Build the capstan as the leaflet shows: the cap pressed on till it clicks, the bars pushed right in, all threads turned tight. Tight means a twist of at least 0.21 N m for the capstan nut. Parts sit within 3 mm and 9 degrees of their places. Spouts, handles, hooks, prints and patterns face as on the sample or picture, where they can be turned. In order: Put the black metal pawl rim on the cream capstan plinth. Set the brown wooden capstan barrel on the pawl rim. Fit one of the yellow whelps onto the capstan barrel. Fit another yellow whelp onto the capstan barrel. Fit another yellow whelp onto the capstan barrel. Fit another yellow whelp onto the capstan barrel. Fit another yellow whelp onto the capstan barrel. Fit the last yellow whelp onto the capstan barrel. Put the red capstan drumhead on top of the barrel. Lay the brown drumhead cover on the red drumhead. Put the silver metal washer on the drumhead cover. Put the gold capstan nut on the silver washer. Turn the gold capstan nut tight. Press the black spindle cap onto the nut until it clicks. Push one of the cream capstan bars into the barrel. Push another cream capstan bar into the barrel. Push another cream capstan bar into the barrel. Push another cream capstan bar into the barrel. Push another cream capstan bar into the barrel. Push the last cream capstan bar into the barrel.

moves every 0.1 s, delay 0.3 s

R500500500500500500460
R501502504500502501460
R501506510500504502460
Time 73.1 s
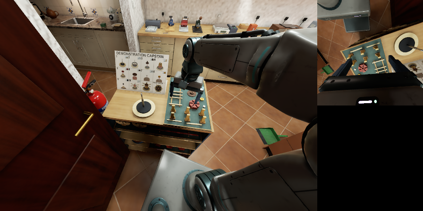C551 R533598338500600500408499539110e549519253

R503512521500509503460
R504518533500514505460
R505525544500519508486
R507529552500523509500
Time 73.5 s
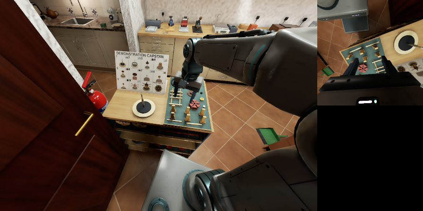C551 R533599341498600500410498543055e549519255

R508531555499524510500
R507531556498524510500
R507532557498524510500
R507532557497525510500
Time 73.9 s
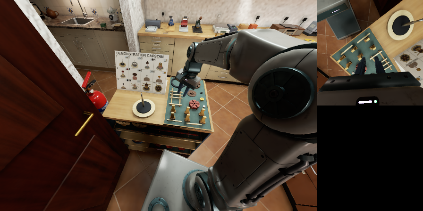C551 R536610360487599502427489567026e548522273

R508532557496525510500
R507531557495524511500
R507531557494523511500
R507532556494523511500
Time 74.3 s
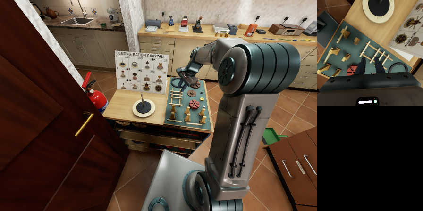C551 R539623383474596504457485589026e549531297

R506532555493523511500
R506531552493521510500
R505528544494517509500
R503525533495513507500
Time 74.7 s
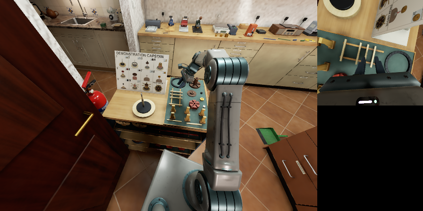C551 R542637407460592506491490599026e553549319

R501518520497509505500
R500512510
R500505504
hold
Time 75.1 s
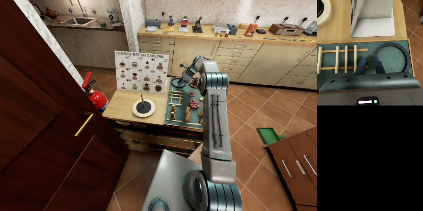C551 R544648423452587507514499599026e559572334

R500500500500500500500
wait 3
R501502501
R502506502
R502511502
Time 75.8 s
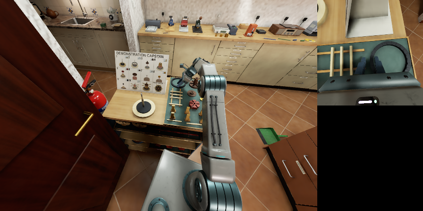C551 R544650425451587508516500599026e560577336

R502514502
R501512501
R500509500
hold
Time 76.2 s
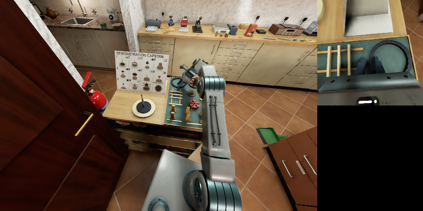C551 R545654426451587508516500599026e560579337

hold
hold
R501500500500501500474
hold
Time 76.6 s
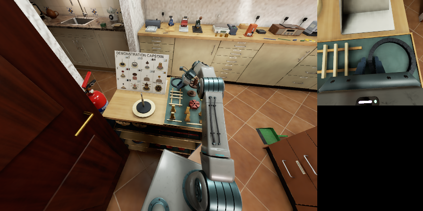C551 R545657426451587508516500599026e560581338

hold
hold
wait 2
R500497500
R500494499500499500500
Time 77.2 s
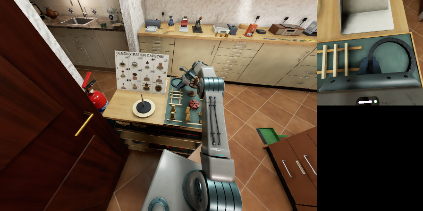C551 R545657426451586509518500598013e560581338

R499486497
R498479492501499500500
R497473483501498500500
R495470474501496500500
R493470465501495500500
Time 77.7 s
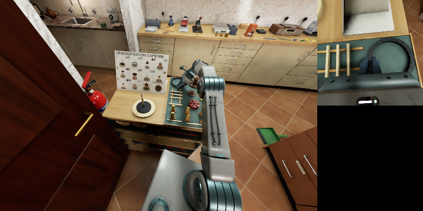C551 R545654425451587508517501599013e560580337

R492472459501494500500
R492474456501494499500
R492474455501494499500
R491474455500494500500
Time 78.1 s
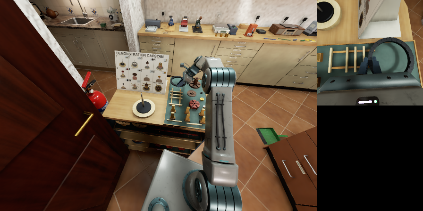C551 R543642413450587505511500599013e558564330

R490474455500493500500
R488475457500493500500
R484475458501494500500
R479477460501494500500
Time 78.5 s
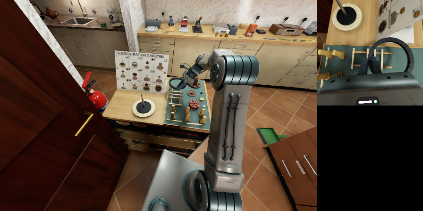C551 R539632394451587501502500600013e556546316

R475478461500494500500
R471480463500494500500
R468480464500494500500
R467480465501493500500
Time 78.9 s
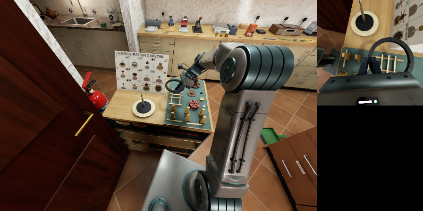C551 R531623377451587497493500600013e553534301

R467480465501493501500
R468481466500494501500
R467483468500494501500
R464487477501494501500
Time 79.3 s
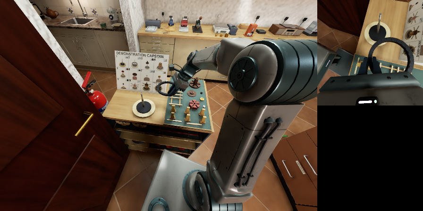C551 R517615361452588492484500599013e549527288

R462493487501494501500
R459500500500494501500
R457507509500494501500
R460515513501495501500
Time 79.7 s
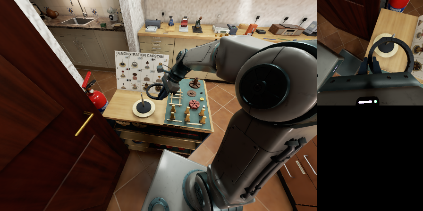C551 R502609350453587488476500597013e546523278

R466522512501496501500e483513525
R477530508501497501500
R486538505
R495545503
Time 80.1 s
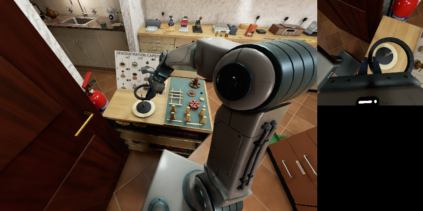C551 R485614353454587483468501595013e541526286

R500548501501500501500
R501545500
R502538499
R501529500
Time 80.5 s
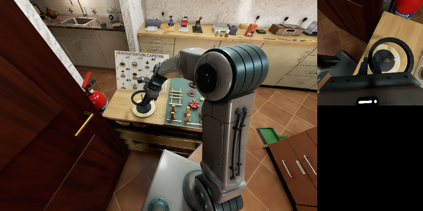C551 R480631355453587482466501594013e536532296

R501521500
R500512500
R500505500
R500501500
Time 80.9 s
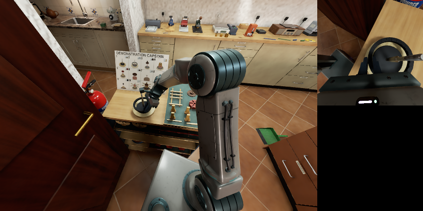C551 R480646355453587482466500594013e535537304

hold
hold
hold
R501500500501500500500
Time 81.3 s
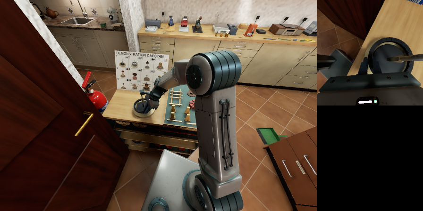C551 R480649355453587483466500594013e535539306

R502502500
R502505500501500499500
R501506501
R501505500
R501502500
R501500500
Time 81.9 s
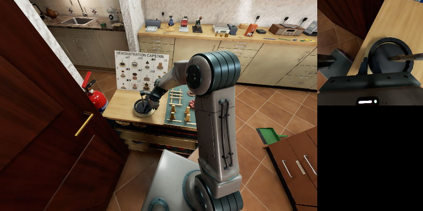C551 R480651355454587483466500594013e534540306

hold
hold
hold
R500499500500500500510
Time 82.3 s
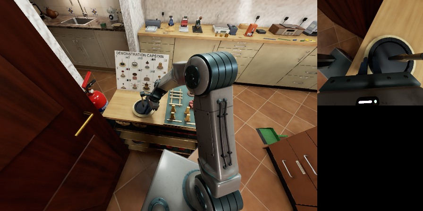C551 R481652355455587483466500594013e534540307

R500500500500500500506
hold
hold
R500498500
R500496500
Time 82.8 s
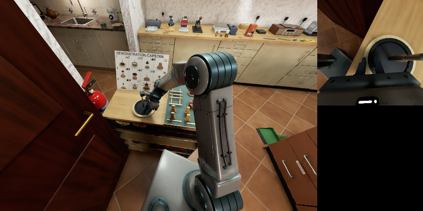C551 R480652355455587483466501594023e534540308

R504493503500499499528
R510489507501499498500
R518485514504498497500
R527481520506497496500
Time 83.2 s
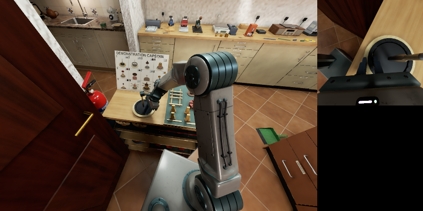C551 R480652355455587483466500594019e534540307

R535480527506495494500
R542480533507495492500
R545481535508495491500
R547482535508494491500
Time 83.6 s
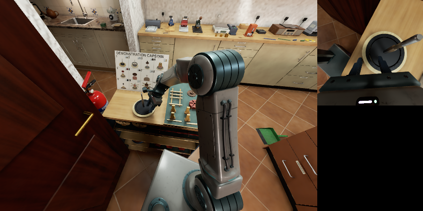C551 R488646361459590486463497593047e536538305

R547485536508494491500
R548489537508494491500
R548491537507494491500
R548492537507494491500
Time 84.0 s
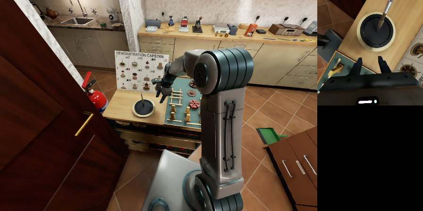C551 R506638375471595493455493589047e539537305

R548492538507494491500
R548492537507494490500
R548492537507494490500
R547492537507494490500
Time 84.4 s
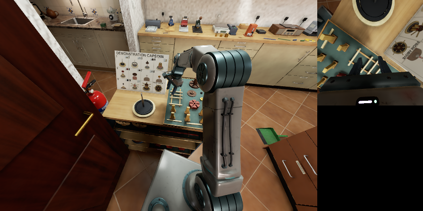C551 R527633390484599501446490584047e542540309

R548494537506494490500
R548496537506494490500
R548499537506494490500
R549501537506494489500
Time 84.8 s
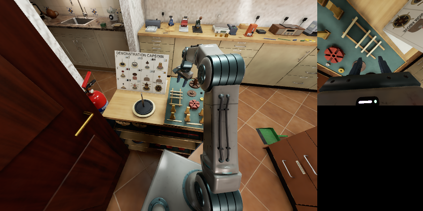C551 R547630406497599510437490577047e546546316

R546504536506494489500
R543507534505495490500
R536509528504496492500
R527510521503497494500
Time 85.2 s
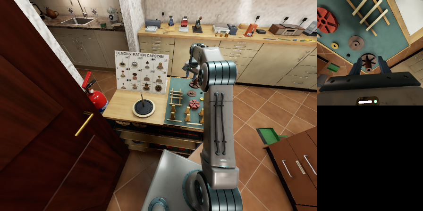C551 R568629421511598518430495571047e551556325

R516509513502498496500
R508507506
R502505502
R500502500501500500500
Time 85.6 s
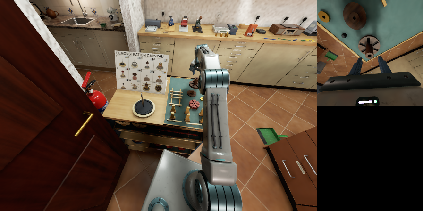C551 R583633433521595524425500566047e556568332

hold
hold
hold
R499503500
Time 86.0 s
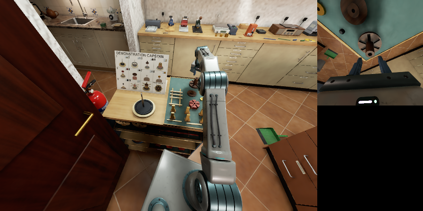C551 R585635435522594526424500565047e557570334

R499508500
R500513501
R500516501
R500514500
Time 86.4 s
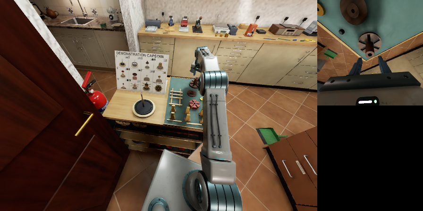C551 R585636435522594526424500565047e557570333

R500509499
R500504500
hold
R500500500500500500460
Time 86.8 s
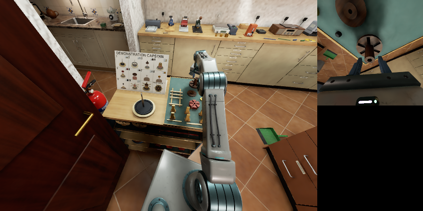C551 R585642435522594526424500565047e557572334

R500500500500500500460
R500500500500500500469
hold
hold
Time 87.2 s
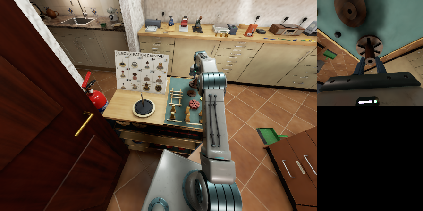C551 R585642435522594526424500565031e557572334

hold
R500498499
R499495499
R494489496
R488483492500501500500
R478477486
R469473481
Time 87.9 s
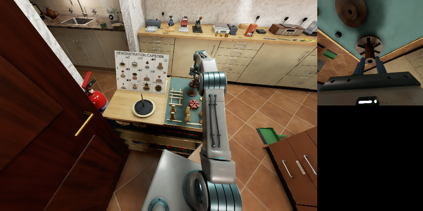C551 R584641435522594526424500565031e557572334

R461470476500501500500
R456470473
R454472472500501500500
R453474472
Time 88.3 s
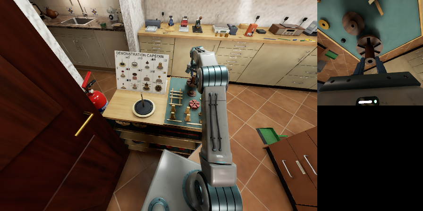C551 R574631428523594526425500566031e551562329

R453476471500501500500
R452477471
R451479470499501501500
R451481470499502501500
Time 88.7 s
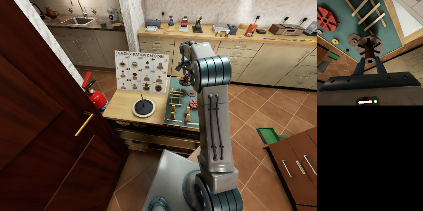C551 R554620417523594526426500567031e540548317

R451481470
R451480470
R451480470500501500500
R451482470
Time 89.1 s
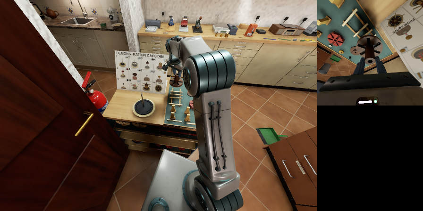C551 R534611404523594525427499569031e532539305

R450483470500501500500
R450485470
R449487470500501500500
R449490470
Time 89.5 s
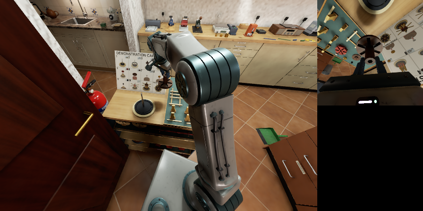C551 R512603392523594525428499569031e526534295

R451494471500501500500
R456497473
R465500478
R475503485
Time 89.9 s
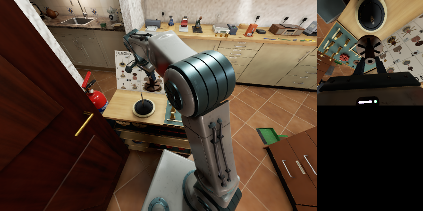C551 R491598379524594525429499570031e520533289

R486505492
R495506497
R499504499
R500502500
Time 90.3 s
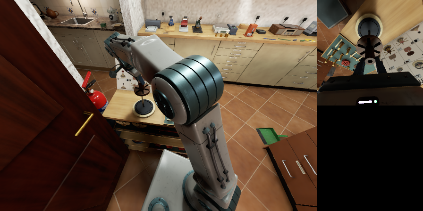C551 R477599371524594524429500571031e514533286

R500501500
hold
hold
hold
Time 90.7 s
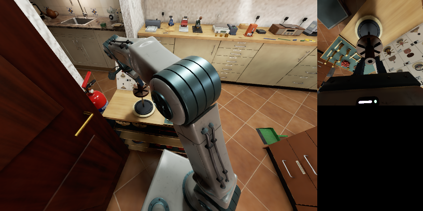C551 R476601371524594524429500571031e514534286

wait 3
R500502499
R500505498500501501500
R500509498
R500513499
R499521499
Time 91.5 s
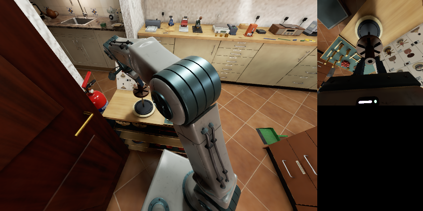C551 R477601370524594524429500571031e514534286

R500527499e493503500
R500526500
R500523500
R500519500
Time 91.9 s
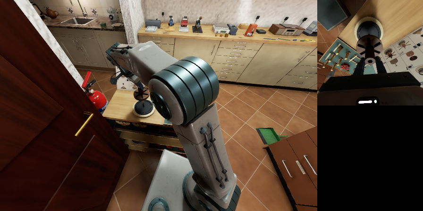C551 R476609370523594524430499571031e513534286

R500517500
R500520499
R501526499
R500530500
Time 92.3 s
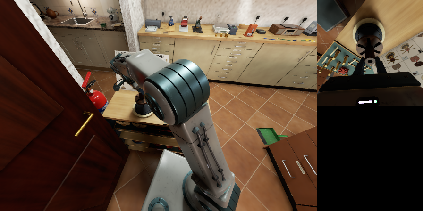C551 R476618370523594524430499571031e510536287

R500531500
R500527500
R501521499
R501514499
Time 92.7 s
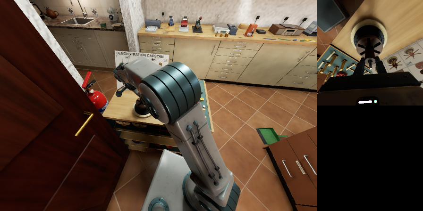C551 R476630370523594524430499571031e508538289

R500508499
R500503499
hold
hold
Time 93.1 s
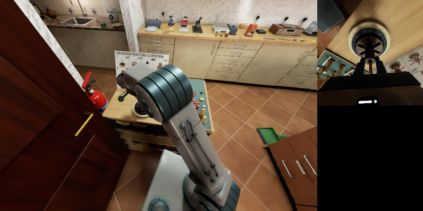C551 R476638370523594524430499571031e506541291

R500500499500500500510
hold
hold
hold
R501499501
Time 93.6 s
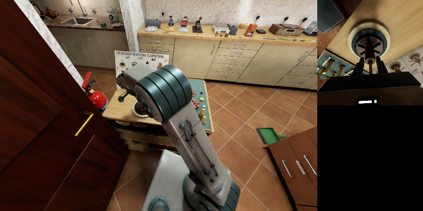C551 R476638370523594524430499571041e505541291

R501497501
R500491500
R500485499
R500476499
R500467500
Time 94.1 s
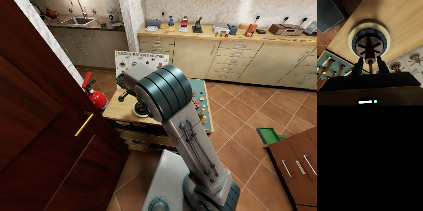C551 R476638370523594524430499571041e505541291

R503460500499497500481
R507456499497493499500
R514458498495486498500
R520463497493478497500
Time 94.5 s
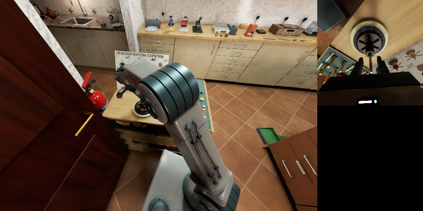C551 R476628370523594524430499571041e508538289

R528471496490471496500
R535481496488465496500
R539493495488462496500
R540502494488460497500
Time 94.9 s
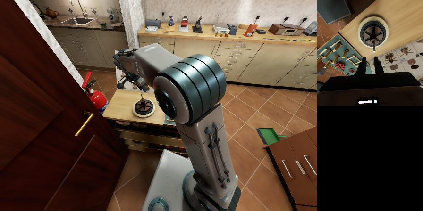C551 R481611369521595523417505556022e517532285

R541509493488460498500
R542513495489459499500
R541517495490459499500
R538521494491459500500
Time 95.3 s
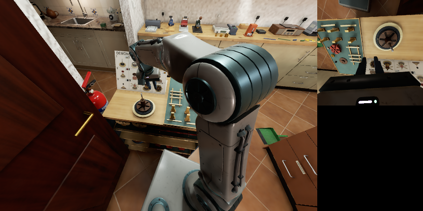C551 R497607367515598516401515504022e529527283

R533526494492459500500
R531530496492459501500
R527533496493460502500
R524535497494463503500
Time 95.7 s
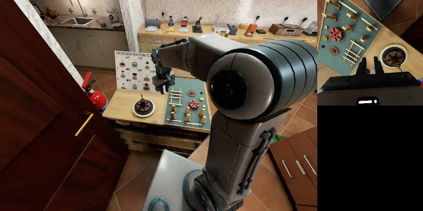C551 R514614364508599509417512446022e538525282

R519532497496469502500
R513527498497477502500
R508520498498485501500
R504512499
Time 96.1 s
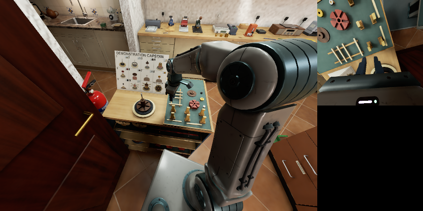C551 R526627363502600502459503409022e543526286

R501506500500498500500
hold
hold
hold
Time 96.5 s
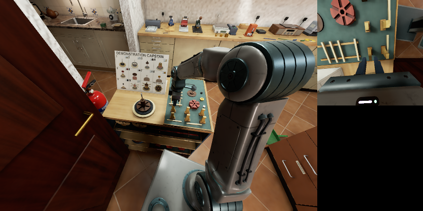C551 R529636362500600500482500402022e546528291

R501503500501499500500
R501508500
R500513500500499501500e496503505
R500516500500499501500
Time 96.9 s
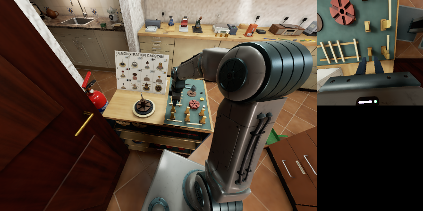C551 R530637362500600500483500402022e546529291

R500514500
R501509500
R500504500
hold
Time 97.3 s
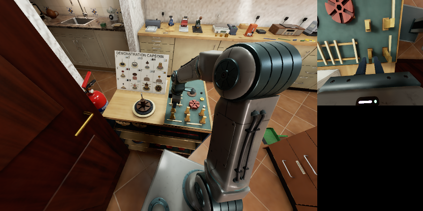C551 R530643362499600500484500401022e545530293

hold
R501500500500500500478
hold
R500500500
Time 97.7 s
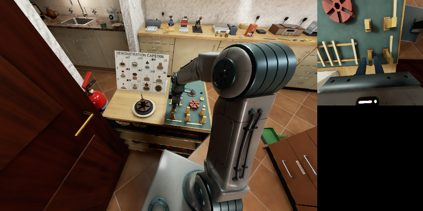C551 R530644362499600501484500401022e545530295

hold
hold
hold
R500498500
R500495500
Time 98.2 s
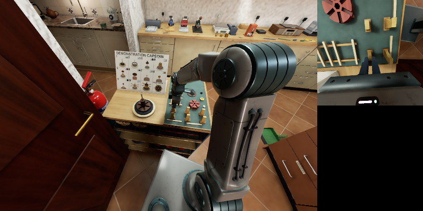C551 R530644362499600500484500401009e545530295

R499489500501503500500
R498483501501507500500
R494475501500514500500
R490469501500523500500
R486465502500532500500
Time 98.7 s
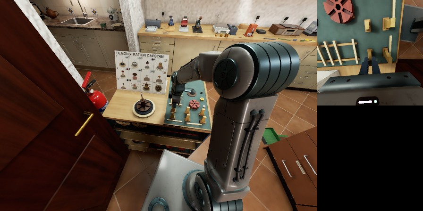C551 R530642362499600501483501401009e545530293

R484462503500538500500
R482461503499541500500
R481460503499543501500
R481461503500543501500
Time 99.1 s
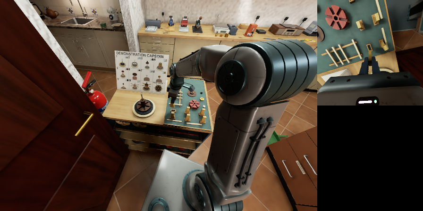C551 R526630363500600501453501412009e543527288

R480462503500543500500
R476465504500543500500
R471469504500543500500
R468473505500543500500
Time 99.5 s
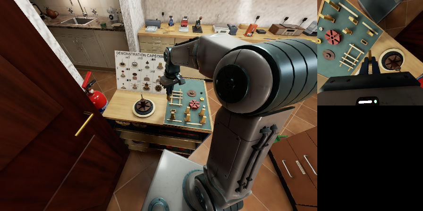C551 R518613364499600501411500455009e540526283

R465475505500543500500
R463477506500544500500
R462478506500544500500
R463481506500543500500
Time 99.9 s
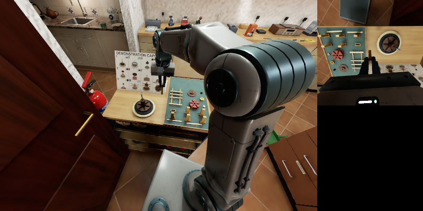C551 R506599366500600501401500515009e535526283

R464486505500543501500
R465496505500543501500
R466506505500543500500
R467518505500542500500
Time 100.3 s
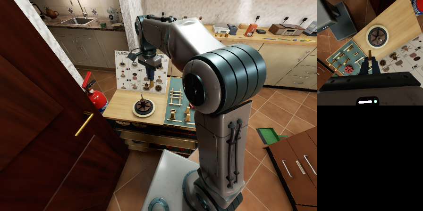C551 R491590368500600500429500571009e527530288

R470527504501540500500e474514505
R476535503501534500500
R481540503501527500500
R489546502500517500500
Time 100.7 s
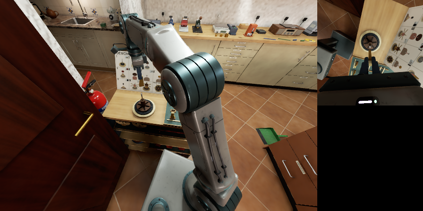C551 R476592370500600499484501599009e517536293

R494550501500509500500
R498549500
R500545500
R501537500
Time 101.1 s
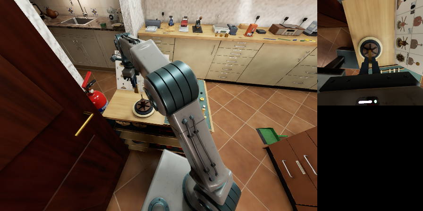C551 R468609372500600500524500597009e509541295

R501529500
R500518500
R500511500
R500506499
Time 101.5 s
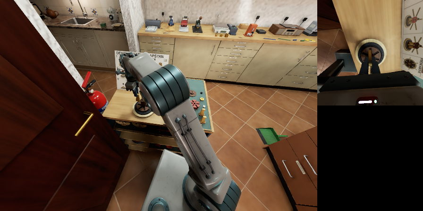C551 R467628372500600500527500596009e506544297

R500503500
R500500500
hold
hold
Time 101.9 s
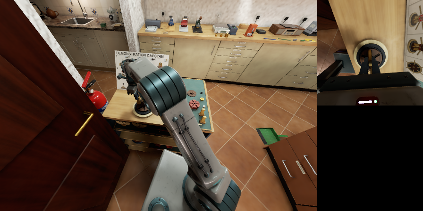C551 R467634372500600500527500596009e505546298

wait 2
R501501500
R502502500
R503503500
R503504499
R502505499
R501505500
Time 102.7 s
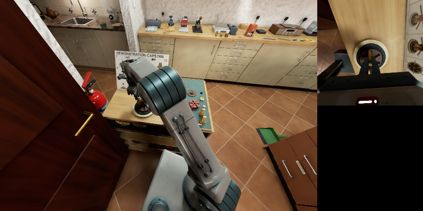C551 R467634372500600500527500596009e505546298

R500505500
R500505500
R500505500
R500505500
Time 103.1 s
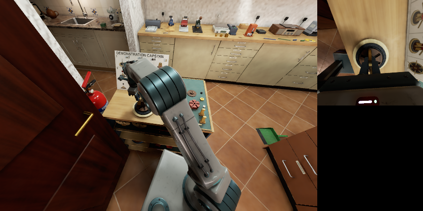C551 R468636372500600500527500596009e505546298

hold
hold
hold
R501501500500500500510
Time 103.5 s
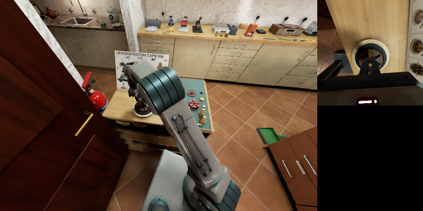C551 R468639372500600500527500596009e504547299

R501501500500501500508
hold
hold
R500498500
R500496500
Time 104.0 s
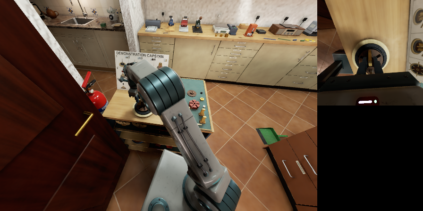C551 R468639372500600500527500596017e504547299

R500491500
R500483500
R500473499
R501464499499499500500
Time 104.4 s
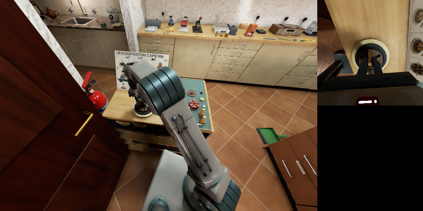C551 R468638372500600500527500596017e504547299

R503461499499495500505
R507461498500490500500
R513468494500482500500
R519477492500473500500
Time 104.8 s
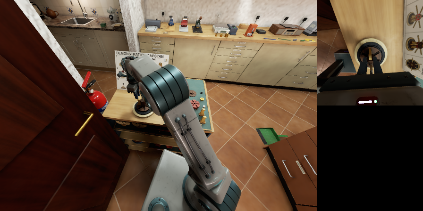C551 R468628372500600499527501596017e506544297

R524487491500466500500
R526493489500461500500
R528497488499459500500
R529501488499458500500
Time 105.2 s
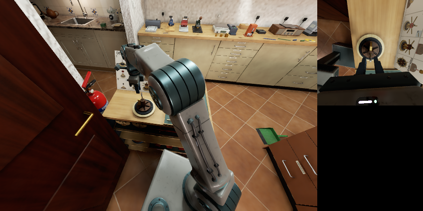C551 R473614370500600500502500600022e513538293

R529504489500457500500
R528506488500457500500
R528508488499458500500
R528509489499458500500
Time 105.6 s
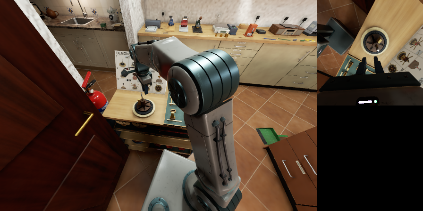C551 R485613365500600500446500584022e523532289

R528509489500457500500
R528509488500457500500
R528509488500458500500
R528510489500458500500
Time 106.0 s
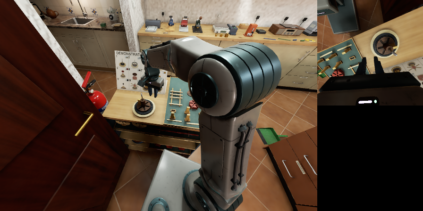C551 R497616360500600500407500537022e531528285

R527511489500457500500
R526513489500457499500
R525515490500458499500
R524517490500458500500
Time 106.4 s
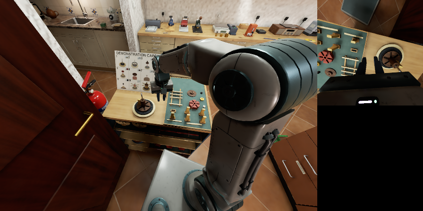C551 R508620355499600501403500476022e538525280

R522519491500459500500
R521520491500461500500
R517519492500467500500
R513517494500476500500
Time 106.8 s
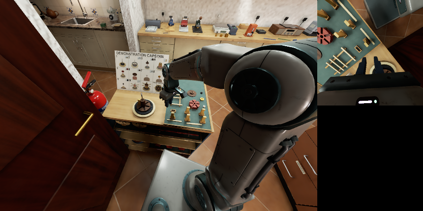C551 R519627351500600501435500424022e543523278

R508513497500485499500e498501504
R504509499500493499500
R501506499
R501503500500500500500
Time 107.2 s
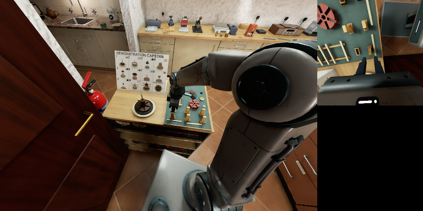C551 R526635347499600501476501403022e546523279

hold
R500499500
hold
hold
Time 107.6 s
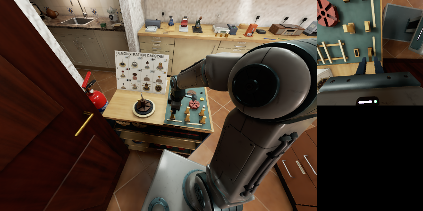C551 R527638347500600501483501401022e545524280

hold
R500503500
R500507500500499500500
R500512500
R500514500
R500512500500500501500
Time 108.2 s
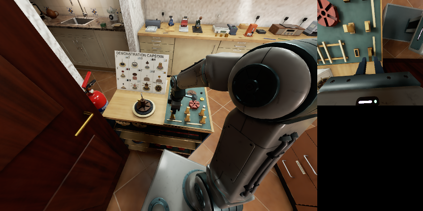C551 R527638347500600501483501402022e545524280

R500508500
R501504500
hold
hold
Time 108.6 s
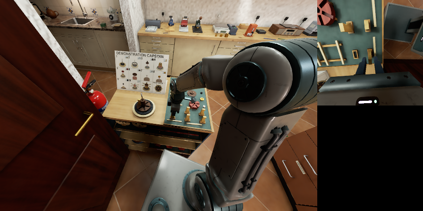C551 R527643347499600501484501401022e544525283

R500500500500500500478
hold
hold
hold
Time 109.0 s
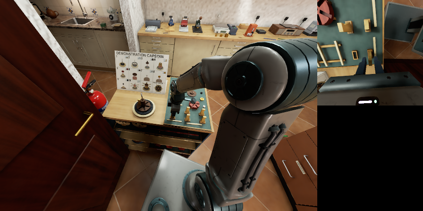C551 R527644347499600501484501401022e544525284

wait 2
R500497500
R500494500
R500487499
R499480498500501500500
R496472496500507500500
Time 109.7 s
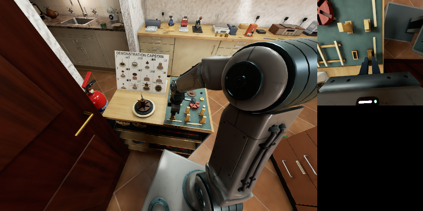C551 R527644347499600501484501401009e544525284

R492465492499514500500
R487462487499523500500
R480462484500532500500
R472466487500539500500
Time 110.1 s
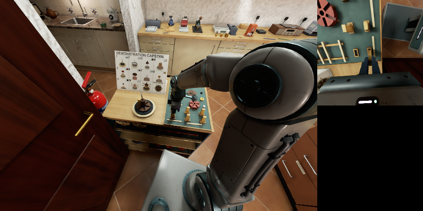C551 R526636346499600501480501402009e545523278

R465471493499542500500
R459477502499544500500
R454481509499545500500
R452484513500545500500
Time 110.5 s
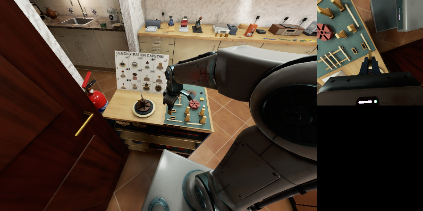C551 R518620341499600501440500420009e545520267

R453487517500545500500
R454491521500545500500
R456496525500544500500
R458501529501544500500
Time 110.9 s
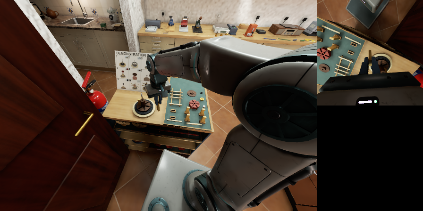C551 R500611343500600500404500472009e540522272

R461506530501542501500
R467516526501535501500
R475525521500527500500
R485534513501517500500e479515515
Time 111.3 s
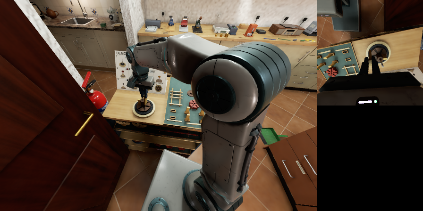C551 R481609354500600499406501535009e529528284

R493540506501509500500
R498537501
R500530501500501501500
R501520500
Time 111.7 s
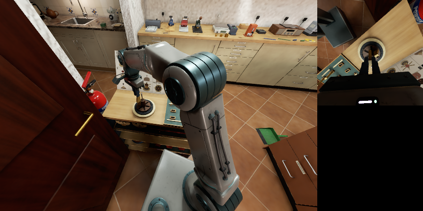C551 R470619363500600499428501569009e519536294

R501512500
R501506499
R500504500
hold
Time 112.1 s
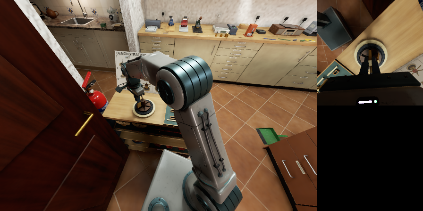C551 R469632363499600500430500572009e516539297

R500500500
hold
hold
hold
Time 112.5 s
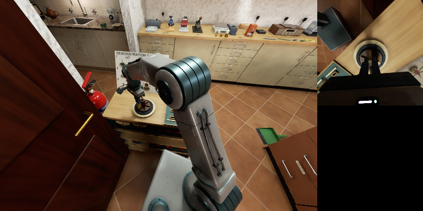C551 R469634363499600500430500572009e516539298

R501500500
R502502501500500499500
R502503502
R501504502
R501504501
R501505500
R500505500
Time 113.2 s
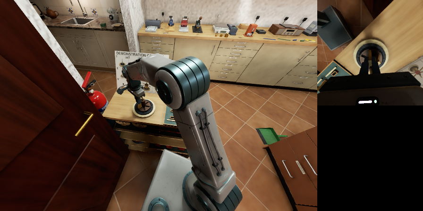C551 R470635364500600500430500572009e516540298

R500505500
R500505500
R500504500
R500503500
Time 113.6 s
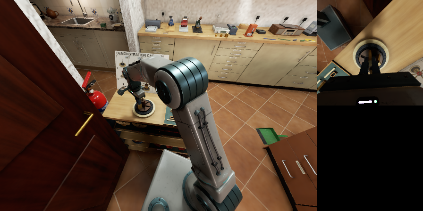C551 R470637364500600500430500572009e515541299

hold
hold
hold
hold
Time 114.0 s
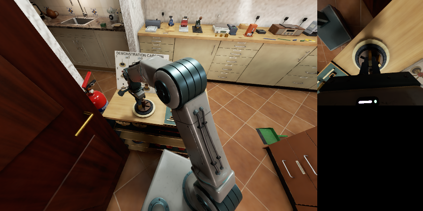C551 R470639364500600500430500572009e515541299

R501501499500500500510
R501501499500500500508
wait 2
R500498500
R500496500
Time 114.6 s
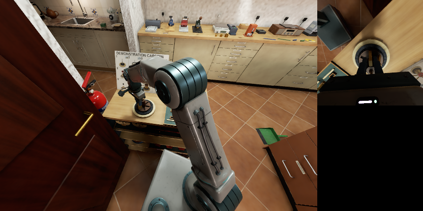C551 R470639364500600500430500572017e515541299

R500491500
R500484500
R500474500
R501465500500499500500
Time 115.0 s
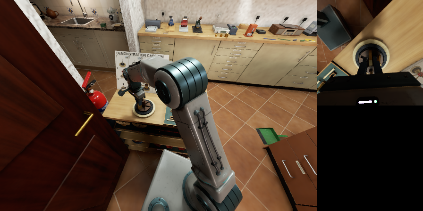C551 R470638364500600500430500572017e515541299

R505459500500496500505
R512456499500491500500
R524459498499484500500
R535464498499475500500
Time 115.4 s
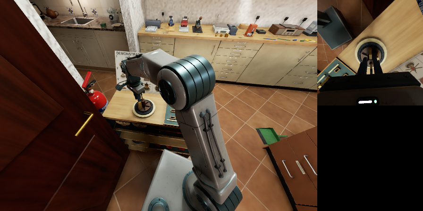C551 R470626364500600500429500571018e517538296

R545473498500468500500
R552483497500463500500
R557493495499460500500
R559502496499459500500
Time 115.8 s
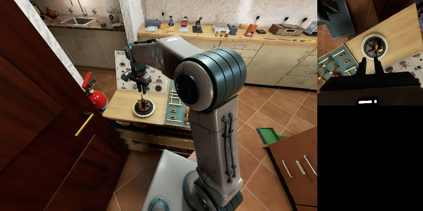C551 R482610363500600500412500548022e525532291

R559508496500459500500
R559511496500459500500
R558515495500459500500
R557519496500459499500
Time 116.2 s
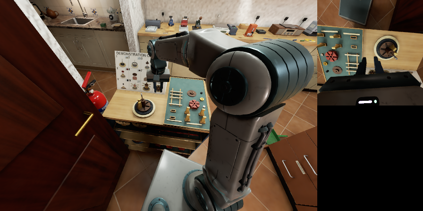C551 R506608361500600500400500492022e538526284

R554523496500459499500
R551529496499459500500
R546534497500461500500
R541537497500464500500
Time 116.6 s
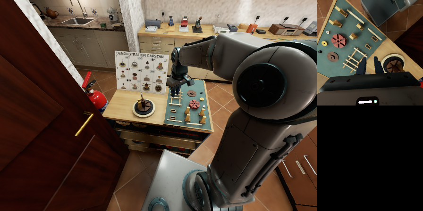C551 R530615360500600501422500438022e546524279

R533534497500469500500
R525529498500477499500
R516521499500485499500
R507513499500493500500
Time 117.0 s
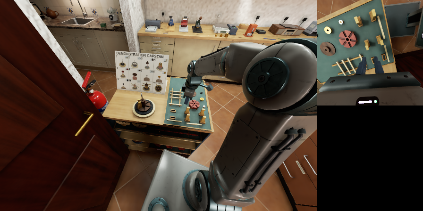C551 R549629358499600500465500406022e552524282

R502506500
R500502500
hold
hold
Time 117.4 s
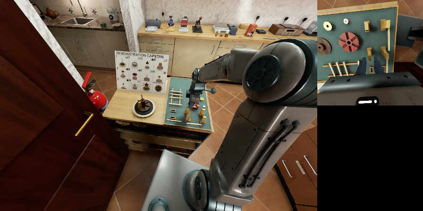C551 R554637357499600500483500401022e556526286

R500503501
R500507501501499500500
R500513501
R500515500
R500513501
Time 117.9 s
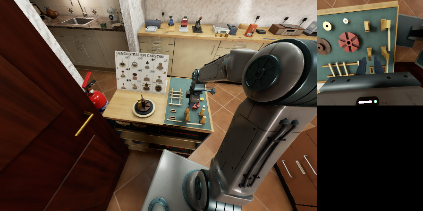C551 R554638358500600500483500401022e556527287

R500509501
hold
hold
hold
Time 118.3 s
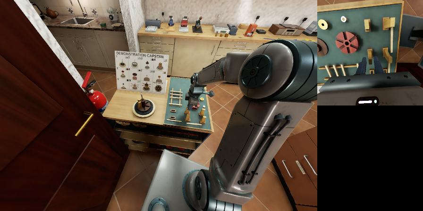C551 R554643358500600501484501401022e556528290

R500500500500500500478
hold
hold
hold
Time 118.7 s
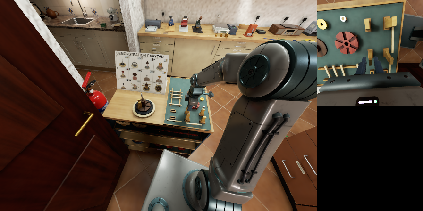C551 R554644358500600501484501401022e556528291

R500500500
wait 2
R500498500
R500494500
R500487500
R499481499501501500500
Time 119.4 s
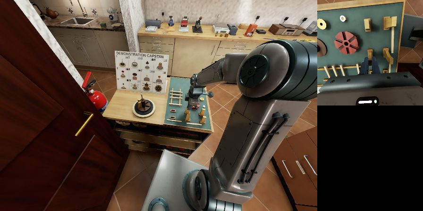C551 R554645358500600501484501401009e556529291

R494474494501504500500
R487470488500507500500
R477470480499512500500
R467474475499517500500
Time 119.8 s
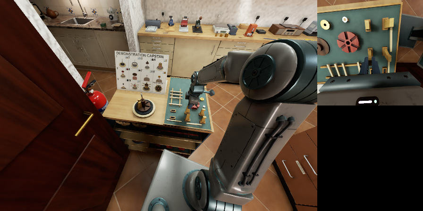C551 R554640358500600501483501401009e556527288

R457480476500521500500
R449486481500523500500
R443492489499524500500
R439496497499524500500
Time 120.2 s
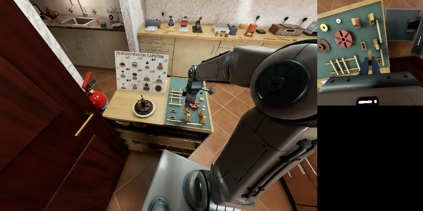C551 R545628351500600501467501406009e551522276

R438500503500524500500
R438502506500524501500
R441505512500524501500
R443508518500524500500e473515530
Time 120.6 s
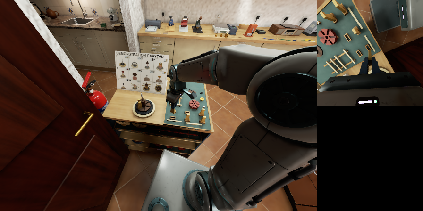C551 R522623346501600500437501422009e546522273

R447512524500523500500e469519533
R452514526501522501500
R463515524501518501500
R473514518501513500500
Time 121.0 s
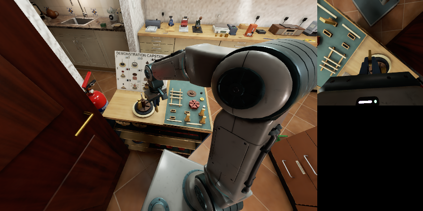C551 R496625350501600500414501448009e537526284

R485511511500507500500
R493508505500503501500
R499505501
R500503500
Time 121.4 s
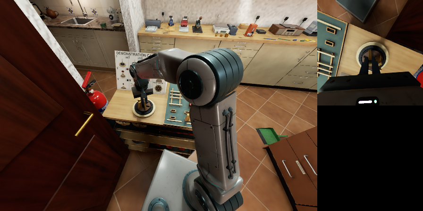C551 R480631360501600500404501472009e526534296

R500502500
hold
hold
hold
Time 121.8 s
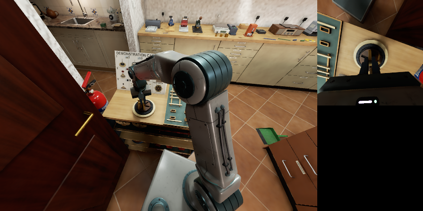C551 R478634361500600500403500475009e525536298

hold
R501500500
R501502502501500500500
R501503503
R500504502
R500504501
R500505500
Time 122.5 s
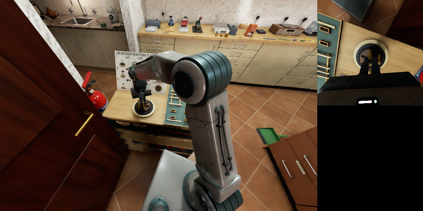C551 R478634362500600500403500475009e525536298

R500505500
R500505500
R501505500500501500500
R501505500
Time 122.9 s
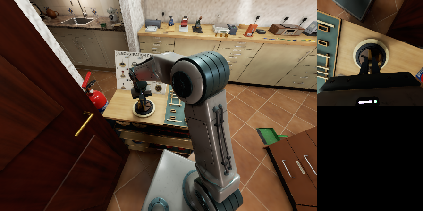C551 R478636362500600501403500475009e524537299

R501504500
hold
hold
R500501500500500500510
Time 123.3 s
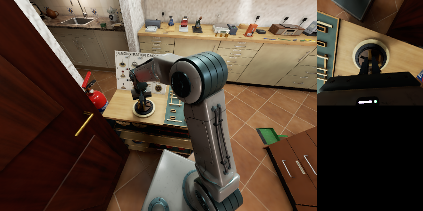C551 R478639362500600501403500475009e524538300

R500501500500500500508
hold
hold
R500498500
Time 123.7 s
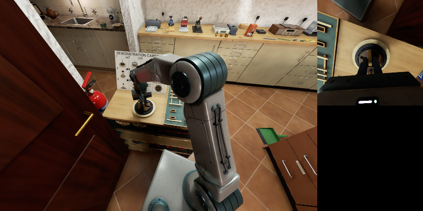C551 R478639362499600500403500476019e524538300

R500496500
R501491500
R502484499500499500500
R508479498500496500505
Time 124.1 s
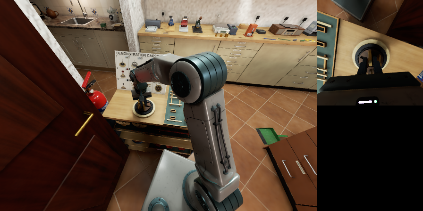C551 R478639362500600501403500475017e524538300

R518479495500492500500
R532484492500486500500
R545491489500481500500
R554498487500476500500
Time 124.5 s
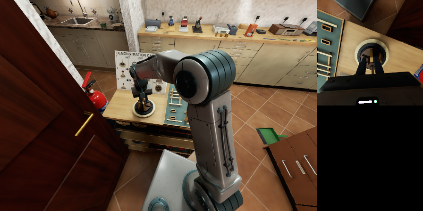C551 R480632362499600501404500472022e526535298

R559502485500474499500
R561504484500473499500
R561505484500472500500
R562506484499472500500
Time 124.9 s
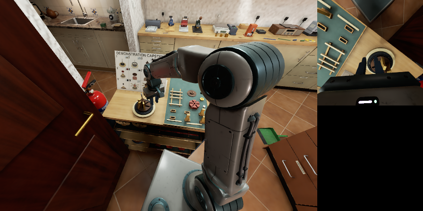C551 R500629357499600501417500445022e536529290

R562506484499473499500
R559506485500473499500
R556507486500474499500
R548508488500478499500
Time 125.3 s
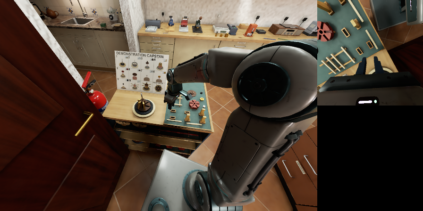C551 R526631350499600501445500417022e547524281

R536509491500484500500
R523509494500490500500
R511508497500495499500
R504505499500498499500
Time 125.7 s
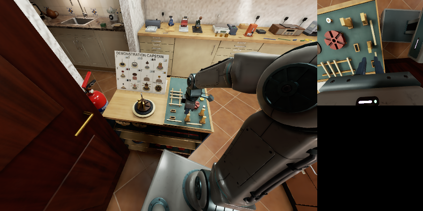C551 R547635344500600501476501403022e553522274

hold
hold
hold
hold
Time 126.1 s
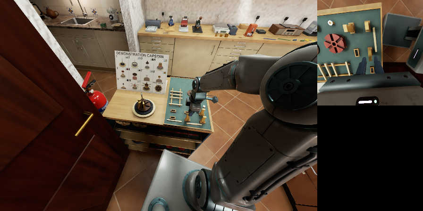C551 R552637343500600501483501402022e554522275

R500504500
R500508500
R500512500499499500500
R500514501
R500513501
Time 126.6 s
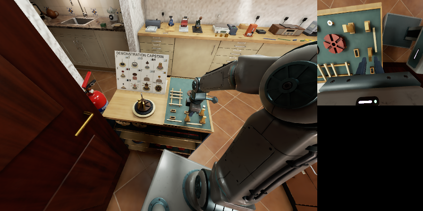C551 R552639343500600501483501402022e554522275

R500509500
hold
hold
hold
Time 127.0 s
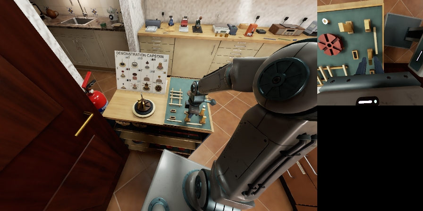C551 R552644343500600500483500401022e555524279

R500500500500500500478
hold
hold
hold
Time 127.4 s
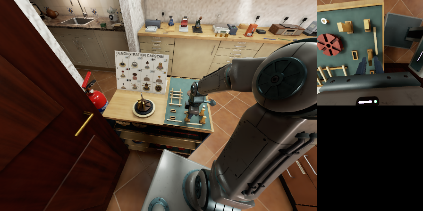C551 R552644343500600501483501401020e555524280

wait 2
R500498500
R500495500
R498491501
R494486502
R484481506500501500500
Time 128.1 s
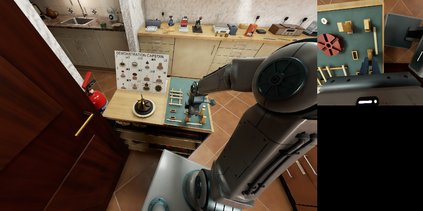C551 R552644343500600500483500401009e555524280

R475478509
R464477513500502500500
R455479516500502500500
R449482518500502500500
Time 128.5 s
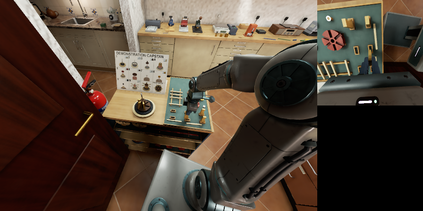C551 R547637345500600501483501402009e554523277

R446486519500503500500
R445490519
R444494519500502500500
R444497520500502501500
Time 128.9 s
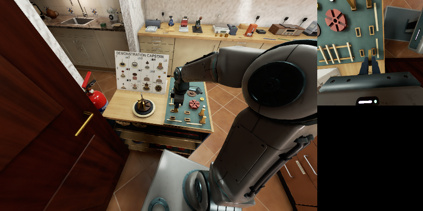C551 R528629352500600500480500402009e550523279

R445501520500503501500
R449506518e475517526
R453511516501502500500
R463513512
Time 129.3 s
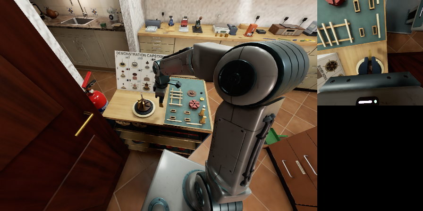C551 R505626360500600500476500403009e544528289

R475513509500501500500
R487510505
R495508502
R499505500
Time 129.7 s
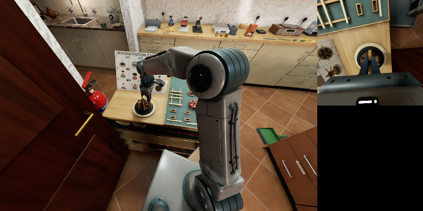C551 R487631366501600500474500403009e534535300

hold
R501501500
hold
hold
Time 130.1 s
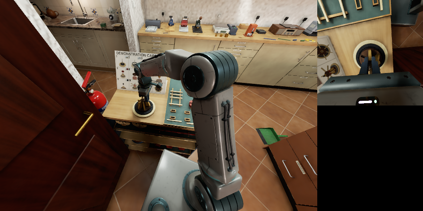C551 R484634367500600500473500404009e531538303

R500500500
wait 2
R499500500
R498501501501500501500
R498503501501500502500
R499504501
R499505500
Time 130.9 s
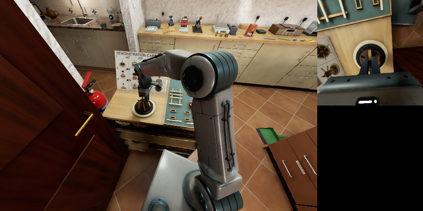C551 R484634367500600500473500404009e531538303

R499505500
R500505500
R500505500
R500505500
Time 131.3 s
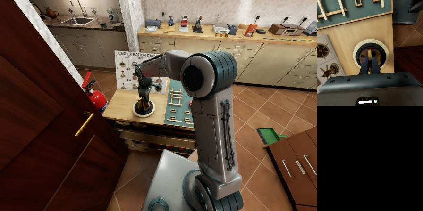C551 R483636368498600501473500404009e531538304

R500504500
R500503500
hold
hold
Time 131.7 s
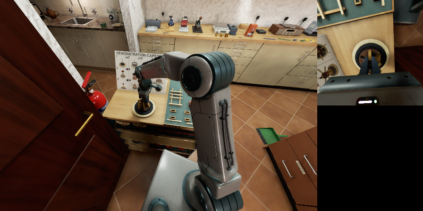C551 R483638368499600501473500404009e531539305

R500501500500499500510
R500501500500499500508
hold
hold
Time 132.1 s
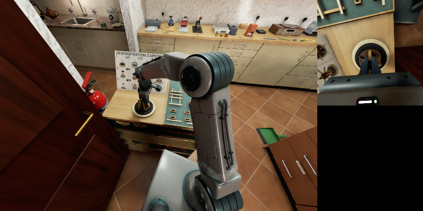C551 R483639368499600501473500404009e531539305

R501499500
R501497500
R501491500
R501484499
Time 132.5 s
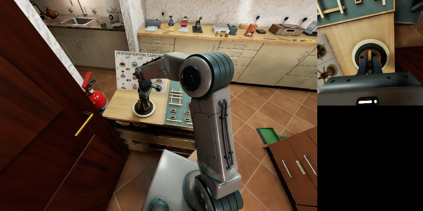C551 R483639368499600501474500403017e531539305

R506480499500500500505
R515479498
R528483496
R541489494500499500500
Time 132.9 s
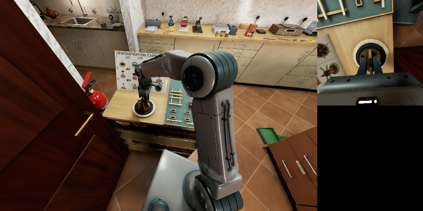C551 R484634368499600501474500403017e531538304

R551495492
R557501492500498500500
R560503491
R561504492500498500500
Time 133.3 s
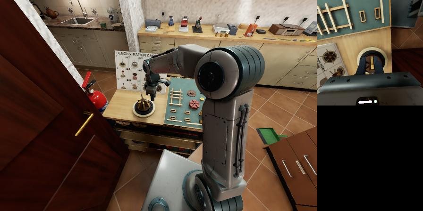C551 R497628366499600501475501403022e538533298

R561504491
R560504491499498499500
R560504491
R560504492500498500500
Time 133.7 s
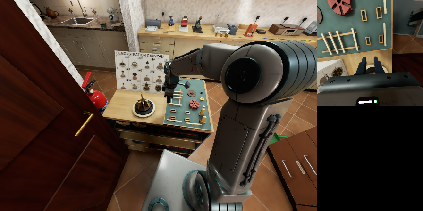C551 R522630362498600501478501403022e547528290

R561504492500498500500
R561504491
R558505491500499499500
R554506492500498499500
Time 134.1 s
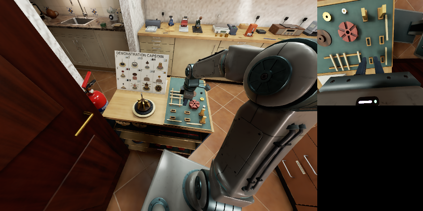C551 R548631358498600501480501402022e555525284

R545508494
R533509496
R521508497
R510507498
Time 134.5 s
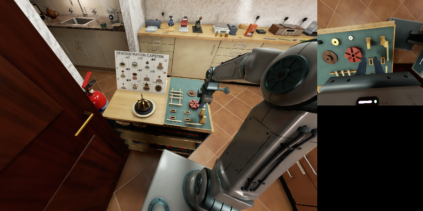C551 R572634355499600501482501402022e561525282

R503505500
hold
R500500500
hold
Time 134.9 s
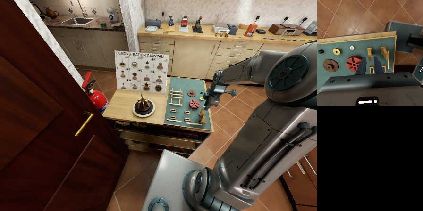C551 R579637354499600501483501402022e565526284

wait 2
R500500500500504500500
R501500500500510501500
R501499500500518501500
R502498499501526501500
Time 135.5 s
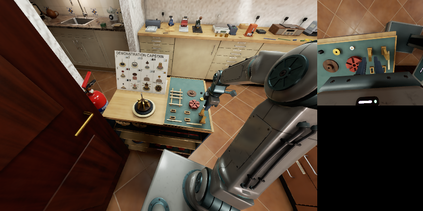C551 R579637354500600501482501402022e565526284

R502497499501534502500
R503497499501539503500
R503498499500541503500
R503498499500541503500
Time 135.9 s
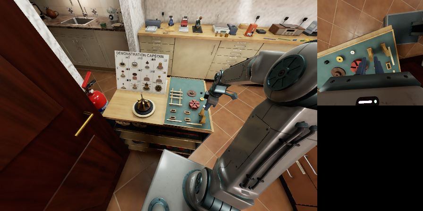C551 R580637353498600502453501412022e564526284

R503497499499542503500
R503497499499542503500
R503497499499542503500
R503497499499541504500
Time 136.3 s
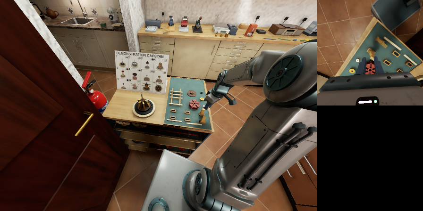C551 R581636353495600504412498453022e563526283

R503497499499541504500
R503497500499542504500
R503497499498542504500
R503498499498542505500
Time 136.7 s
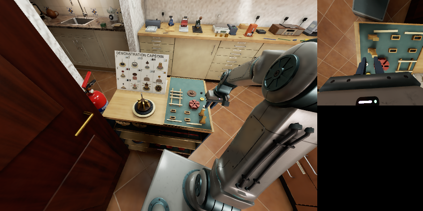C551 R582635353493600506401492512022e562525282

R503498499498541505500
R503497499498541505500
R503497499497541506500
R503498499497541506500
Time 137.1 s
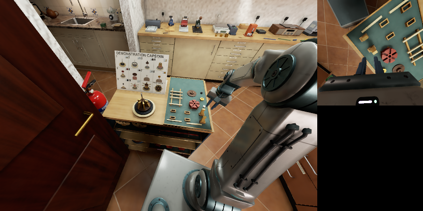C551 R584634352491599508427487567022e560525282

R503499500497539505500
R502501500497534505500
R502504500498527504500
R502506499498519503500
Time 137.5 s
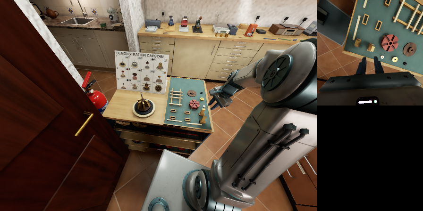C551 R585633352488599511479487597022e559525281

R501506499499510502500
R500506500500504501500
R500503500500501500500
hold
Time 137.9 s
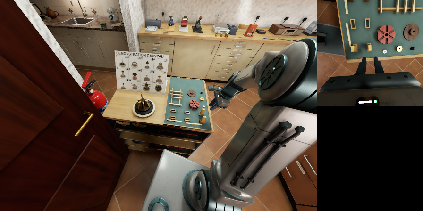C551 R586634352487598512515490598022e559525282

hold
R500500500500495499500
R499500500501490498500
R499500500502482497500
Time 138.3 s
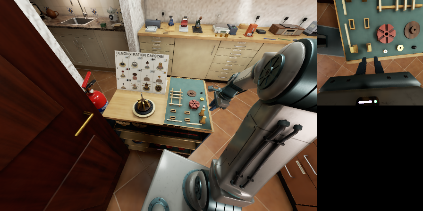C551 R586635352486598512516490598022e559525283

R498500500502474496500
R498499501503467495500
R497499502503462495500
R497499501503460495500
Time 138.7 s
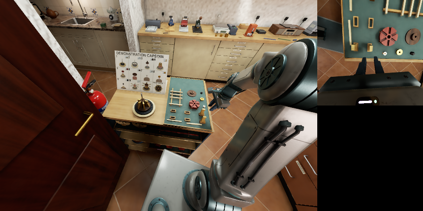C551 R585635352488599511497488599022e559525283

R497500501503459495500
R497499501503458495500
R497499501502458495500
R497499501502459495500
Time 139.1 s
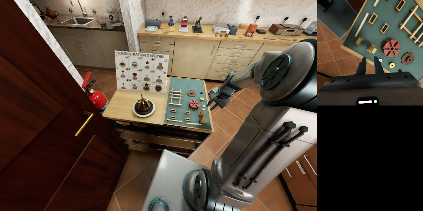C551 R584635352489599509444486582022e560525282

R497500501502459495500
R498499501501458496500
R497499501501458496500e499500502
R497500501501459496500
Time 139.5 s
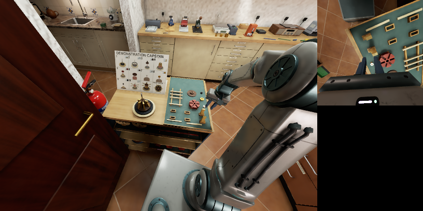C551 R583635353492599507407490535022e561525282

R497500500501459496500
R497499501500458497500
R498499501500458497500
R497499501500458497500
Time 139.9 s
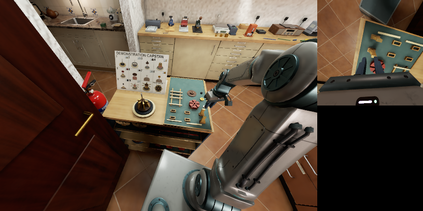C551 R582635353495600505403496475022e562525282

R497500501500459497500
R497501501499461498500
R498503501499465499500
R498505501499473499500
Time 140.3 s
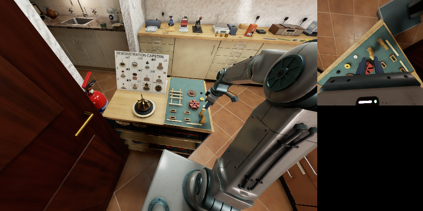C551 R580634354497600502436500423022e563526283

R499507500500481499500
R499507500500490499500
R500506500500496500500
hold
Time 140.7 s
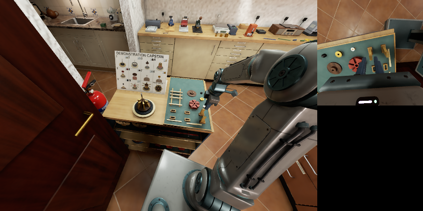C551 R579636354499600500476500403022e564526284

hold
hold
R500503500
R499507500
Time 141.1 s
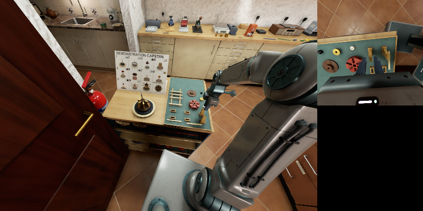C551 R579638354499600500483500402022e565527285

R499512499500499500500
R499515499
R500513500
R500509500
R500504500
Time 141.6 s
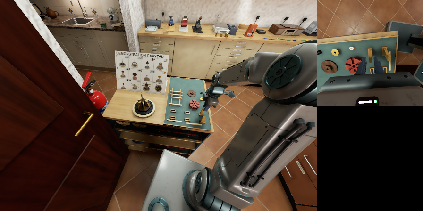C551 R579641354499600500483500401022e566527286

hold
hold
R500500500500500499478
hold
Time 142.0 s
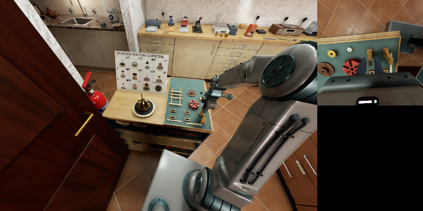C551 R579645354499600500483500401022e567529288

R500500500500500500500
hold
hold
hold
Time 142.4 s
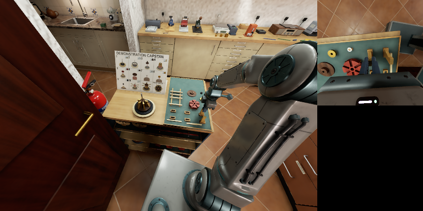C551 R579645354500600500483500401009e566529288

R500498500
R500495500
R497491501501499500500
R492487502501498500500
R481484504500495500500
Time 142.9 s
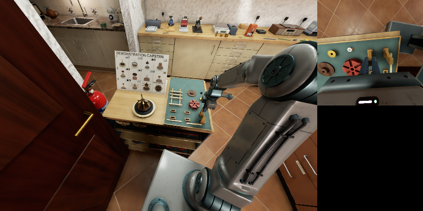C551 R579644354500600500483500401009e566529288

R470482507500492500500
R459483509500488500500
R450483511500486500500
R445483512500484500500
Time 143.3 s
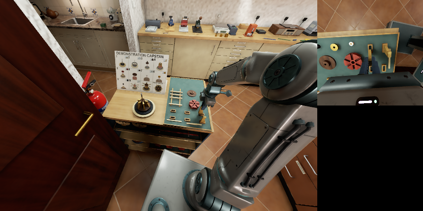C551 R573639355500600501488501401009e564527286

R443483513500484500500
R443483513500484500500
R442484512500484500500
R443484512500484500500
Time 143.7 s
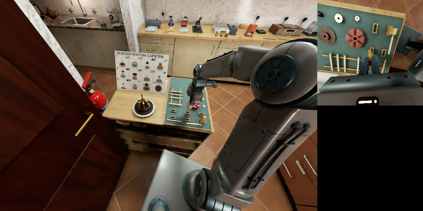C551 R552631360500600501510501400009e559526285

R443483512500484501500
R443483513500484501500
R443483513500484500500
R443484513500484500500
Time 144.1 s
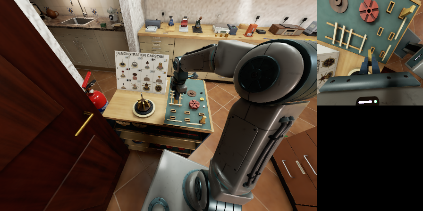C551 R528624365500600501532501405009e553527289

R443485512500484500500
R446488512500485500500
R451493511501486500500
R461505509501489500500
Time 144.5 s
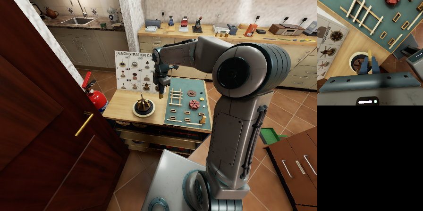C551 R504617371500600500554500416009e547531297

R471517506500492501500
R484530503500496501500
R494536501500498500500
R499533500
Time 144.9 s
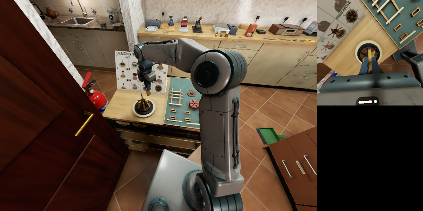C551 R485617375500600501568500427009e538538306

R500526500
R500517500e496503502
R500510500
R500505499
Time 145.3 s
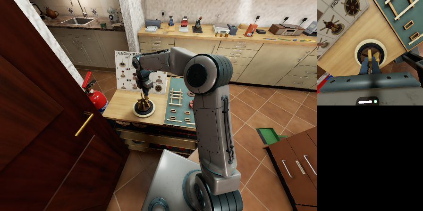C551 R482630376500600500571500429009e535543311

R501503500
hold
hold
hold
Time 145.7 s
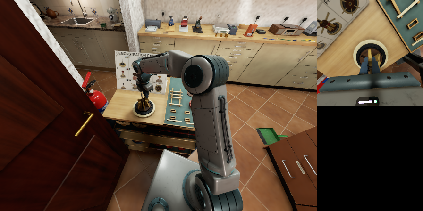C551 R482635376500600501571500429009e534544312

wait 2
R499500499500500501500
R499502498499500502500
R499503498498500502500
R498504498498500501500
R498504499499500501500
R499505499
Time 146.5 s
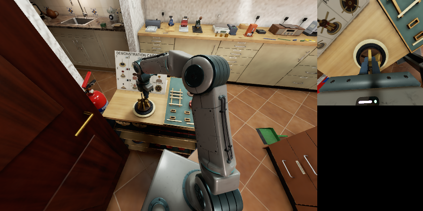C551 R482635376499600500571501429009e535544312

R501506500
R501506500
R500505500
R500504500
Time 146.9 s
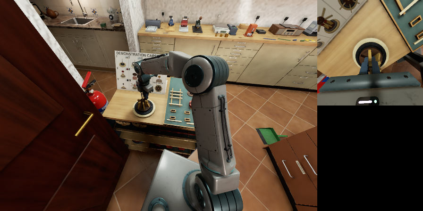C551 R481637375497600498571501429009e535545313

R500504500
hold
hold
hold
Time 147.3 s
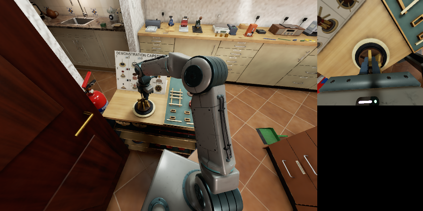C551 R481639375497600498571501429009e535546314

R500500500
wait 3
R500500500500500500510
R500500500500500500508
hold
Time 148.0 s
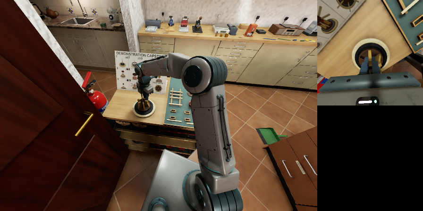C551 R481639375497600498571501429009e535546314

hold
hold
R500498500
R501496499
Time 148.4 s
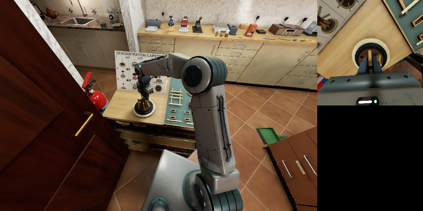C551 R481639375497600498571501429017e535546314

R501489499
R503481499500501500505
R511475496500503500500
R521473492500506500500
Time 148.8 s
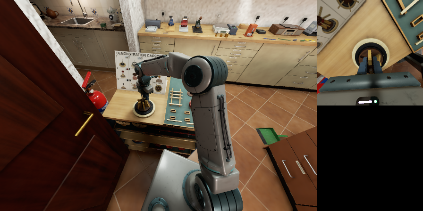C551 R481638375497600498571501429017e535546314

R534475487500510500500
R546479483500513499500
R554485480500515499500
R558491479500516499500
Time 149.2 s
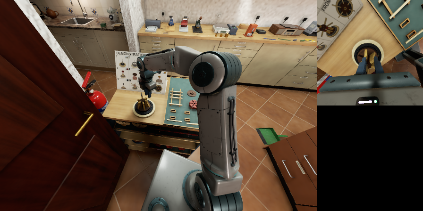C551 R487628373497600499566501425022e538541309

R560497478499517500500
R560500478499517500500
R560502478500516499500
R560503477500516499500
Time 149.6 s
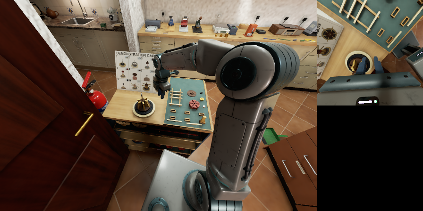C551 R510623364498600500548501412022e547530294

R560504477500517499500
R560505478500517499500
R559509478500517499500
R558512478500516500500
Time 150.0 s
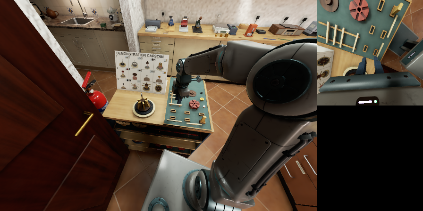C551 R535624355498600500525501403022e553524280

R555516480500516500500
R551519481500515499500
R541520485500512499500
R530518489500509499500
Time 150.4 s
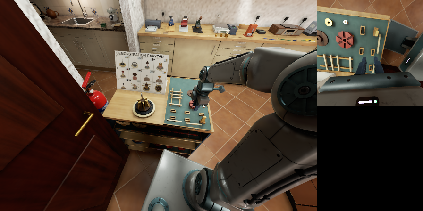C551 R560628345498600501501501400022e556521271

R518513493500505500500
R508509497500502500500
R502505499
hold
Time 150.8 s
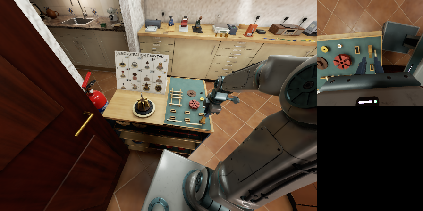C551 R576636339499600501484501401022e560522272

hold
hold
R500503501500500499500
R499508501
R499513501
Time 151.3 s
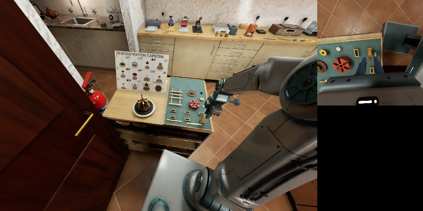C551 R577638339499600501483501401022e561522273

R499515500
R500513500499500499500
R500509501
R500504501500500500500
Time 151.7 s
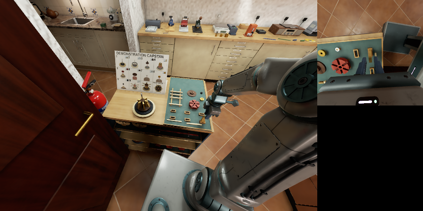C551 R577641339500600501483501401022e562523275

hold
R500500499
hold
R500500500500500500478
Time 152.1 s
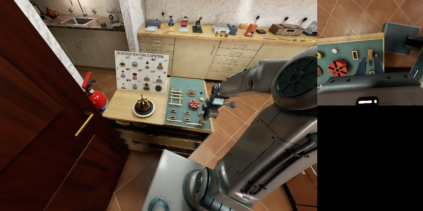C551 R577645339501600500483500401022e563524278

hold
hold
hold
hold
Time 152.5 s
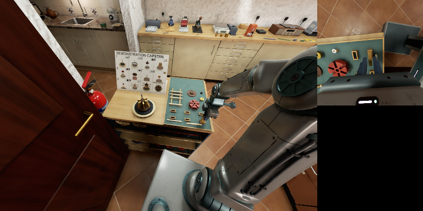C551 R577645339500600501483501401009e563524278

hold
R500497500
R499494500
R496489502500498500500
R491485504500494500500
R480480508501488500500
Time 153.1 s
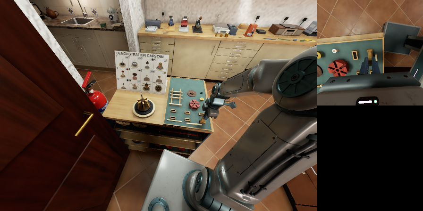C551 R576644339500600500483500401009e563524278

R469477511500483500500
R457475516500477500500
R449474520500472500500
R445474520500469501500
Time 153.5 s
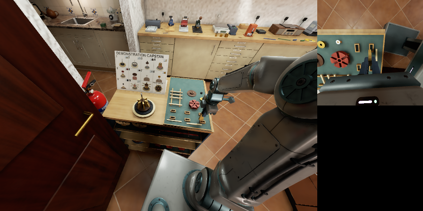C551 R570637341501600501495501400009e560523274

R444474520500469501500
R445475521500469501500
R445474521500469500500
R445474521500469500500
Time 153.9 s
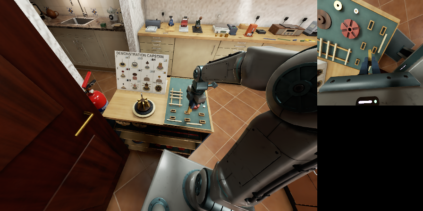C551 R549626350500600501536501407009e556522274

R444474521500470500500
R444475521500470501500
R444474521500469501500
R445474521501469500500
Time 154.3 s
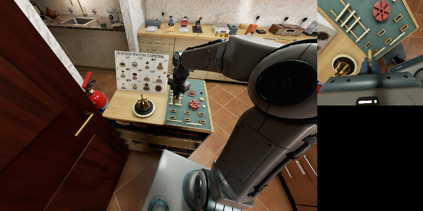C551 R526615358500600501573500432009e553524280

R445474521501469500500
R444475520500470500500
R445476520500470501500e473524534
R451484519500473501500
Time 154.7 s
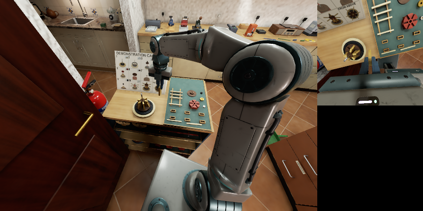C551 R502604367500600501596501471009e549529292

R458495515501477500500
R471513511501483500500
R481529507500489500500
R492544504
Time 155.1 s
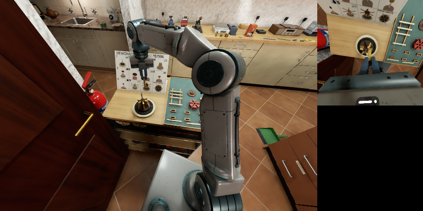C551 R481595376499600500599501512009e539538306

R498553501
R501554500
R501550500
R500541500
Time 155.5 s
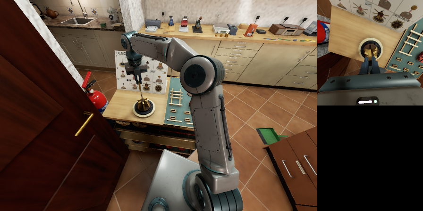C551 R473609378499600500597501526009e533545313

R500531499
R501520499
R501513500
R500506500
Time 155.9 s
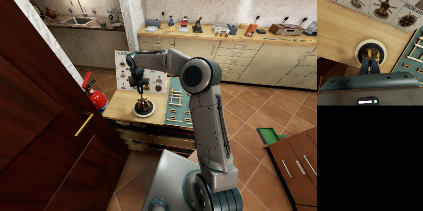C551 R473629378499600500597501526009e534549317

R500503500
hold
hold
hold
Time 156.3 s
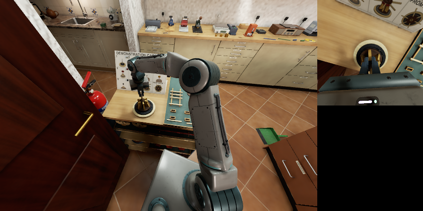C551 R473634378499600501597501525009e534550318

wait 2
R500501499500499500500
R500502498499499500500
R500503497498499499500
R501504497498499499500
R501505498
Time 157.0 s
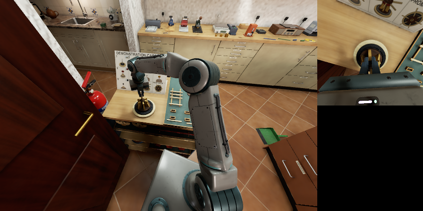C551 R473634378499600501596501526009e534551318

R501505499
R500505499
R500506500
R500505500
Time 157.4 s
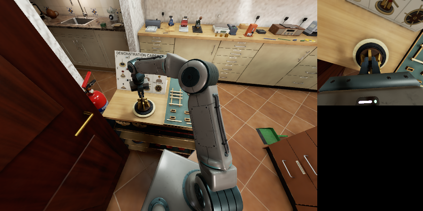C551 R474636377500600498596501527009e534551319

R500505500
R500503500
R500502500
hold
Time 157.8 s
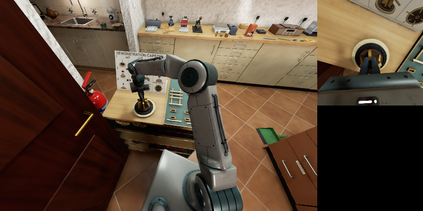C551 R474638377500600498596501527009e534552320

hold
hold
R500501500500500500510
R500501500500500500508
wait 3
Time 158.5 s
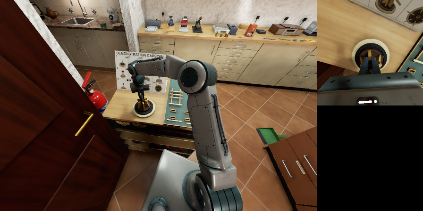C551 R474639377500600498596500527019e534553320

R500498500
R500496500
R500490499
R500483499
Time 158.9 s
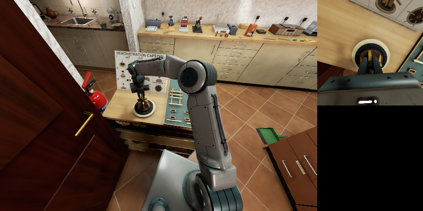C551 R474639377500600498596500527017e534553320

R501472500
R502463500500500500540
R507460500500504500540
R515462500500509500540
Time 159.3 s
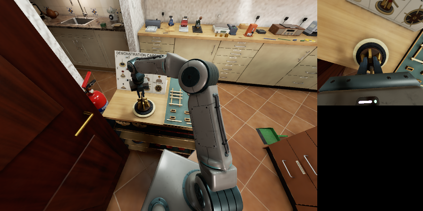C551 R473634377500600498596500527017e534551319

R529470500500516500536
R542480499500523499500
R552491498500530499500
R558500499500533499500
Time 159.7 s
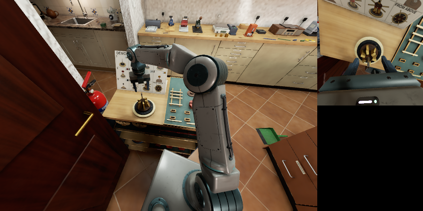C551 R478618377500600499598501519081e536546314

R561506499500535500500
R561511499500535500500
R560513499500535499500
R560515499500535499500
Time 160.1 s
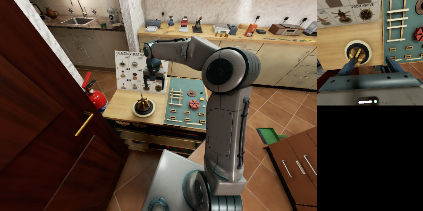C551 R500615376500600499597500475092e545538306

R560516499501535499500
R560516498501535499500
R558518498500535499500
R557521499500535500500
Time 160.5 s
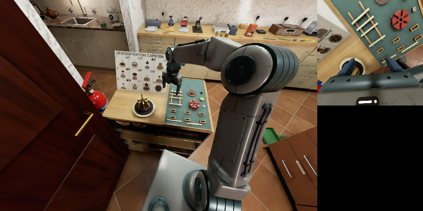C551 R526621376500600499571499430092e553533299

R555525499500534500500
R553528499501533499500
R545528499501529499500
R535528499500523500500e506507511
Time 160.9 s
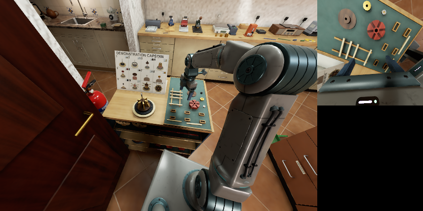C551 R550629375500600500527500404092e559532297

R524525500500516500500
R513522500500509499500
R505516500
R501510499
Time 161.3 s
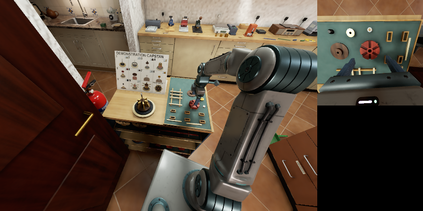C551 R568641375500600500488500401092e563535300

R500505500
hold
hold
R499500500
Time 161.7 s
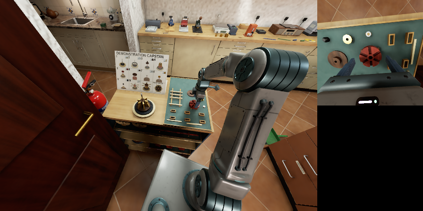C551 R570648375501600500483500401092e564537303

R499504500500500501500
R499508499501500501500
R499514499
R499517499
R499515500
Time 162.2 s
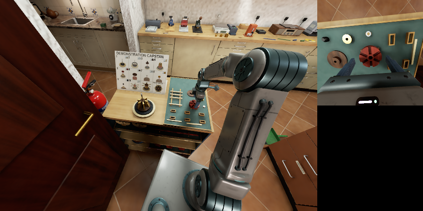C551 R570648375500600500483500401092e565537304

R500510500
hold
hold
R500500500
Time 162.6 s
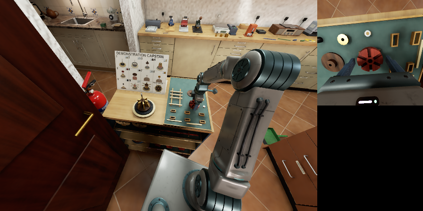C551 R569655374500600501483501401092e565539306

R500500500500500500460
R500500500500500500460
R500500500500500500460
R500500500500500500490
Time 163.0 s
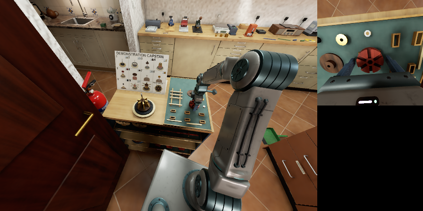C551 R569656374500600501483501401092e565540307

R500500500500500500490
R500500500500500500490
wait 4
R500498500
R499494500
R493487499
R484480499500501500500
R472472499
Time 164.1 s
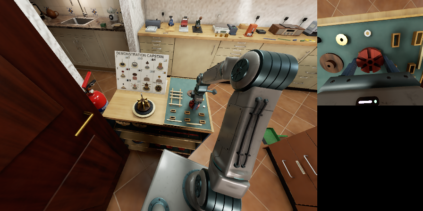C551 R569655374500600501483501401075e565540307

R462467498500501500500
R454465497500502501500
R449465497
R446468497500502500500
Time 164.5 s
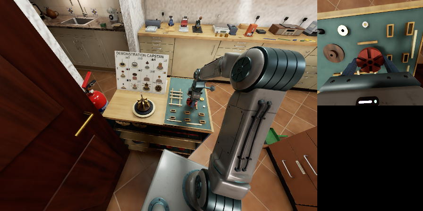C551 R561646374500600501483501402075e562536303

R443471497
R442473497499502500500
R442474497499502500500
R441475497500502500500
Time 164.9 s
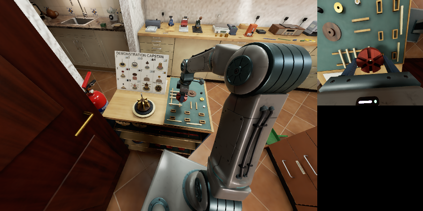C551 R539632373499600501480501402075e553531297

R441476496500502501500
R441479496500502501500
R440482497
R440487497500501500500
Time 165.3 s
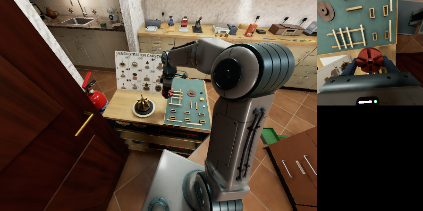C551 R514621372500600501477500403075e545530295

R444491497500502500500
R454497497
R466501498
R480505499
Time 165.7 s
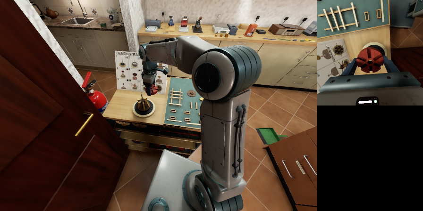C551 R489614370499600500475500403075e536533297

R492506499
R498504500
R500503500
hold
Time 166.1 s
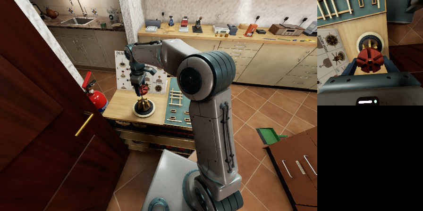C551 R476615370499600500474500403075e529537301

R501501500500501500500
hold
hold
hold
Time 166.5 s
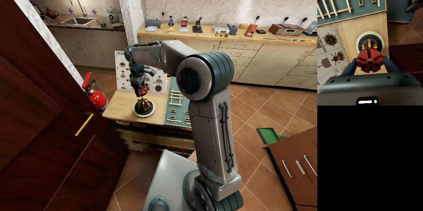C551 R476616370499600500474500403075e528537301

R500502500500499500500
R499504500
R499509500
R500513500
R500519500
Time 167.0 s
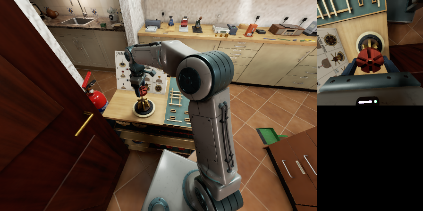C551 R476617370499600500474500403075e528537301

R500524500
R500527499
R500525500
R500520500
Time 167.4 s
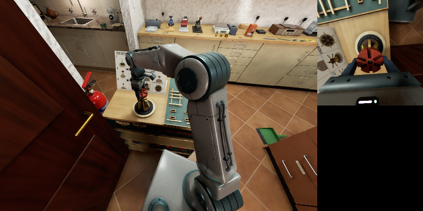C551 R476623370499600500474500403075e528539303

R500514500
R501509499
R501506499
R500503500
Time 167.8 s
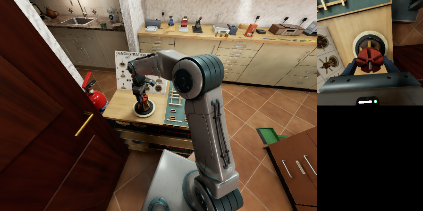C551 R476633370499600500474500404075e527541305

hold
hold
R500501500500500500510
hold
hold
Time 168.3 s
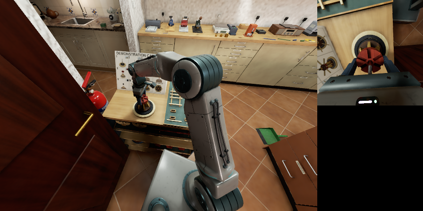C551 R476635370499600500474500404075e526542306

hold
R500498500
R500496500
R501490500
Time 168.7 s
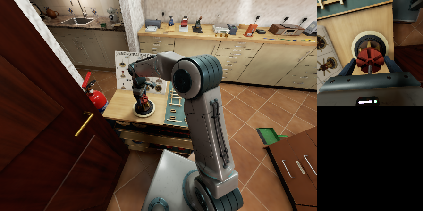C551 R476635370499600500474500404085e526542306

R502484500
R507479499500500500463
R515476497
R529478494500501500500
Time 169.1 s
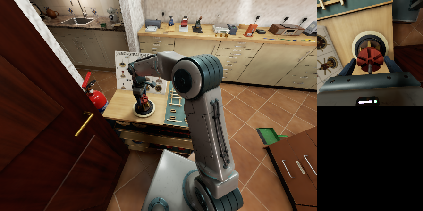C551 R476634370499600500474500404085e527541306

R543483492500502500500
R553491493499502500500
R558497496499503500500
R560504503500503499500
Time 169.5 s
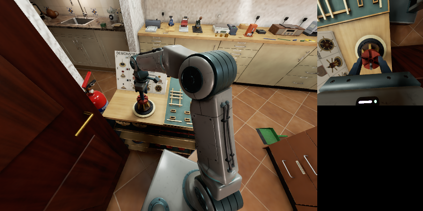C551 R482624369499600500473500404048e531536301

R560508510500503499500e516496496
R559511517
R558513521500502500500
R558514522500503500500
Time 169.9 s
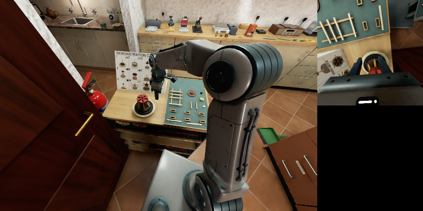C551 R506623367499600500470500405048e541530294

R558515522500503500500
R555516525500503500500
R553517529500503499500
R549519533500503499500
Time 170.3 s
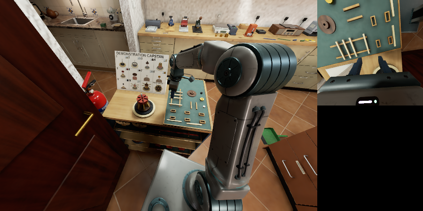C551 R530628375499600500466500406048e548532297

R544521537
R541523539500502500500
R537524539500503500500
R531524534
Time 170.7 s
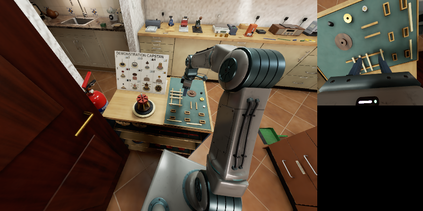C551 R553635387500600500462500407048e557539308

R522521526501501499500
R514516516501501499500
R506510508
R502506503
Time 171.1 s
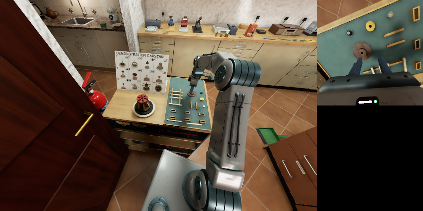C551 R569645402499600499459499409048e564554321

hold
hold
hold
R499503499
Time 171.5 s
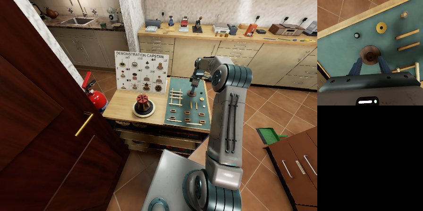C551 R573650407500600500459500409048e566559326

R499507499501500501500
R500512500
R500514500
R499513500
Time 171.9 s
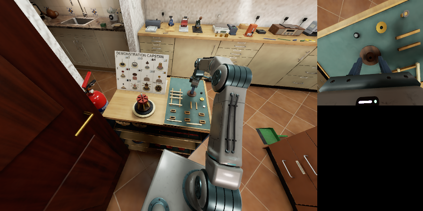C551 R572651407500600500459500409048e566559326

R499508500
R500504500
hold
R500501500500500500460
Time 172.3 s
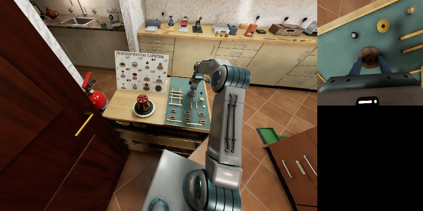C551 R572657407499600501459500409048e566561327

R500501500500500500460
R500501500500500500460
R500501500501500500490
R500501500501500500490
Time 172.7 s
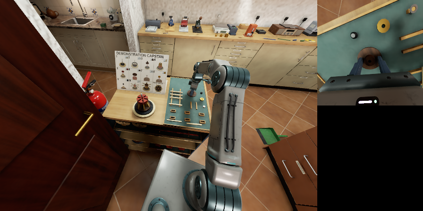C551 R572657407499600501459500409032e566562327

R500501500500500500490
hold
hold
hold
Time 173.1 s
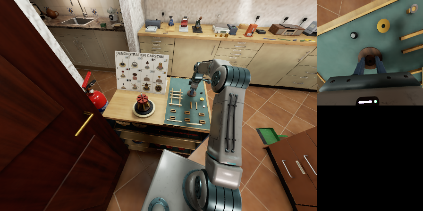C551 R572657407499600501459501409030e566561327

hold
R500499500
R499495499
R494488497
R486481495
R476475491
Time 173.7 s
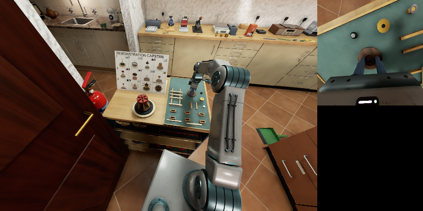C551 R572657407499600501459500409030e566561327

R467470487
R459466483
R454466481
R451469480
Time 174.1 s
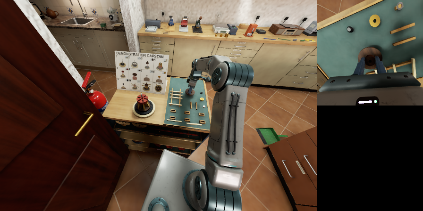C551 R565649404499600501459501409030e563556323

R449471480
R448473480
R447475480
R447476479
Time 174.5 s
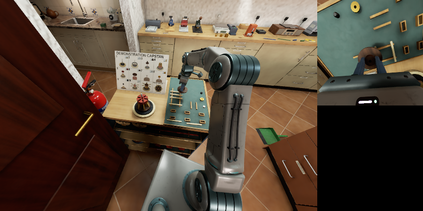C551 R545635396500600501459501409030e555545315

R447477479
R447477479
R446478479
R446480479
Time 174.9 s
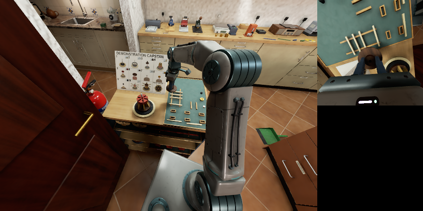C551 R523624388500600501459501409030e546539307

R446484478
R446488479
R448492480
R457496483
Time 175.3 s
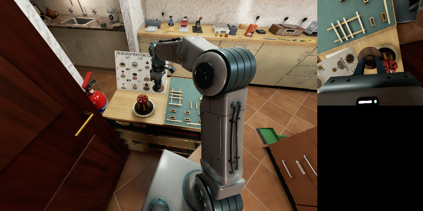C551 R500615379500600501459500409030e538536302

R468499487
R482503492
R491505497
R497505499e495501499
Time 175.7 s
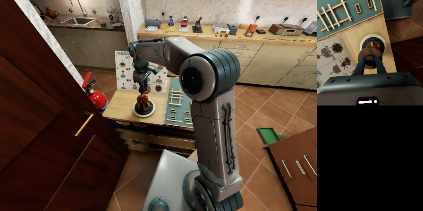C551 R480612371500600501459500409030e530536300

R499504500
R500502500
R501502500
hold
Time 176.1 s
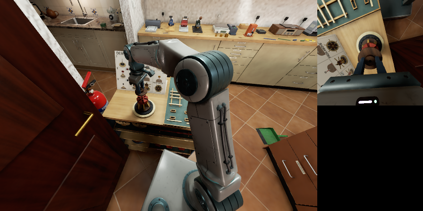C551 R476614370499600500459500409030e527537300

hold
hold
hold
hold
hold
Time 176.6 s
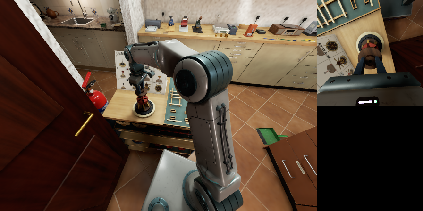C551 R476615370499600500459500409030e526537300

hold
R500501500
R500503500
R500504500
R500505500
R500505500
R500506500
R500506500
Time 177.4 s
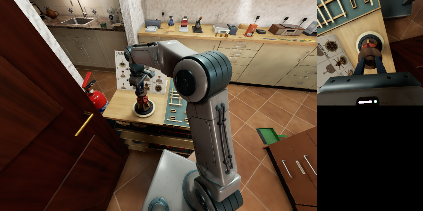C551 R476616370499600500459500409030e526537300

R500506500
R500505500
R500505499
R500506499
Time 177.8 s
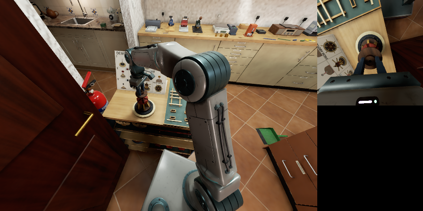C551 R476619370499600500459500409030e526537301

R500506500
R501506500
R501505500
R500505500
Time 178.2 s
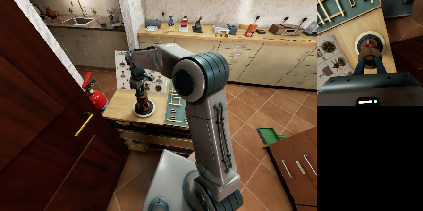C551 R476621370499600500459500409030e526538301

R500505500
R500506500
R500505500
R500505500
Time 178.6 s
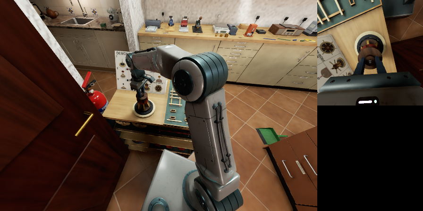C551 R476624370499600500459500409030e526538302

R500506500
R501506499
R501505500
R500505500
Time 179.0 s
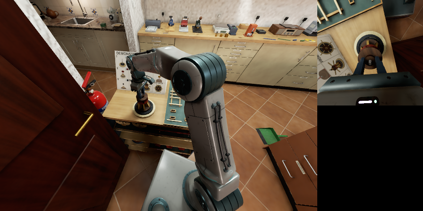C551 R476626370499600500459500409030e525539302

R500505500
R500504500
hold
hold
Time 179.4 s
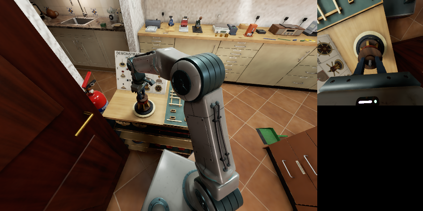C551 R476629370499600500459500409030e525539303

R500501500499500500512
hold
hold
hold
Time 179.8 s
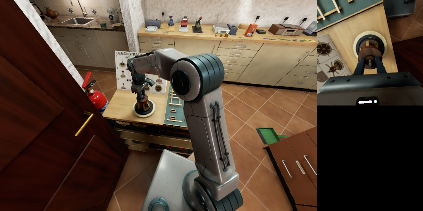C551 R476629370499600500459500409030e525540303

R501500500
R501498500
R501496500
R501490499500501500500
R504485497500502500490
R513483493500505500500
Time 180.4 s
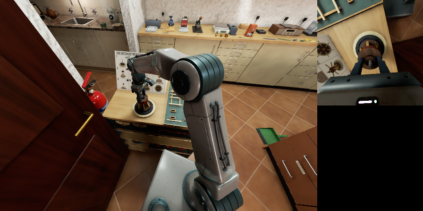C551 R476629370499600500459499409042e525540303

R524484489500508500500
R537488484500512500500
R546493480500515500500
R552497478500517500500
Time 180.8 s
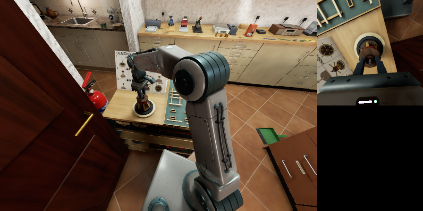C551 R478624368499600500456499410032e527537300

R555500479500518500500
R557505484500518500500
R558508490499518499500
R559511496499518499500
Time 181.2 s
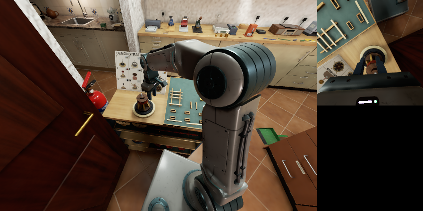C551 R496621361499600500438500421032e536529289

R559513499500518500500
R559514501500518500500
R559514501500518499500
R558515502500519499500
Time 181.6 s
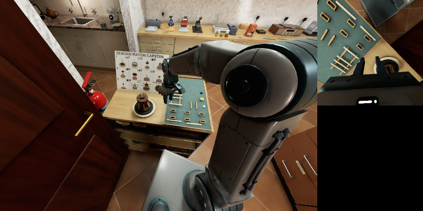C551 R520624356499600500420500441032e543524281

R558515503500519500500
R557517507500518500500
R555519512500518499500
R551522518500518499500
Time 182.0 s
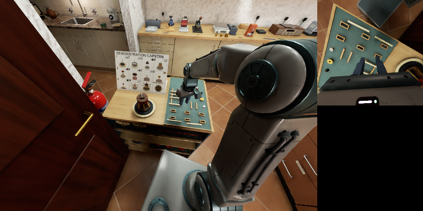C551 R545630356500600500407500464032e549524281

R548524522500518500500
R545525524500517500500e511520536
R540525523500515500500e510521534
R530522518500512499500e510519527
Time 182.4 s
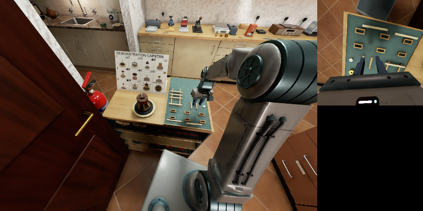C551 R568638361500600500400500491032e555528290

R521519512500508499500
R511513507501504499500
R504508503501502500500
hold
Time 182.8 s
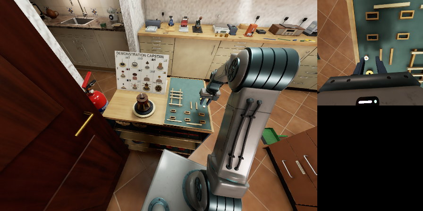C551 R585648370499600499401500513032e560537304

hold
hold
R500500500
hold
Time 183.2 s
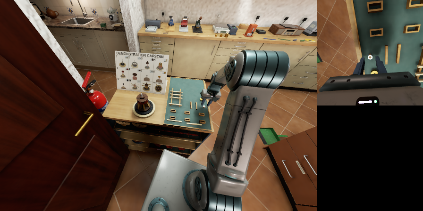C551 R588652372500600500401500517032e562539307

hold
R500504500
R500509500
R500511500
R499510499
hold
R500502500
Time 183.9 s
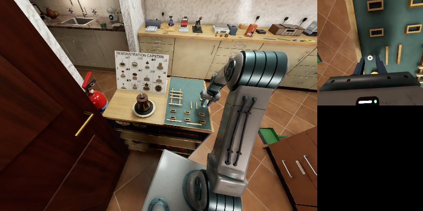C551 R588654372500600500401500517032e562540308

hold
R500500500500499500468
hold
hold
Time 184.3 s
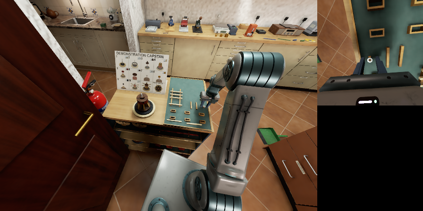C551 R588657371500600500401500517032e562541309

hold
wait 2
R500497500
R498494500
R492488500
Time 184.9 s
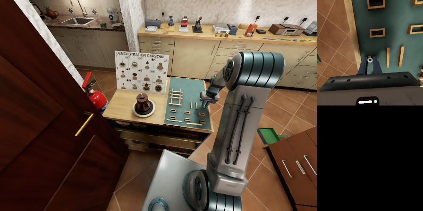C551 R588657371500600500401500516015e562541309

R483482499
R470475499
R460470499
R451468499
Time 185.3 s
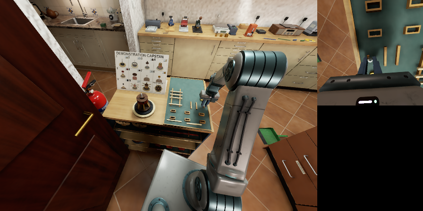C551 R586653371500600500401500516015e561540308

R446469499
R443471499500501500500
R442473499
R441476498
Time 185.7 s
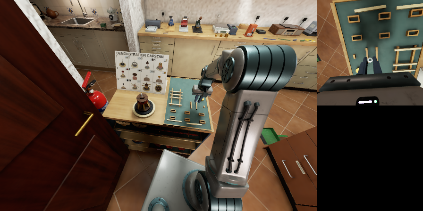C551 R568641371500600500401500516015e553534301

R440478499
R440479499
R439479499
R439479498
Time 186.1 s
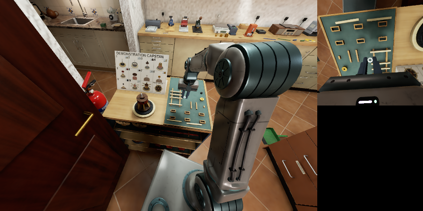C551 R543630371500600500401500517015e545530293

R439480499
R439482499
R439485499
R438490498
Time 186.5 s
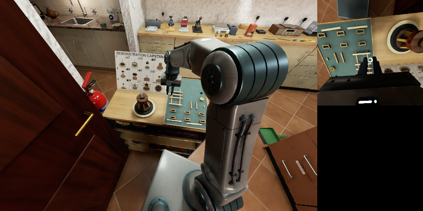C551 R517621370500600500401500517015e537529291

R440494498
R449498499e475511506
R460500499e479510505
R475503499
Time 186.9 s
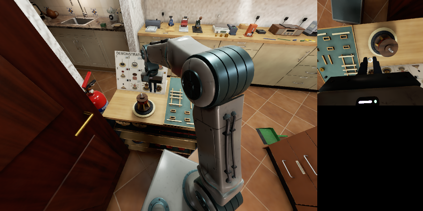C551 R491615370500600500401500517015e529532293

R488505500
R496505501
R499504500
R500503500
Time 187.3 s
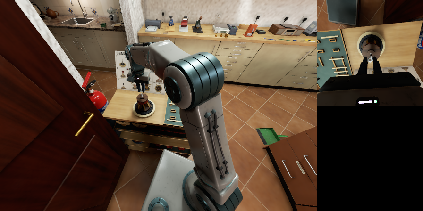C551 R477615370500600500401500517015e520536295

R501502499501500500500
hold
hold
hold
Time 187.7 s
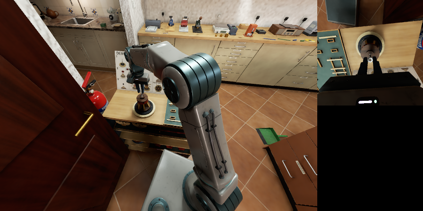C551 R476617370500600500401500517015e519537296

R500500501
hold
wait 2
R500501500499500500500
R500503500497500501500
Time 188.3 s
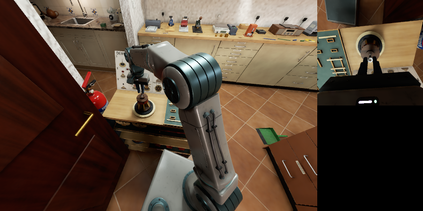C551 R476617370500600501401500517015e519537296

R500505500497500501500
R500505500498500501500
R500505500499500500500
R501506500
R501506500
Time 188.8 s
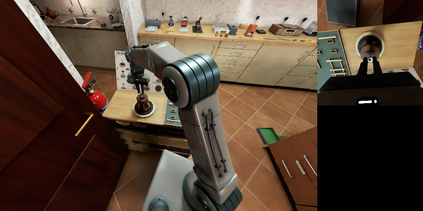C551 R476618370499600498401499517015e519538297

R500505499
R500505500
R500506500
R500506500
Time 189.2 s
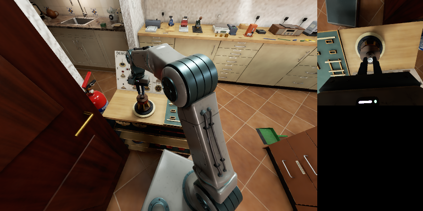C551 R476621370499600497401499517015e519538298

R500505500
R500505500
R500505500
R500506499
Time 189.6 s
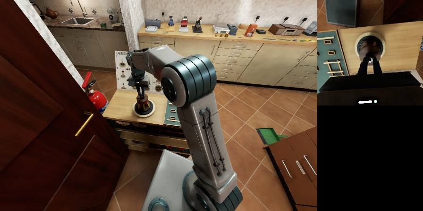C551 R476623370499600497401499517015e519539299

R500505499
R500504500
hold
hold
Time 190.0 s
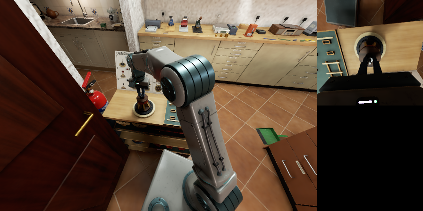C551 R476626370499600497401499517015e518539299

R500501500500500500511
hold
hold
R501501500
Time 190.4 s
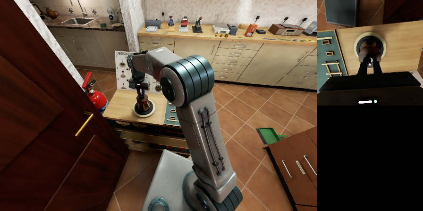C551 R476626370499600497401499517015e518540299

hold
R501499500
R501496500
R500490500
R501485500
R504481500500499500500
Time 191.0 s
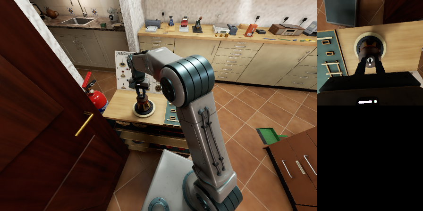C551 R476626370499600497401499517026e518539299

R510479502500497500520
R521481504500494500500
R533487506500490500500
R547493508500486501500
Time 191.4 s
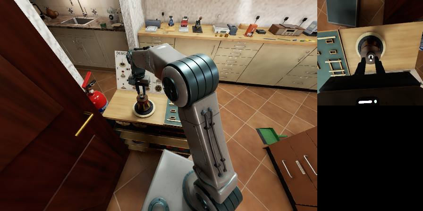C551 R477620370499600497401499516026e519538298

R556499510500484501500
R561505511500483500500
R561510510500482500500
R560513510501481500500
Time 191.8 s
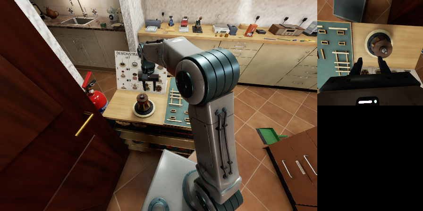C551 R492615373498600497400498499046e526535297

R560515510501481500500
R560517511501482500500
R560518511500482500500
R561518510500482500500
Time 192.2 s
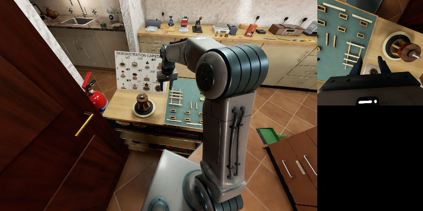C551 R518619377499600498404498473046e537533297

R560518511501481500500
R559519510501481499500
R558522510501482499500
R557524510500482500500
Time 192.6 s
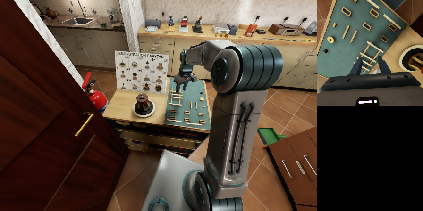C551 R544627381499600498414498449046e547534301

R556527510500482500500e524517518
R552529509501482500500
R546529509501484500500
R537526506500488499500
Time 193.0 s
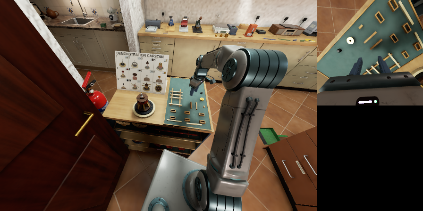C551 R568636385499600499431499428046e558538307

R526522505500491499500
R513515502501495500500
R506508501501498500500
R502504500
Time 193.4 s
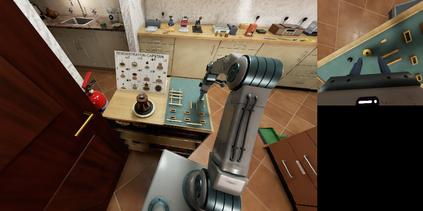C551 R586648388500600499447499415046e568546313

hold
hold
hold
R500499500500504500500
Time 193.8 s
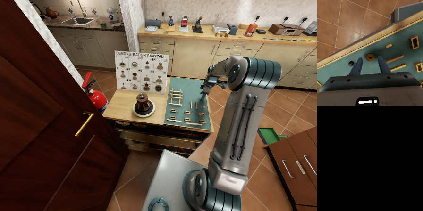C551 R589651389500600500450500413046e571548315

R499500500500508500500
R499503500501511500500
R500507500501511500500
R500511500501508500500
R500513500
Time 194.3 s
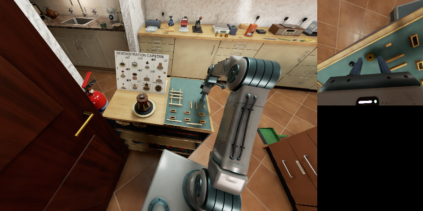C551 R588651389500600500445500416046e570548315

R500511500500501500500
R500508500
hold
hold
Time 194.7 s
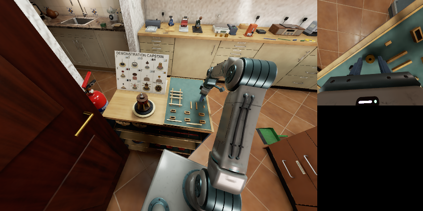C551 R588655389500600501436501423046e570550316

R500500500500500500460
R500500500500500500460
R500500500500500500461
hold
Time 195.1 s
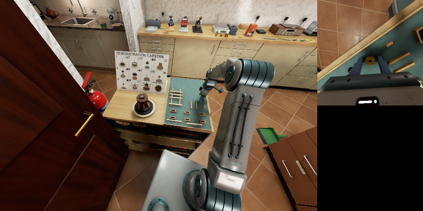C551 R588658389500600501436501423046e570550317

hold
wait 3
R500497500
R499494500500499500500
R493489499500497500500
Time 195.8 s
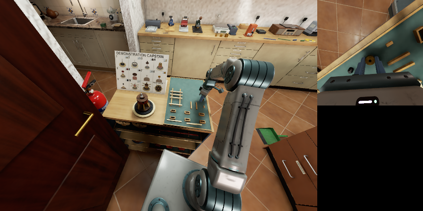C551 R588658389500600501436501423027e570551317

R486484497500494500500
R475477495500489500500
R465472494500485500500
R456469492499481500500
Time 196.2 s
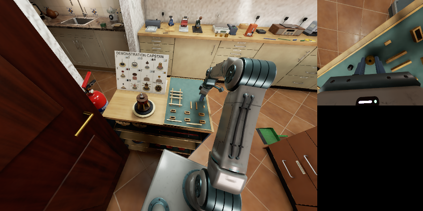C551 R586655389500600501438501421027e569549316

R451469491499479500500
R448471490499478500500
R446472491500477500500
R445475490500477500500
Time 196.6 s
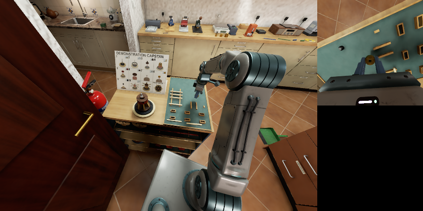C551 R571643386500600501459501409027e564542310

R445477490500478500500
R444479490499478500500
R444479490499478500500
R444479490500478501500
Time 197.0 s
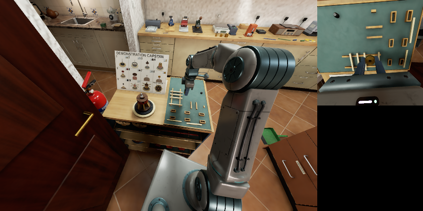C551 R548632382501600501491501400027e556536303

R444479490500478501500
R443480490500478500500
R442482490500478500500
R442485490499478500500
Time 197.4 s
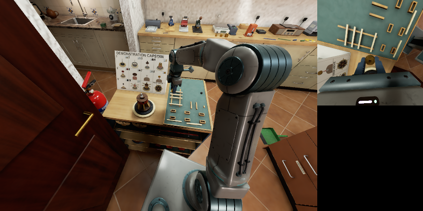C551 R524623378500600501523501403027e550533300

R443488490499478500500
R444492490500478500500
R447494490500480501500e478507506
R456497492500484501500
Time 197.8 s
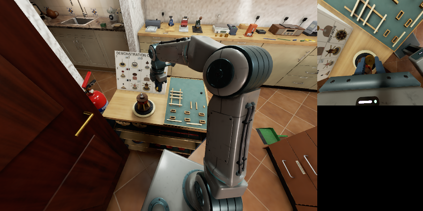C551 R500615374500600500553500415027e543534300

R468501494500488500500
R481504497500493500500
R491505498500497501500
R498504500
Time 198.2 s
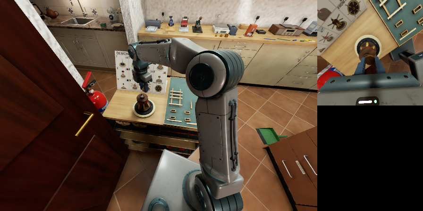C551 R479614370500600500574500432027e534537303

R500503500
R501503500
hold
hold
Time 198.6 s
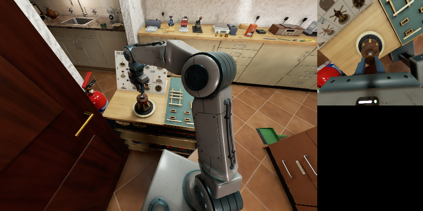C551 R475616370499600500577500436027e532538304

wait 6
R500501499
R499503499
R499504499
R500505499
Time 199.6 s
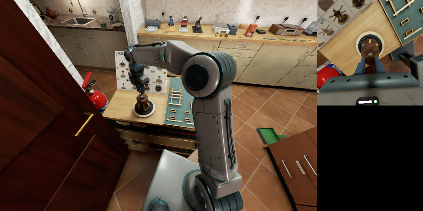C551 R476616370499600500577500436027e532539305

R500505499
R500505500
R500505500
R500506500
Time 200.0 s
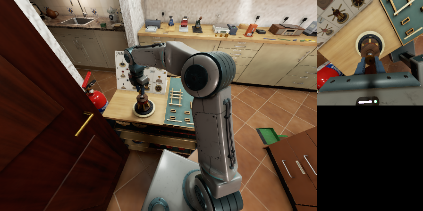C551 R475618369500600500577500436027e532539305

R500506500
R500506500
R500505500
R500505500
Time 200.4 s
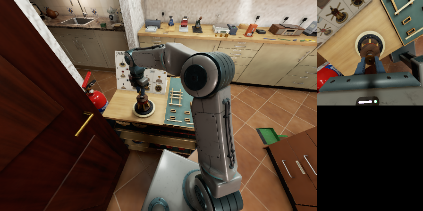C551 R475620369500600500577500436027e532539305

R500505499
R500505499
R500503500
hold
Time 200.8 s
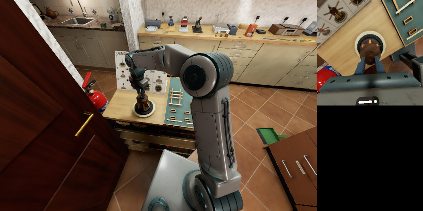C551 R475623369500600500577500436027e532540306

hold
hold
R500501500500512500500
R500501500500526500500
R500501500500541500500
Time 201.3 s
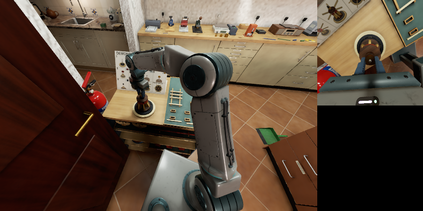C551 R475624369500600500577500436027e531540306

R500501499500551500500
R500501499500556500500
R500501499500557500500
R500501498500557500500
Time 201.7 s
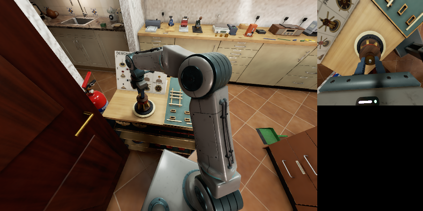C551 R475624369499600500551500414027e530539305

R500501498500557500500
R500501498499557500500
R500501497499557500500
R500501497499557500500
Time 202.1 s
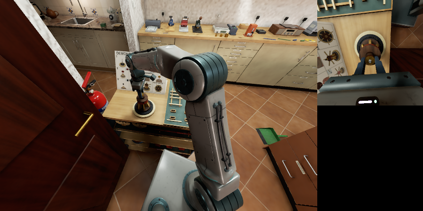C551 R475624370499600500473500404027e525539302

R500501497499557500500
R500501496499557500500
R499501496499557500500
R499501496499557500500
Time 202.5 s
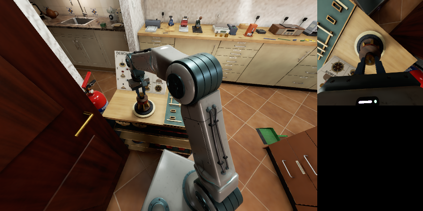C551 R475624370499600500411499454027e521538299

R499501496500557500500e486501491
R498501496500557500500
R498501497499557500500
R498501497499556500500
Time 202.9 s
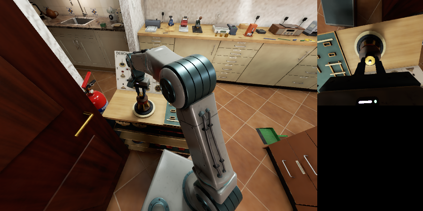C551 R476624370499600500406499534027e517538297

R497501497500556500500
R497501497500557500500
R497501498500557501500
R497501498500554501500
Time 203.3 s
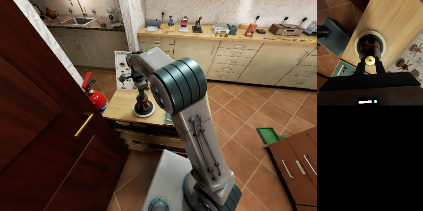C551 R476624370500600500461500592027e512539294

R497501498500549500500
R497500499500541500500
R497500499500531501500
R497500499500518501500
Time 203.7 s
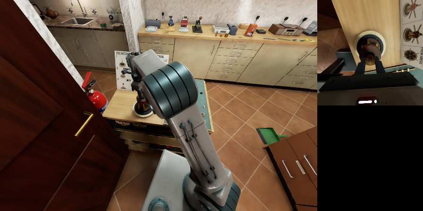C551 R476624370500600500539500592027e507540291

hold
hold
hold
R500500500500500500500
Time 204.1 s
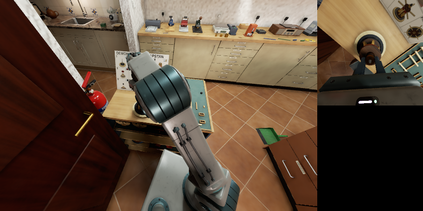C551 R476624369500600500576500565027e505541290

hold
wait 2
R499500500500500500512
hold
hold
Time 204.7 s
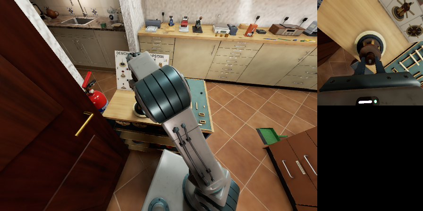C551 R476624369500600500576500565027e505541290

hold
R500500500500495500500
R499500500500484500500
R499500500500470500500
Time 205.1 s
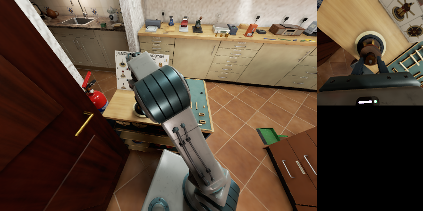C551 R476624369500600500576500565039e505541290

R499500500500457501500
R500500501500448501500
R500500501500445500500
R500500501500444500500
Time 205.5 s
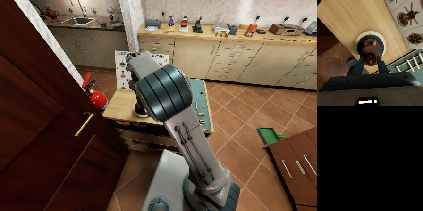C551 R475624369500600500560500580039e506541291

R500500500500444500500
R501500500500444500500
R500500499500444500500
R500500500499444500500
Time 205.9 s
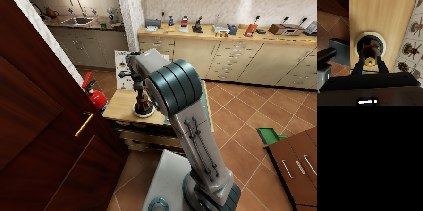C551 R475624370500600500486500599039e511539294

R500499500499444500500
R501499500500444500500
R500500499500444501500
R500500500500444501500
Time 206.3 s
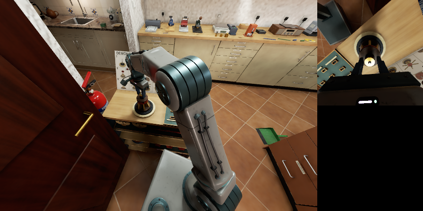C551 R475624370500600500418500558039e516539297

R500500501500444500500
R500500500500444500500e506501505
R500500499500444500500
R500500500500444500500
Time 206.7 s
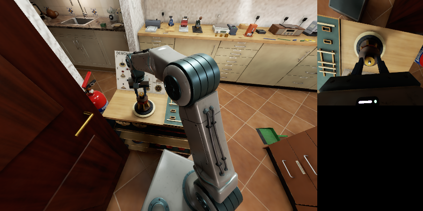C551 R475624370499600500402499480039e521538299

R501500500500444500500
R501500500500444500500
R500500500500444500500
R500500500500444500500
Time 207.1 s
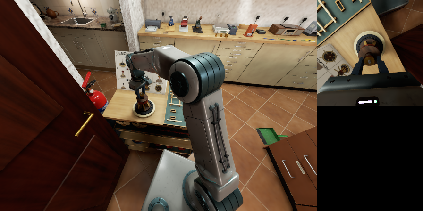C551 R475624370499600500448500415039e524539302

R500500500500444500500
R500500500500444500500
R500500500500444500500
R500500500500444500500
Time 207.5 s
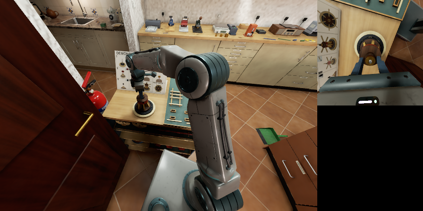C551 R475624370499600500527500404039e529540305

R501500500500444500500
R501500500500448500500
R500500500500458500500
R499500500500470500500
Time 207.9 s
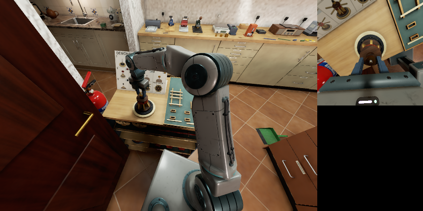C551 R475624370500600500589500453039e533541308

R500500500500485500500
hold
hold
R500500500500500500461
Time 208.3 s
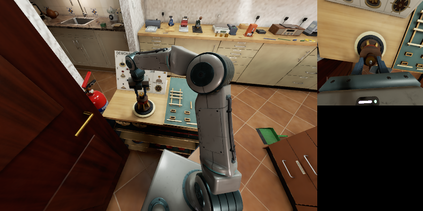C551 R475624370500600500599500514039e537543311

R500500500
hold
hold
hold
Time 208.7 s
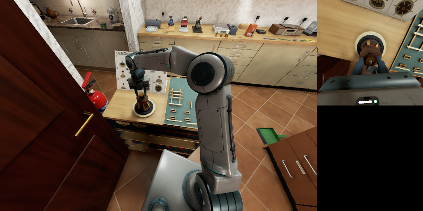C551 R475624370500600500598500518032e537543311

hold
R499500499500503501500
R499500499500513501500
R499500499500526500500
R499500499500540500500
R499500499500551500500
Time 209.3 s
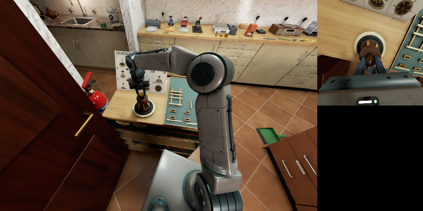C551 R476624370500600500599500517029e537543311

R499500499500556500500
R498500499500556500500
R498500499500556500500
R498500500500557500500
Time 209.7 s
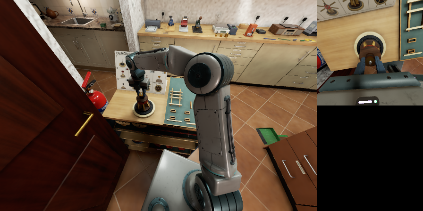C551 R476624370500600500593500464029e534541309

R498500500500557500500
R499500501500557500500
R499500500501557500500
R499500500501557500500
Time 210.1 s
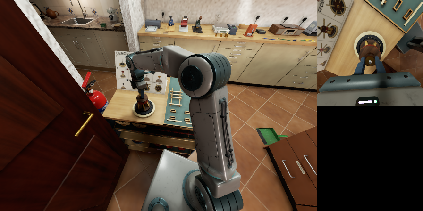C551 R475624370500600500538500408028e530540306

R499500500500556500500e487498491
R499499500500556500500
R499499499500556500500
R499499499500557500500
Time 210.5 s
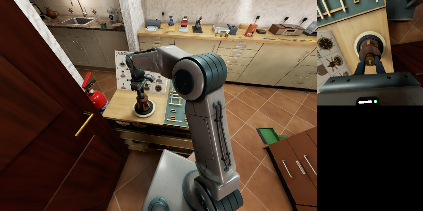C551 R475625370500600500458499409027e525539303

R499499499500557500500
R499499499500556500500
R499499499500556499500
R499499499500556499500
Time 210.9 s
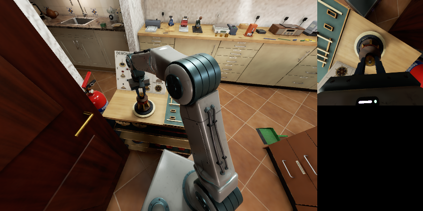C551 R475625370499600499405499469027e521539299

R499499499500556500500
R499499499500556500500
R498499499500556500500
R498499499500557500500
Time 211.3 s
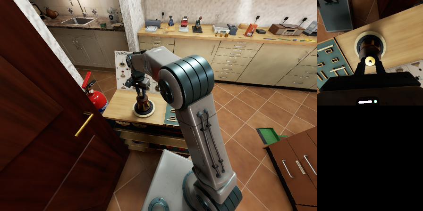C551 R476625370499600500412500548027e516539297

R498499500500557500500
R498499500500556500500
R498499500500555500500e485504492
R498499500500553500500
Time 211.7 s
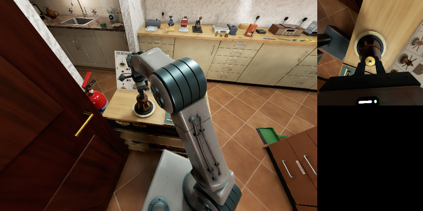C551 R476625370499600500476500597027e512539294

R498499500500544500500
R498499500500533500500
R498499501500519500500
hold
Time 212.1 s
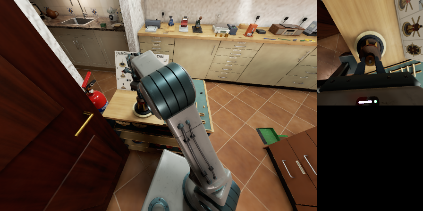C551 R476625370499600500553501585027e507540291

hold
hold
R500500500500500500500
hold
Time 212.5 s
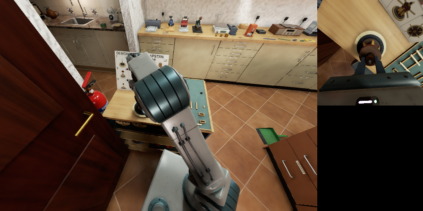C551 R476625370499600499577501564027e504541291

hold
hold
R500500500500500500500
hold
hold
hold
R500500500500500500512
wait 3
R500500500500497500500
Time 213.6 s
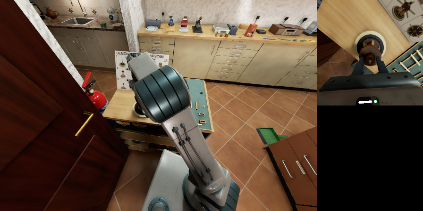C551 R476625370499600499577501564039e505541291

R500499500500486500500
R499499500501473500500
R499499500501459500500
R500499500500450500500
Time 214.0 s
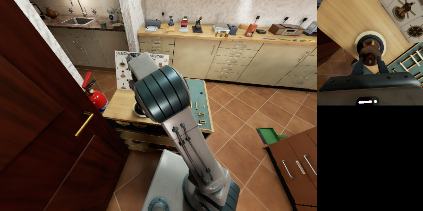C551 R476625370499600499574501567039e505541291

R501499501499446500500
R501500500500445500500
R500500500500445501500
R500500499500445500500
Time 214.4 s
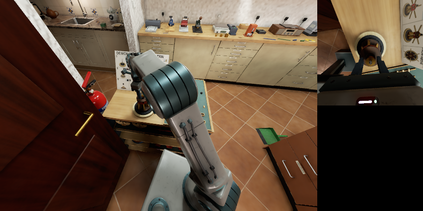C551 R476625370500600500522500598039e508540292

R501500500500446500500
R500500500499446500500
R500499500499445500500
R500500500500445500500
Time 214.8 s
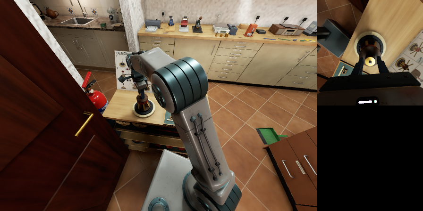C551 R476625370500600500445500584039e513539295

R501500500500445501500
R501500500500445500500
R500500500500445500500
R500500500500446500500
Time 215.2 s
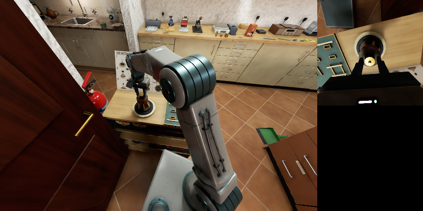C551 R476625370500600500402500519039e518538298

R500500500500446500500e507501505
R501500500500445500500
R500500499500445500500
R501500500499445500500
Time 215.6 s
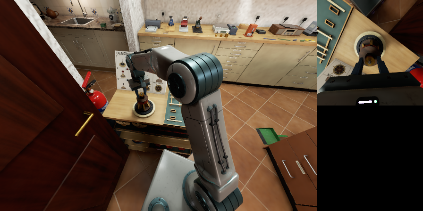C551 R476625370500600500418500443039e522538300

R500500500499445500500
R500500500500446500500
R500500500500446500500
R500500500500445500500
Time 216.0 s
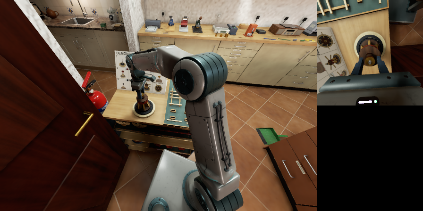C551 R476625370500600499484499401039e526539303

R500500500500445501500
R500500500500448501500
R500500500500456500500
R500500500500467500500
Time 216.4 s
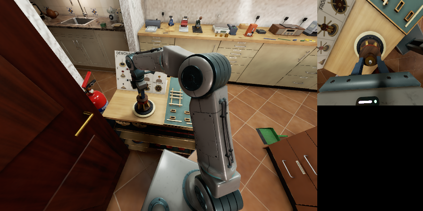C551 R476625370500600500559500420039e531540306

R500500500500483500500
R501499500500495500500
R500500500
R500500500500500500461
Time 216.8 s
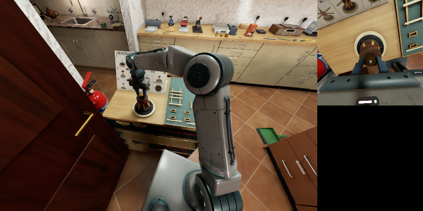C551 R476625370499600500594500465039e535541309

hold
hold
hold
hold
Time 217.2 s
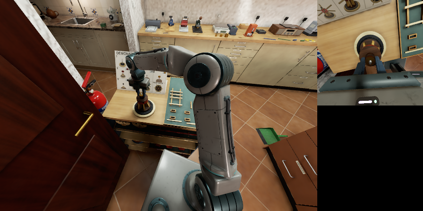C551 R476625370500600500594500466029e535542309

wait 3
R500499500500513500500
R500499500500527500500
R500500500500541500500
R500500500500550500500
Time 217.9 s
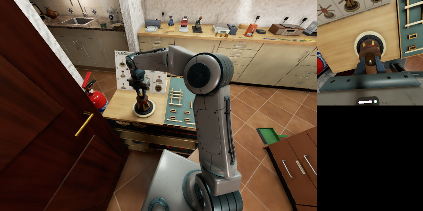C551 R476625370500600500594500466029e535542309

R500500500500555500500
R500499500500556500500
R500499500500557500500
R500499500500557499500e486497490
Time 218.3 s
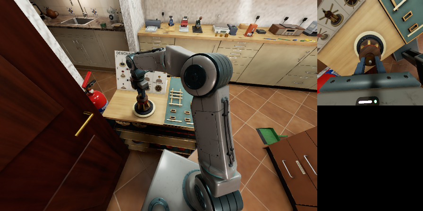C551 R476625370500600500563500422029e532540307

R500499500500556499500
R500499500500556499500
R500499500501556500500
R500499500501556500500
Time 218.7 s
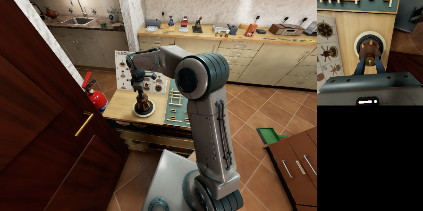C551 R476625370499600499486499401029e527539303

R500499499500556500500
R500499499500556500500
R500499499500557500500
R500499499500557500500
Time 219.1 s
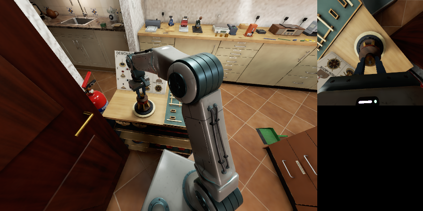C551 R476625370499600500418499442029e522539300

R500499499500556500500
R500499499500556500500
R500499499500556500500
R500499499500556500500
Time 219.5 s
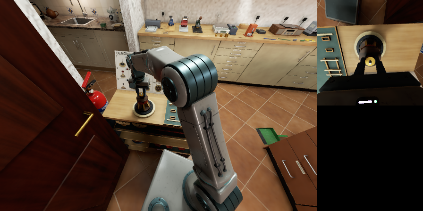C551 R476625370499600500402499521029e518538298

R500499500500556500500
R500499500500557500500
R500499500500557500500e485504492
R500499500500555500500
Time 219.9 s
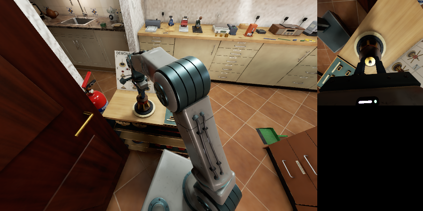C551 R476625370499600500448499585029e514539295

R500499500500551499500
R500499500500545500500
R500499500500536500500
R500499500500527500500
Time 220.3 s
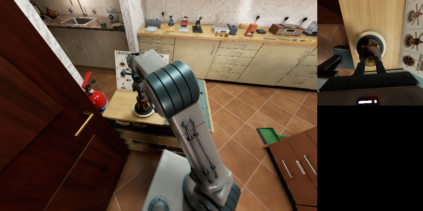C551 R476625370499600500527500596029e508540292

R500499500500516500500
hold
hold
R500499500500500500511
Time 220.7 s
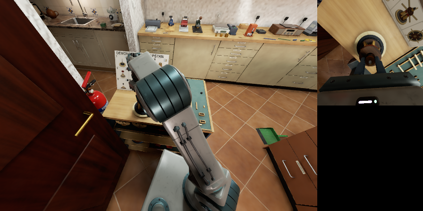C551 R476625370499600500573501568029e505541291

hold
hold
hold
R500500499500497500500
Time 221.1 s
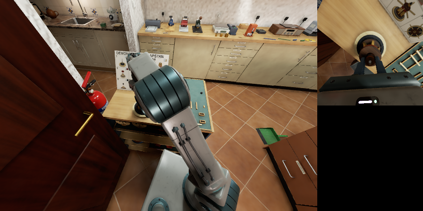C551 R476625370499600500577501564039e505541290

R500500499500487500500
R500500500500475500500
R501500500500461500500
R501500500500451500500
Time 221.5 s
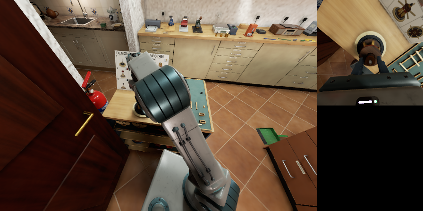C551 R476625370499600500574501567040e505541290

R500499500500447500500
R500499500500446500500
R500500500500445500500
R501500500500445500500
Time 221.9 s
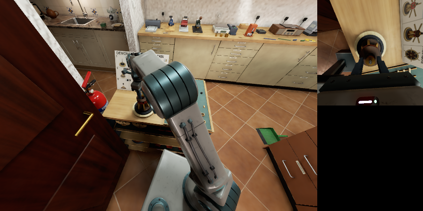C551 R476625370500600500524500597040e508540292

R501500500499445500500
R500500500499445500500
R500500500500445501500
R500499500500445501500
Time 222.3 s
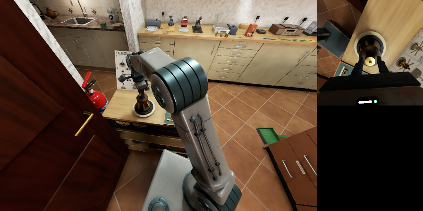C551 R476625370500600500447500585040e513539295

R501499500500446500500
R500500500500446500500
R500501500500445500500
R500500500500445500500e507500505
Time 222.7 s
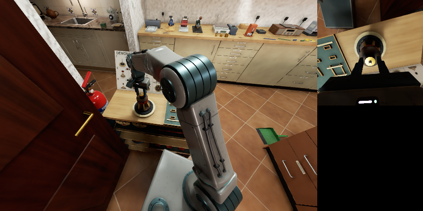C551 R476624370499600500402499521040e518538297

R500500500500445500500
R500500500500445500500
R501500500499446500500
R501500500500446500500
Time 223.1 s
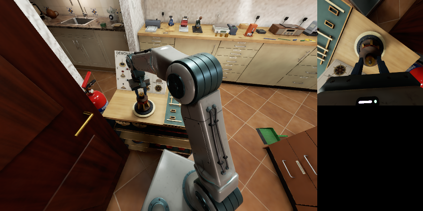C551 R476625370499600500417499445040e522538300

R500500500500445500500
R500500500500445500500
R500500500500445500500
R500500500500445500500
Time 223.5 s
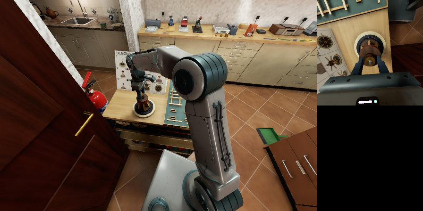C551 R476625370500600500481500402040e526539303

R500500499500445500500
R500500500500447500500
R500500500500456500500
R500500500500467500500
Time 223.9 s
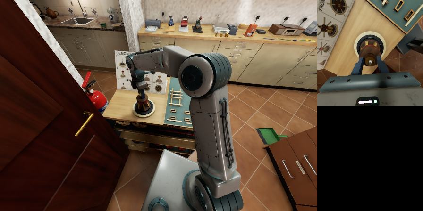C551 R476625370500600500558500418040e531540306

R500500500500481500500
hold
hold
R501500500500500500460
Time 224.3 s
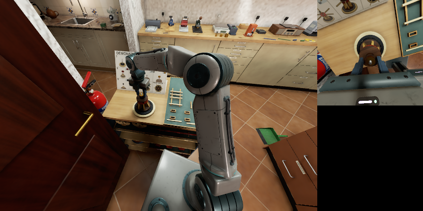C551 R476625370500600500593500464040e534541309

hold
hold
hold
hold
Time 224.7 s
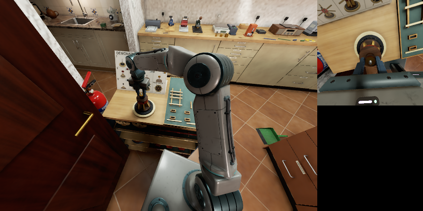C551 R476625370500600500594500467029e535541309

hold
R500499500500513500500
R500499500500528500500
R500499500500541500500
R500499500500550500500
R500499500500555500500
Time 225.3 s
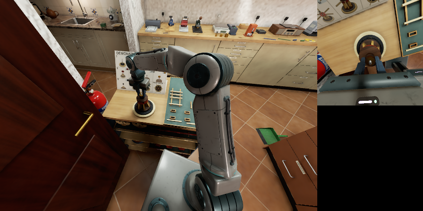C551 R476625370500600500589500455029e534541309

R500499500500556500500
R500499500500556500500
R500499500500556500500e486497490
R500499500500557499500
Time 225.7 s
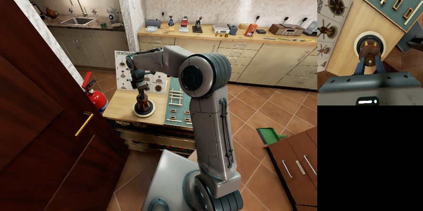C551 R476625370500600500537500407029e531540306

R500499500500557499500
R500499500500556500500
R500499500501556500500
R500499500501556500500
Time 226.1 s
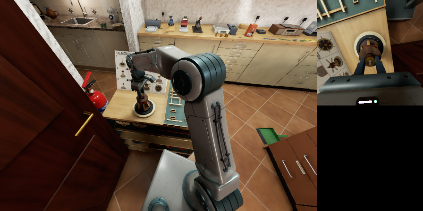C551 R476625370500600499457499410029e525539302

R500499500500556500500
R500499500500556500500
R500499500500557499500
R500499500500557499500
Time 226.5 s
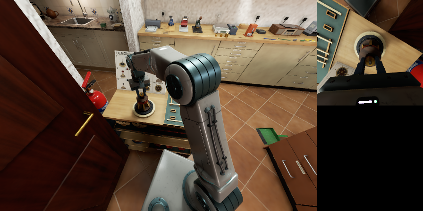C551 R476625370499600500405499470029e521538300

R500499500500556500500
R500499500501556500500
R500499500501556500500
R500499500500556500500
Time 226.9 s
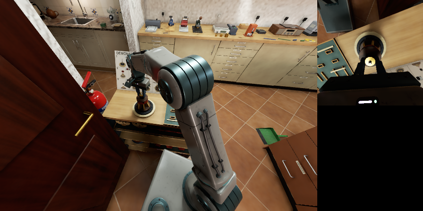C551 R476625370499600499413500549029e517539297

R500499500500556500500
R500499500500557500500
R500499500500556499500
R500499500500551499500
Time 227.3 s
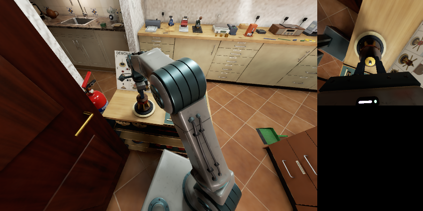C551 R476625370499600500476500597029e513539295

R500499500500545500500e487503493
R500499500501536500500
R500499500501527500500
R500499500500515500500
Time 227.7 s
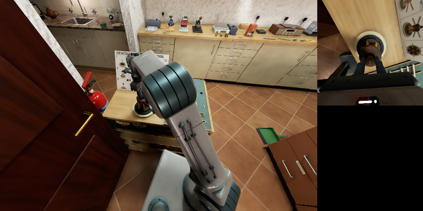C551 R476625370500600499551501586029e508540292

R500499499500506500500
hold
hold
R500499499500499500511
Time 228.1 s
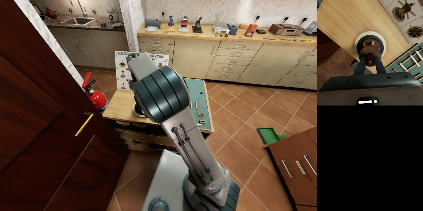C551 R476625370499600500576501565028e504541290

hold
R501499500
hold
R501500500500498500500
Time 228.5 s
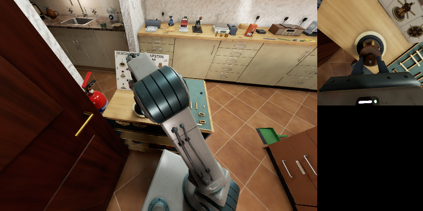C551 R475625370499600500576500565039e504541290

R500500500500488500500
R500500500500476500500
R500500500500461500500
R501500500500451500500
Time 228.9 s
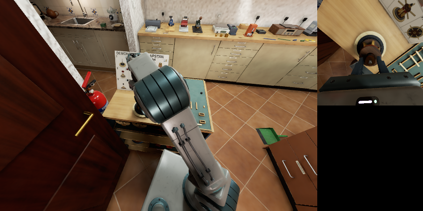C551 R476625370499600500574500567039e505541290

R501500500500446500500
R500500500500445500500
R500500500499445500500
R500500500499446500500
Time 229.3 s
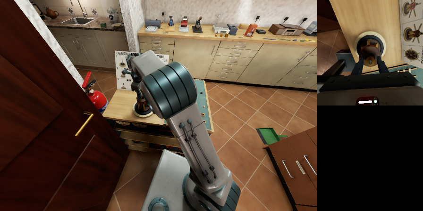C551 R476625370499600500524500597039e508540292

R500500500500446500500
R500499500500445501500
R500499500500445501500
R501500500500445500500
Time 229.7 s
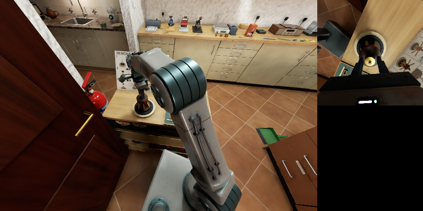C551 R476625370500600500447500585039e513539295

R500500500500445500500
R500500500500445500500
R500500500500446500500
R500500500500446500500
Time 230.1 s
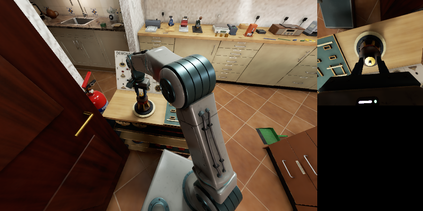C551 R476625370499600500402499521039e518539298

R500500500500445500500
R501500500500445500500e507501505
R501500500500445500500
R500500499500445500500
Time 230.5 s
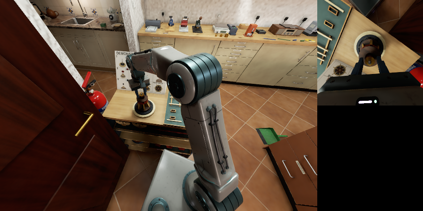C551 R476625370499600500417500445039e522539300

R500500500500445500500
R500500500499445500500
R500500500500446500500
R500500500500446500500
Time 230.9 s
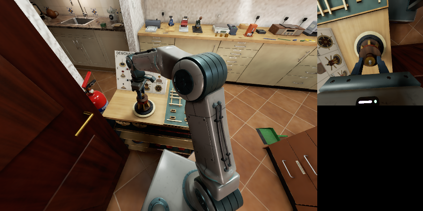C551 R476625370499600500482500402039e526539303

R500500499500445500500
R500500500500447500500
R500500500500455500500
R500500500500466500500
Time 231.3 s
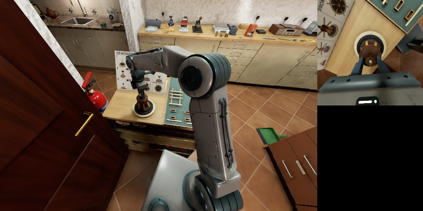C551 R475625370500600500558500418039e530540306

R500500500500481500500
hold
hold
R501500500500501500460
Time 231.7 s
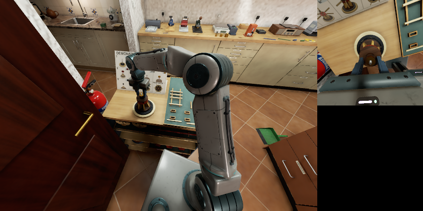C551 R476625370500600500593500464039e534541309

hold
hold
hold
hold
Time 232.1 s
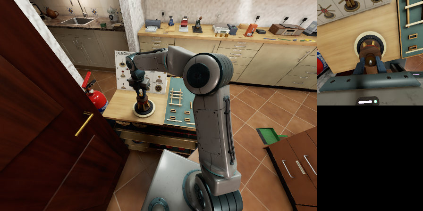C551 R476625370500600500594500466027e534542309

hold
R500499500500512500500
R500499500500527500500
R500499500500541500500
R500499500500550500500
R500499500500555500500
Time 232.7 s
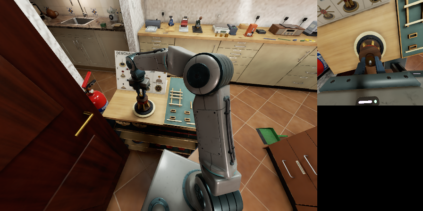C551 R476625370500600500592500460027e534541309

R500499500500556500500
R500499500500556500500
R500499500500556500500
R500499500500557500500
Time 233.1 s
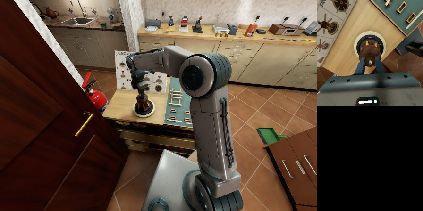C551 R476625370500600500546500411027e530540306

R500499500500557499500
R500499500500556499500
R500499500500556500500
R500499500501556500500e486499491
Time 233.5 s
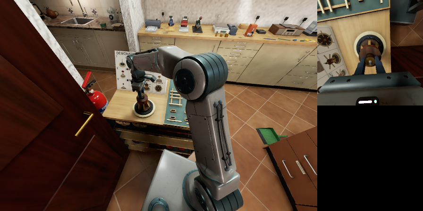C551 R476625370499600500466499406027e526539303

R500499500501556499500
R500499500500556499500
R500499500500554500500
R500499500500545500500
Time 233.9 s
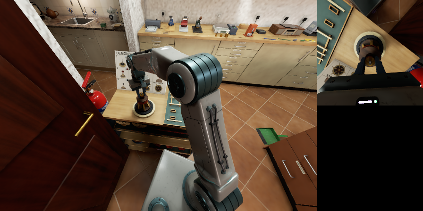C551 R476625370499600499408499460027e521539300

R500499500500535500500
R500499500500529500500
R500499500500528500500
R500499500500529500500
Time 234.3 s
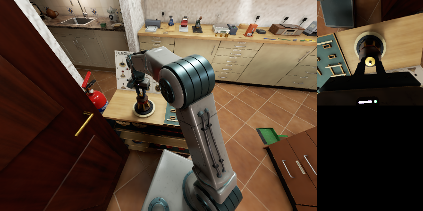C551 R476625370499600499406499534027e517539297

R500499500500529499500
R500499500500528499500
R500499500500528500500
R500499500500529500500
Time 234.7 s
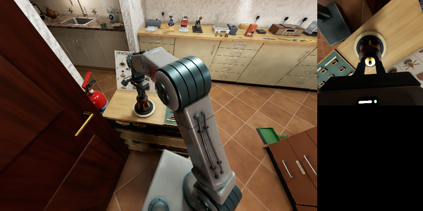C551 R476625370499600500428500570027e515539296

R500499500500529500500
R500499500500528500500
R500499500500528500500
R500499500500529500500
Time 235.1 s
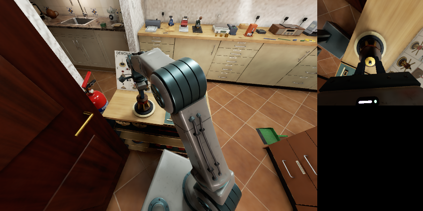C551 R476625370499600500463500593027e513539295

R500499500500528500500
R500499500500521500500
R500500500500497500500
hold
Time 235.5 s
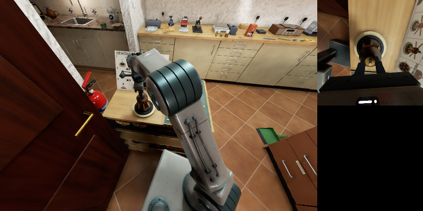C551 R476625370499600500503500600027e510540293

hold
hold
hold
R501500500500502500500
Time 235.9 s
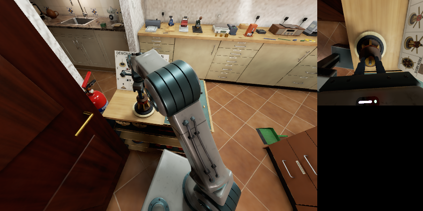C551 R475625370499600500511500599027e510540293

R501500500500504500500
R501500500500507500500
R500500500500507500500
R500500500500505500500
hold
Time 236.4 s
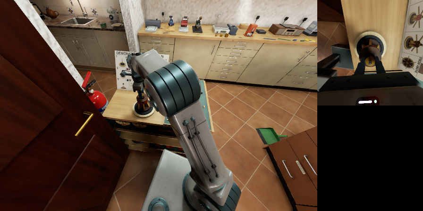C551 R476625370499600500514500599027e510540293

hold
R500500500500501500512
hold
hold
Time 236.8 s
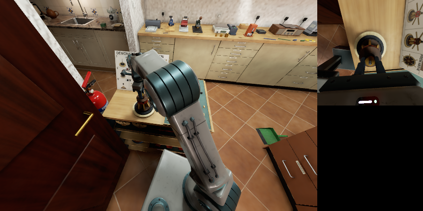C551 R476625370499600500519500598027e509540293

hold
hold
R500497500
R501494500
R501490499
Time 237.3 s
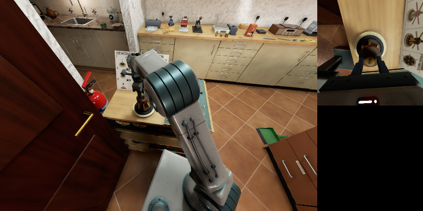C551 R476626370499600500519500598039e509540293

R501486500
R502481501
R506477502500500500493
R516481505500499500500
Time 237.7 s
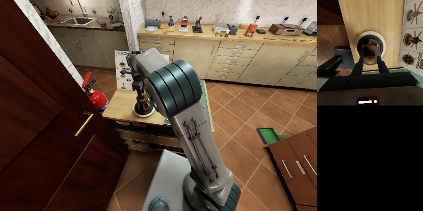C551 R476623370499600500519501598039e510539293

R527488509500498500500
R540500513500497500500
R549508516500497500500
R555514518500496500500
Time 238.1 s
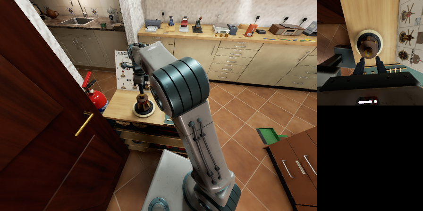C551 R480615371499600500518500598032e513537292

R556517518500496500500
R556518518500496500500
R556517518500496500500
R556517518500496499500
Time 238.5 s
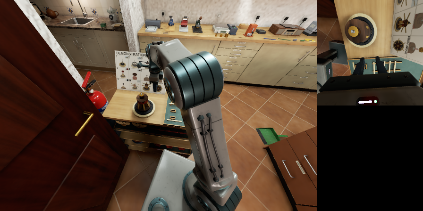C551 R501618378499600500513500599032e520536295

R556517518500496499500
R556518519500496500500
R557517519500496500500
R556517518500496500500
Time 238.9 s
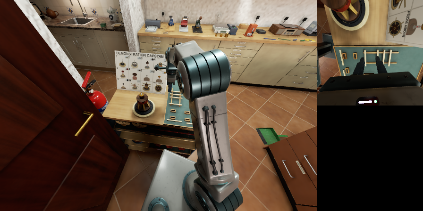C551 R525626385499600500507500600032e527538301

R555517518500496500500
R556518518500496500500
R557518518500496499500
R556517518501496499500
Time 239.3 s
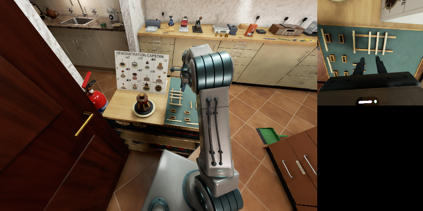C551 R549633393499600500501500600032e536543311

R555517518501495500500
R552518517500496500500
R547518516500497500500
R536517512500497500500
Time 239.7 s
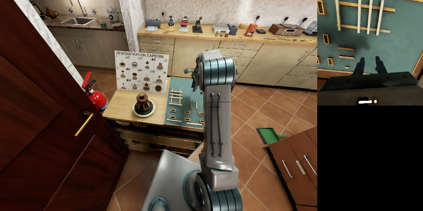C551 R572641401500600500495500600032e547551320

R526515508
R514511505501499499500
R505507502
R500503500
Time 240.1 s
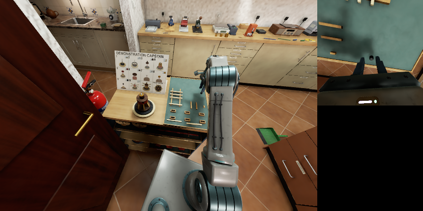C551 R590648406499600499490501600032e559562328

R500501500
hold
hold
hold
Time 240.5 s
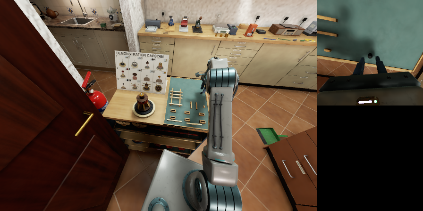C551 R593651407500600500490500599032e561565330

R499504500
R499508500500500501500
R499513500
R501515500
R500514499
R500510499500501500500
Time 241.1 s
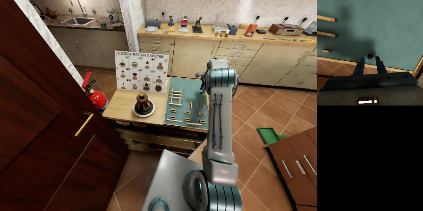C551 R593652407500600500490500599032e561565330

hold
hold
R500500500500500500467
hold
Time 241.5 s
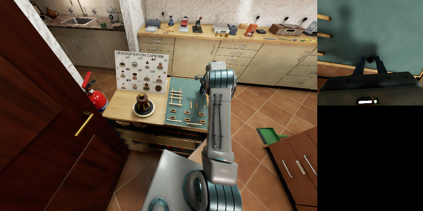C551 R593658407499600500490500600032e562567331

hold
hold
hold
hold
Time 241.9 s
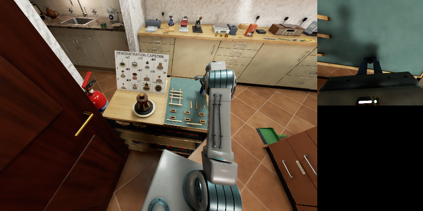C551 R593658407499600500491500600016e562568332

R500497500
R499494500
R492490497
R483487494
R470483490
R460480487e472475485
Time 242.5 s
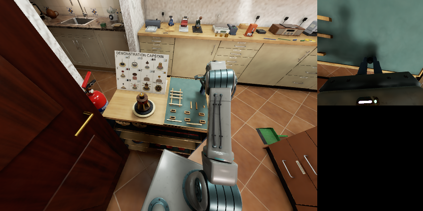C551 R592657407499600500491500600016e562567331

R450479483
R445479482
R443480481
R443480481
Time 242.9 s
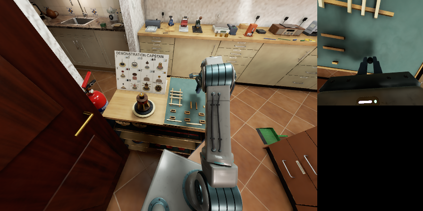C551 R578649403499600500491500600016e554559327

R443480481
R444479481
R444479481
R444480481
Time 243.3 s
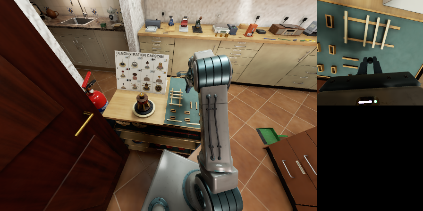C551 R554641395499600500491500600016e541548317

R443480481
R443480481
R444479482
R444480482
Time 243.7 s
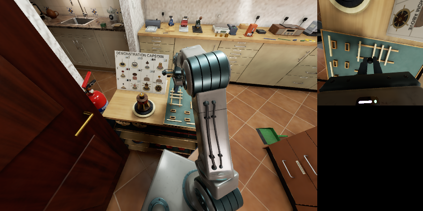C551 R530632387499600500491500600016e531541307

R443480482
R443480481500499500500
R445480482
R448483482
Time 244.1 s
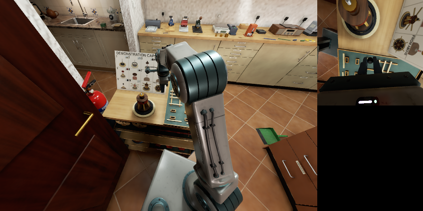C551 R506624380499600500491500600016e524537299

R456487485
R466492489
R480498494
R490503497
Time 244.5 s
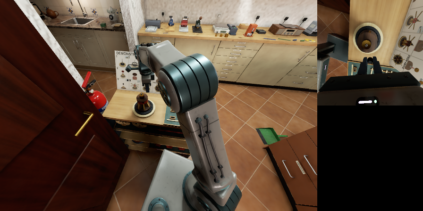C551 R483616372499600500490500599016e517536293

R497505499
R500504500
R501503500
hold
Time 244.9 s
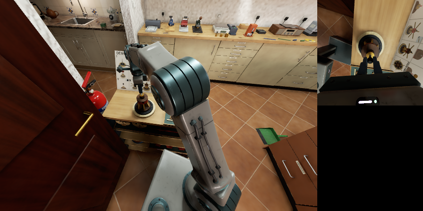C551 R475615370499600500490500599016e513538292

R500501500
hold
hold
hold
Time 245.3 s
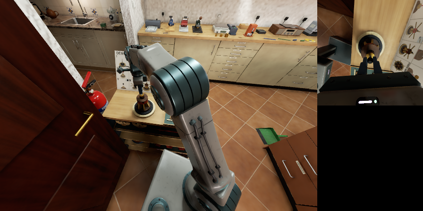C551 R476617370499600500490500599016e513538292

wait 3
R500501500
R500503500
R500505500
R500505500
R500505499
R501506499
R500506500
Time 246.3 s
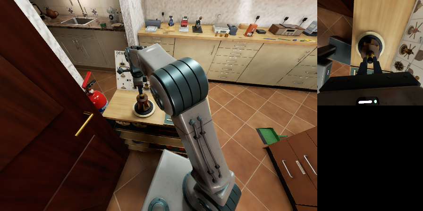C551 R475618370499600500490500599016e513538293

R500506500
hold
R500501500
R500500500
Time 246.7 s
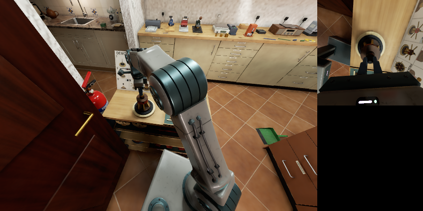C551 R475620370499600500490500599016e512538293

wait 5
R500502500
R500505500
R500507500
R500510500
hold
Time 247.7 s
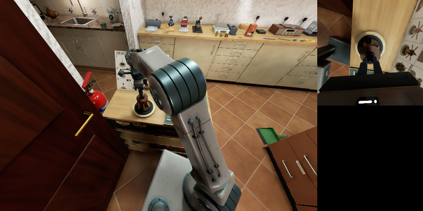C551 R475621370499600500490500599016e512539293

hold
hold
R500503500
R500499500
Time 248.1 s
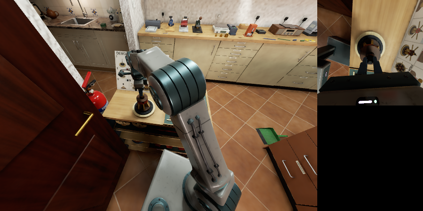C551 R475622370499600500490500599016e512539294

R500498499
hold
hold
R500500500
hold
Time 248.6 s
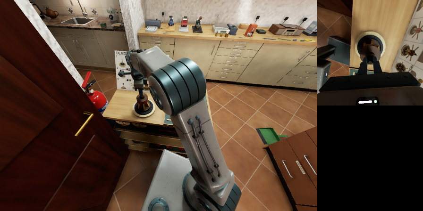C551 R476622370499600500490500599016e512539293

hold
hold
R500500500500500500510
R500500500500500500509
hold
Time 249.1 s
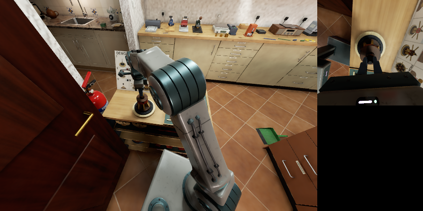C551 R476622370499600500490500599016e512539293

hold
R501498499
R500495499
R500492500
R501487501
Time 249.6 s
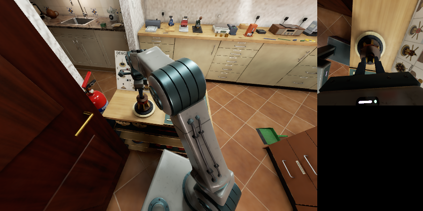C551 R476622370499600500490500599025e512539293

R506484502500501500495
R515483505500502500500
R526488510500503500500
R539496515500504500500
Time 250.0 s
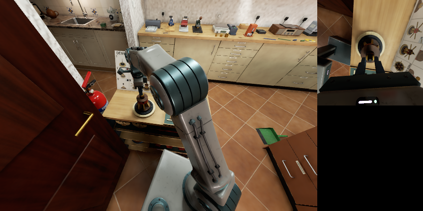C551 R476618370499600500490500599025e513538293

R548506518500505500500
R553516520500506500500
R554524521500506500500
R554528520500506500500
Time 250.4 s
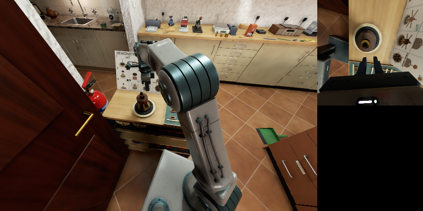C551 R489614375499600500495500600020e517536293

R553531519500506500500
R551534519500507500500
R548537518500507499500
R544538517500506499500
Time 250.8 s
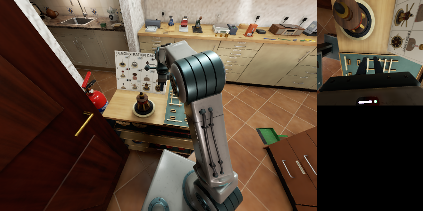C551 R511624383499600500504500600020e523538299

R537538514501505500500
R528534511501504500500
R518526506
R509516503500501500500
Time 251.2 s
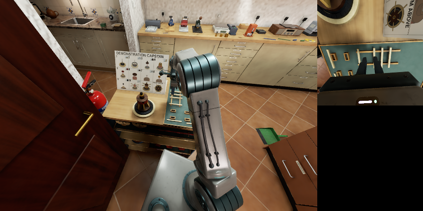C551 R531640390500600500513501599020e528543309

R503509501
hold
hold
hold
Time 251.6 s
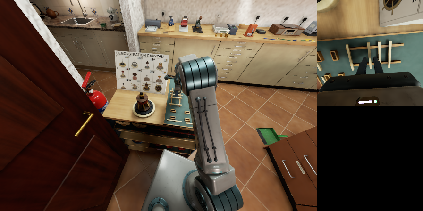C551 R538650393499600500516500599020e531549316

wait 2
R501502499
R501506499
R500510499500501500500
R500512499
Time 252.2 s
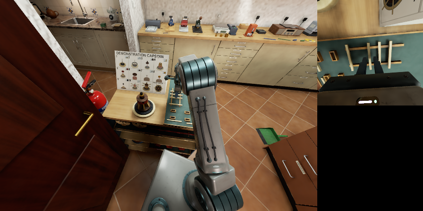C551 R538650393499600500516500599020e531549316

R500510499
R500506499
R500503500
hold
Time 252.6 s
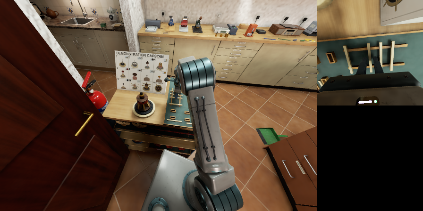C551 R538655392500600500517500599020e531550317

hold
R500499500500500500480
hold
hold
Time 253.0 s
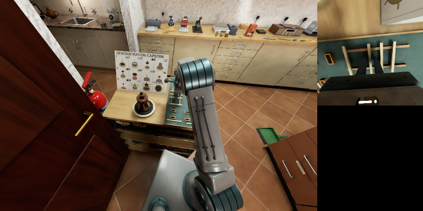C551 R538656392500600500517500599020e531551318

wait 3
R500498500
R498494500500499500500
R491488499500494500500
R482483497500489500500
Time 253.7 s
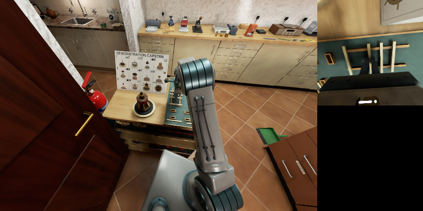C551 R538656392500600500517500599007e531551318

R469478495500481500500
R458473494500474500500
R449471494500469500500
R445471493500467500500
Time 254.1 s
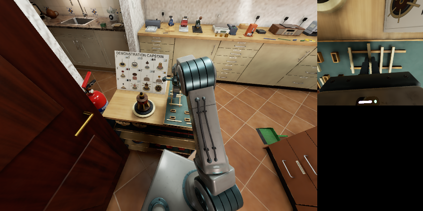C551 R532650391500600500506500600007e530549315

R445472493500466500500
R448474493500468500500
R457481494499474500500
R468489496499481500500
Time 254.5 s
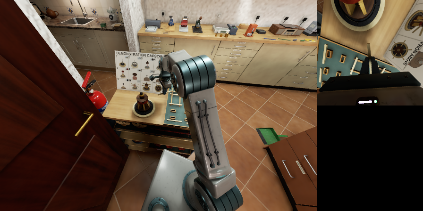C551 R511638389500600500461500592007e526545310

R481498498500489501500
R492503499500495501500
R498504499500498500500
R500503500
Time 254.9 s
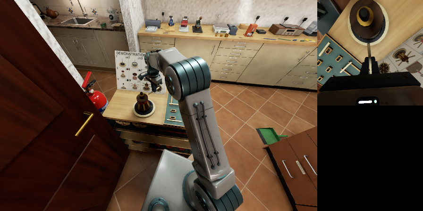C551 R494631387500600500432500573007e521545308

hold
hold
hold
hold
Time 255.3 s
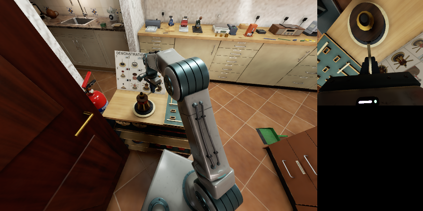C551 R493632387500600500429500571007e521545308

hold
R500500499
R498501498
R497501497
R496500496
R496500496
R496500496
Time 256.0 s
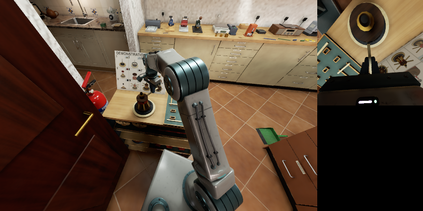C551 R492633386500600500430500571007e521545308

R496500496
R496499496
R496500496
hold
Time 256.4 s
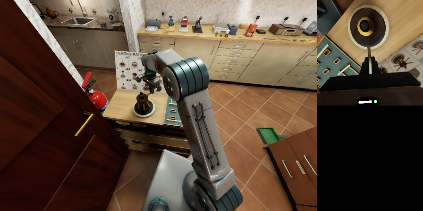C551 R491633385500600500430500571007e520545307

hold
R497500497
R496500496
R494500494
R492500492
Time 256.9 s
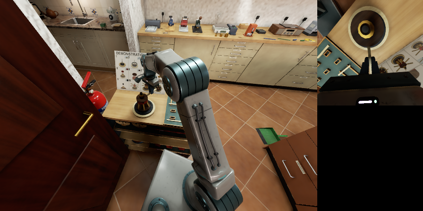C551 R490633384500600500430500571007e519544306

R490500490499500501500
R489500489
R490500491
R492500493
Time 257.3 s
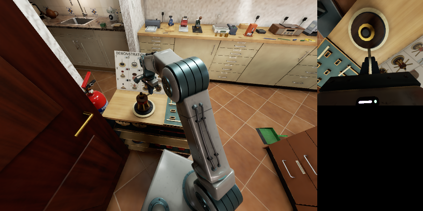C551 R489633383500600501430500571007e519544305

hold
hold
hold
R497500497
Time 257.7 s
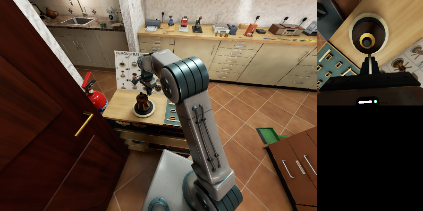C551 R487633380500600501430500571007e518543304

hold
hold
R498500498
hold
R498500498499500501510
R498500498500500501509
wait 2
R502499501
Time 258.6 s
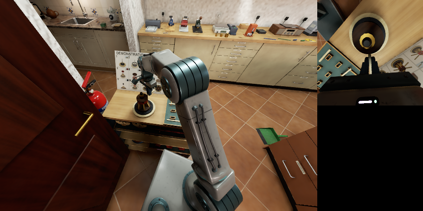C551 R487633380500600500430500571011e518543304

R501497501
R502495500
R504490497500501500500
R509485494500503500504
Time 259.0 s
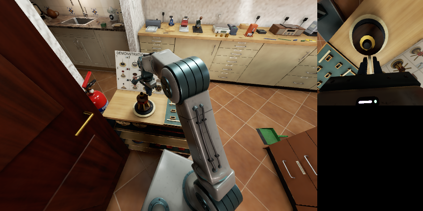C551 R486633380499600500430499571016e519543304

R519483488500507500500
R530485482499510500500
R541491476499513500500
R548498472500515500500
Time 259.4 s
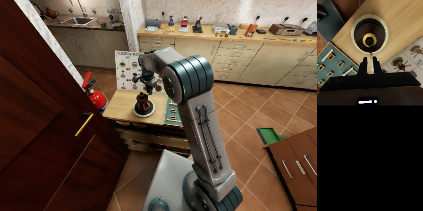C551 R488629379499600500431499573020e520541302

R552505469500517500500
R553510469500518500500
R552513469500517499500
R551515469499517499500
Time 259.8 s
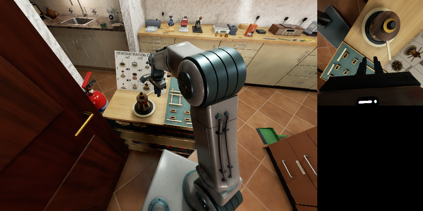C551 R504625370499600500445499584020e528532292

R552517470499517500500
R551519471500518500500
R550521471500517499500
R548523471500517499500
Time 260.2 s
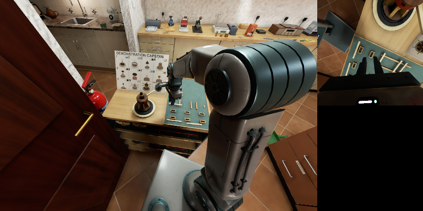C551 R526630357499600500468499595020e537525282

R544527474500516500500
R539529477500515500500e503503507
R530526482499512499500e500504512
R520522487499508499500
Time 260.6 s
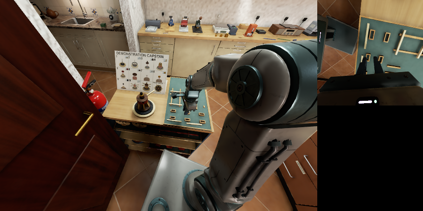C551 R547639344500600501494499600020e543523277

R512515493500504500500
R505509498
R501504499
hold
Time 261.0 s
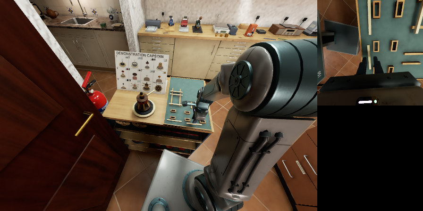C551 R560650336500600500511500599020e545524281

hold
hold
hold
R500503501
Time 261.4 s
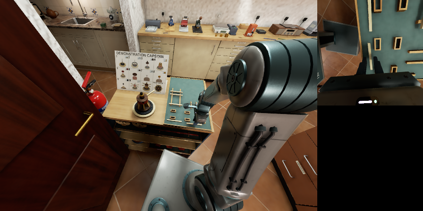C551 R561653335500600500512500599020e545525283

R501506501
R501510500
R501512499
R501511500
R500507500
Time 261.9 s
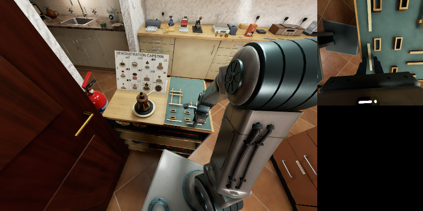C551 R562654336500600500512500599020e545526284

R500503500
hold
hold
R500500500500501500480
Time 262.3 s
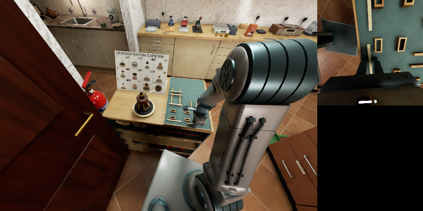C551 R562658335500600500512500599020e545527288

hold
hold
hold
hold
hold
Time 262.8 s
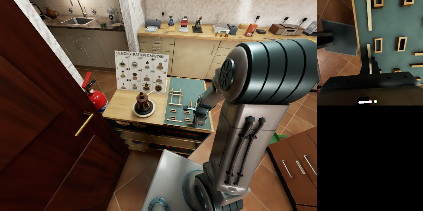C551 R562658335500600500513500599007e544527288

R500497500
R499494500500499500500
R497486502500497500500
R493478505500494500500
R485469510500489500500
R476464514500483500500
R468460520500477500500
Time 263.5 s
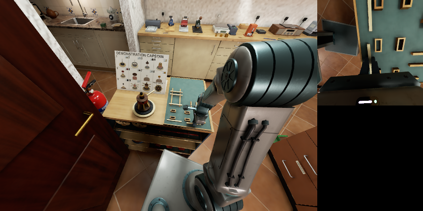C551 R561656336500600500511500599007e544526286

R462460524499473500500
R458462527499471501500
R456466528500471501500
R454471529500471501500
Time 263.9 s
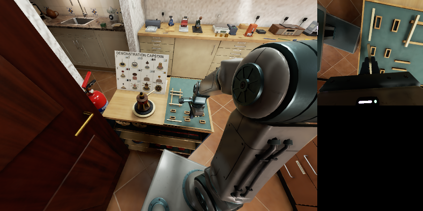C551 R552641342500600501488499599007e544523277

R452475530500471500500
R450479531500471500500
R449481532501471500500
R449481532501470501500
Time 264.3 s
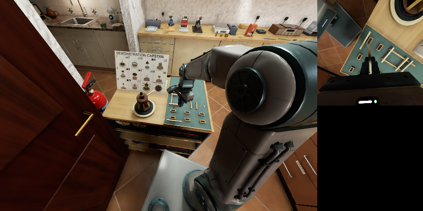C551 R534626353499600500448500585007e541523278

R448482532500470501500
R448485532500471501500
R448489532500471500500
R448495532501471500500e474529533
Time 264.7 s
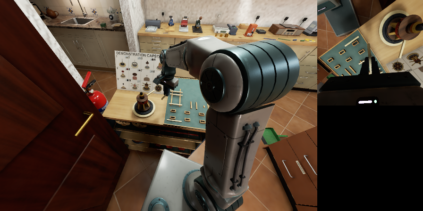C551 R512617367500600500417500555007e534528287

R449502532501471500500e472535535
R452511530501473501500e474538536
R457519528500476501500e476541532
R468527521501482501500e480535527
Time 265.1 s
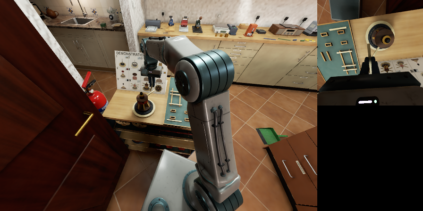C551 R490612380500600500401500515007e525538301

R477531514501488500500
R489529507501494500500
R496526503
R500519500
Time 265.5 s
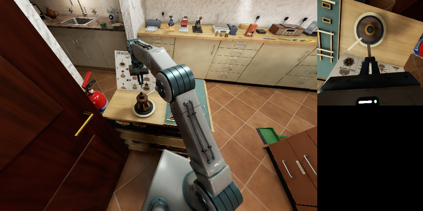C551 R473620392499600499402499481007e515555314

R501512499
R500506500
R500503500
hold
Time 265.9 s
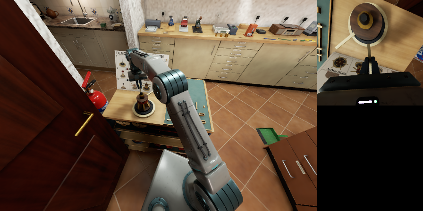C551 R470631394500600500403500475007e512560318

hold
hold
hold
hold
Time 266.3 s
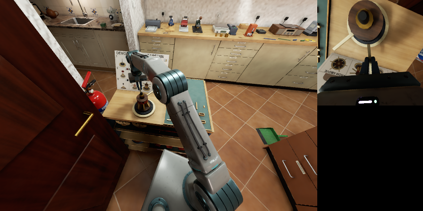C551 R470633394499600500403499475007e512560318

R501500499500499500500
R502500497
R502499495
R502499494
R501499494
R501500494
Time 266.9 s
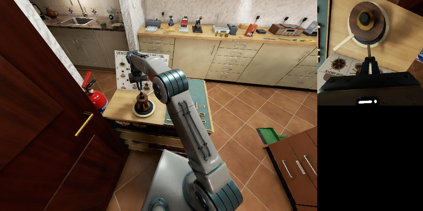C551 R470633393499600500403500475007e513559317

R502500494
R502500494
R502499495
hold
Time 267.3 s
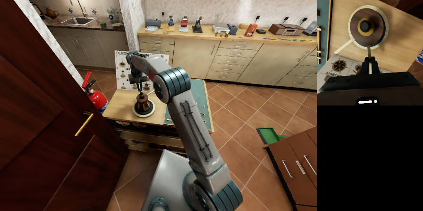C551 R470633390500600500403500475007e513556315

hold
hold
R501500498
R501500496500499500500
R502500494
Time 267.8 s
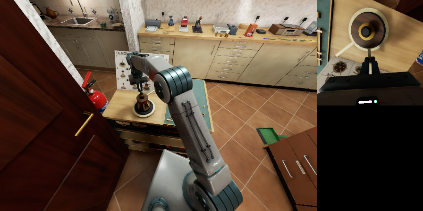C551 R471632389499600500403500475007e514554314

R502499492
R503499491
R503499491
R502500493
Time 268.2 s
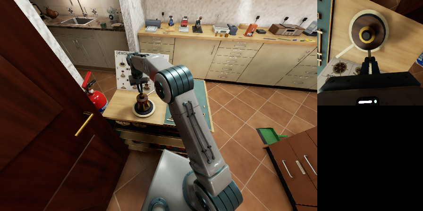C551 R471633387499600500403499474007e514553313

R502500495
hold
hold
hold
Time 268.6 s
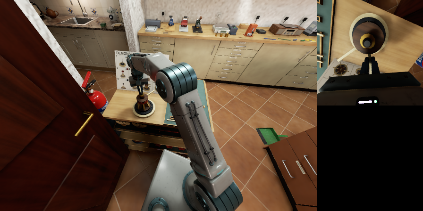C551 R472632384499600501403499474007e515550310

R502500496
R501500497
hold
R501500498499500500510
R501500498499500500509
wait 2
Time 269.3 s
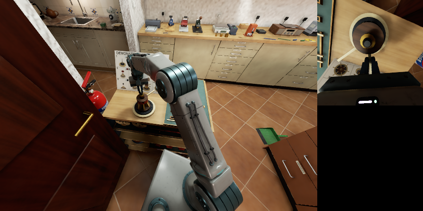C551 R472632384499600501403499474007e515550310

hold
R500497500
R500494500
R502486500500499500500
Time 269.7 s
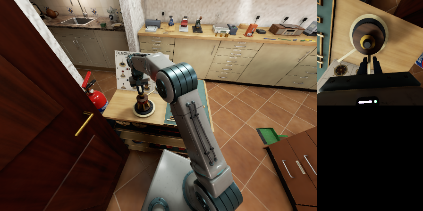C551 R472632384499600500403499474016e515550311

R507480502500497500504
R517477506500493500500
R528479511500488500500
R541487515500482500500
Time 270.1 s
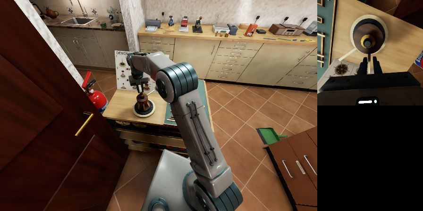C551 R472630384499600500404499474016e516549310

R551497519500478500500
R555507521499475500500
R557514521499474499500
R557519521500473499500
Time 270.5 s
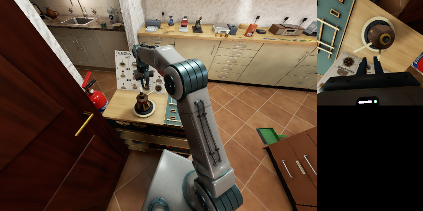C551 R483622388499600500409499458020e523547311

R557521521500473500500
R555524521500474500500
R553528520500474500500
R548531518500475500500
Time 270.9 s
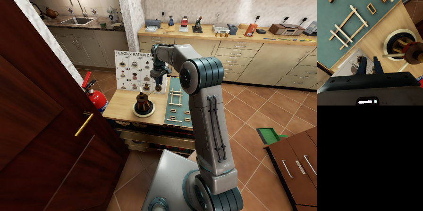C551 R507626397500600500431500427020e535548316

R543533516500477500500
R534531512500481500500
R524525508500487500500
R513516505500493500500
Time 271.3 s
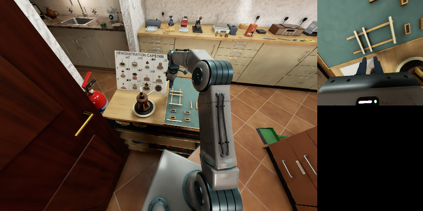C551 R529638405500600500463499407020e546554323

R505510502
R501505500501499499500
hold
R499499500500500500500
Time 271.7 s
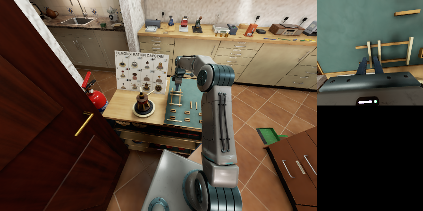C551 R540649409500600499483499402020e553560328

hold
hold
hold
R500502499
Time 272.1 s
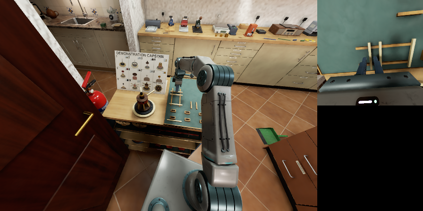C551 R541650409500600500484500401020e553560328

R500506499
R500510500501500501500
R500511500
R500510499
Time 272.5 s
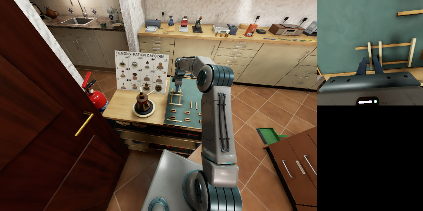C551 R540651409500600500483500401020e553561328

R500507499
hold
hold
R500500500500501500480
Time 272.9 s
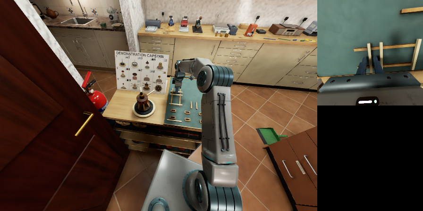C551 R540655409499600500483500401020e553562329

hold
R500500500500500500500
hold
R500500500
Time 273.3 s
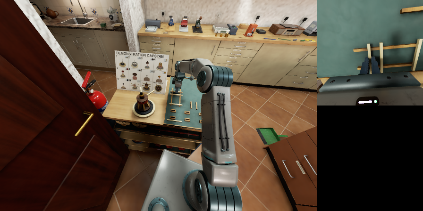C551 R540655409499600500483500402007e553562329

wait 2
R500498500
R499494498
R496488492500498500500
R492483484500495500500
R486477473500491500500
R480473463500488500500
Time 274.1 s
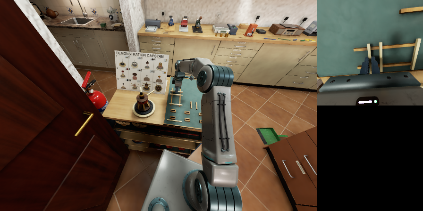C551 R540654408499600500483500401007e553561328

R475471455500487500500
R472471452499486500500
R468472454499485500500
R463474456499484500500
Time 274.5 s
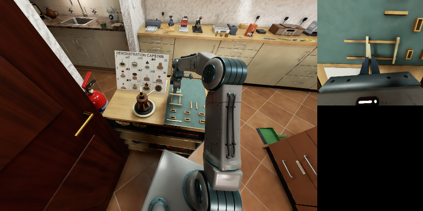C551 R533644396499600501497501400007e552550320

R458476460499484500500
R454477463499485500500
R451478465500485500500
R450478465500484500500
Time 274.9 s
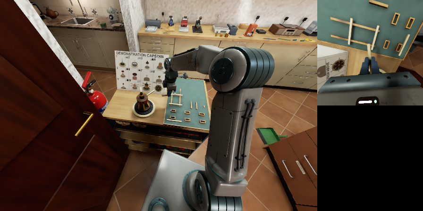C551 R519633377499600501519501402007e549537305

R450479467500484500500
R449480470499485500500e483495488
R446484476499485500500
R443488483500485500500
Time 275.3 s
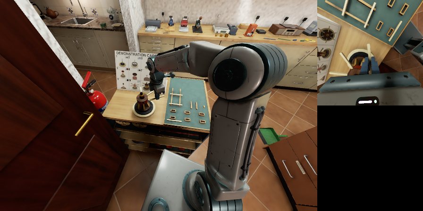C551 R498623362500600501541501409007e544531295

R444496491500486501500
R448504496500487501500
R459515498500490500500
R471523500500493500500
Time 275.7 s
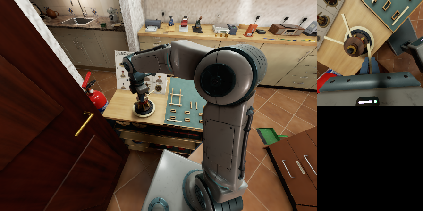C551 R475617353500600500560500420007e536531293

R485527500
R495526500
R500519500
R501512500
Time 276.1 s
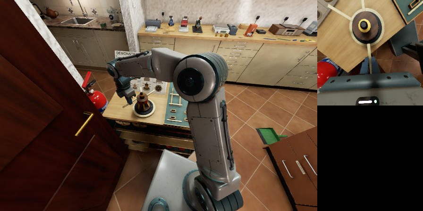C551 R459624352500600499570500429007e526538301

R500506500
R501504500
hold
hold
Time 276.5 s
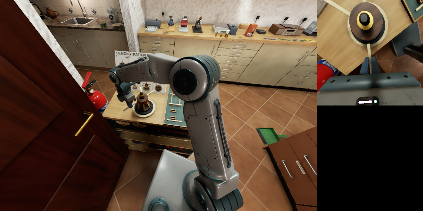C551 R459632352500600500570500429007e524540304

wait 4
R501500502500500501500
R503500504
R504500504
R504499504
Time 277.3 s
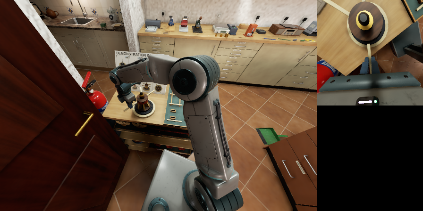C551 R459632352500600500570500429007e524540304

R504499504501500500500
R504500504
R504500503
R503500503
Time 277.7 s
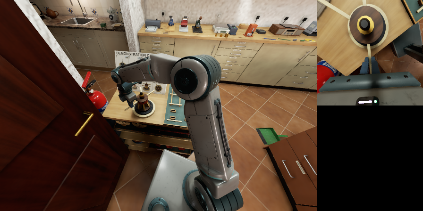C551 R460632354499600500570501429007e525540305

hold
hold
hold
R502500501
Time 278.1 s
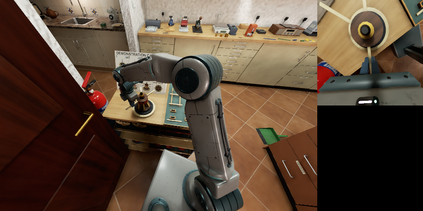C551 R461632356499600500570501429007e526540305

R503500502
R505500504
R507500506500499500500
R508500506
R507499506500499500500
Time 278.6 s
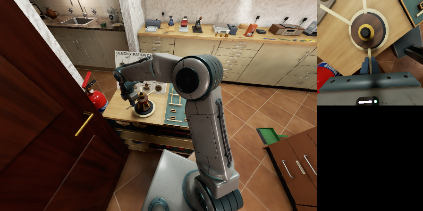C551 R462632356499600501570501429007e526540305

R505499505
R505500504
R504500503
hold
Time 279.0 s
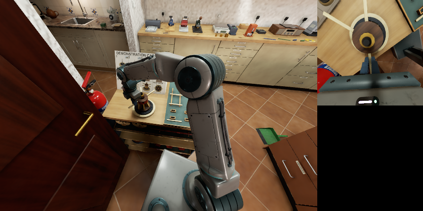C551 R465632359499600500571501430007e528540306

R504500503
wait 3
R503500502
hold
R502500501500500499510
R502500501500500499509
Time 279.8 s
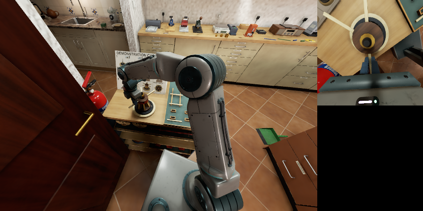C551 R465632359498600500571501430007e529541306

hold
hold
R499500499
R499498499
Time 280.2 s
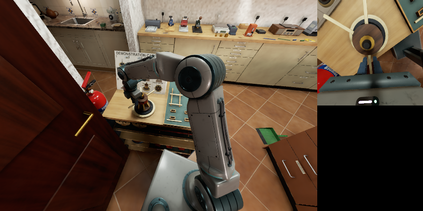C551 R466632359499600500571501430016e528541306

R500494499
R502487499
R505481498500501500504
R514478495500505500500
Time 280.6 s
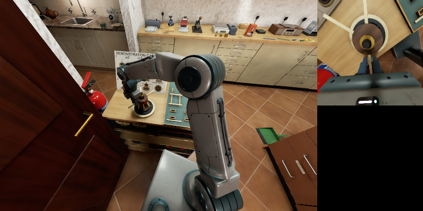C551 R465632359499600500571501430016e528541306

R525478491500509500500
R539484486500513500500
R548491484500516500500
R554500488500518500500
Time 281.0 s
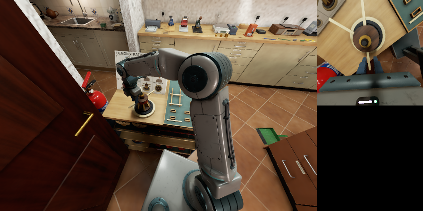C551 R468625358499600500569501428020e531537302

R557507494499519500500
R557513502499519500500
R557517509499519499500
R555520514500519499500
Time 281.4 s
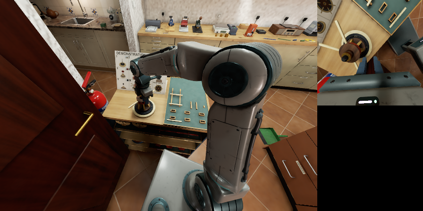C551 R486621352499600501552501414020e540528290

R553522518500520499500
R548525523500520500500
R542528529500519500500
R534530533500518499500
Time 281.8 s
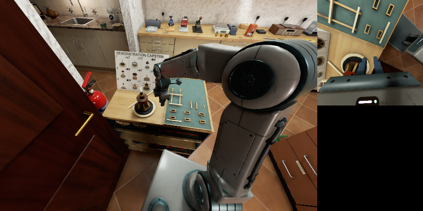C551 R510628355499600500526500403020e546526287

R526530534500516499500
R519527528500512499500
R513522520501509500500
R507514511501505500500
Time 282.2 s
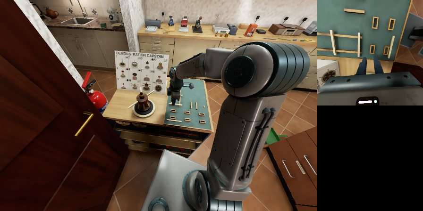C551 R528639366500600500498500400020e551531297

R503509504e496505506
hold
hold
R500499500
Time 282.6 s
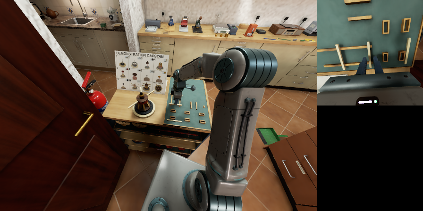C551 R535649375500600500484500401020e552538307

hold
hold
R500503500
R500506500
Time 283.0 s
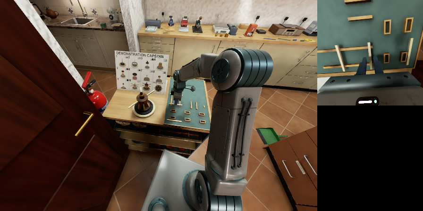C551 R535650376500600500484500401020e551538307

R500510499501501500500
R500511499
R500510499
R500507500
hold
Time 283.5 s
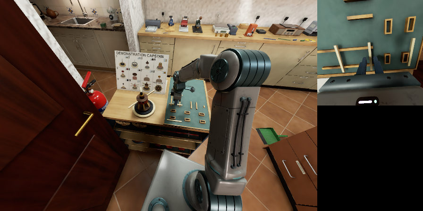C551 R535652376500600501483501401020e551539308

R500501500
R500500500500500500480
hold
hold
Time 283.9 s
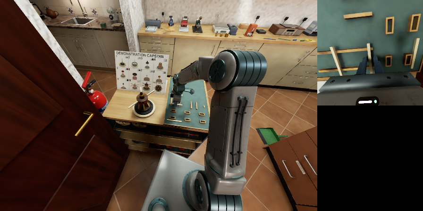C551 R535655375500600501483501401020e551540309

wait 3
R500497500
R500494500
R499486500
R496478500
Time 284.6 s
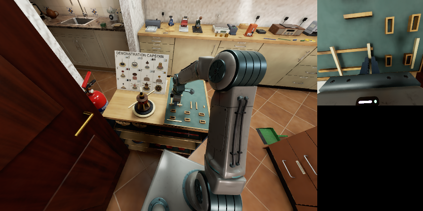C551 R535655375500600501483501401007e551540309

R488469500
R479463500500501500500
R467460500500502500500
R458461500
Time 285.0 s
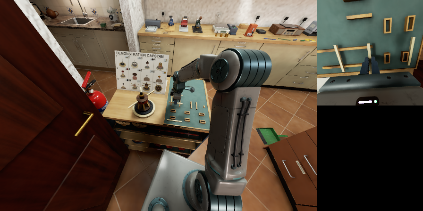C551 R534650376500600501483501401007e551538307

R451464500500502500500
R448468500499503501500
R446471500
R444473501500502500500
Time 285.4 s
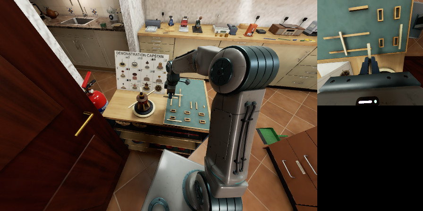C551 R521634376500600501481501402007e546534301

R443475501500502500500
R442476501500503500500
R443478500500503500500
R442481500
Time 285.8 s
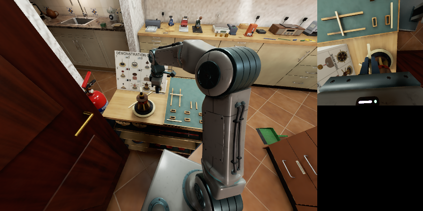C551 R498621376500600500478500402007e538535301

R442488500500502501500
R445496501500502501500
R455509500500502500500
R466521500
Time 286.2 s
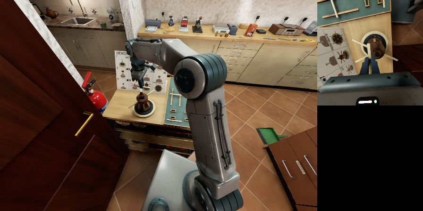C551 R474611376500600500474500403007e526541306

R480532500
R491538501
R498535500
R500528500
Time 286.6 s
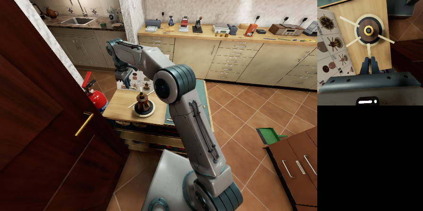C551 R455614376500600500472500404007e513552311

R501519500
R501511500
R501505500
R500503500
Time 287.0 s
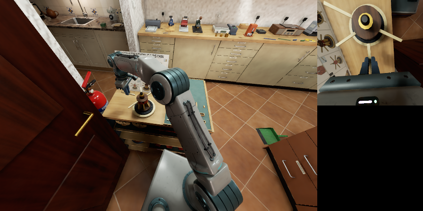C551 R452628376500600500472500404007e511555313

hold
hold
hold
hold
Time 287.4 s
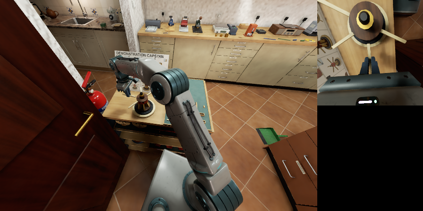C551 R452632377500600500472500404007e511556314

hold
R502499499
R503500498
R504500497500499500500
R505500497
R506500498
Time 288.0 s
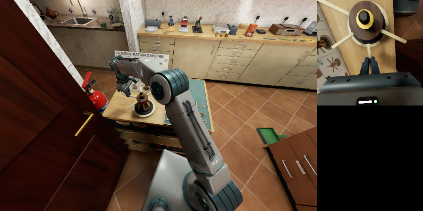C551 R452632376500600500472500404007e511555313

R506500498
R506500498
R506499498
hold
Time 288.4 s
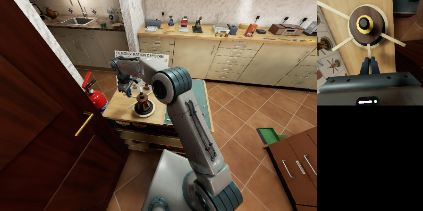C551 R454632376500600500473500404007e513554313

R503500499500500500500
R500500500
hold
hold
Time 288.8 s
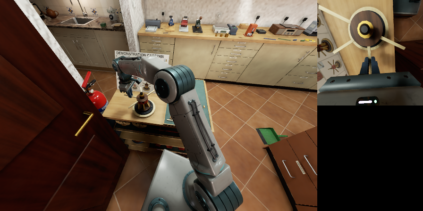C551 R456632375499600500473500404007e515552312

hold
hold
hold
R502500499
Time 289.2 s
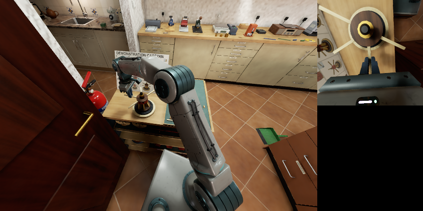C551 R456632375499600500473500404007e514552312

R504500498
R508500497
R511500496
R513500496
R513500496
R511500496499500499500
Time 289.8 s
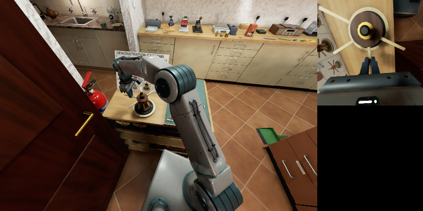C551 R457632375499600501473500404007e516551311

R509500497
R507500497
hold
hold
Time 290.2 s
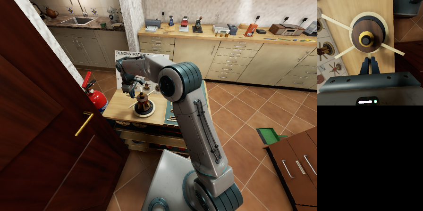C551 R460632374498600501474500404007e518549310

R505500498
R504500498
hold
R503500498
R503500499
R503500499500500499510
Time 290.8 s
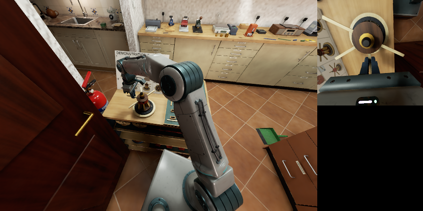C551 R461632373498600501474500404007e519548310

R503500499500500499509
hold
hold
hold
R499497499
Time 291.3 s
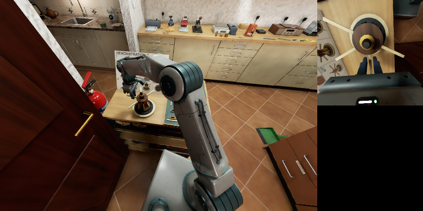C551 R461632373499600501474500404016e518548310

R499493499
R500485500
R502477501500500500504
R508470503
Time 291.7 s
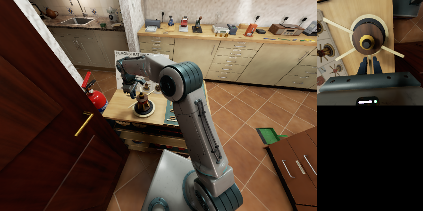C551 R461632373499600501474500404016e518548310

R515466505
R527466509
R537472513500499500500
R547482517500498500500
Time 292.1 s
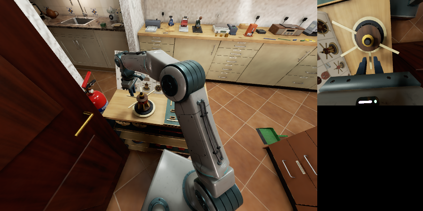C551 R462623374499600501474500404020e519546309

R553494519
R555505520499498500500
R555513520499498499500
R555518520500498499500
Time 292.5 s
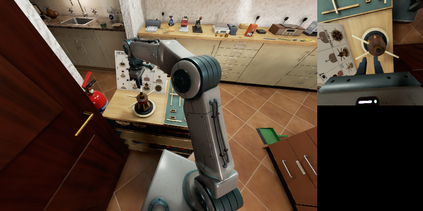C551 R477612379499600501475501403020e527542307

R555521519
R554524519500498500500
R551528518500498500500
R547533517500498500500
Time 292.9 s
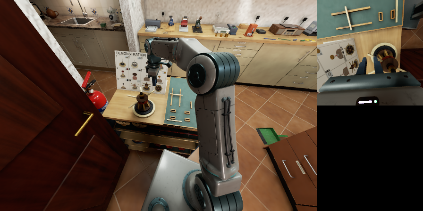C551 R500616387500600500478500402020e538541309

R544537515500498500500
R540541514
R535541512500499500500
R526535509
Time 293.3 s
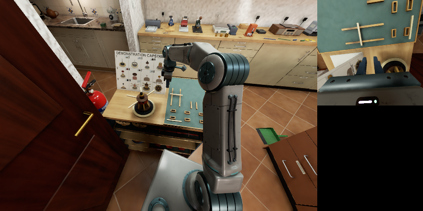C551 R522628395500600500480500402020e547544314

R518528506500499499500
R509518503
R504511502
hold
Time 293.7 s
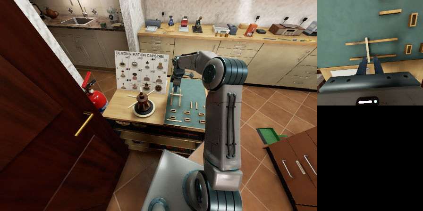C551 R536644400499600500482500402020e553551320

hold
hold
hold
hold
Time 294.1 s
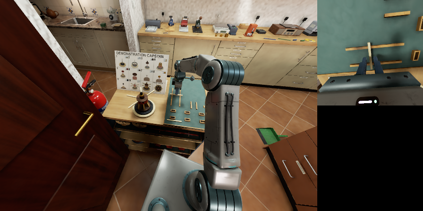C551 R539650401500600500483500401020e554554323

R500503499
R500506499501499501500
R500510499
R500512500
R499511500
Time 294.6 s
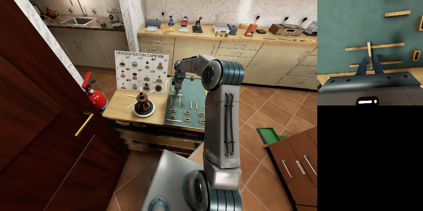C551 R539651401500600500483500401020e554554323

R499507500
R500503500
hold
hold
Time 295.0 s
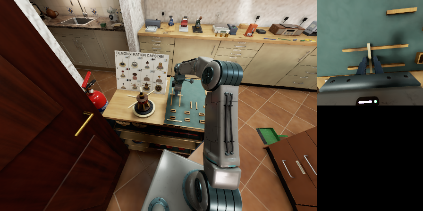C551 R539655401499600501484501401020e555555324

R500499500500500500480
hold
hold
hold
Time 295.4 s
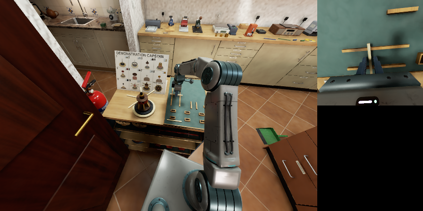C551 R539656401499600501484501401020e554555324

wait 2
R501498499
R500494497500499500500
R497489491500494500500
R494484482500487500500
R490478469500478500500
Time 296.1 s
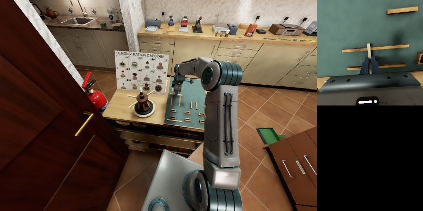C551 R539655401499600501484501401007e554555324

R486475458500470500500
R481474450500464500500
R477475447500461500500
R471476448499460500500
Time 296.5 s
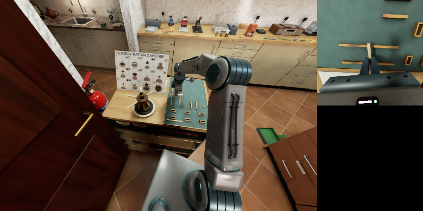C551 R536649393499600501502501400007e555548317

R465478451499460500500
R460480454499460500500
R457482456499460500500
R454484460499460500500
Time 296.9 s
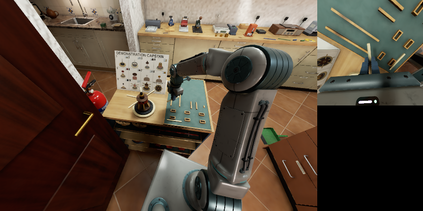C551 R527638372499600501554502416007e556534301

R451486465500460500500
R449491474500461500500
R448497483500463501500e486506511
R455504493499470501500
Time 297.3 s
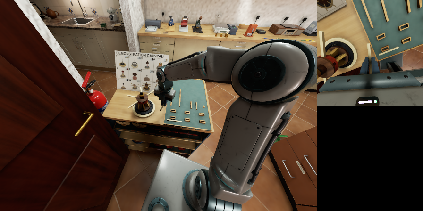C551 R508631353499600501592501460007e553528291

R464507498500478500500
R479508500500487500500
R490508500500494500500
R497506500
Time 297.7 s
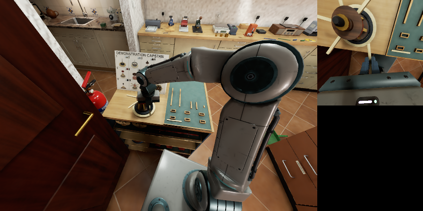C551 R488629345499600500599501512007e547530294

R499503500
hold
hold
hold
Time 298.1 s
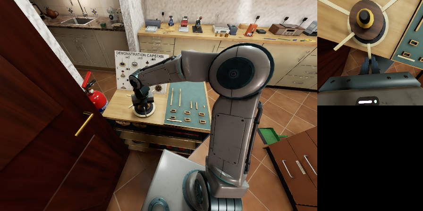C551 R482632345499600500597501524007e545533299

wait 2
R501500501
R501500503500499501500
R500500505
R499500506500499500500
R499500506
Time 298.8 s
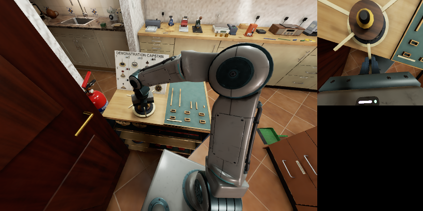C551 R482632346499600500597501524007e545533299

R499500505
R499500505
R499500505
R499500505
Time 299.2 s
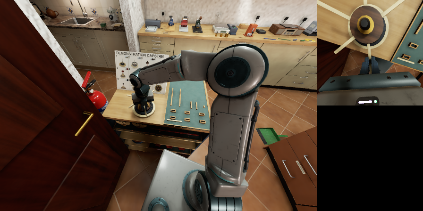C551 R482632348499600500597501525007e545534300

hold
hold
hold
R500500501
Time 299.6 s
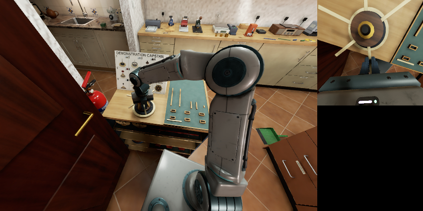C551 R481632350499600500597501525007e545535302

R500500503
R499500506
R498500508
R498499510
R498499509
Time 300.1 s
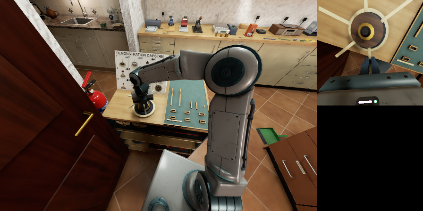C551 R481632351499600500597501525007e544535303

R499500507
R499500505
hold
hold
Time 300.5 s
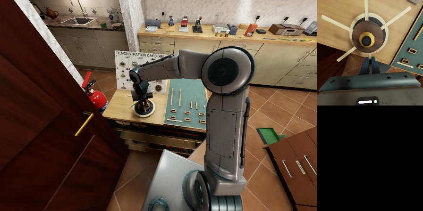C551 R480632355499600500597501525007e544537305

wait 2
R500500503
R500500502
R500500502501499501510
R500500502501499500509
hold
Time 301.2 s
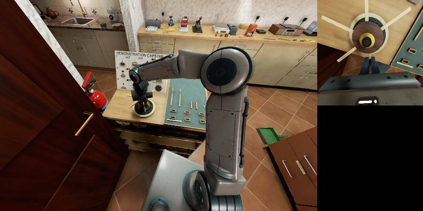C551 R480632355499600499597501525007e544538306

hold
hold
R500497499
R501494499500501500500
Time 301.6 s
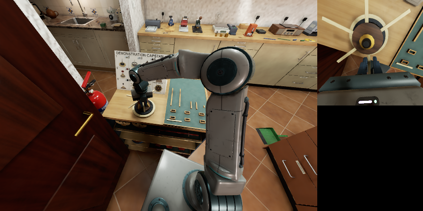C551 R480632355499600500597501526016e544537306

R504487499500504500500
R509480498500508500504
R518474495500517500500
R528473493500526500500
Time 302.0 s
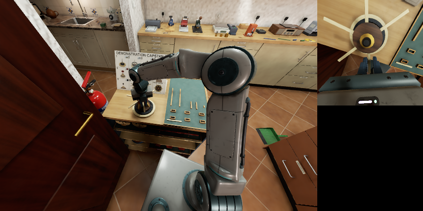C551 R480630355499600500597501525016e544537305

R538480491500535500500
R545491489499540500500
R548503488499543500500
R549512488500544500500
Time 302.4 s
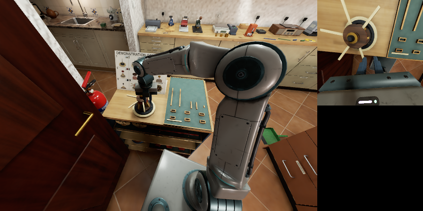C551 R489620353499600501600501496020e547531296

R548520488500544499500
R547525488499543499500
R543531489499543500500
R539535490500543500500
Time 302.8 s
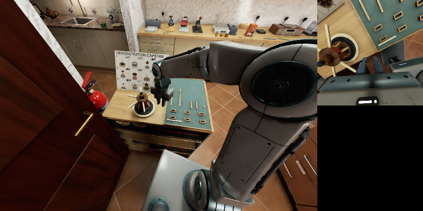C551 R509622348499600501578501438020e550524282

R533539491500542499500
R528540493500538499500
R521537495500530499500
R515529496500521499500
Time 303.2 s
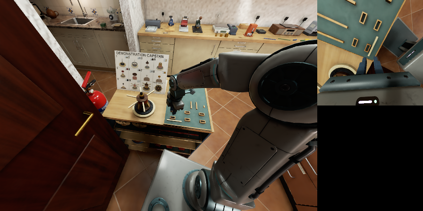C551 R527636343499600500526501403020e552523278

R508519498500512500500
R503511499500505500500
hold
R500501500
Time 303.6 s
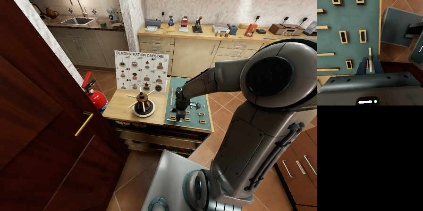C551 R535650341500600500486500401020e554526285

hold
hold
hold
R500503500
R500506500501500500500
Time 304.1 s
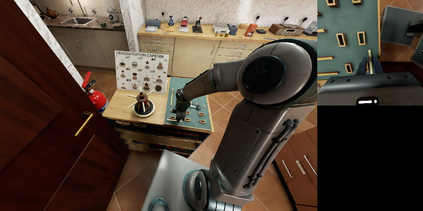C551 R535652341500600500484500401020e554527287

R500510500
R500512500
R501511500
R501507500
hold
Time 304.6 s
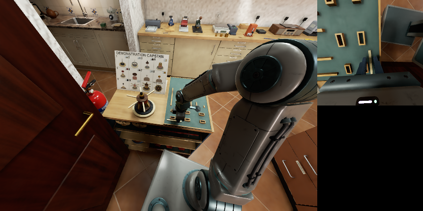C551 R535655341500600501484501401020e554527289

R500501500
R500500500500501500480
hold
R500500500500500500500
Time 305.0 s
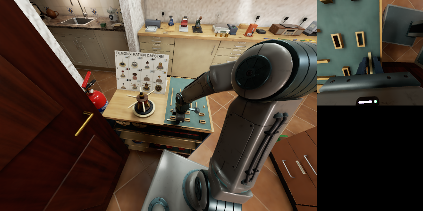C551 R535658341500600501484501401020e554529291

hold
hold
hold
R500497500
R500493500
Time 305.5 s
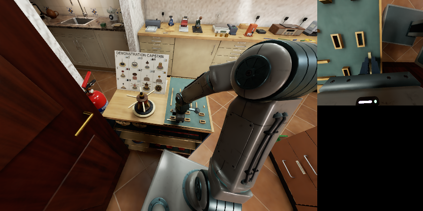C551 R535658341500600501483501401007e554529292

R498485501
R495478503
R488471508500501500500
R479468515500503500500
R467467522500504500500
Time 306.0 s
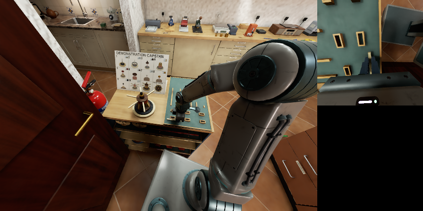C551 R535655341500600501484501401007e554527289

R459470527500504501500
R456473530500504501500
R458476529499504500500
R465483524500504500500
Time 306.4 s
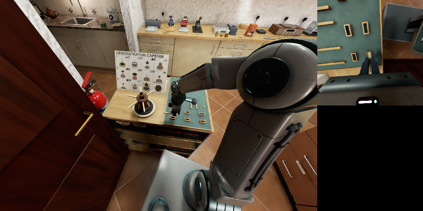C551 R526642347500600501480501402007e551526285

R474491517500503501500
R486498510
R494503505
R498504501
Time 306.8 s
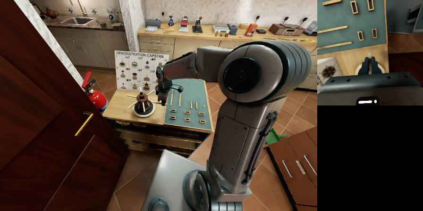C551 R509632359500600500475500403007e546529292

R499503500
hold
hold
R501500500
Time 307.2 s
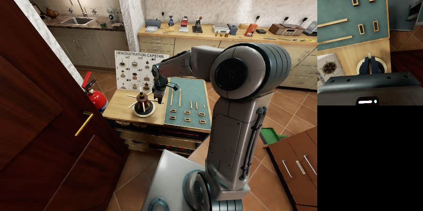C551 R505632361499600500473500404007e545531295

hold
hold
hold
R499499500
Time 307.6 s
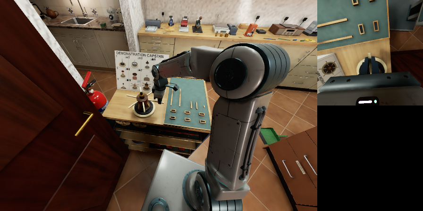C551 R505633361499600500473500404007e545531295

R497499501500500499500
R496499502
R495499502
R495499502
R495500501
R495500501
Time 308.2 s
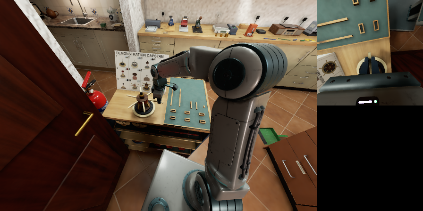C551 R504632362500600500473500404007e544531296

R495500501501500500500
R496499501
hold
hold
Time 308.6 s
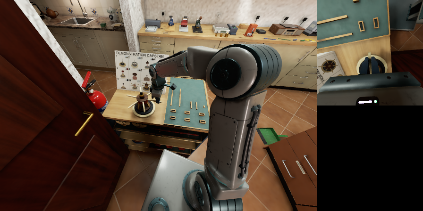C551 R502632363500600500473500404007e543532297

hold
R498500501
R496500501
R494500502
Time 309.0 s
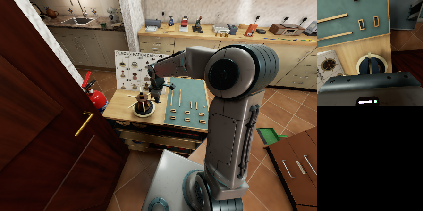C551 R501632363500600501474501404007e543532297

R492500502
R491500503
R491500503
R493500502
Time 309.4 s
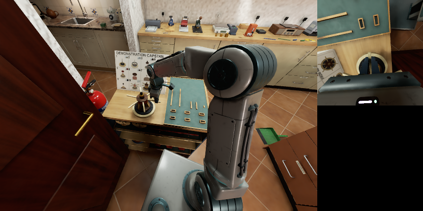C551 R500632363500600501474501404007e542532298

R495500502
R496500502500500500500
hold
hold
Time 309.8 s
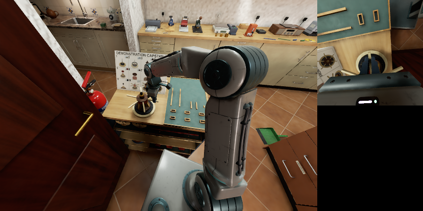C551 R496632364500600500473500404007e541533299

R497500501
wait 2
R498500501500500501510
R498500501500500501509
hold
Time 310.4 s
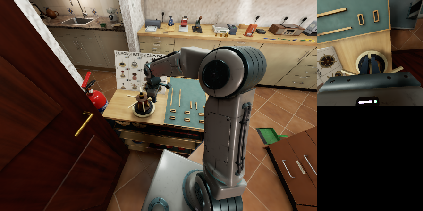C551 R496632364501600500474500404007e540534300

hold
R501499499
R501497500
R501494500
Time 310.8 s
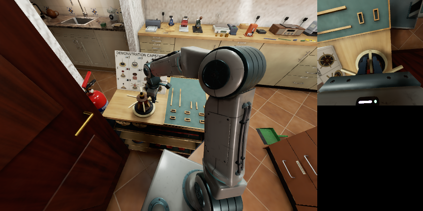C551 R496632364500600500474500403016e540534300

R502488500
R502480498500500500540
R502468495500500500540
R504458492500500500540
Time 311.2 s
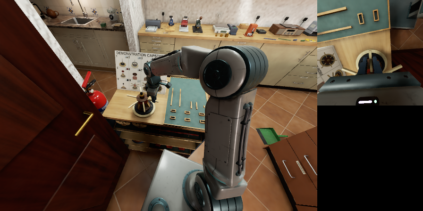C551 R496631364500600500474500404016e541533299

R507448490500501500540
R508443488500500500534
R508444487
R507452489
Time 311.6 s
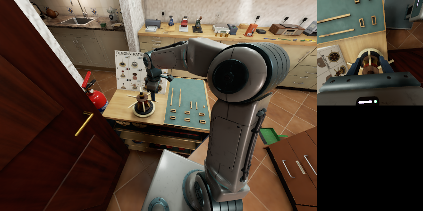C551 R498616362500600500474500404056e542530293

R505465492
R503478495
R501490498
hold
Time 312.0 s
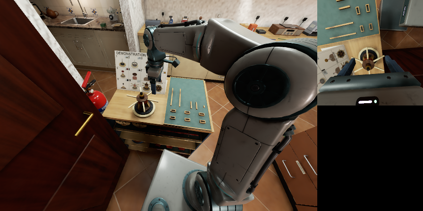C551 R501594357500600501474501403090e544525282

hold
hold
hold
hold
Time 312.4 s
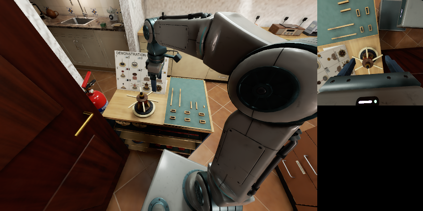C551 R501590356500600500474500403090e545524280

hold
hold
hold
hold
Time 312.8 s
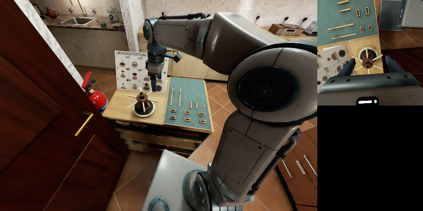C551 R501590356500600500474500403090e545524280

hold
hold
hold
hold
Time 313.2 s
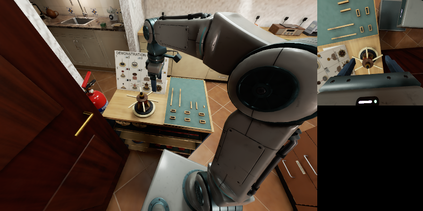C551 R501590356500600500474500403090e545524280

done
